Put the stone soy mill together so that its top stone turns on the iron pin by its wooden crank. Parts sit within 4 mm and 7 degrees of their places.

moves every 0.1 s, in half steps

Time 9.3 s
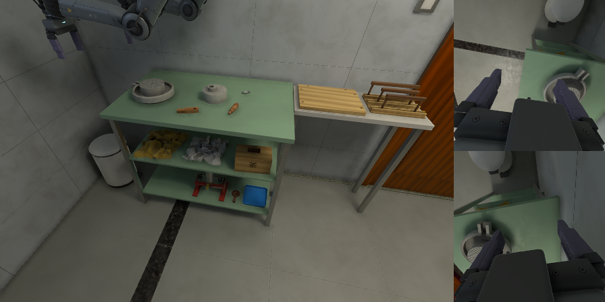C542 R362596598500600500519500598094e450551581 L336578486500600500519500598094e420544470

hold
L501502502
L505508504498498501500
L512518507496494501500
L520528511494492502500
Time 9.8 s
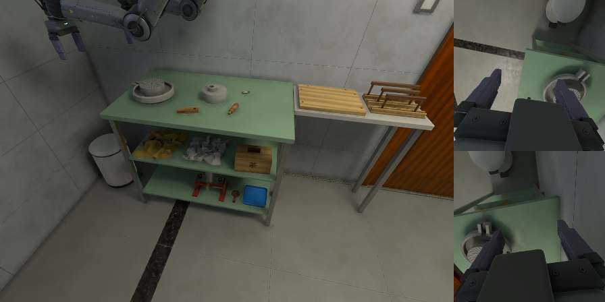C542 R361596598500600500519500598094e450551581 L337580487500600498517502598094e421545470

L530540518492490503500
L542554527491488501500
L554564533489486502500
L569572540491486504500
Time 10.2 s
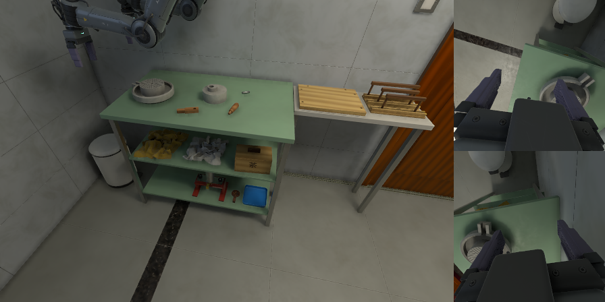C542 R361596598500600500519500598094e450551581 L346591492498600491508509599094e429552467

L587582549492486503500
L607590557493486505500
L627596566495486503500
L653598572500488500500
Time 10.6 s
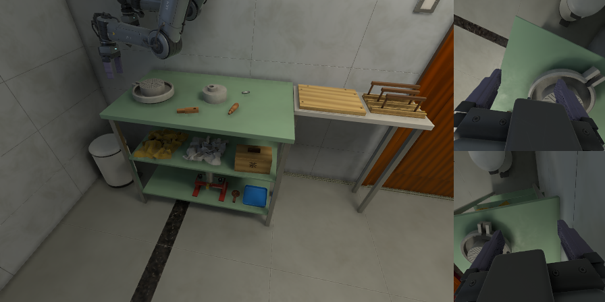C542 R361596598500600500519500598094e450551581 L369611505496599485497515599094e444560462

L675592574503488498500
L697586576507488495500
L717576572510490493500
L733560568512490489500
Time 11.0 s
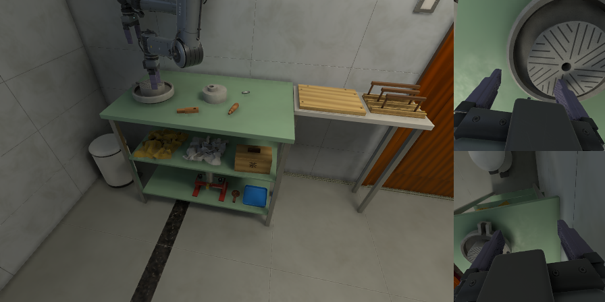C542 R361596598500600500519500598094e450551581 L411629521499599490488510599094e464566455

L752548560512490482500
L764536552510492476500
L735502542511490478500
L720484534511488478500
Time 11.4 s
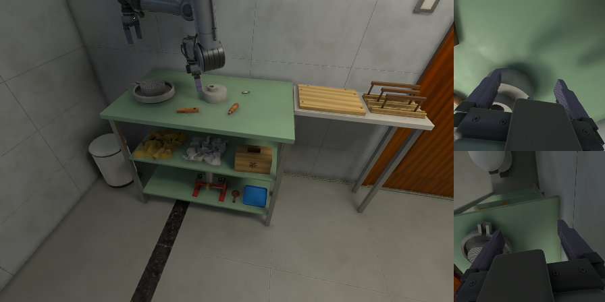C542 R361596598500600500519500598094e450551581 L465635533514599499480503598094e485565448

L708474525511490478500e569486477
L698466520512488475500e567484481
L653462514509488477500e558484485
L613466510506490481500
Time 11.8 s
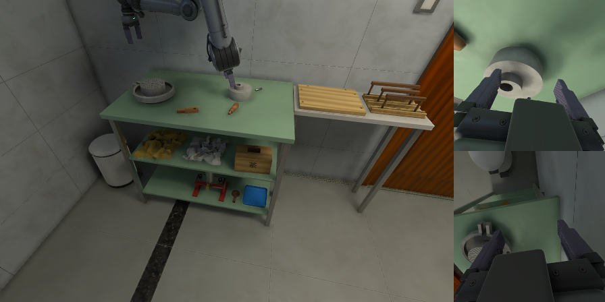C542 R362596598500600500519500598094e450551581 L506628537529595508473500596094e497562443

L578474505504494488500
L543484499503498493500
L514494500
hold
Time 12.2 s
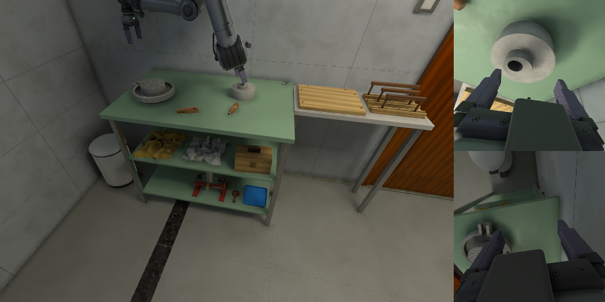C542 R362596598500600500519500598094e450551581 L518624537534593511471500596094e502561442

hold
hold
hold
L497500499
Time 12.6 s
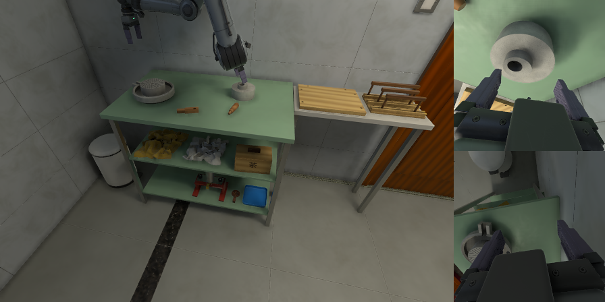C542 R362596598500600500519500598094e450551581 L518624537534593511471500596094e502561442

hold
hold
hold
L504524502499500498483
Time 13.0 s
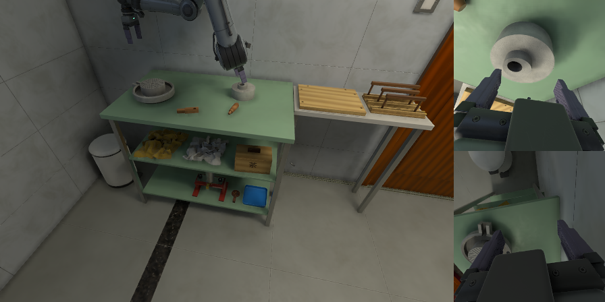C542 R362596598500600500519500598094e450551581 L517624537534593511471500596094e502561442

L509548503499500498467
L512560504
L501502502
hold
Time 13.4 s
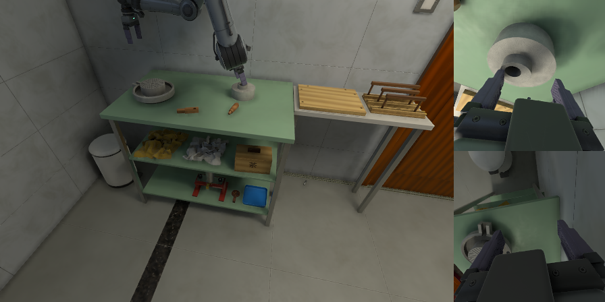C542 R362596598500600500519500598094e450551581 L518628537535593510471501596077e502561443

L500500500500500500517
hold
L500500500
hold
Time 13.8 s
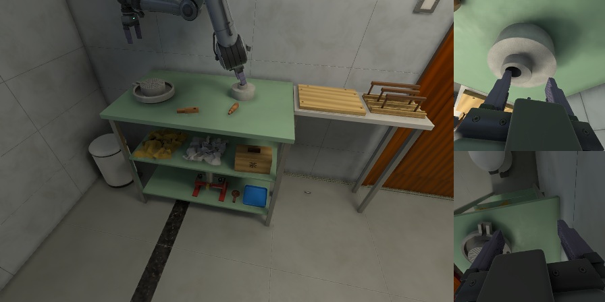C542 R362596598500600500519500598094e450551581 L518628537535593510471501596064e502561443

hold
hold
hold
hold
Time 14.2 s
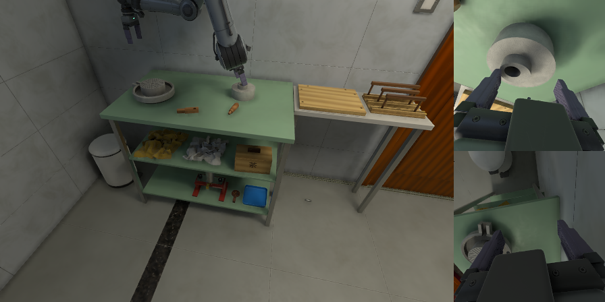C542 R362596598500600500519500598094e450551581 L518628538535593510471501596094e502561443

hold
hold
hold
hold
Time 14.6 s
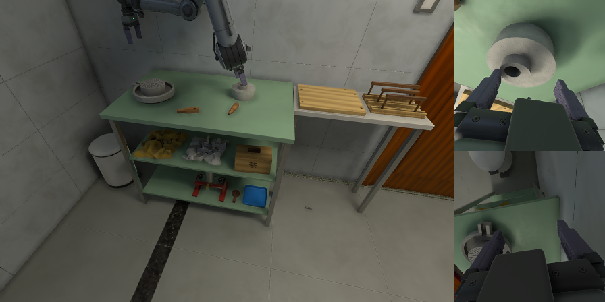C542 R361596598500600500519500598094e450551581 L518628537535593510471501596094e502561443

hold
hold
hold
hold
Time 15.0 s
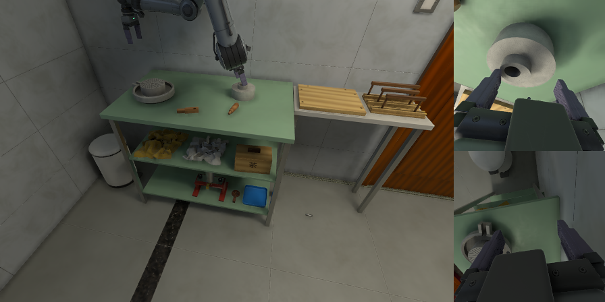C542 R362596598500600500519500598094e450551581 L518628537535593510471501596094e502561443

hold
hold
hold
hold
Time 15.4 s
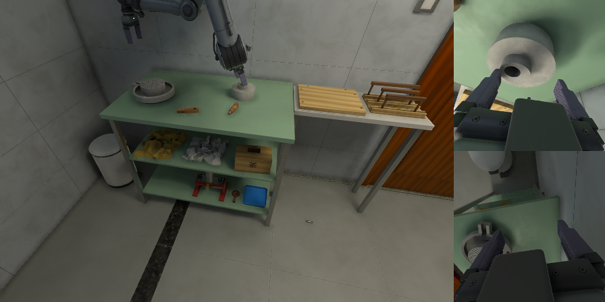C542 R362596598500600500519500598094e450551581 L518628537535593510471501596094e502561443

hold
hold
hold
hold
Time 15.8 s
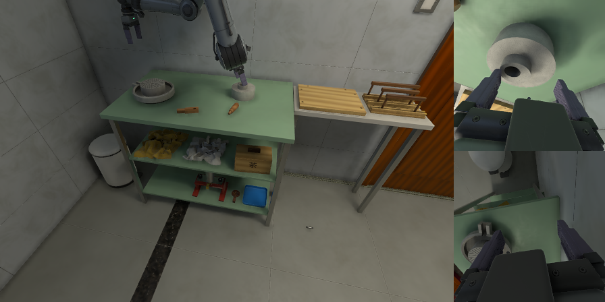C542 R362596598500600500519500598094e450551581 L518628537535593510471501596094e502561443

hold
hold
hold
hold
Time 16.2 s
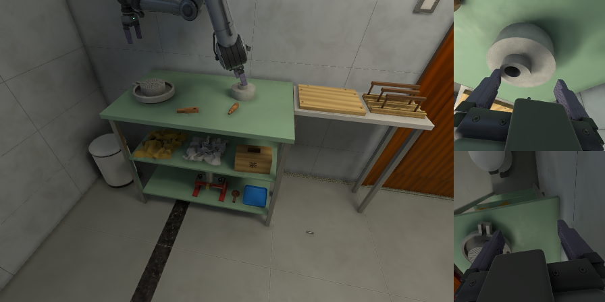C542 R362596598500600500519500598094e450551581 L518628537535593510471501596094e502561443

hold
hold
hold
hold
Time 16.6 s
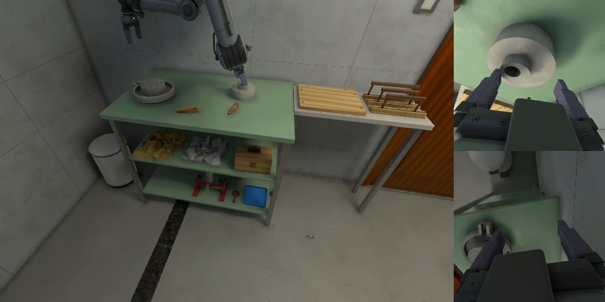C542 R362596598500600500519500598094e450551581 L518628537535593510471501596094e502561443

hold
hold
hold
hold
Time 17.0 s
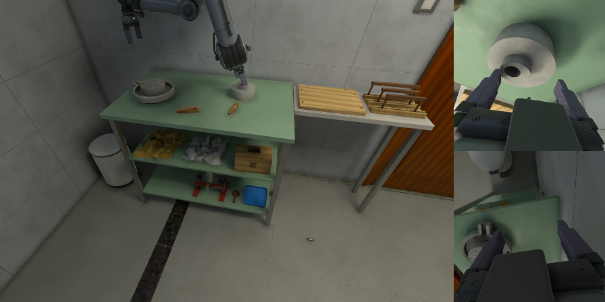C542 R362596598500600500519500598094e450551581 L518628537535593510471501596094e502561443

hold
hold
hold
hold
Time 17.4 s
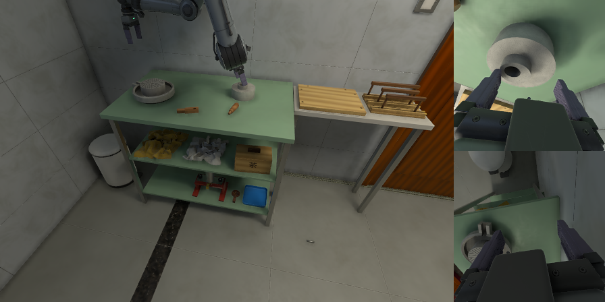C542 R362596598500600500519500598094e450551581 L518628537535593510471501596094e502561443

hold
hold
hold
hold
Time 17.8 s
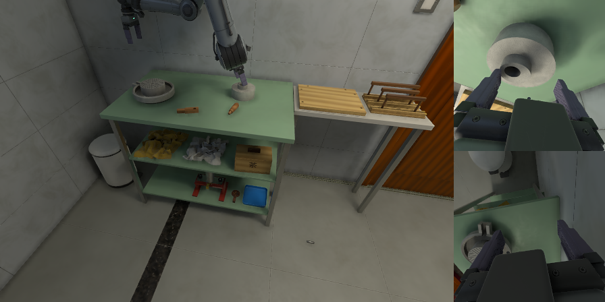C542 R362596598500600500519500598094e450551581 L518628537535593510471501596094e502561443

hold
L506468501
L513434501
L526422502
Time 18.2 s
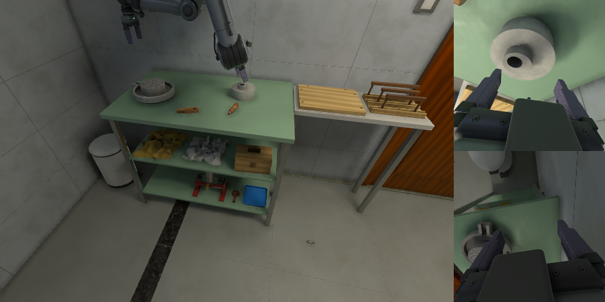C542 R362596598500600500519500598094e450551581 L519621538535593510471501596094e503560442

L533424502
L534434503
L531450503
L518474502
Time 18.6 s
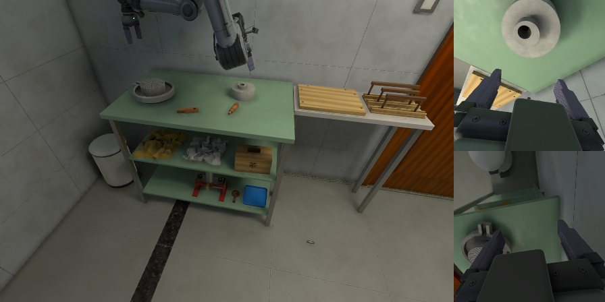C542 R362596598500600500519500598094e450551581 L527607538535593510471501596094e502561442

L506492501
hold
hold
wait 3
L502500499
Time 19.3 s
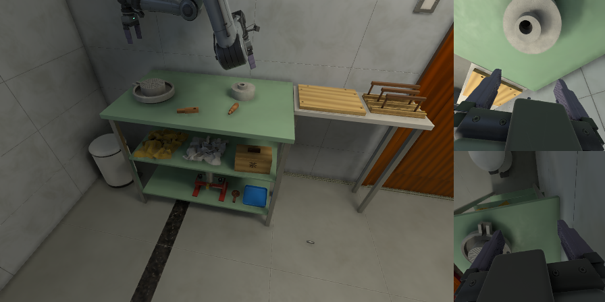C542 R362596598500600500519500598094e450551581 L527606538535593510471501596094e502561443

hold
hold
hold
B499500500
B496502499
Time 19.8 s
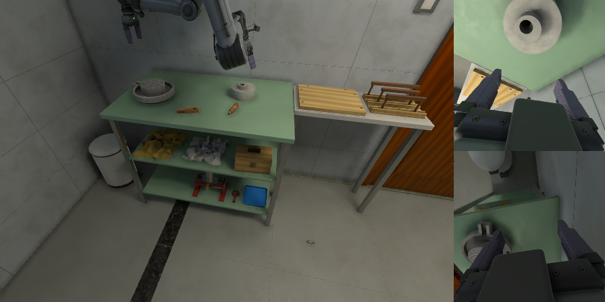C542 R362596598500600500519500598094e450551581 L528606538535593510471501596094e502561442

B491504497
L502500499 B486507496
B481509495
B477511494
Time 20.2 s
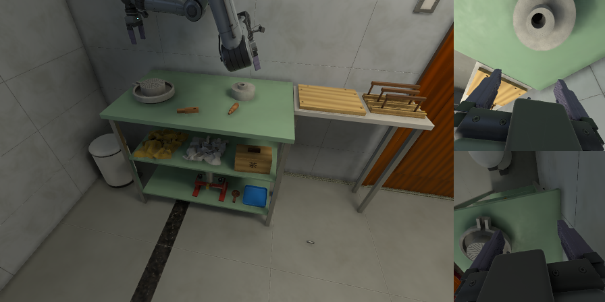C542 R369596596500600500521500598094e456551578 L534606533535593509472501596094e506561439

B473513492
B469514491
B465516490
B460519489
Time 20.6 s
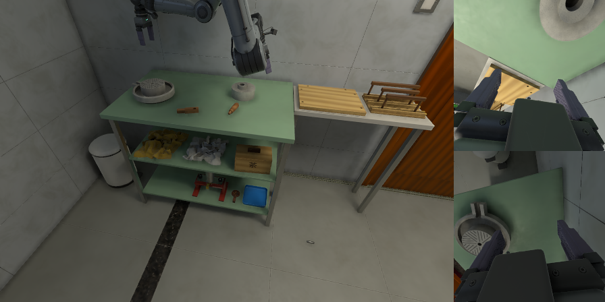C542 R384596590500600500524500597094e470551570 L547606523535593509475501597094e517561430

B457521488
B454522487
B450523486
B447525485
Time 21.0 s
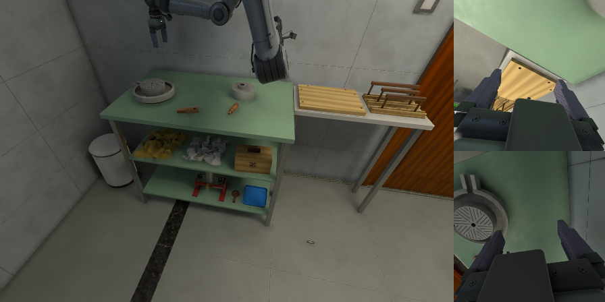C542 R407596580500600500528500596094e490551557 L567606506536593507479501598094e531561415

B445527484
B443528483
B440528483
B438529483
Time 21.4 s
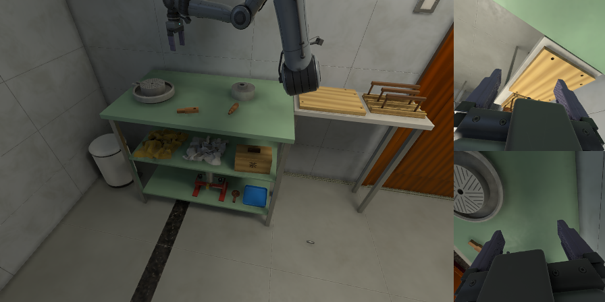C542 R433596567500600500533500595094e515551540 L589606485536593505484501599094e549561396

B437530482
B436531481
B435532481
B434532482
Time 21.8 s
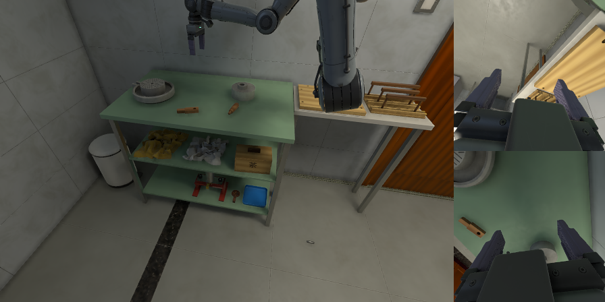C542 R462596551500600500538500593094e542551520 L613606460536593503490501599094e568561374

B434532482
B434531481
B435531481
B436531482
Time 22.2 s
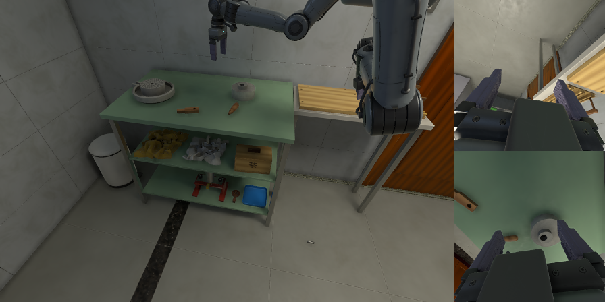C542 R490596533500600500543500590094e568551497 L636606434536593501495501600094e585561350

B437531482
B438530482
B439529483
B441528483
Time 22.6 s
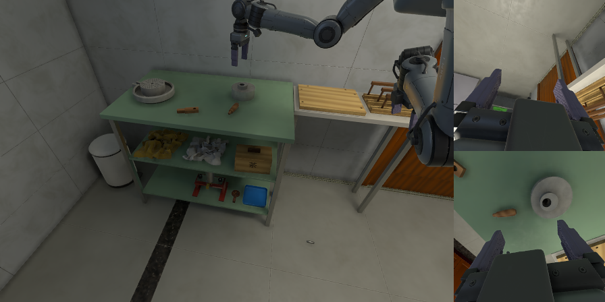C542 R516596515500600500548500588094e592551474 L656606408536593499501501600094e601561327

B444527484
B447525485
B450524486
B453522486
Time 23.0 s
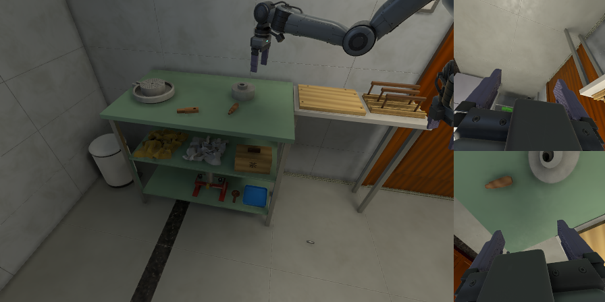C542 R536596498500600500552500585094e611551454 L671606385536593497505501600094e613561306

B456521487
B459519489
B463517490
B467515491
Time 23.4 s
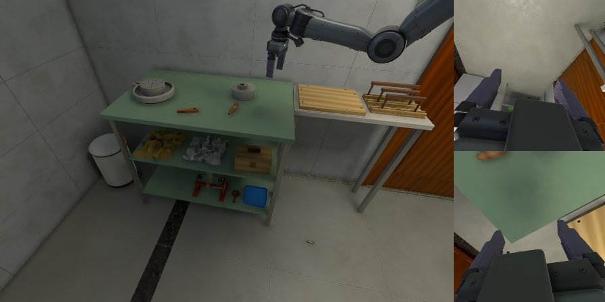C542 R552596485500600500555500584094e625551438 L683606367536593496509501600094e622561290

B472514492
B476512493
B480509494
B484507495
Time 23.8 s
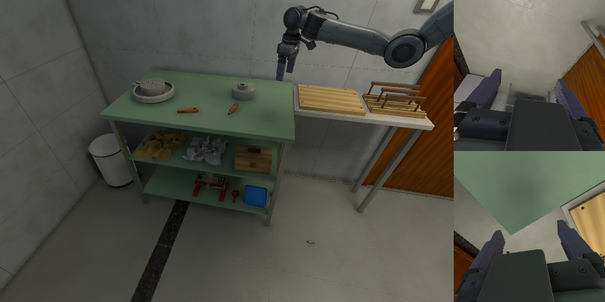C542 R560596478500600500557500582094e634551427 L689606357536593495511501599094e627561280

B489505497
B494503499
hold
hold
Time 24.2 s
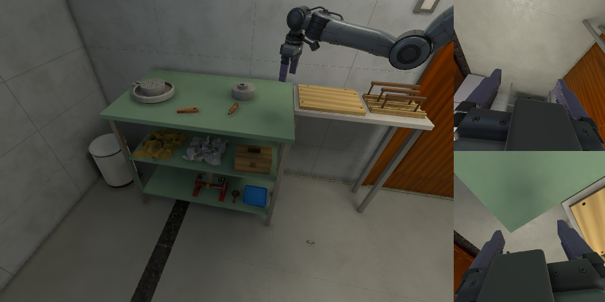C542 R562596476500600500557500582094e636551424 L690606354536593495511501599094e628561277

R514520478501496502500 L466498499499496503500
R530542452502494503500 L430496497499492506500
R541558433502492506500 L409496492499488506500
R549560433502490506487 L399496494499488506500
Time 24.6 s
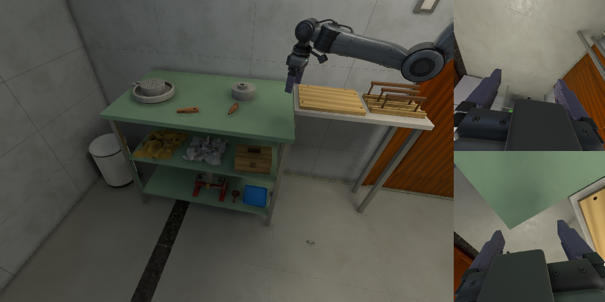C542 R569605465497600501553501585094e644558417 L674605354533594497504501600094e625560272

R554564434502490506500 L393496496497488507500
R557564434502490506475 L393494496497486507500
R561564437502490506500 L394494497498486508500
R561562441503490505474 L395496495498488508500
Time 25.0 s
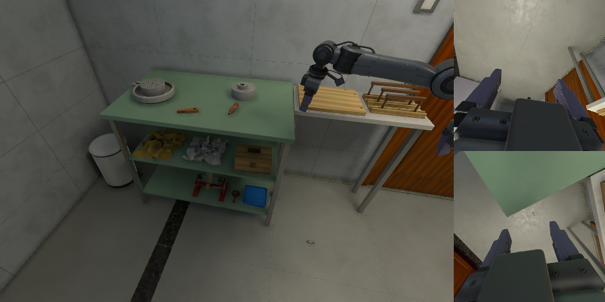C542 R582619451492600503546501589062e661565404 L650604353529596499494503600094e625558264

R564562444503490505500 L393494496498488508500
R566562445503490508487 L393494496498486508500e516492491
R570562447503492508500 L393494496498486508500e520494501
R573560450502492506500 L393494496497488507500e514500510
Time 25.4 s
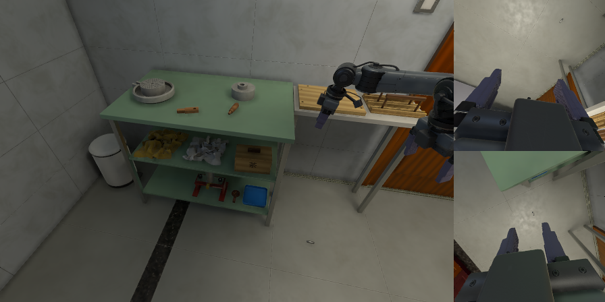C542 R597633439487599504539501592043e679566392 L627602351524597500484504599094e629556262

R573558455502490506500 L391496497498488508500e509504516
R576558455502490506500 L391496497498486508500e506508523
R580558457503490505500 L396496496498486508500
R579558460503490505500 L392494499498486508500
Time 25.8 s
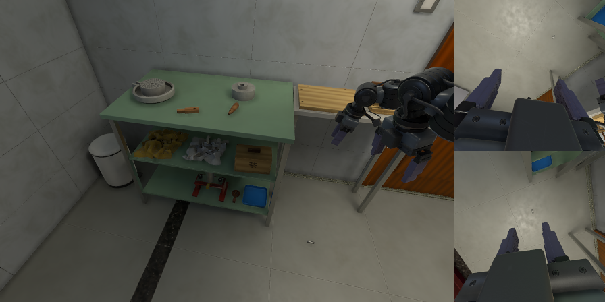C542 R614646429482598505532501595043e695563382 L603601350518598501474504596094e631557267

R581558462502490506500 L391494497498488508500
R582556463503490508500 L393494496497488507500
R583556465503490508500 L393494496497486507500
R578552468502492506500 L393494496498486508500
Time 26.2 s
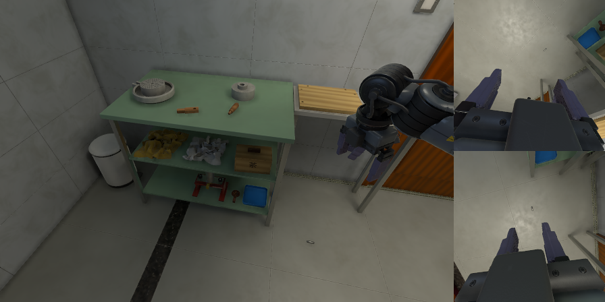C542 R632658421477597505525501597043e707557376 L579600349513599502464503593094e627561276

R564542473502492503500 L391494497498486508500
R546532478502494503500 L393494496498488508500
R524518489 L393494496498488508500
L392494494497486507500
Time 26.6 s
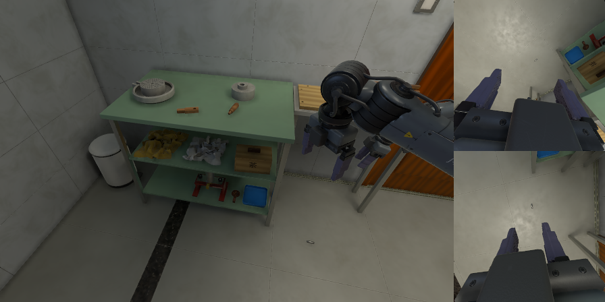C542 R640664417474597506521500598043e713554375 L556599348508600501455502589094e617565286

L392494494497486507500
L393494496498488508500
L396494494498488508500
L400494496498488508500
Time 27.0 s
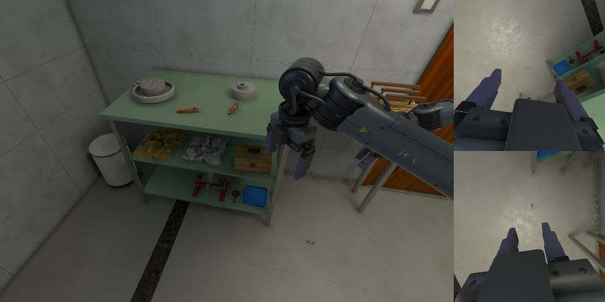C542 R640664417475597506522500598043e713554375 L532597347503600501446501584094e603566294

L417494496497490507500
L442496496499492506500
L469498497
hold
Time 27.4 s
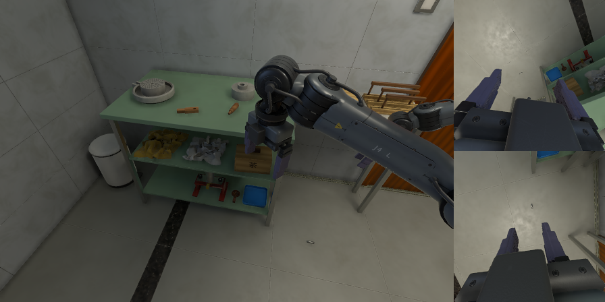C542 R640664417475597506522500598043e713554375 L521597346500600500442500582094e594565297

hold
hold
hold
hold
R501502502 L500504500
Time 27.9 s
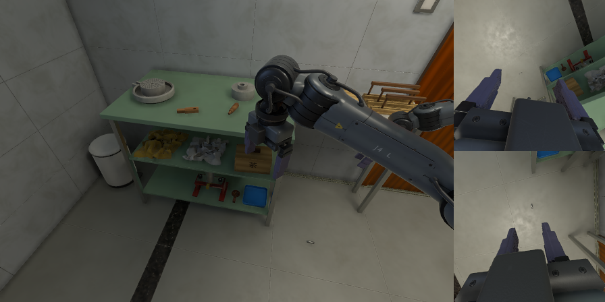C542 R640664417475597506522500598043e713554375 L522597346500600500442500582094e594565297

R501508502e499510498 L500510500e501510504
R500516500e501518497 L500516500e501518504
R501522497e502524499 L500520500e499524503
R500528500e500528500 L500526500e498528501
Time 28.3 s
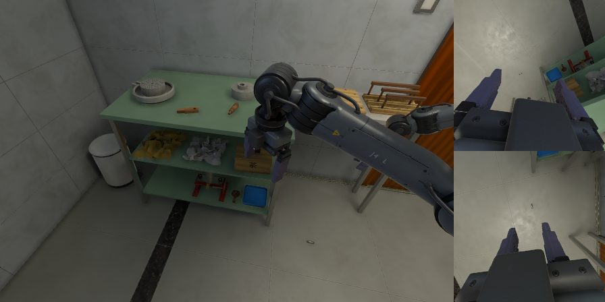C542 R640668417475597506522500598043e713558375 L522601346500600500442500582094e594569298

R500534500e500536500 L500534500e498534501
R500540500e500540500 L500540500e498540501
R500546500e498542501 L500546500e500542500
R500550500e495544503 L500550500e502540499
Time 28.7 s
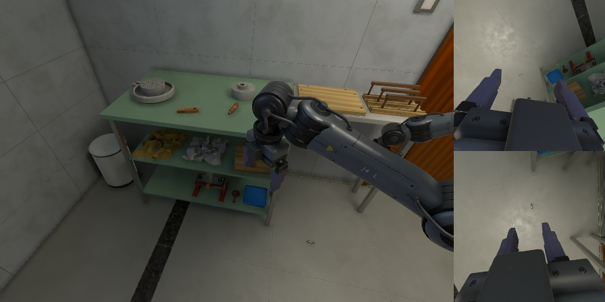C542 R640678417474597506522500598043e713566375 L522611346500600500442500582094e594577298

R500546500e497542502 L500546500e500540500
R500542500e498542501 L500542500e500540500
R500540500e500540500 L500540500e500540500
R500538500e500540500 L500540500e500540500
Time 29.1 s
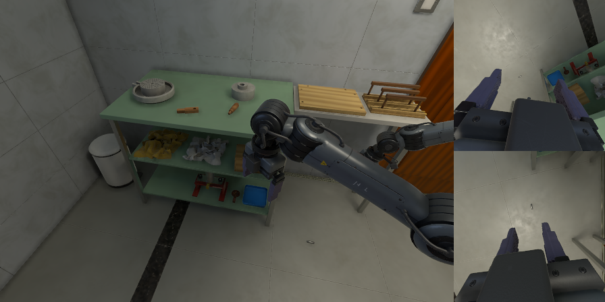C542 R640687417475597506522500598043e712575376 L521620346500600500442500582094e595586298

R500540500e500540500 L500540500e500540500
R500540500e500540500 L500540500e500540500
R500542500e500540500 L500542500e500540500
R500540500e500540500 L500540500e500540500
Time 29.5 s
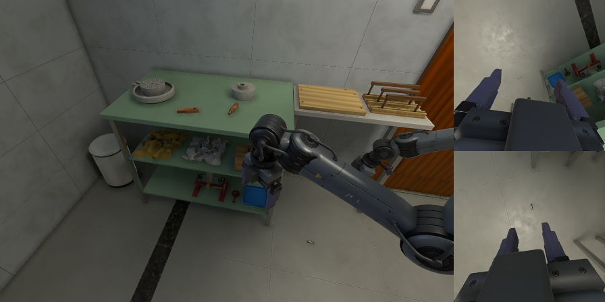C542 R640697417475597506522500598043e712584376 L521629346500600500442500582094e595595298

R500536500e502540499 L500538500e498540501
R500538500e500540500 L500540500e498540501
R500540500e500540500 L500540500e500540500
R500540500e500540500 L500538500e500540500
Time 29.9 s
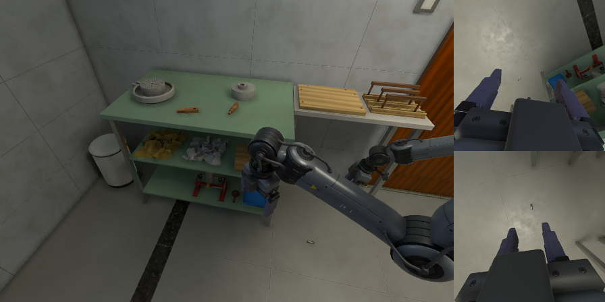C542 R640705417475597506522500598043e712593376 L521638346500600500442500582094e595604298

R500542500e500540500 L500540500e500540500
R500542500e500540500 L500542500e500540500
R500540500e500540500 L500540500e500540500
R500538500e500540500 L500538500e500540500
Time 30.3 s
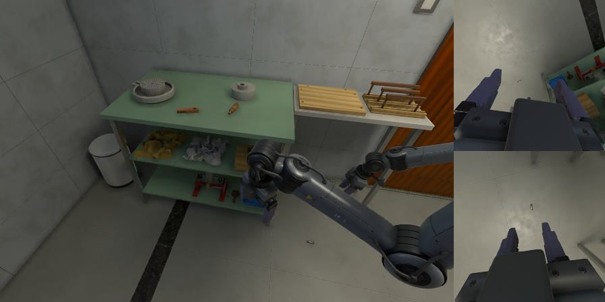C542 R640714417475597506522500598043e712602376 L521647346500600500442500582094e595613298

R500538500e502540499 L500538500e500540500
R500542500e500542500 L500542500e500540500
R500542500e500540500 L500542500e500540500
R500538500e500540500 L500540500e500540500
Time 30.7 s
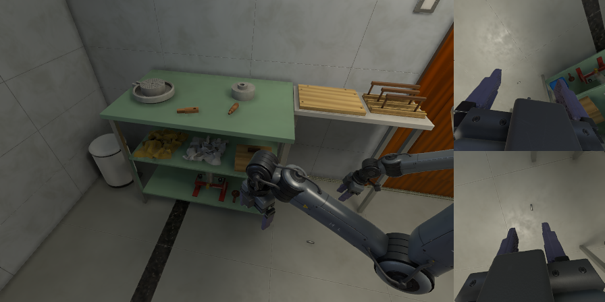C542 R640723417475597506522500598043e712611376 L521656346500600500442500582094e595622298

R500536500e502540499 L500538500e500540500
R500540500e500540500 L500540500e500540500
R500540500e500540500 L500540500e500540500
R500540500e500540500 L500540500e500540500
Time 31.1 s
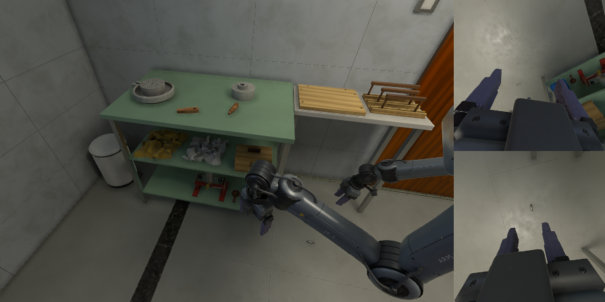C542 R640732417475597506522500598043e712620376 L521665346500600500442500582094e595631298

R500540500e500540500 L500538500e500540500
R500540500e500540500 L500538500e500540500
R500540500e500540500 L500540500e500540500
R500540500e500540500 L500540500e500540500
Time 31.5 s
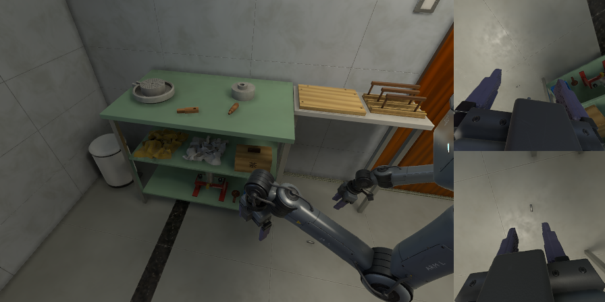C542 R640741417475597506522500598043e712629376 L521674346500600500442500582094e595640298

R500540500e500540500 L500542500e500540500
R500538500e500540500 L500538500e500540500
R500538500e500540500 L500538500e500540500
R500540500e500540500 L500540500e500540500
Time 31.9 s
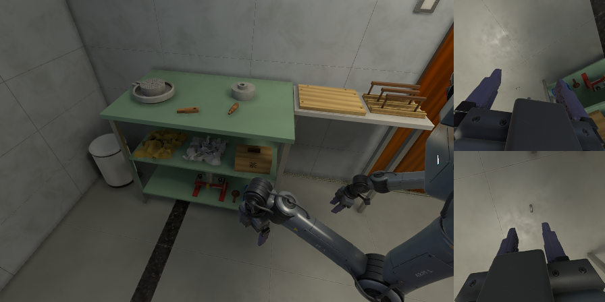C542 R640750417475597506522500598043e712638376 L521683346500600500442500582094e595649298

R500542500e500540500 L500540500e500540500
R500540500e500540500 L500540500e500540500
R500540500e500540500 L500540500e500540500
R500536500e502538499 L500536500e498540501
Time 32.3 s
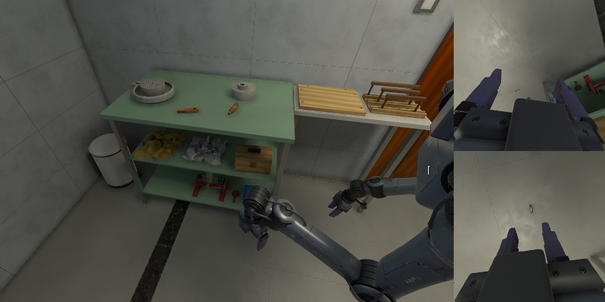C542 R640759417475597506522500598043e712647376 L521691346500600500442500582094e595658298

R500530500e505536497 L500530500e498540501
R500524500e505532497 L500524500e496536501
R502518499e503522498 L500518500e497524499
R500512500e500512500 L500512500e500512500
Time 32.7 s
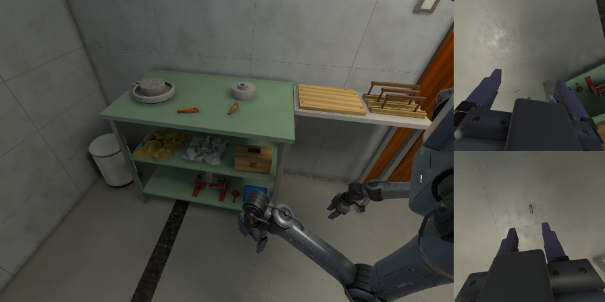C542 R640763417475597506522500598043e713654375 L522696346500600500442500582094e594665298

hold
hold
R500502500
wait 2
L500502500
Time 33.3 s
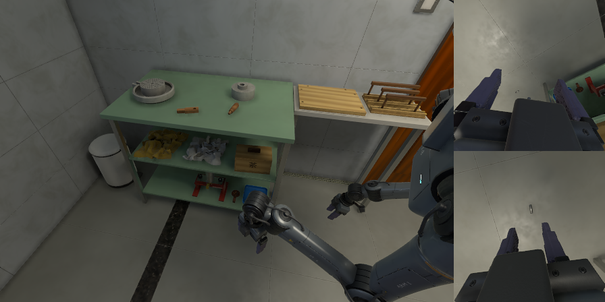C542 R640764417475597506522500598043e713654375 L522697346500600500442500582094e594665298

R500506500 L500506500
R500514500e500514500 L500514500e498514501
R500526500e502528499 L500526500e498528501
R500536500e502538499 L500536500e498538501
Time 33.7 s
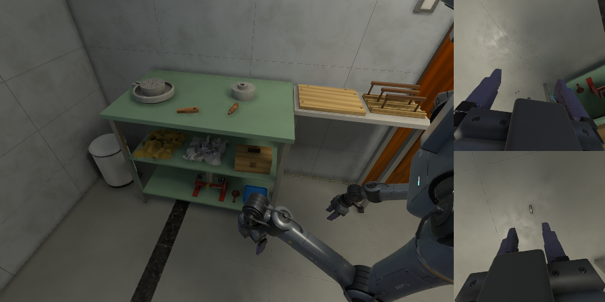C542 R640767417475597506522500598043e713657375 L522700346500600500442500582094e594669298

R500542500e498542501 L500542500e500540500
R500552500e495544503 L500552500e502542499
R500550500e495544503 L500550500e503540501
R502544499e498542501 L500544500e500540500
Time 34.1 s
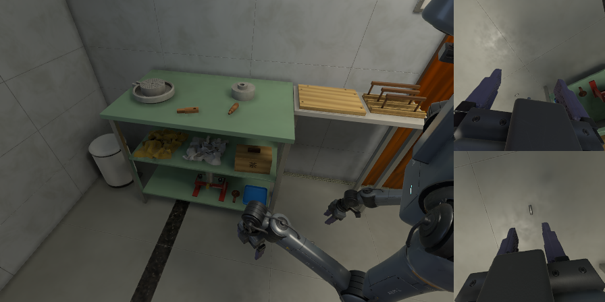C542 R640778417475597506522500598043e712667376 L522711346500600500442500582094e595678298

R500540500e500540500 L500540500e498540501
R500540500e500540500 L500540500e498540501
R500538500e500540500 L500538500e498540501
R500538500e500540500 L500540500e500540500
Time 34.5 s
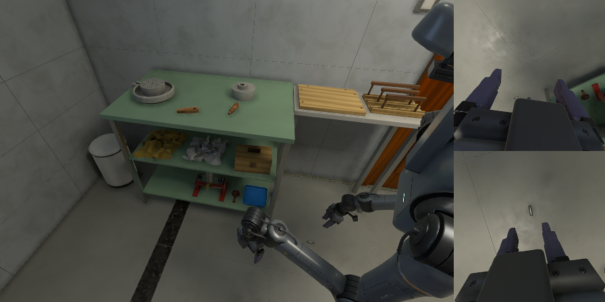C542 R640787417475597506522500598043e712676376 L522719346500600500442500582094e595686298

R500538500e500540500 L500538500e498540501
R500540500e500540500 L500540500e500540500
R500542500e500540500 L500540500e500540500
R500542500e498540501 L500542500e500540500
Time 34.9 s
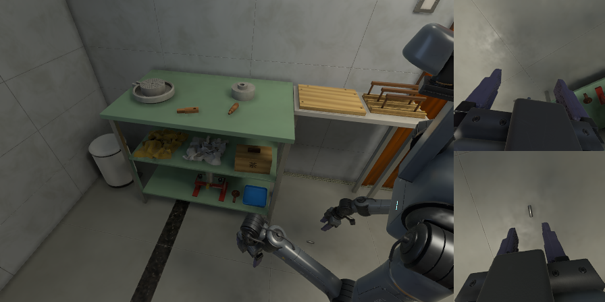C542 R640796417475597506522500598043e712685376 L521728346500600500442500582094e595695298

R500536500e502538499 L500538500e498540501
R500538500e500540500 L500538500e500540500
R500540500e500540500 L500540500e500540500
R500540500e500540500 L500540500e500540500
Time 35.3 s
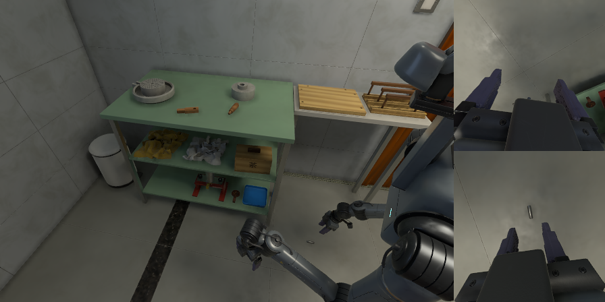C542 R640804417475597506522500598043e712693376 L521737346500600500442500582094e595704298

R500538500e500540500 L500538500e498540501
R500538500e500540500 L500538500e498540501
R500534500e502538499 L500534500e498540501
R500526500e505534497 L500526500e496538501
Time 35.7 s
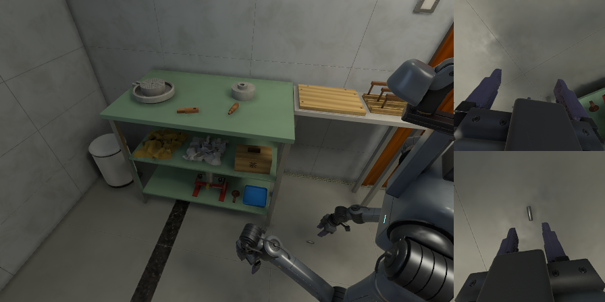C542 R640813417475597506522500598043e712702376 L522745346500600500442500582094e595713298

R502516499e503522498 L500516500e497524499
R500506500e502506499
L500500500
hold
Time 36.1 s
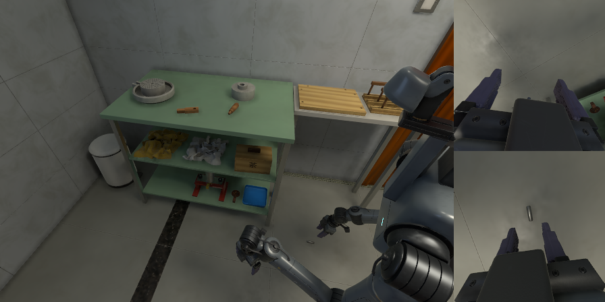C542 R640814417475597506522500598043e713705375 L522747346500600500442500582094e594716298

hold
hold
R502528499
R502554499
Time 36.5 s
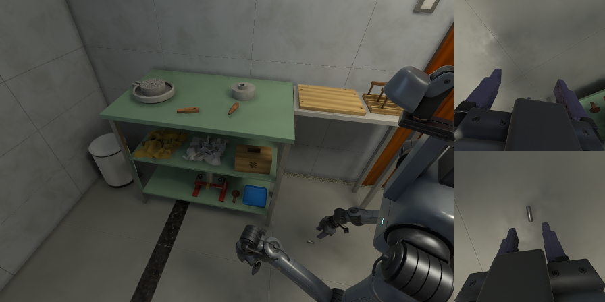C542 R641819417475597506522500598043e712706376 L522747346500600500442500582094e594716298

R502568499
R502572499
R502572499
R502568499
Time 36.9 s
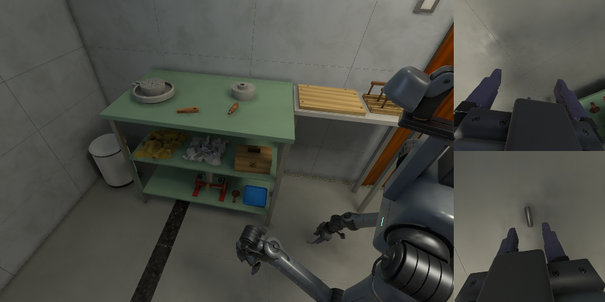C542 R641834417474597506522500598043e704710382 L522747346500600500442500582094e594716298

R502558499
R502544499
R502524499
R502508499
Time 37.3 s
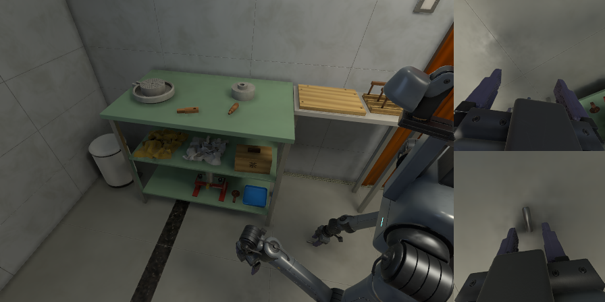C542 R641842417474597506522500598043e697713387 L521747346500600500442500582094e594716298

hold
hold
R497512499
R496522501500500500486
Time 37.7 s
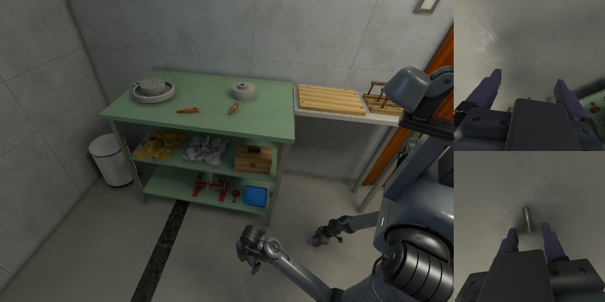C542 R641844417475597506522500598043e695714387 L522747346500600500442500582094e594716298

R494522502
R497516502
hold
R502502499
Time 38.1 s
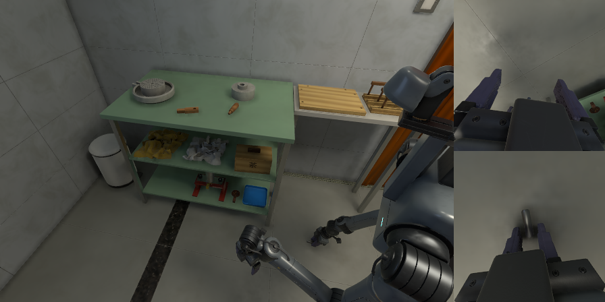C542 R640847417474597506522500598029e691715390 L521747346500600500442500582094e594716298

R502500499500500500470
hold
hold
hold
hold
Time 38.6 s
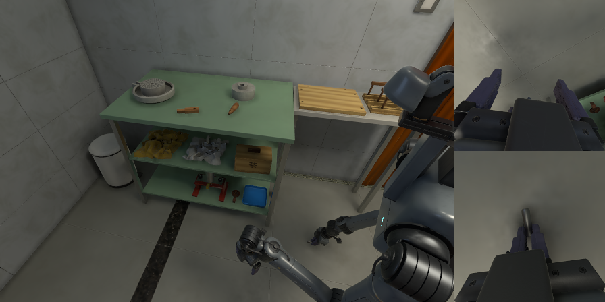C542 R640847417474597506522500598012e691715390 L522747346500600500442500582094e594716298

hold
R500468500498498501500
R496432498498496504500
R495408493498486511500
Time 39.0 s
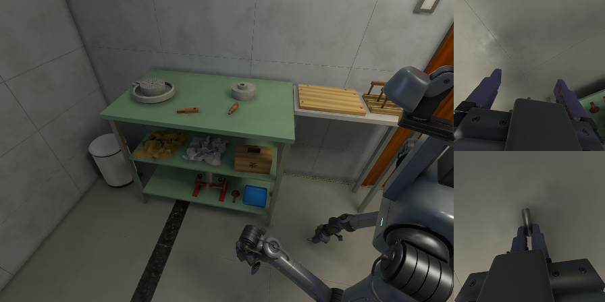C542 R639837417472596504519501598012e698713386 L521747346500600500442500582094e594716298

R489400488496476519500e577468474
R480396485495474525500
R473398482495472525500
R470398477494472526500
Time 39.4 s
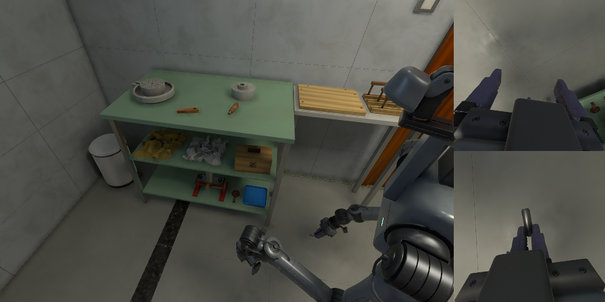C542 R635815413457590494498506600012e714706382 L522747346500600500442500582094e594716298

R469398475494472526500
R469398473494472526500
R469398473495472525500
R469398473495472525500
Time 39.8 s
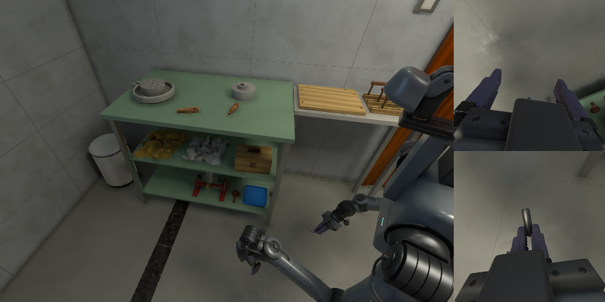C542 R629792407443580481477507597012e723701385 L522747346500600500442500582094e594716298

R469398473494472526500e523488526
R469398473494472526500e518492529
R472398473494472526500e514492534
R472398473493472525500e509494538
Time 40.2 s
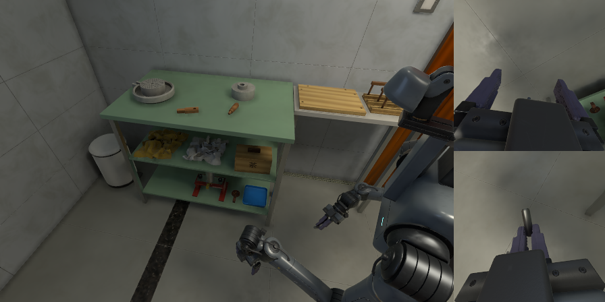C542 R622770401435567465456504590012e728698391 L522747346500600500442500582094e594716298

R473402475494472523500
R478420479496478519500
R484442484497484514500
R492468491498490508500
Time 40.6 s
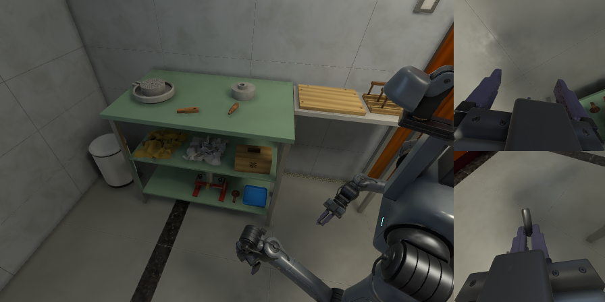C542 R618754397434558453442500582012e729698398 L522747346500600500442500582094e594716298

R498490497
R500500500498500501500
hold
hold
hold
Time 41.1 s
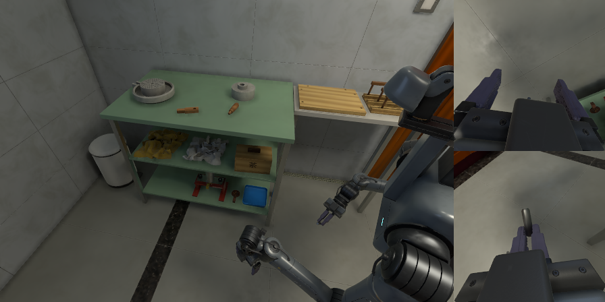C542 R618754397433557452442500581012e729698399 L522747346500600500442500582094e594716298

R500496500 L500496500
R500490500e499492496 L500490500e498492501
R500484500e499484496 L500484500e498482501
R500478500e499476498 L500478500e500476500
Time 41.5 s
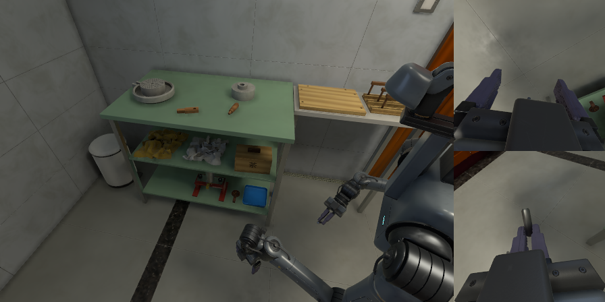C542 R618751397433557452442500581012e729696398 L522744346500600500442500582094e594714298

R500472500e500472500 L500474500e500472500
R500466500e500466500 L500468500e501466502
R500460500e500460500 L500460500e498460501
R500456500e503456501 L500454500e498458501
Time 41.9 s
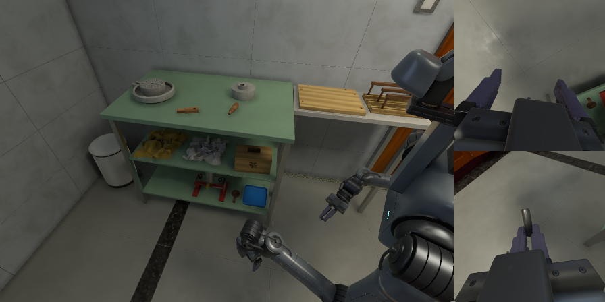C542 R618743397433557452442500581012e729689398 L522736346500600500442500582094e594707298

R500450500e503456501 L500450500e497458502
R500450500e503458501 L500450500e497458502
R500458500e500458500 L500458500e497460499
R500462500e500460500 L500462500e500460500
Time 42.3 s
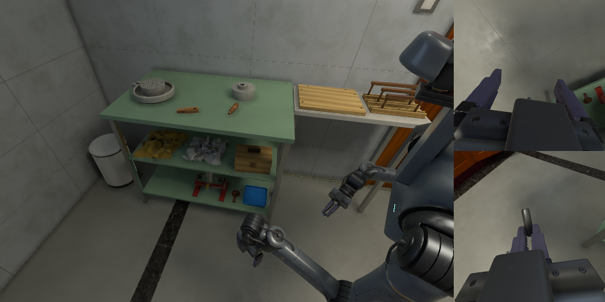C542 R618732397433557452442500581012e729679399 L521726346500600500442500582094e594698298

R500462500e500460500 L500462500e500460500
R500460500e500460500 L500462500e500460500
R500458500e500460500 L500460500e500460500
R500458500e502460499 L500458500e500460500
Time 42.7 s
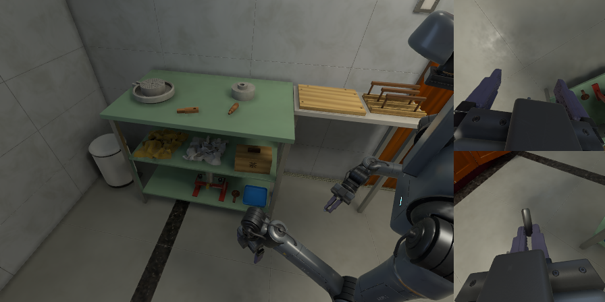C542 R618723397433557452442500581012e729670399 L522717346500600500442500582094e594689298

R500460500e500460500 L500460500e500460500
R500462500e500460500 L500464500e500460500
R500460500e500460500 L500460500e500460500
R500460500e500460500 L500460500e500460500
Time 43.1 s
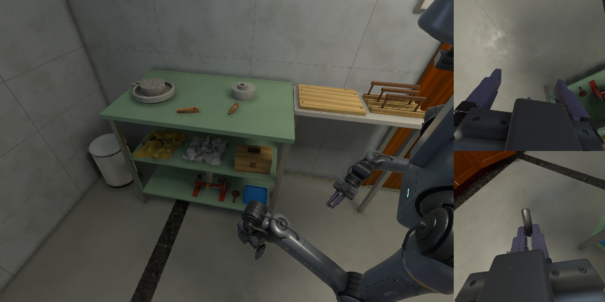C542 R618714397433557452442500581012e729661399 L522708346500600500442500582094e594680298

R500462500e500460500 L500460500e500460500
R500462500e500460500 L500462500e500460500
R500458500e500460500 L500458500e498460501
R500458500e502460499 L500458500e498460501
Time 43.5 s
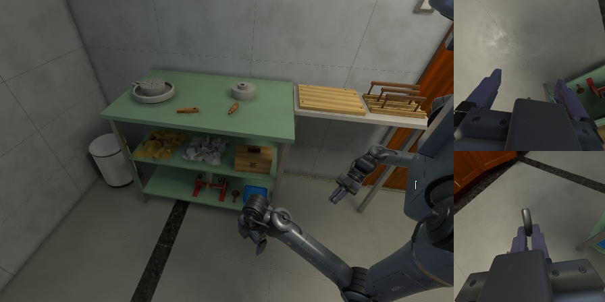C542 R618706397433557452442500581012e729652399 L522699346500600500442500582094e594671298

R500460500e500460500 L500460500e500460500
R500460500e500460500 L500462500e500460500
R500462500e500460500 L500462500e500460500
R500462500e500460500 L500462500e500460500
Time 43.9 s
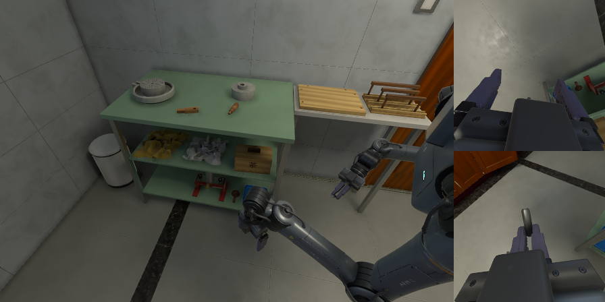C542 R618697397433557452442500581012e729643399 L521690346500600500442500582094e594662298

R500458500e500460500 L500460500e500460500
R500458500e500460500 L500460500e500460500
R500462500e500460500 L500460500e500460500
R500460500e500460500 L500460500e500460500
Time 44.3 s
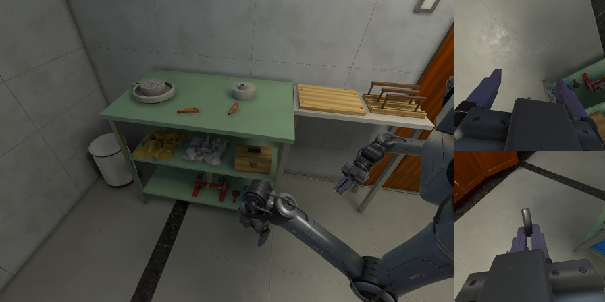C542 R618688397433557452442500581012e729635399 L521682346500600500442500582094e594653298

R500460500e500460500 L500462500e500460500
R500460500e500460500 L500460500e500460500
R500458500e500460500 L500458500e498460501
R500462500e499460498 L500462500e500460500
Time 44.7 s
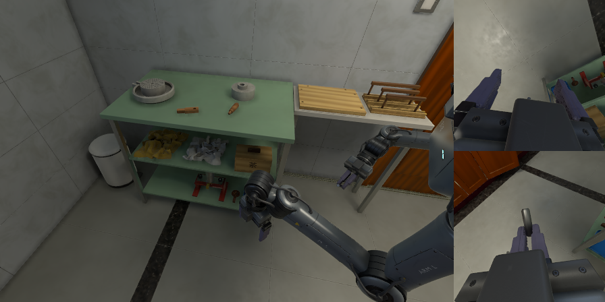C542 R618679397433557452442500581012e729626399 L521673346500600500442500582094e594644298

R500460500e500460500 L500460500e500460500
R499460498e500460500 L502460499e500460500
R500460500e500460500 L500460500e498460501
R500460500e500460500 L500460500e498460501
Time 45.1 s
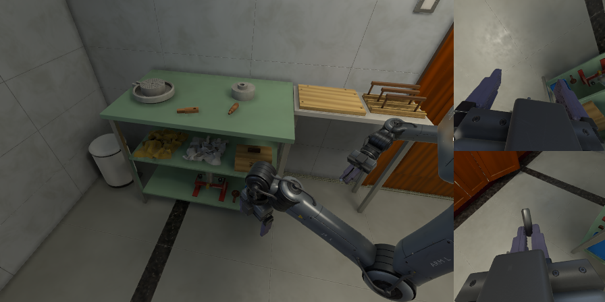C542 R618670397433557452442500581012e729617399 L522664346500600500442500582094e594635298

R500460500e500460500 L500460500e498460501
R500460500e500460500 L500462500e500460500
R500460500e500460500 L500462500e500460500
R500460500e500460500 L500460500e499460503
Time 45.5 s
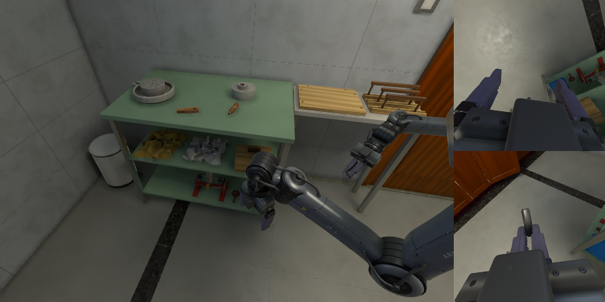C542 R618661397433557452442500581012e729608399 L522655346500600500442500582094e594627298

R500462500e499460498 L500462500e501460502
R500468500e499460498 L500468500e503460501
R500474500e497466499 L500476500e502464499
R500482500e499476498 L500480500e500474500
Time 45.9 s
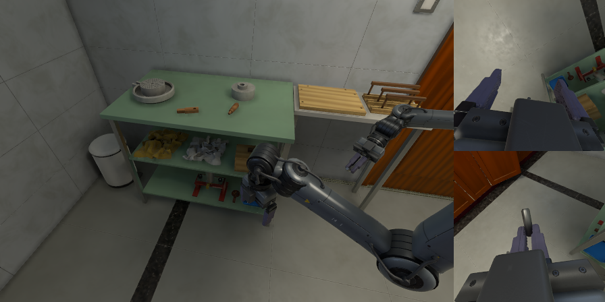C542 R618655397433557452442500581012e729600398 L522649346500600500442500582094e594618298

R498488501e499486498 L500486500e500486500
hold
R500496500
hold
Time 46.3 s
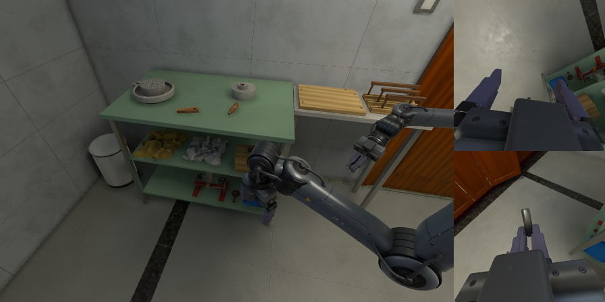C542 R618654397433557452442500581012e728598398 L522648346500600500442500582094e594616298

hold
hold
R500498500 L500496500
R500490500e502490499 L500490500e498492501
R500480500e502480499 L500480500e498480501
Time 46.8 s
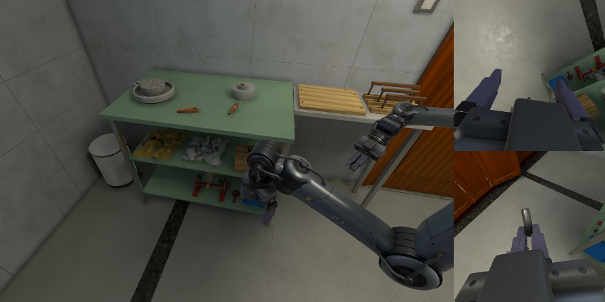C542 R618652397433557452442500581012e729597398 L522646346500600500442500582094e594616298

R501470502e500468500 L500470500e498468501
R500460500e500460500 L500462500e498462501
R500452500e503456501 L500452500e497458502
R500448500e504456502 L500446500e496458501
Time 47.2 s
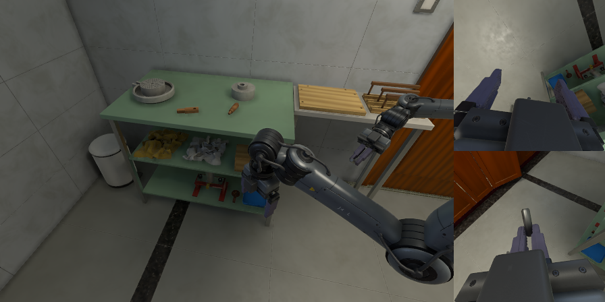C542 R618643397433557452442500581012e729589398 L522636346500600500442500582094e594608298

R500452500e503458501 L500452500e496458501
R500458500e500460500 L500460500e498460501
R500460500e500460500 L500462500e499460503
R500462500e500460500 L500462500e501460502
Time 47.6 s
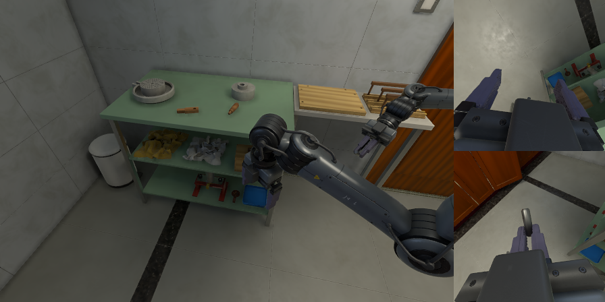C542 R618633397433557452442500581012e729580399 L522627346500600500442500582094e594599298

R500460500e500460500 L500462500e500460500
R500458500e502460499 L500460500e498460501
R500460500e500460500 L500460500e500460500
R500462500e500460500 L500460500e500460500
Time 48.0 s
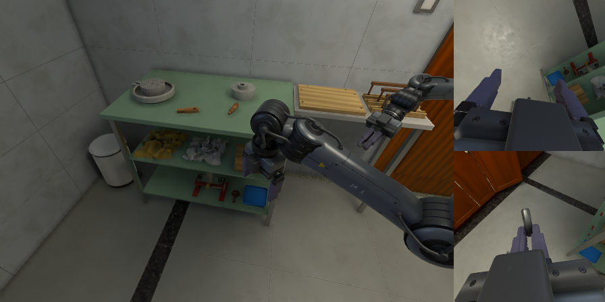C542 R618624397433557452442500581012e729571399 L521618346500600500442500582094e594590298

R500460500e500460500 L500460500e500460500
R500460500e500460500 L500460500e500460500
R500460500e500460500 L500462500e500460500
R500460500e500460500 L500462500e500460500
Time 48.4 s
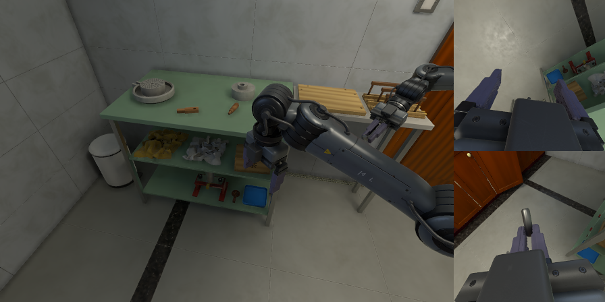C542 R618615397433557452442500581012e729562399 L521609346500600500442500582094e594581298

R500460500e500460500 L500460500e500460500
R500460500e500460500 L500458500e498460501
R500460500e500460500 L500460500e500460500
R500466500e499460498 L500466500e502460499
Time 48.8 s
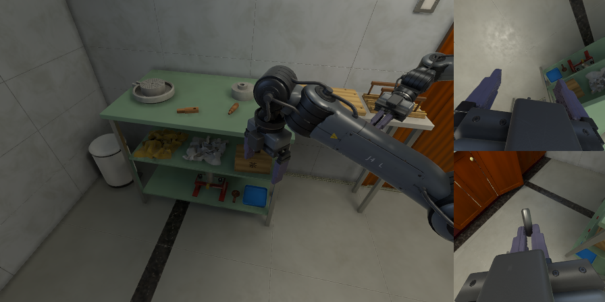C542 R618607397433557452442500581012e729553399 L521600346500600500442500582094e594572298

R500476500e498464497 L500476500e504462499
R500488500e498480497 L500488500e503478501
Re500494500
hold
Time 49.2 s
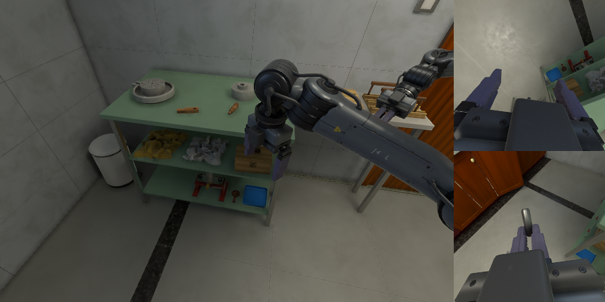C542 R618605397433557452442500581012e729549398 L522598346500600500442500582094e594567298

hold
L500498500
hold
B501501500
B505502499
B511503498
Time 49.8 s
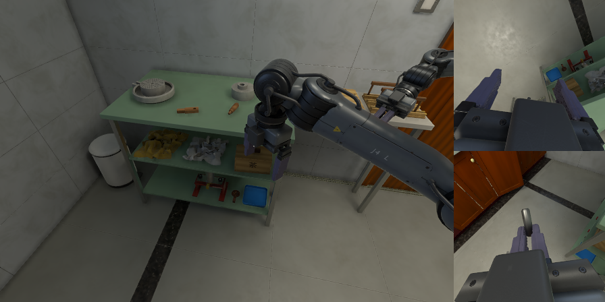C542 R618605397433557452442500581012e728549398 L521598347500600500442500582094e593567298

B518504497
B524506496
R497498499 B529508495
B534510494
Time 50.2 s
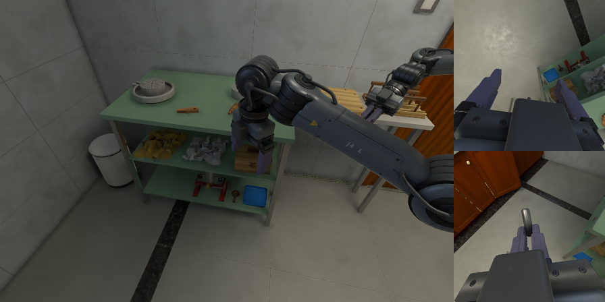C542 R609605401433557453443500582012e719549401 L511598352500600500443500582094e583567302

B539511493
B544512493
B548513492
B553514491
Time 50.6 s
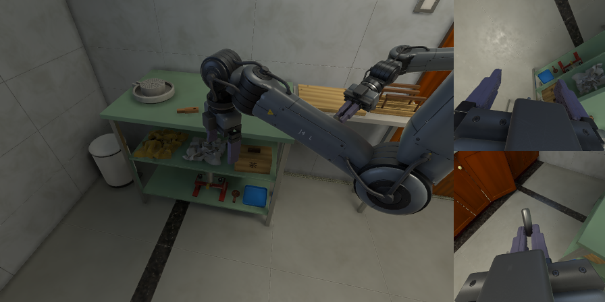C542 R591604409432557455445500583012e702549406 L493598361500600500445500584094e564567310

B557515490
B560516490
B562516490
B565517489
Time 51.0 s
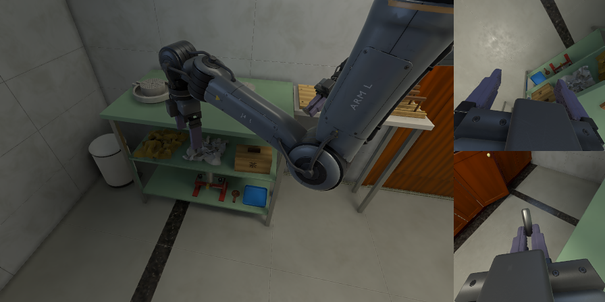C542 R568604420430557457447500585012e678549414 L468598376500600500448500585094e537567322

B567518488
B568518488
B569518489
B570518489
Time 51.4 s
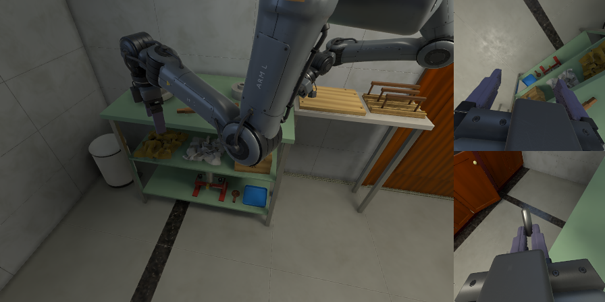C542 R541604433429557459451500587012e651549423 L440598393500600500451500587094e507567337

B570518488
B569518488
B568518488
B566518489
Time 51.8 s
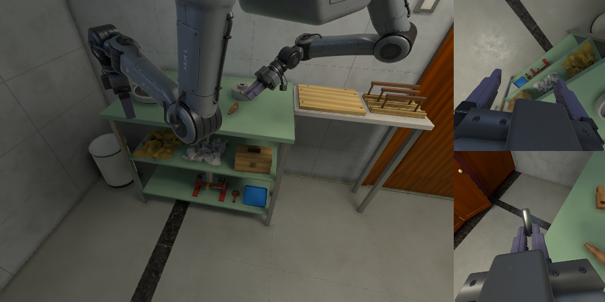C542 R515604448427557462454500589012e624549434 L412598412500600500454500589094e478567354

B564517489
B561516490
B558516490
B554515491
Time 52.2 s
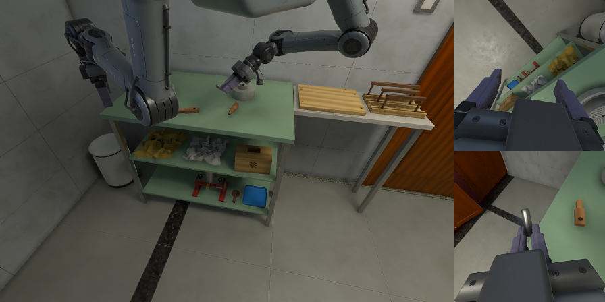C542 R492604463426557464457500590012e601549445 L388598429500600500457500590094e451567369

B551513491
B547512492
B542511493
B537510494
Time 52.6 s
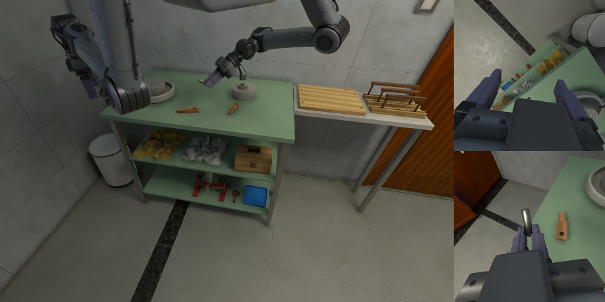C542 R474604474425557466459500591012e583549454 L370598443500600500459500591094e432567381

B531509495
B526507495
R502500499 B521506496
B515504498
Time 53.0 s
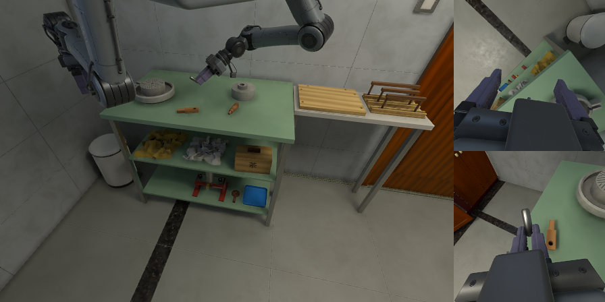C542 R464604481425557467460500592012e573549459 L359598451500600500461500592094e420567388

B509502499
hold
hold
hold
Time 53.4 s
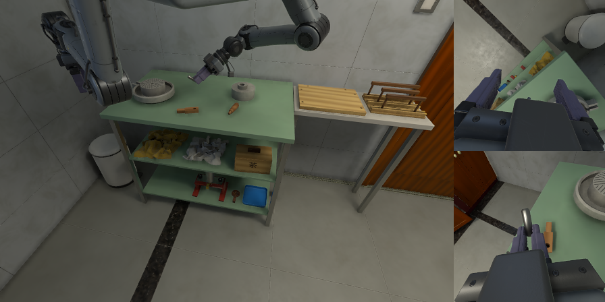C542 R463604482425557467460500592012e571549460 L358598453500600500461500592094e418567390

hold
R497500502503500501500
R487504509515494497500
R475508520527488494500
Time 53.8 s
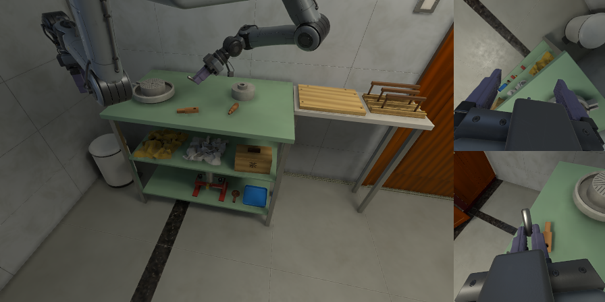C542 R462605482426560469459496591012e570549460 L358598453500600500461500592094e419567390

R469508526532488493500
R471508525533488495500
R470510523533486495500
R468508524534486493500
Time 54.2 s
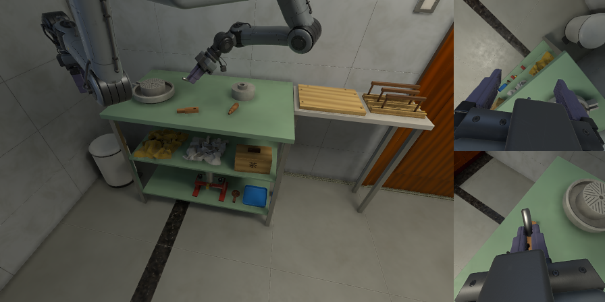C542 R455607488432570478449477583012e566553465 L358598453500600500461500592094e419567390

R469508526534488493500
R470508523533488495500
R468508524533488495500
R469506526534488493500
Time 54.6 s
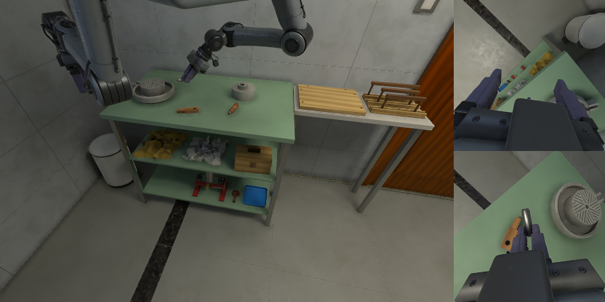C542 R448609494437577490440459569012e560556467 L358598453500600500461500592094e418567390

R471506525534488493500
R469506526533488495500
R469508526533486495500
R468506527534486493500
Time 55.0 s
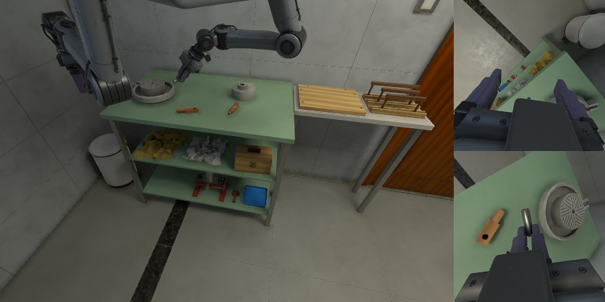C542 R441611499441581504431447550012e556559469 L358598453500600500461500592094e418567390

R469504526534488493500
R468504524533488495500
R469506526533486495500
R468504527534486493500
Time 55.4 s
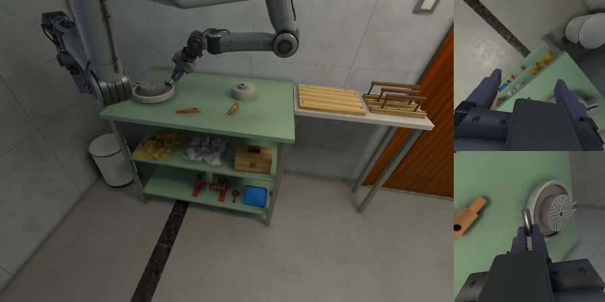C542 R434612505444581519425441528012e553560476 L358598453500600500461500592094e418567390

R468504527534488493500e473506545
R468504527534488493500e468506541
R469504526534488493500
R469502526534488493500
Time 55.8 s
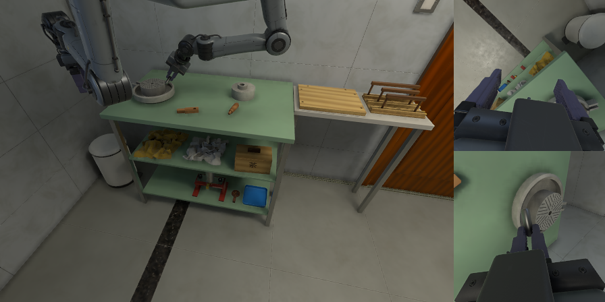C542 R427613511445577534420441505012e546561486 L358598453500600500461500592094e418567390

R468502527533486495500
R468502527533486495500
R466504525533488495500
R465502524533488495500
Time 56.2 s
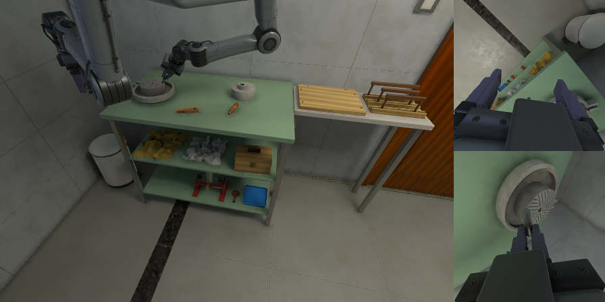C542 R419614516445569547418446482012e536562493 L358598453500600500461500592094e419567390

R466502525534488493500
R468502524534486493500
R467502523533486495500
R467502523533488495500
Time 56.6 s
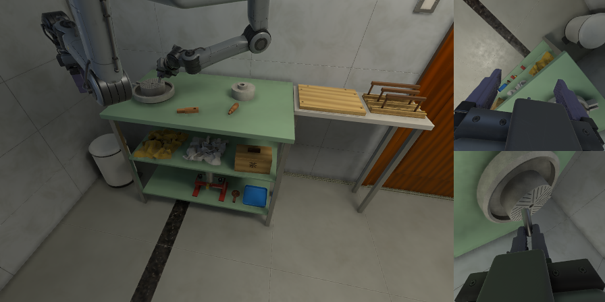C542 R412614522442558558418457461012e527563496 L358598453500600500461500592094e418567390

R464502522533488495500
R467504523533486495500
R467504523534486493500
R469504521534488493500
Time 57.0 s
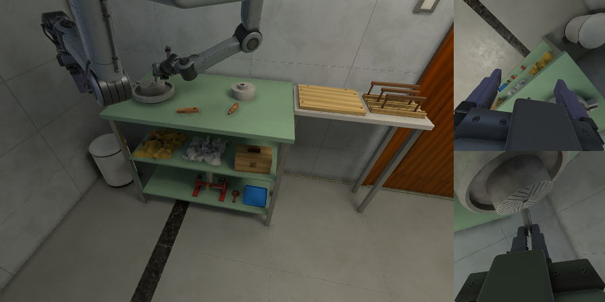C542 R405615527438545565422474444012e518563497 L358598453500600500461500592094e419567390

R466504521533488495500
R468508520532486493500
R471512518532486493500
R476514514530488494500
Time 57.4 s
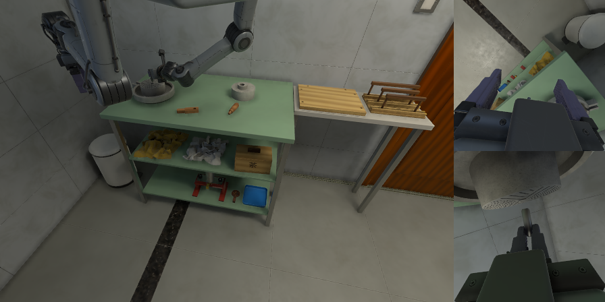C542 R397617531434531568427493432012e509562498 L358598453500600500461500592094e419567390

R486510507518494498500
R495504503504498499500
hold
hold
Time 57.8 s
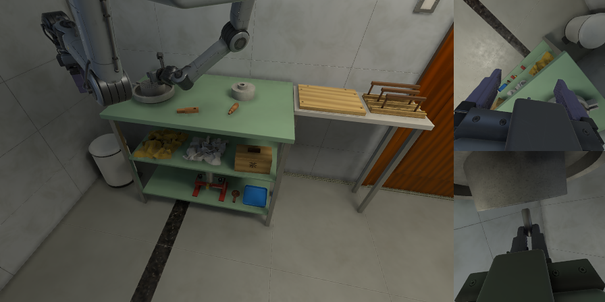C542 R396618533432526568429500429012e506562497 L358598453500600500461500592094e419567390

R503506501
R506512501
R504516499501500497500
R502518499
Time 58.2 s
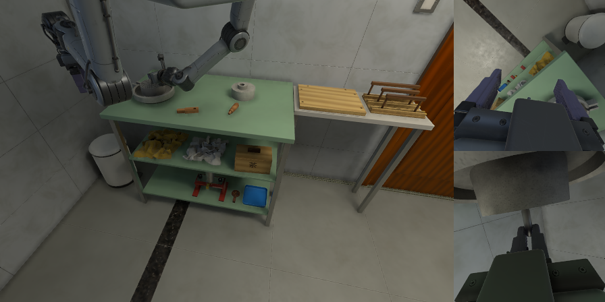C542 R396620533432527568429500429012e506562496 L358598453500600500461500592094e419567390

R502520499499500498500
R504526499497500495500
R507534500
R511542498495500493500
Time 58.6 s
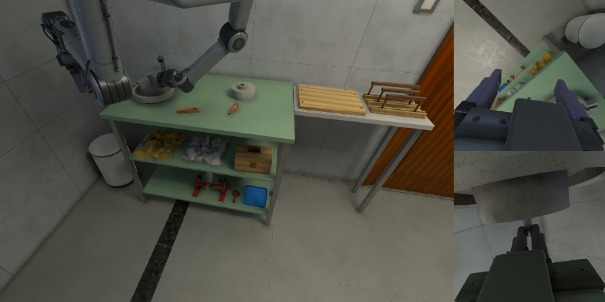C542 R396622533432526568429500429012e504562495 L358598453500600500461500592094e419567390

R511550498496500491500
R513554498494502487500
R513550498
R513544498492500488500
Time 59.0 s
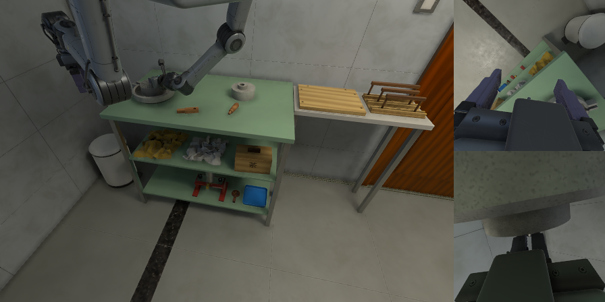C542 R396626533432527569429500430012e502563492 L357598453500600500461500592094e419567390

R513538498
hold
hold
R506518498497500495500
R502504499499500498520
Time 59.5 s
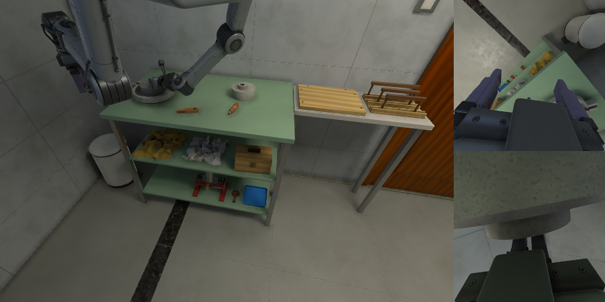C542 R396627533432526568429500429012e501563492 L357598453500600500461500592094e419567390

R500500500500500500500
hold
hold
hold
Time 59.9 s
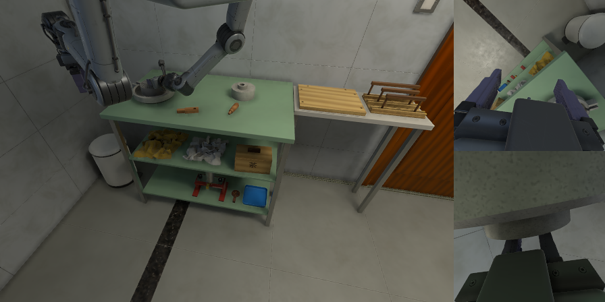C542 R396627533432526568429500429032e501563492 L358598453500600500461500592094e418567390

hold
R525480490498498497500
R555464482497494492500
R586468484494488485500
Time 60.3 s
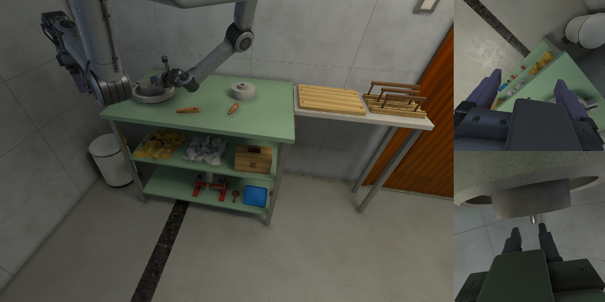C542 R404622530431531566431502427032e511562497 L358598453500600500461500592094e418567390

R599478488493482478513
R606486495490480475500
R610496497489480474527
R610500502490480475500
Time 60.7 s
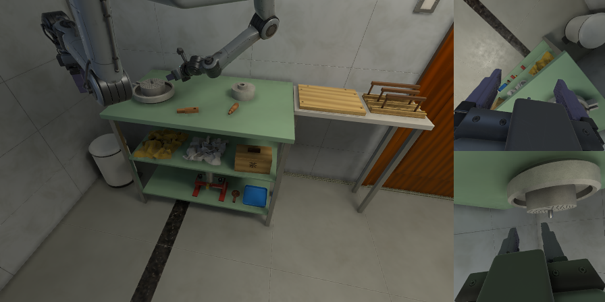C542 R427619529430549553444508418048e537553513 L358598453500600500461500592094e419567390

R612502504489480476532
R612502504489480476500
R612502504490480475516
R612502504489480474500
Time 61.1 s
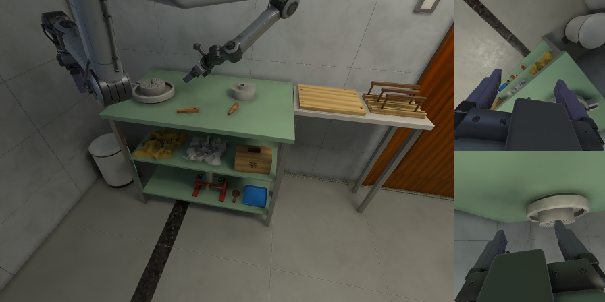C542 R452619529434565538458510410085e557536524 L358598453500600500461500592094e419567390

R613502502489480474500
R614502504489482476500
R614502504489482476500
R614502504489480474500
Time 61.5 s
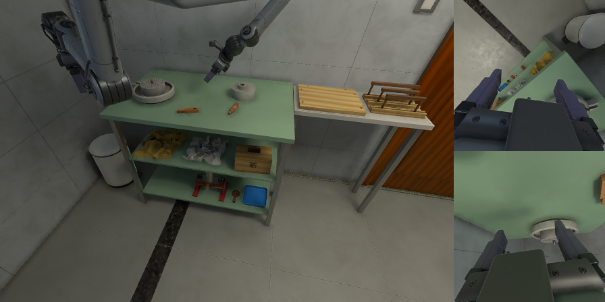C542 R477619530443579523474509404085e570514529 L358598453500600500461500592094e419567390

R612500504489480474500
R613502502487480475500
R613504502489480476500
R613510505490482475500
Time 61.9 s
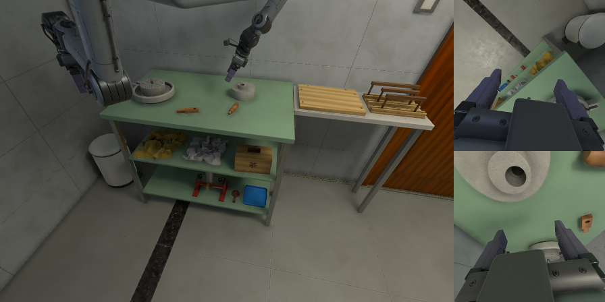C542 R502620531457590509490505401085e576497530 L358598453500600500461500592094e419567390

R609518503490482475500
R582532502492484481500
R550540502494490487500
R522528500497496492500
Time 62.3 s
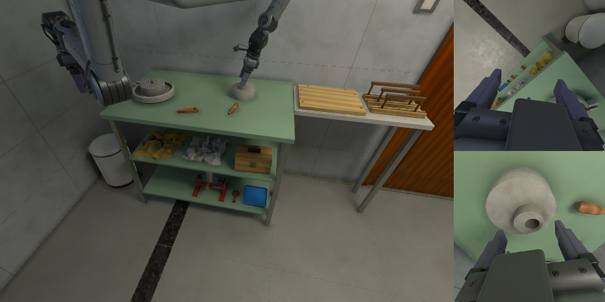C542 R518627531469595500500500400085e577494530 L358598453500600500461500592094e419567390

hold
hold
hold
R496516501
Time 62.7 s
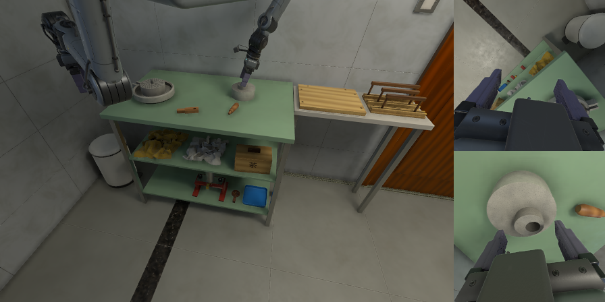C542 R518627531469595500500500400085e577494530 L358598453500600500461500592094e419567390

R493532500500500500488
R493532497
R496522498
R498512501
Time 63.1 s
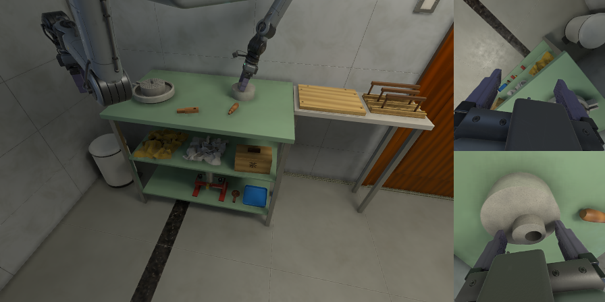C542 R517633531469595500500500400083e576500530 L358598453500600500461500592094e419567390

R498504501
hold
R500498500500500500460
R500500500500500500460
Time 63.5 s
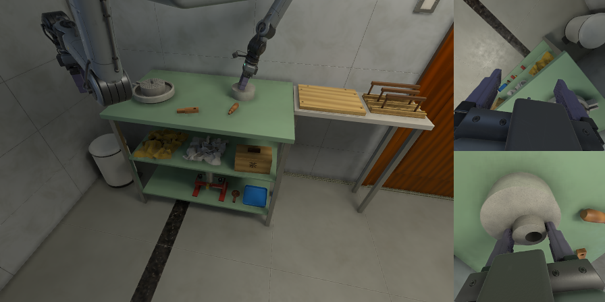C542 R517633531469595500500500400054e575501530 L358598453500600500461500592094e419567390

R500500500500500500460
R500500500500500500490
R500500500500500500490
R500500500500500500490
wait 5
R477478501500504500500
R452458501500508500500
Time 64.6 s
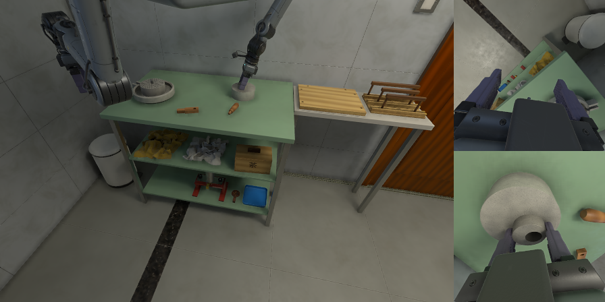C542 R516633530470595500499499400053e575501530 L358598452500600500461500592094e419567390

R422446507502516503500
R412438509502520503500
R404448505501522502500
R402460506501522502500
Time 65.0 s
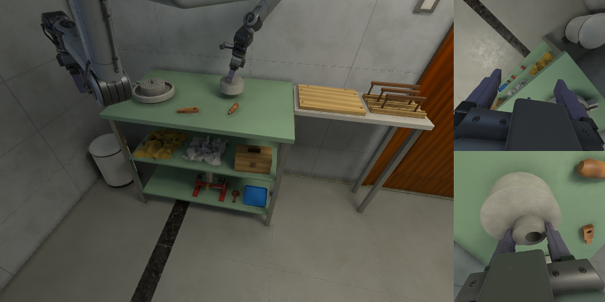C542 R498623531470595504484500401053e573502532 L358598452500600500461500592094e418567390

R402468506501522502500
R402466506501522502500
R402468506501522502500e448548516
R403468503502522503500e435550515
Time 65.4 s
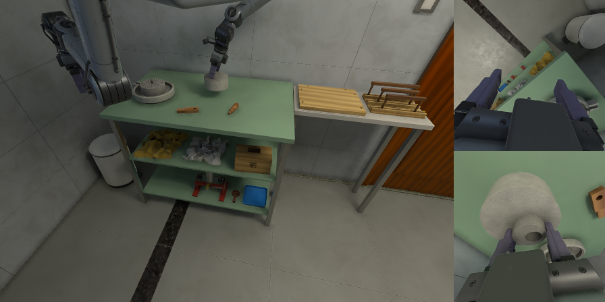C542 R477618532471595509467499406053e563514535 L358598452500600500461500592094e418567390

R405468502503522501500e430552514
R406468504501522502500e420550511
R402468506501522502500e415548510
R404468505501522502500e408542507
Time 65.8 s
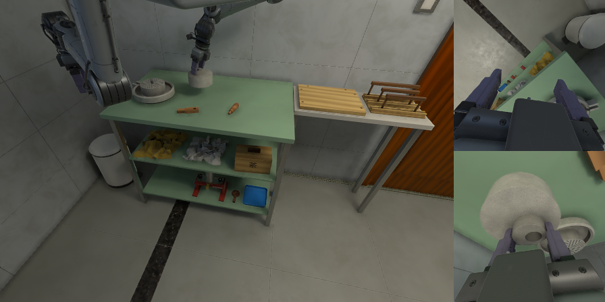C542 R456614532473595515451500413053e546526538 L358598452500600500461500592094e418567390

R403468503501522502500e401538505
R403468503501522502500e395534499
R403468503501522502500e392528494
R403468503500522500500e389518491
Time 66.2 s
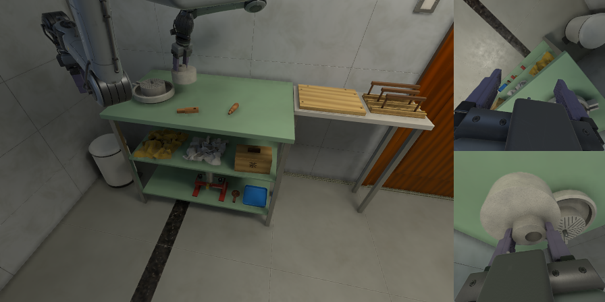C542 R434609533476595519436499423053e523534537 L358598452500600500461500592094e418567390

R406468504502522499500e387510488
R405468502503522501500e389504484
R405470502501522502500e393498479
R405474502500522500500e393490474
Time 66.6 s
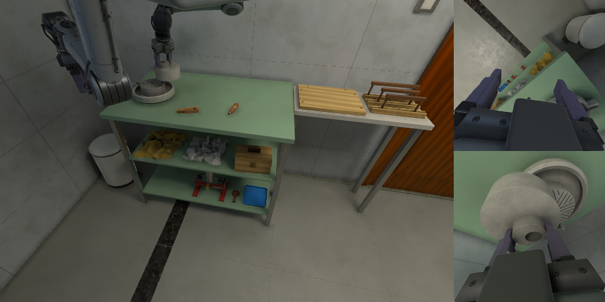C542 R413605533480595524424500435053e500536533 L358598452500600500461500592094e418567390

R405482502500522500500e395484470
R411492501500522500500e403482465
R435508501502518499500e430488468
R462518502502512499500e457494476
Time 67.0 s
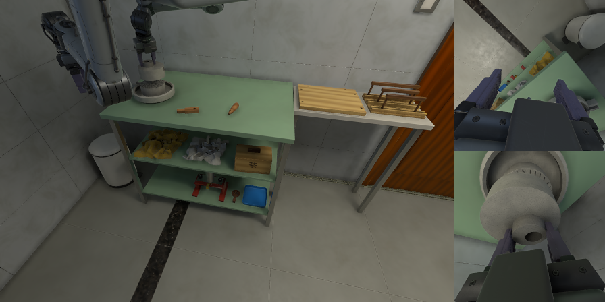C542 R394606533483595527414499448053e480533526 L358598452500600500461500592094e418567390

R487512502501506497500e479498488
Re491498497
R498488501500500500500
hold
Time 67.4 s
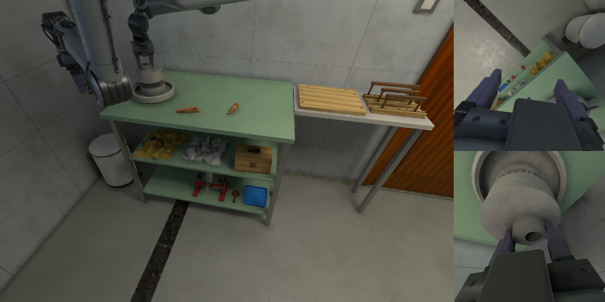C542 R393608533484595527413499451053e478533525 L358598452500600500461500592094e418567390

hold
R498494504501500497500
R496498505499500496500
R496500505
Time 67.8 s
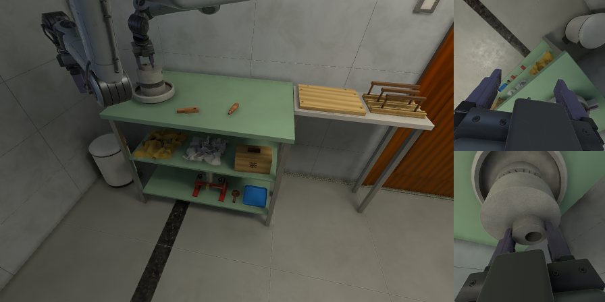C542 R392610534485595527413500451053e477533524 L358598452500600500461500592094e418567390

R497504502
R500508500
R500510500
R498506501
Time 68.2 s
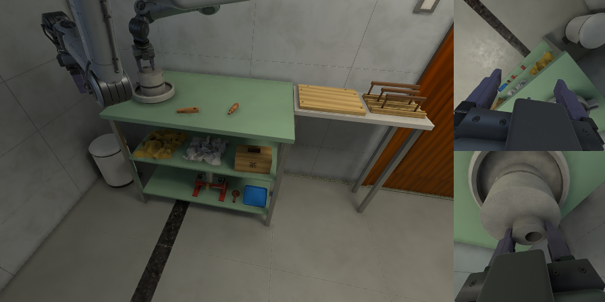C542 R392614534485595527413500451053e477534524 L358598452500600500461500592094e418567390

R498504501
R500500500
R500496500
hold
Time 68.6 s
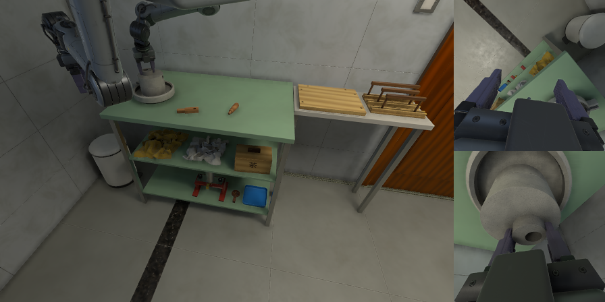C542 R392616534485595527413500451053e477534523 L358598452500600500461500592094e418567390

R500492500499500498500
hold
hold
R499502503500500500521
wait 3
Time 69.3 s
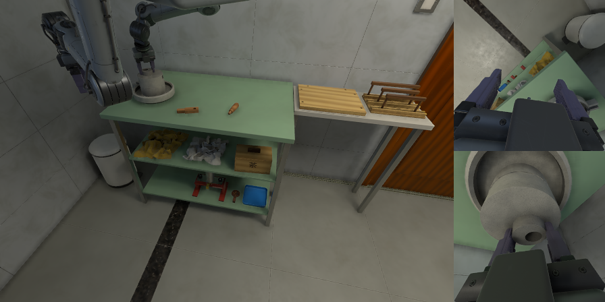C542 R392616534485595527413500451060e477534523 L358598453500600500461500592094e418567390

hold
hold
hold
hold
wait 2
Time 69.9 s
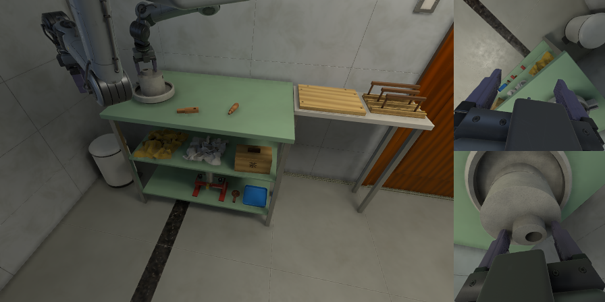C542 R392616534485595527413500451074e477534523 L358598453500600500461500592094e418567390

R510474490497504499500
R520452484494510502500
R531458479489522505500
R541476472486530507496
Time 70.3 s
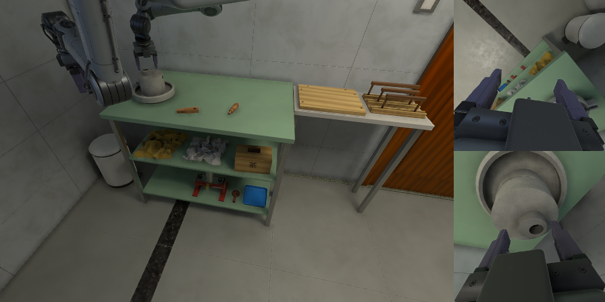C542 R396609531485596523409496459074e481536525 L358598453500600500461500592094e418567390

R546492468485534506500
R547502470485534506492
R545508469483534507500e544518504
R546514471483534507496e546504517
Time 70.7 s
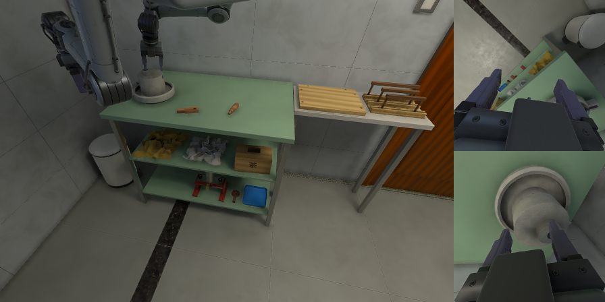C542 R406609524485598515402487485066e490541524 L358598453500600500461500592094e418567390

R543516471484534509500e547498523
R545520469484532509500e549498522
R545522469483532507500e550502517
R543522471483534507500e554512504
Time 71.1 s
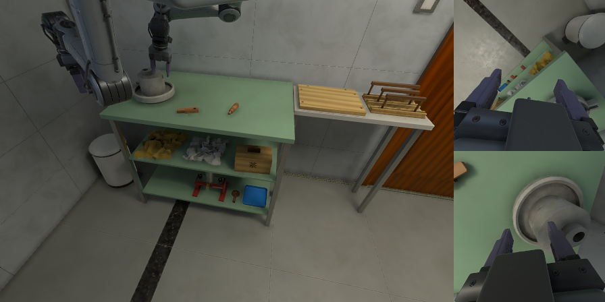C542 R416613517482598508403481512062e501541529 L358598453500600500461500592094e419567390

R543522471483534507500
R543522471483532507500
R541520472484532509500
R541520472484534509500
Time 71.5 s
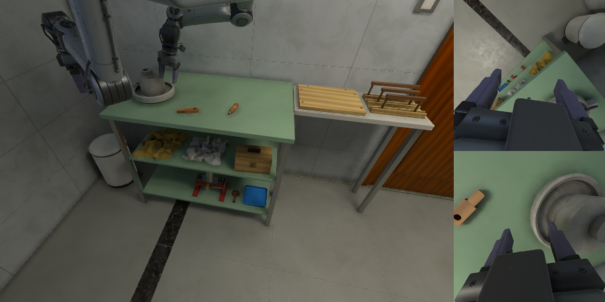C542 R425617511477597501410479539062e514546527 L358598453500600500461500592094e419567390

R541520472484534509500
R541520472484534509500e573518472
R541520472484532509500
R541522472484532509500
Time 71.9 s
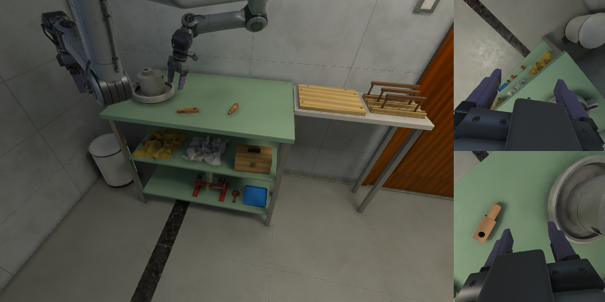C542 R435622504471595496425480563062e530549521 L358598453500600500461500592094e419567390

R541522475484534509500
R542522473484534509500
R540522473484532509500
R540524473484532509500
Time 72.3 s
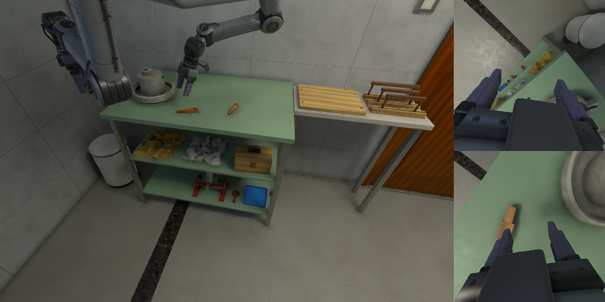C542 R444627499463593492445485582062e545549516 L358598453500600500461500592094e419567390

R538526474484534509500
R538526474484534509500
R535530476484534509500
R530536477484532509500
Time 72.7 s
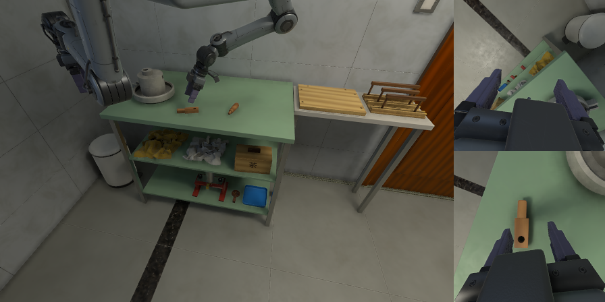C542 R452633493455589492469493595062e557547510 L358598453500600500461500592094e419567390

R521540481486528507500
R511540485489522505500
R506526491495512503500
hold
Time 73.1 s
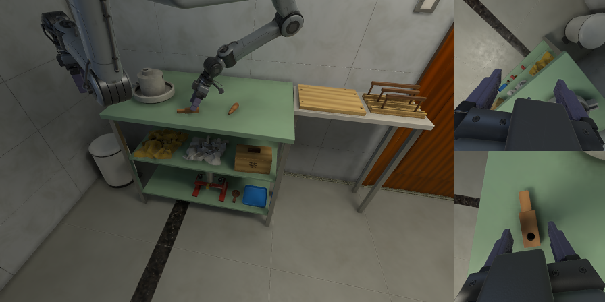C542 R455641490450587492485500599062e560548504 L358598453500600500461500592094e419567390

R500500500
hold
hold
R500500500
R497506499
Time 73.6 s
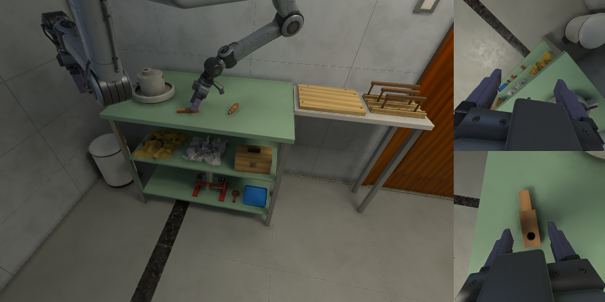C542 R455641490450586493485500599062e560548504 L358598453500600500461500592094e419567390

R494520499
R494524499500500500486
R497522499
R498514501
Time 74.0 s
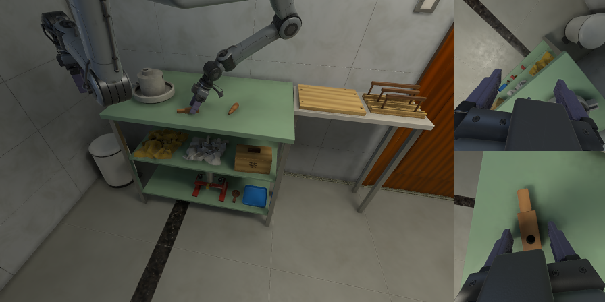C542 R454645490450586493485500599062e558550502 L358598453500600500461500592094e419567390

hold
hold
R502500499499500498460
R500500500499500498460
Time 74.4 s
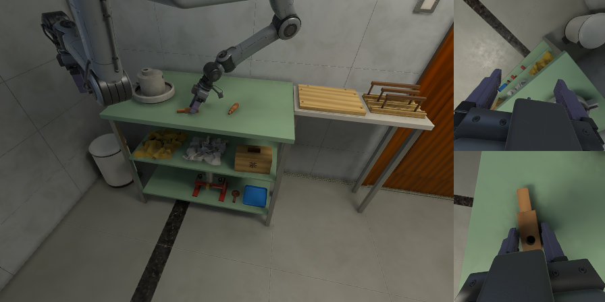C542 R454646489451587492485500599034e557551502 L358598453500600500461500592094e419567390

R498500501500500500466
R500500500
hold
hold
hold
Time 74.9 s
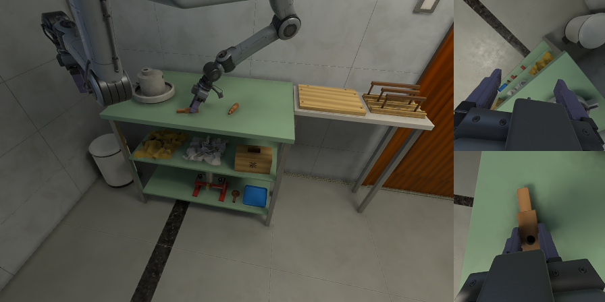C542 R454646489451587492485500599031e557551502 L358598453500600500461500592094e419567390

R494478516 L513502525502514506500
R487454533501502502500 L525502553503528512500
R477448559501506502500 L529504567505532514500
R471452571499508503500 L529504567505532514496
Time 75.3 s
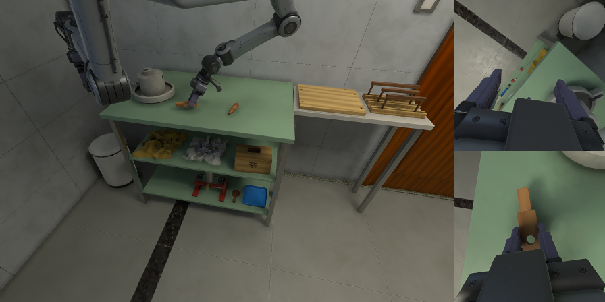C542 R451638496450586494487500599031e558549506 L362599462493600503477496597094e418567390

R466456581498508504500 L529502567505534514500
R466460584499508503500 L532502568506534513492
R464464583499508503500 L529502567506534513500
R464466583499508503500 L529502567505534514500
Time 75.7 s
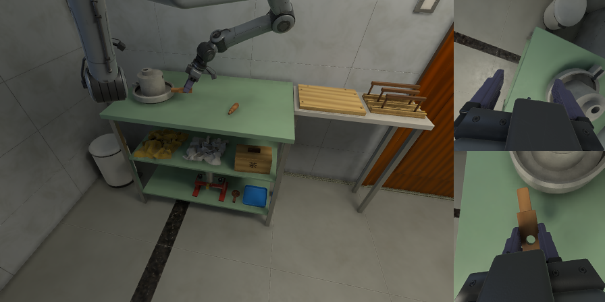C542 R444629514448585496493500600031e553547513 L369599477484598510504491600086e415566392

R462468579499508503500 L531504566505534514500
R462470572499508503500 L532502568506534513500
R464478554499506503500 L531504566505532511500
R469486536501504502500 L532502568505532514500
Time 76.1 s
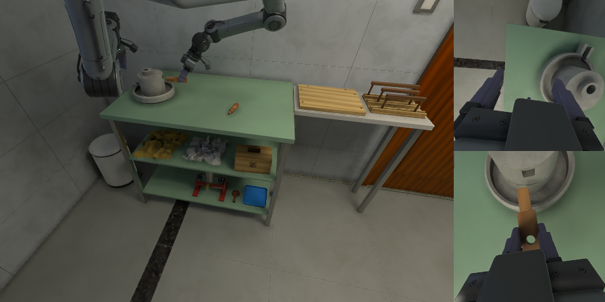C542 R436623530446584499499501600031e546547518 L375600492477596518530489595086e411565396

R482492517 L532502568505534514500
L531502566505534514500
R500500500 L532502568506534513500
L532504568506534513500
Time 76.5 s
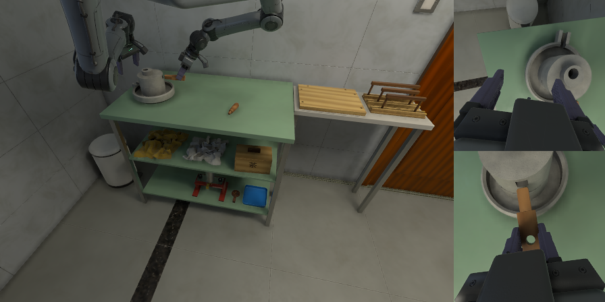C542 R433622532446584500500500600031e544547518 L382601507473592528554491584086e405562403

L532506568505534514500
L532508568505534514500
R500500500498500501500 L530512569505534511500
L528518566505534511500
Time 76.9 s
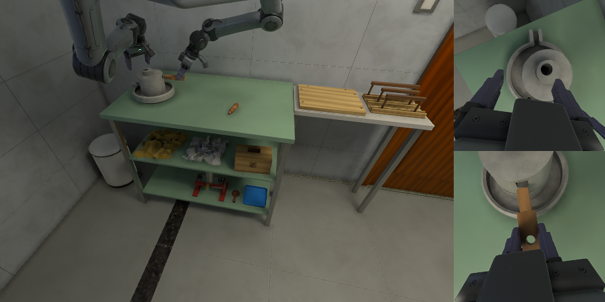C542 R433622532445584500500500600031e544547518 L389603522472588538575495566086e402559411

L522528560505532514500
L514538549505528514500
L504540531505518507500
L497534514
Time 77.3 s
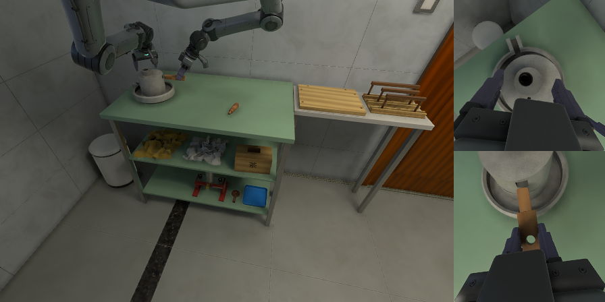C542 R433622532445584499500501600031e544547518 L392610533473585546587500550086e399555418

L497528507500502500500e497494509
L497522507e495494511
L497512502
hold
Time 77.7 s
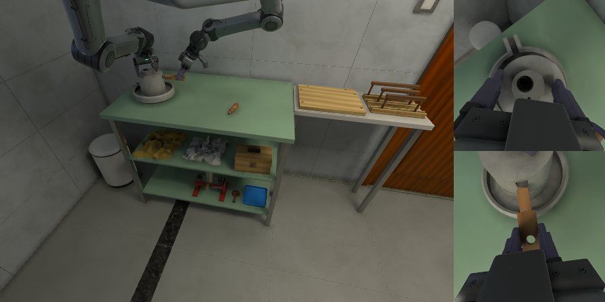C542 R433622532445584499500501600031e544547518 L392615534473585546587500549086e399554420

hold
L500500500500500500460
L500500500500500500460
L500500500500500500460
hold
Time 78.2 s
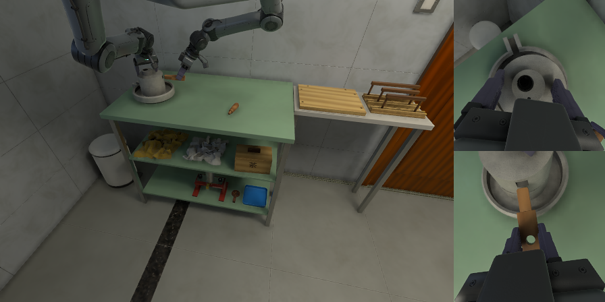C542 R433622532445584499500501600031e544547518 L392615534473585546587500549076e399554420

L500500500500500500460
L500500500500500500460
L500500500500500500490
L500500500500500500490
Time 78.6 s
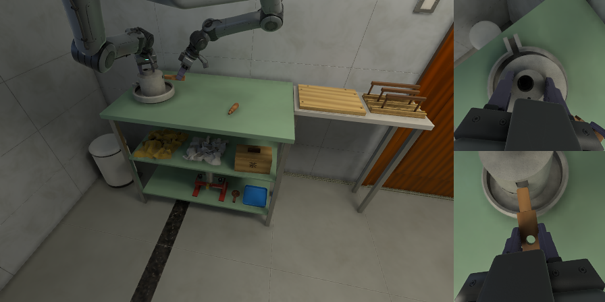C542 R433622532445584499500501600031e544547518 L392615534473585546587500549053e399554420

L500500500500500500490
hold
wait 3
R493498500 L500502500
R486498500502502499500 L500506500
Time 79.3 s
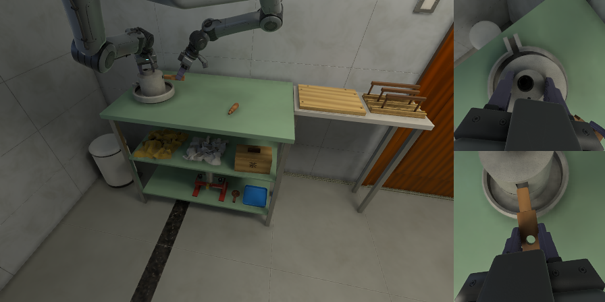C542 R432622532445584500500501600031e544547518 L392615534473585546587500549053e399554420

R487500499 L500508500
R493500500 L499510498
R494500502 L501512497497500499500
R493502500 L501514497
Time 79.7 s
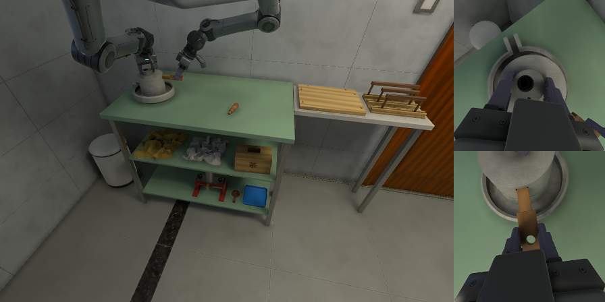C542 R431622532446584500501500600031e542548518 L392615534473585546587500549053e399554420

R493502500 L502516496
R490502500 L505518497
R487498499499500498500 L507518495
R482494498499500496500 L509518496
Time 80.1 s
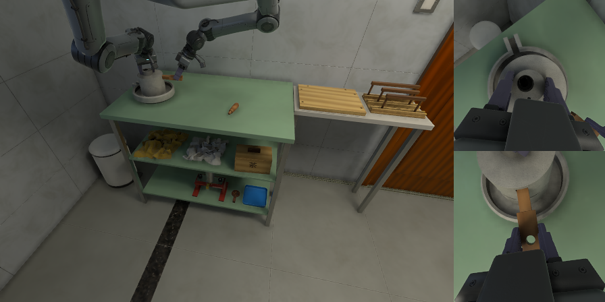C542 R430622532447585500500500600031e541549518 L392615534473585546587500550053e399554420

R474492498499500496500 L511518498497502499500
R467492498 L512518497
R458492499 L515518497
R447492497
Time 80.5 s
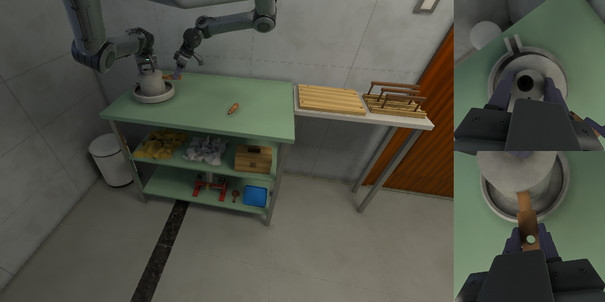C542 R428621532451587499500501600031e537549519 L392615534473584546587501550053e399554420

R440492497 L518518498
R440492497
R440490497501500512500 L519518496
R446488498500500514500 L521518498498504497500
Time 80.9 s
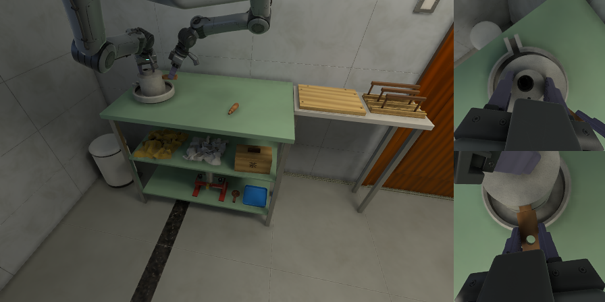C542 R423621532451587500500500600031e531550519 L392615534473584546587501550053e399554420

R452488497 L522518497
R456486496
R462486497499500513500
hold
hold
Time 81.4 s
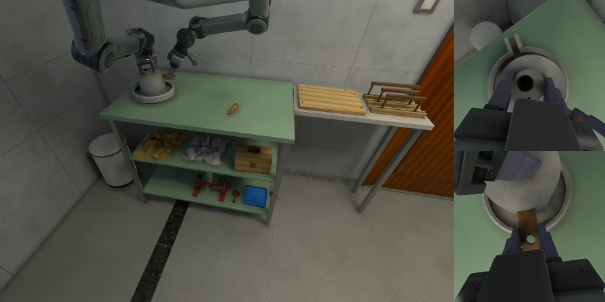C542 R421621532450587500500500600031e530551519 L392615534472584546587501550053e398554420

R483492497500500507500 L513508498499502498500
R501498497501500502519 L506502498500500500500
R503500498500500500500 L504500499
hold
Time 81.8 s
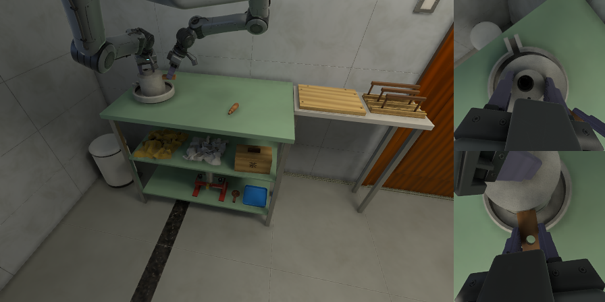C542 R421621532451587500500500600031e530551519 L392615534472584546587501550053e398555419

hold
hold
R503500501
hold
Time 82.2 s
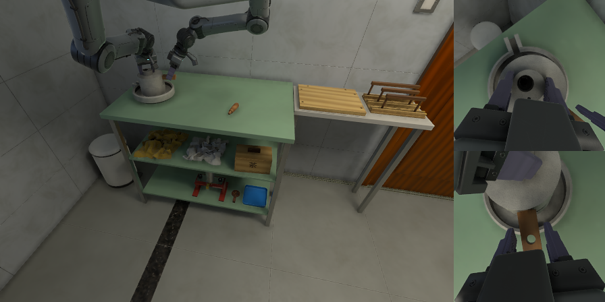C542 R421621532451587500500500600050e530551519 L392615534472584546587501550053e399554419

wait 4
R503502501 L503500501
hold
hold
hold
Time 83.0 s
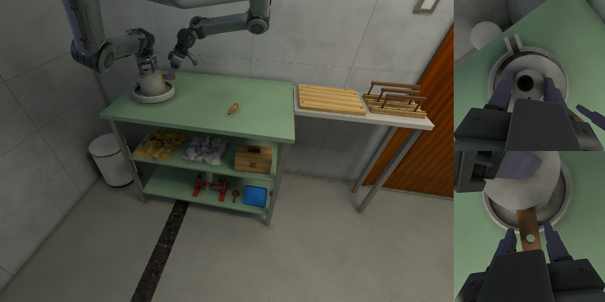C542 R422621532450587500500500600050e531550519 L392615534472584546587501550053e399555419

R514474495500496500500
R533450492500492500500e535478520
R559452484498482501500
R580470472497472502504
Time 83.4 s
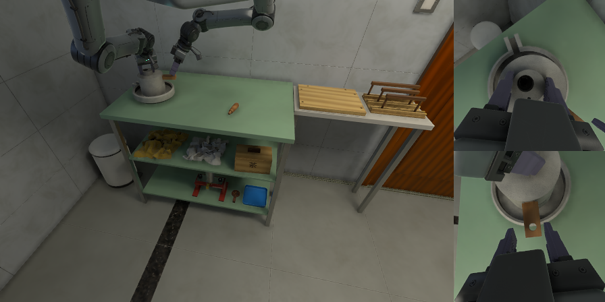C542 R429613530450587496493500600050e538546522 L392615534472584546587501550053e399555419

R593492466498466504500
R594506464498466504508
R594518464499468503500
R593524466499468503500
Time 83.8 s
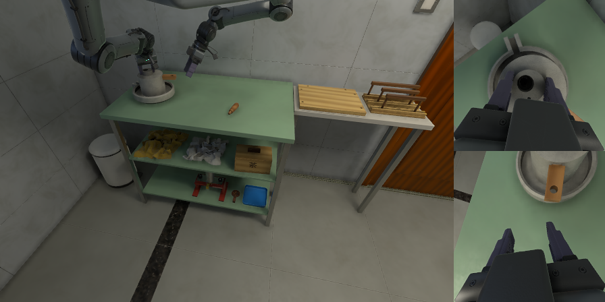C542 R449614522451585483468501595058e556537523 L392615534472584546587501550053e399555419

R594526464497466502500
R594526467497468502500
R594526467497468502500
R593526466498468504500
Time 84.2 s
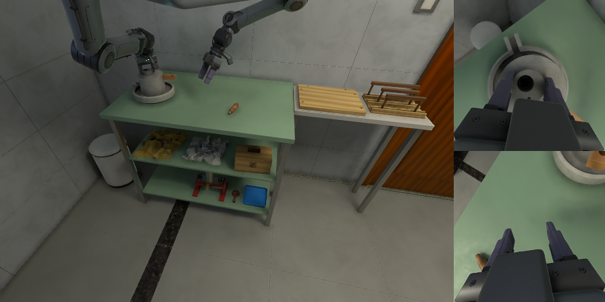C542 R470620514455584469446502584058e567528523 L392615534472584546587501550053e399555419

R593526466499468503500
R594528464498466501500
R594528467498466501500
R593532466499468503500
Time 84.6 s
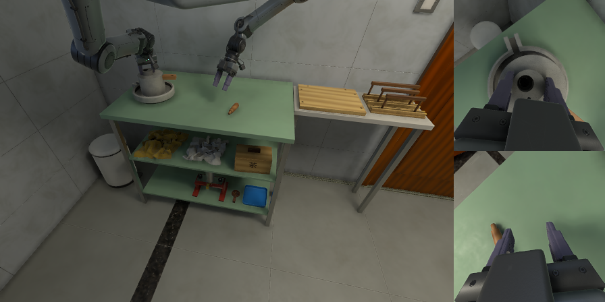C542 R491626507463583458426501567058e573520523 L392615534472584546587501550053e399555419

R587538464498468504500
R580544465497470502500
R556544472498478501500
R533542477500484500500
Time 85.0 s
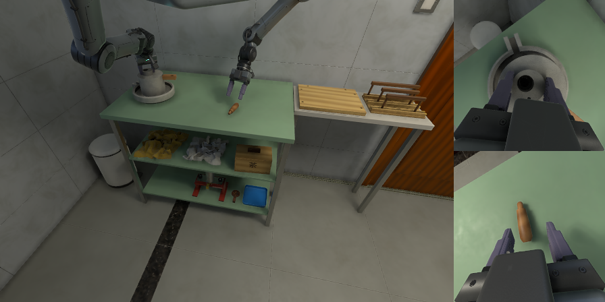C542 R508635499471581450414500550058e574521521 L392615534473584546587501550053e399555419

R514526488
R503510498
hold
hold
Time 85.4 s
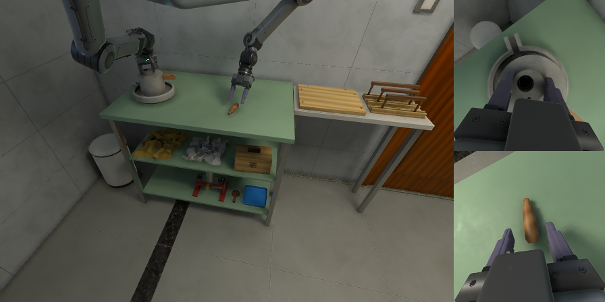C542 R509638497473581449412500547058e573523521 L392615534473584546587501550053e399555419

hold
hold
R499498503
hold
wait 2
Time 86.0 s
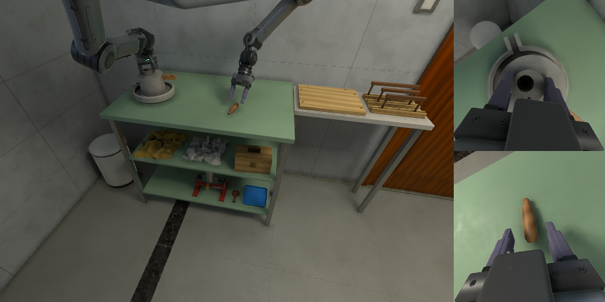C542 R509638498473581449412500547058e573523521 L392615534473584546587501550053e399555419

R497518495
R493534490500500500486
R492534488
R497524495
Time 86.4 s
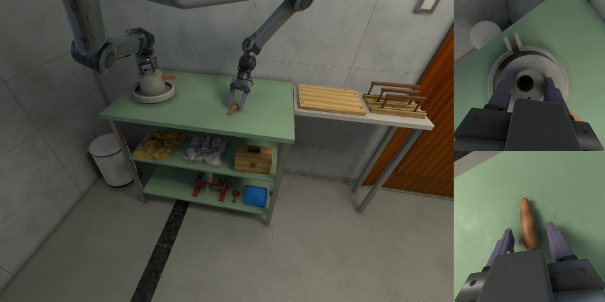C542 R508644496473581449412500547058e571528519 L392615534473584546587501550053e399555419

R499514496
hold
hold
R501498502500500500460
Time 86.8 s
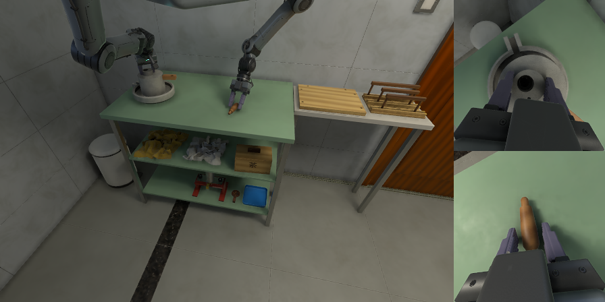C542 R508645495473581449412500547037e570529518 L392615534473584546587501550053e399555419

R501500502498500501460
R501500502500500500470
hold
R500500500500500500500
hold
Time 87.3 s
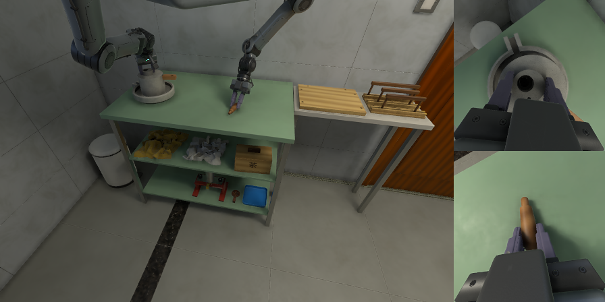C542 R508645495473581448412500547025e570529518 L392615534473584546587501550053e399555419

hold
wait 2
R486478507507496503500
R473458514512490504500
R465454519521484505500
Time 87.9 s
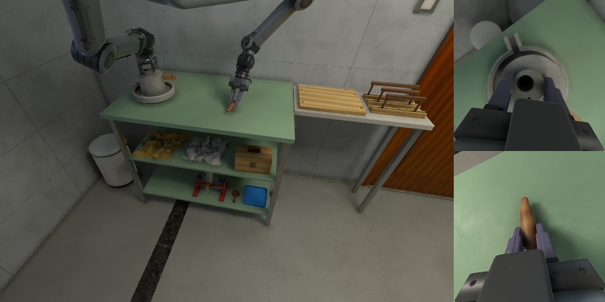C542 R505641497473583451410497544025e571526520 L392615534473584546587501550053e399555419

R457460522525480507500
R452466526527478508500
R449468525528478510500
R450470522528478510500
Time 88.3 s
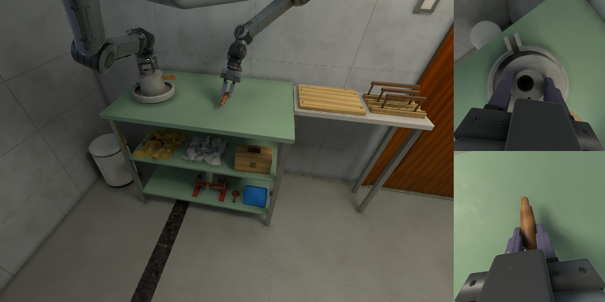C542 R495633502475590465405484527025e571524523 L392615534473584546587501550053e399555419

R449472525530478508500
R449472525529478507500
R448472526527478508500
R448472526527478508500
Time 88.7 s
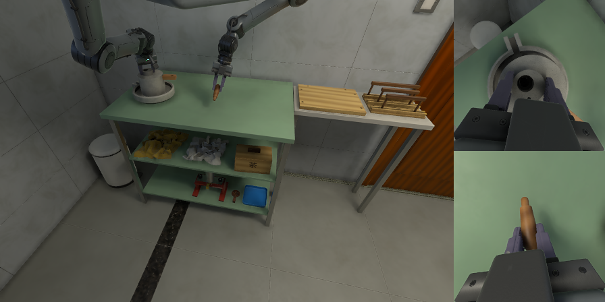C542 R484626507474595481404474505025e568525524 L392615534473584546587501550053e399555419

R447472525528478510500
R447472525528478510500
R448472523527480508500
R447470525529480507500
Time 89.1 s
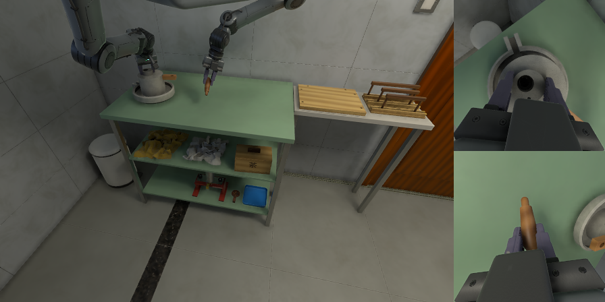C542 R472620512470595497406469483025e564528525 L392615534473584546587501550053e399555419

R447470525530478508500
R447470525528478510500
R446470527528478510500
R445468526527478508500
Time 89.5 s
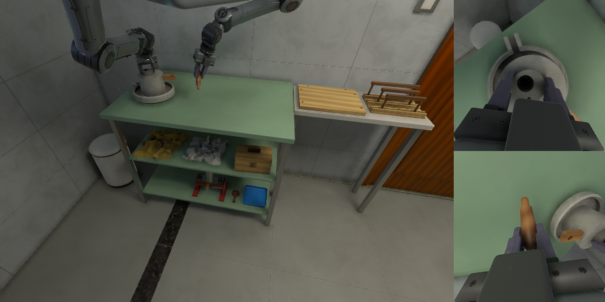C542 R460614518463592512413470461025e561531526 L392615534473584546587501550053e399555419

R447468525529478507500
R445470523530478508500
R445470523528478510500
R447468525528478510500
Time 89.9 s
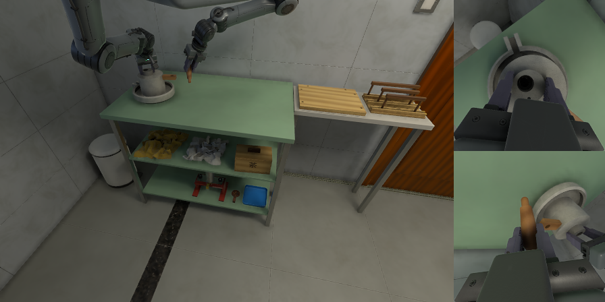C542 R448607523454586524423476441025e556533526 L392615534473584546587501550053e399555419

R444468524528478510500
R444472524530478508500
R442474525530478508500
R441478523527478508500
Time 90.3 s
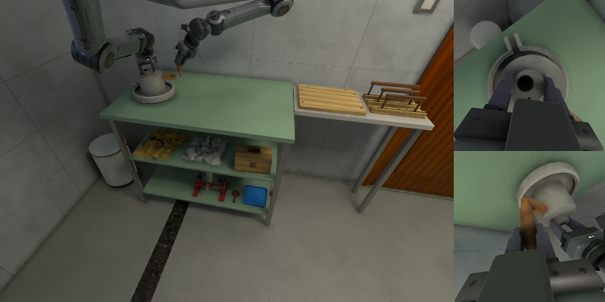C542 R435601528444576534436486425025e551535528 L392615534473584546587501550053e399555419

R443484522527478508500
R452502518527480508500
R466518514523482509500
R483514507513490505500
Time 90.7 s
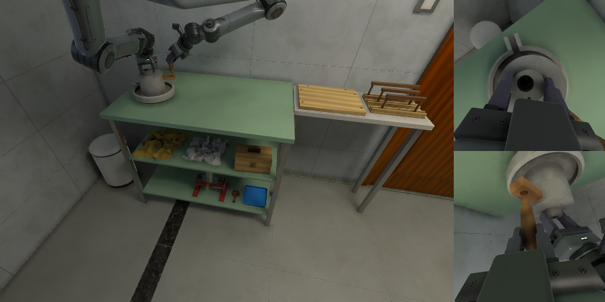C542 R425601532434565538449498414025e545538528 L392615534473584546587501550053e399555419

hold
hold
hold
hold
R500506500501500497500
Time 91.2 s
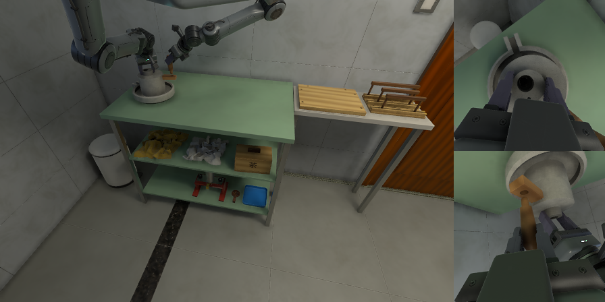C542 R424601532434564538449499414025e545539528 L392615534473584546587501550053e399555419

R501512497 L500502500
R501516497
R503520498 L500504500
R502524499499500498500 L499506498498500501500
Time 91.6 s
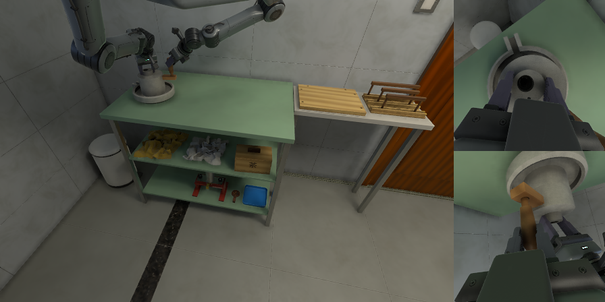C542 R424605532434565539450500414025e544540527 L392615534473584546587501550053e399555419

R503532501
R506540498499500496500 L499508498
R507544500500500493500
R509550499
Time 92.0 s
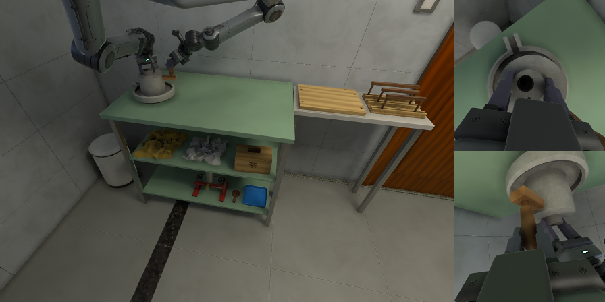C542 R424607532434565539449500414025e543540527 L392615534473584546587501550053e399555419

R512552499499500491500
R512546499498500489500 L499510496
hold
hold
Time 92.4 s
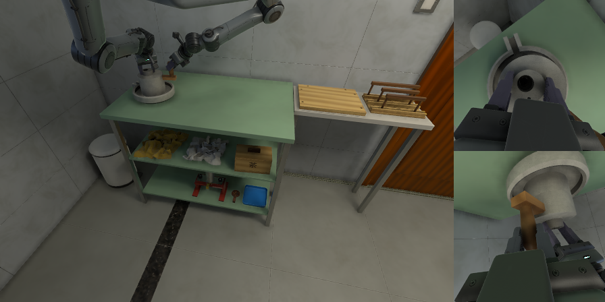C542 R424609532434565538450500414025e543541526 L392615534473584546587501550053e399555419

R507520500500500493500 L499504498
R503508501501500497500 L500500500500500500521
R501504502
hold
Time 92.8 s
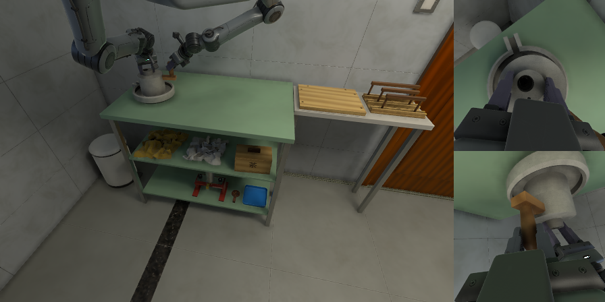C542 R424609532434565538450500414025e543541526 L392615534473584546587501550053e399555419

hold
hold
hold
L499494498
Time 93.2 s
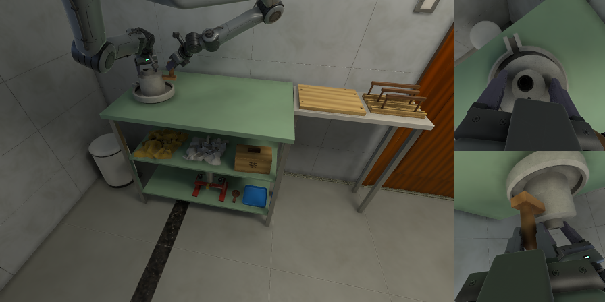C542 R424609532434565538450500414025e543541526 L392615534473584546587501550074e399555419

L497466492
L493438486
L474424476
L452426465
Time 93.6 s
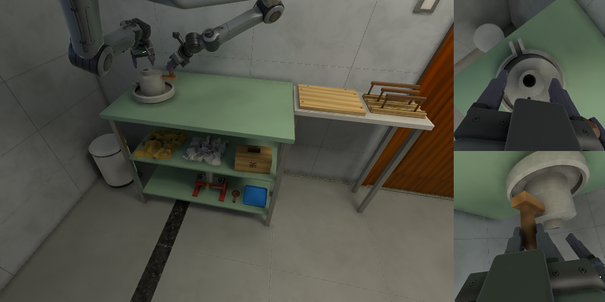C542 R424609532434565538450500414025e543541526 L390603531473584546587500550074e397556415

L430450454
L416478451
L407498452e487506463
L405510453e483500468
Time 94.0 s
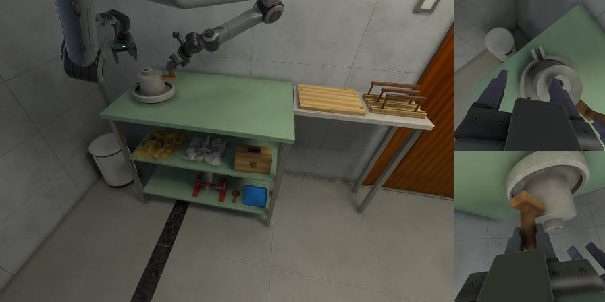C542 R424609532434565538450500414025e543541526 L372596520473584546587501550074e396558406

L405518453
L406520455
L405520456
L409518456
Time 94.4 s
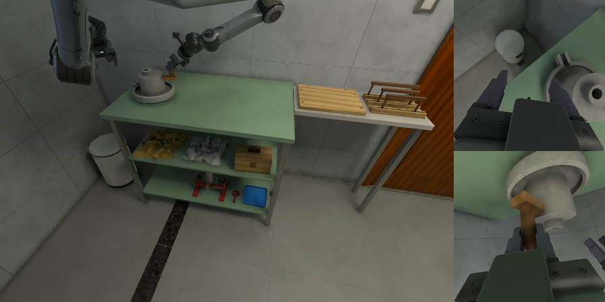C542 R424609532434565538450500413025e543541526 L351600510473584546587501550074e392558401

L422516461
L439512471
L467506484
hold
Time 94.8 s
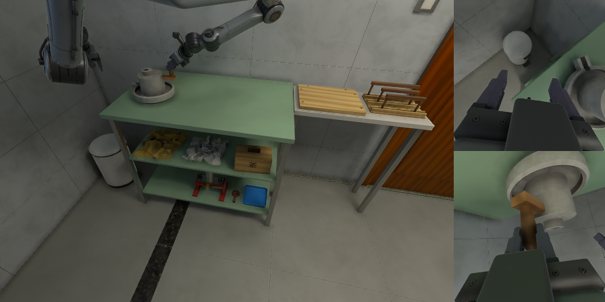C542 R424609532434565538450500414025e543541526 L338603504473584546587500550074e389556399

hold
hold
R500504490
R501504480
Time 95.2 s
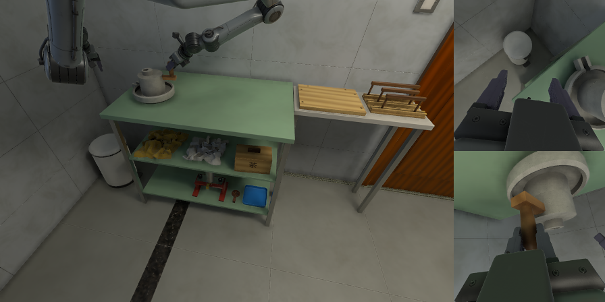C542 R424609532435565539449500414025e543541526 L338603504473584546587501550074e389556398

R498504465499498498500
R493504454
R487504449
R480504443
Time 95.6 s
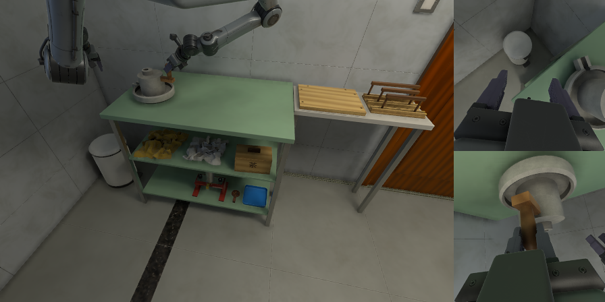C542 R422609523435565539449501414025e541544524 L338603504473584546587501550074e389556399

R477504445
R471504447
R467502452
R464502454
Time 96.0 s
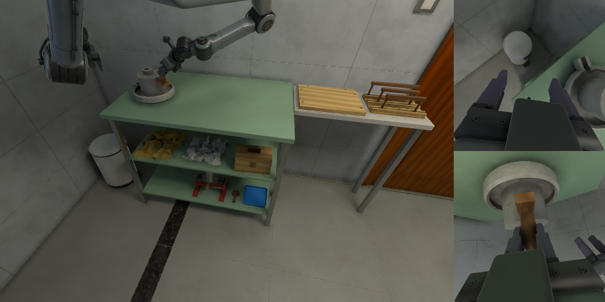C542 R416609514435566539449501414025e534549520 L338603504473584546587501550074e389556398

R459502458
R455502463
R452502470
R450502473
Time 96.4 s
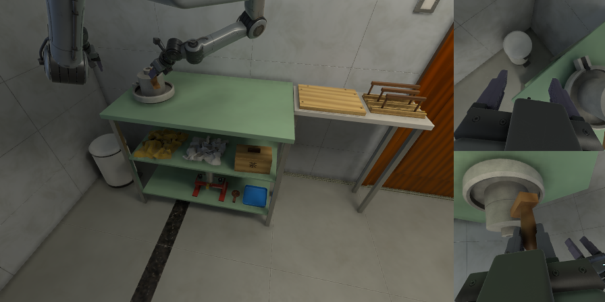C542 R407609507435566539449501414025e525554516 L338603504473584546587501550074e389556398

R449502479
R448502485
R447502490
R446502496
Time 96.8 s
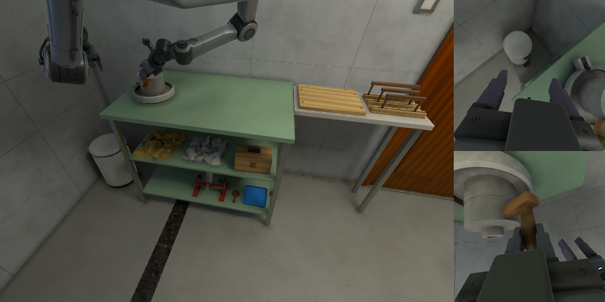C542 R396609505435566538449500414025e515556512 L338603504473584546587501550074e389556398

R445502501
R448502506
R452502511
R457502512
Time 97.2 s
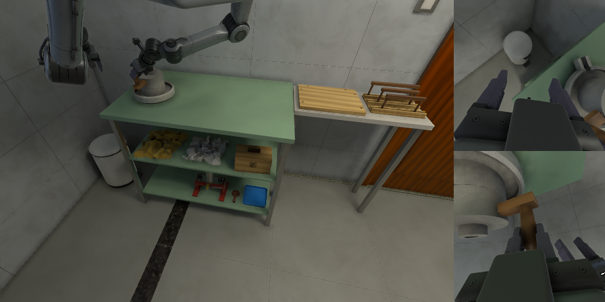C542 R386609506435566538449500414025e506556510 L338603504473584546587501550074e389556398

R467502513
R476502511
R487502509
hold
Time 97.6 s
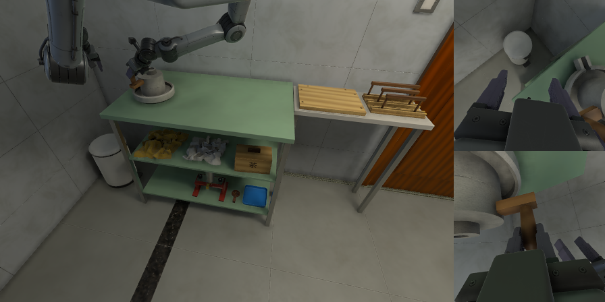C542 R382609508435566538450500414025e503556509 L338603504473584546587501550074e389556398

hold
R493502507 L498500501
R490504507
R495508506502500499500
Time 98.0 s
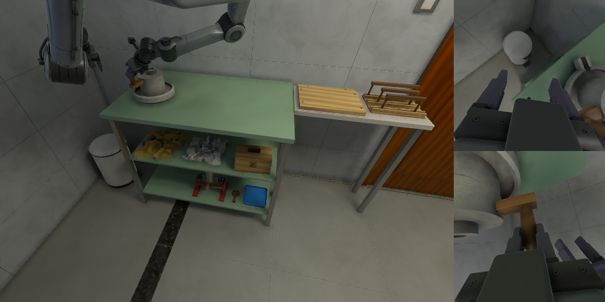C542 R381609508435566538449500414025e502556509 L338603504473584546587501550074e389556399

R502514503501500497500
R507518503499500496500
R507522503
R508524502
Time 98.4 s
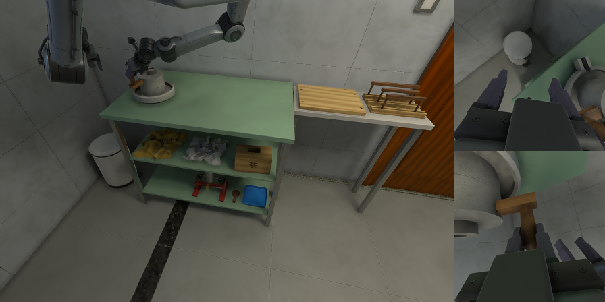C542 R381609508435566538449500414025e502556509 L337603504473584546587501550074e389556399

hold
R507524503498500494500
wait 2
R504512502501500497500
R500502500500500500521
R500500500
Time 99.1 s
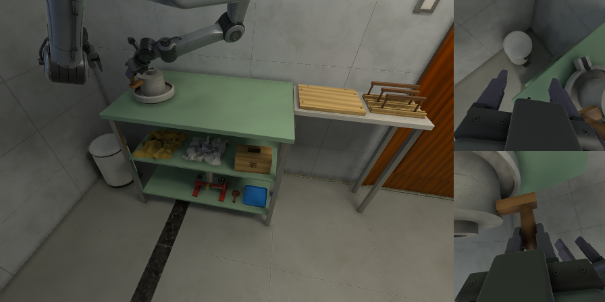C542 R381609508435566538449500414025e502556509 L338603504473584546587501550074e389556399

hold
hold
hold
hold
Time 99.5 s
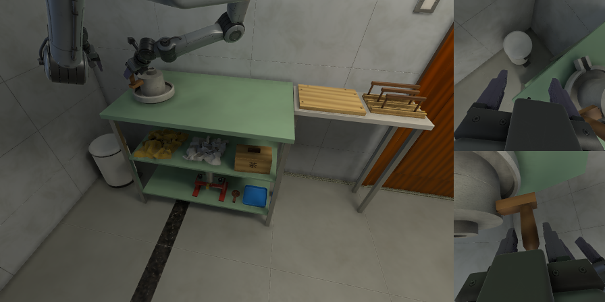C542 R381609508436566538449500414046e502556509 L337603504473584546587501550074e389556399

R502496499e504504495
R510474493
R521448488
R527428486
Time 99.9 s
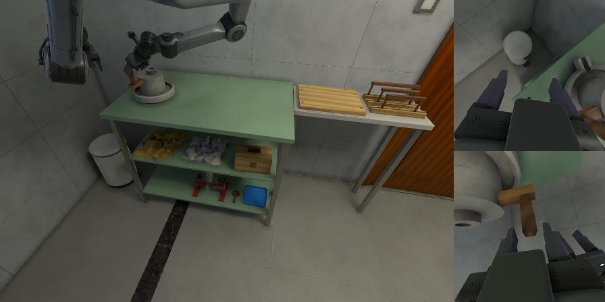C542 R384601506436566538449500414046e504556510 L338603504473584546587501550074e389556399

R529422482
R528428484
R523442487
R512468492
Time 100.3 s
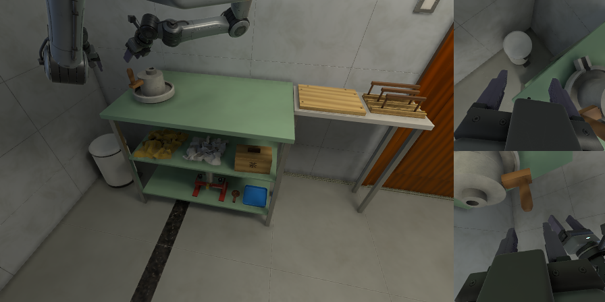C542 R389587503435566538449500414046e507553516 L338603504473584546587501550074e389556399

R503490498
hold
hold
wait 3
R499502498
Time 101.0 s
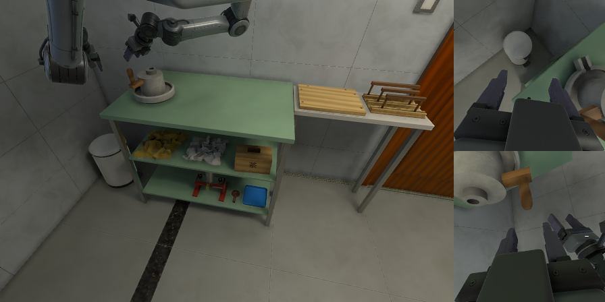C542 R390586503436566538449500414046e507552517 L338603504473584546587501550074e389556399

hold
R500500500
hold
hold
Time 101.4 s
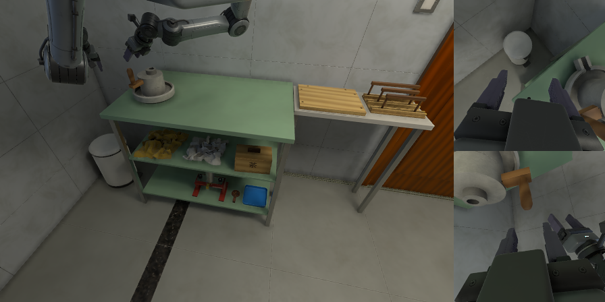C542 R390586503436566538449500414046e506552517 L338603504473584546587501550074e389556399

hold
hold
hold
hold
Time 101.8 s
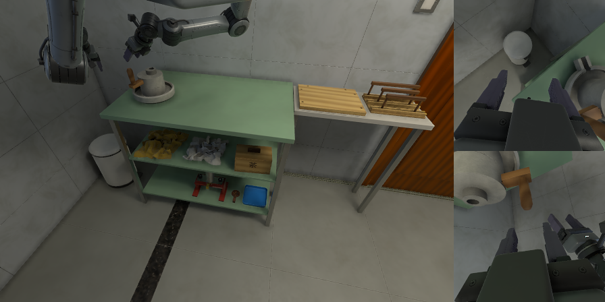C542 R390586503436566538449500414046e506552517 L338603504473584546587501550074e389556399

done
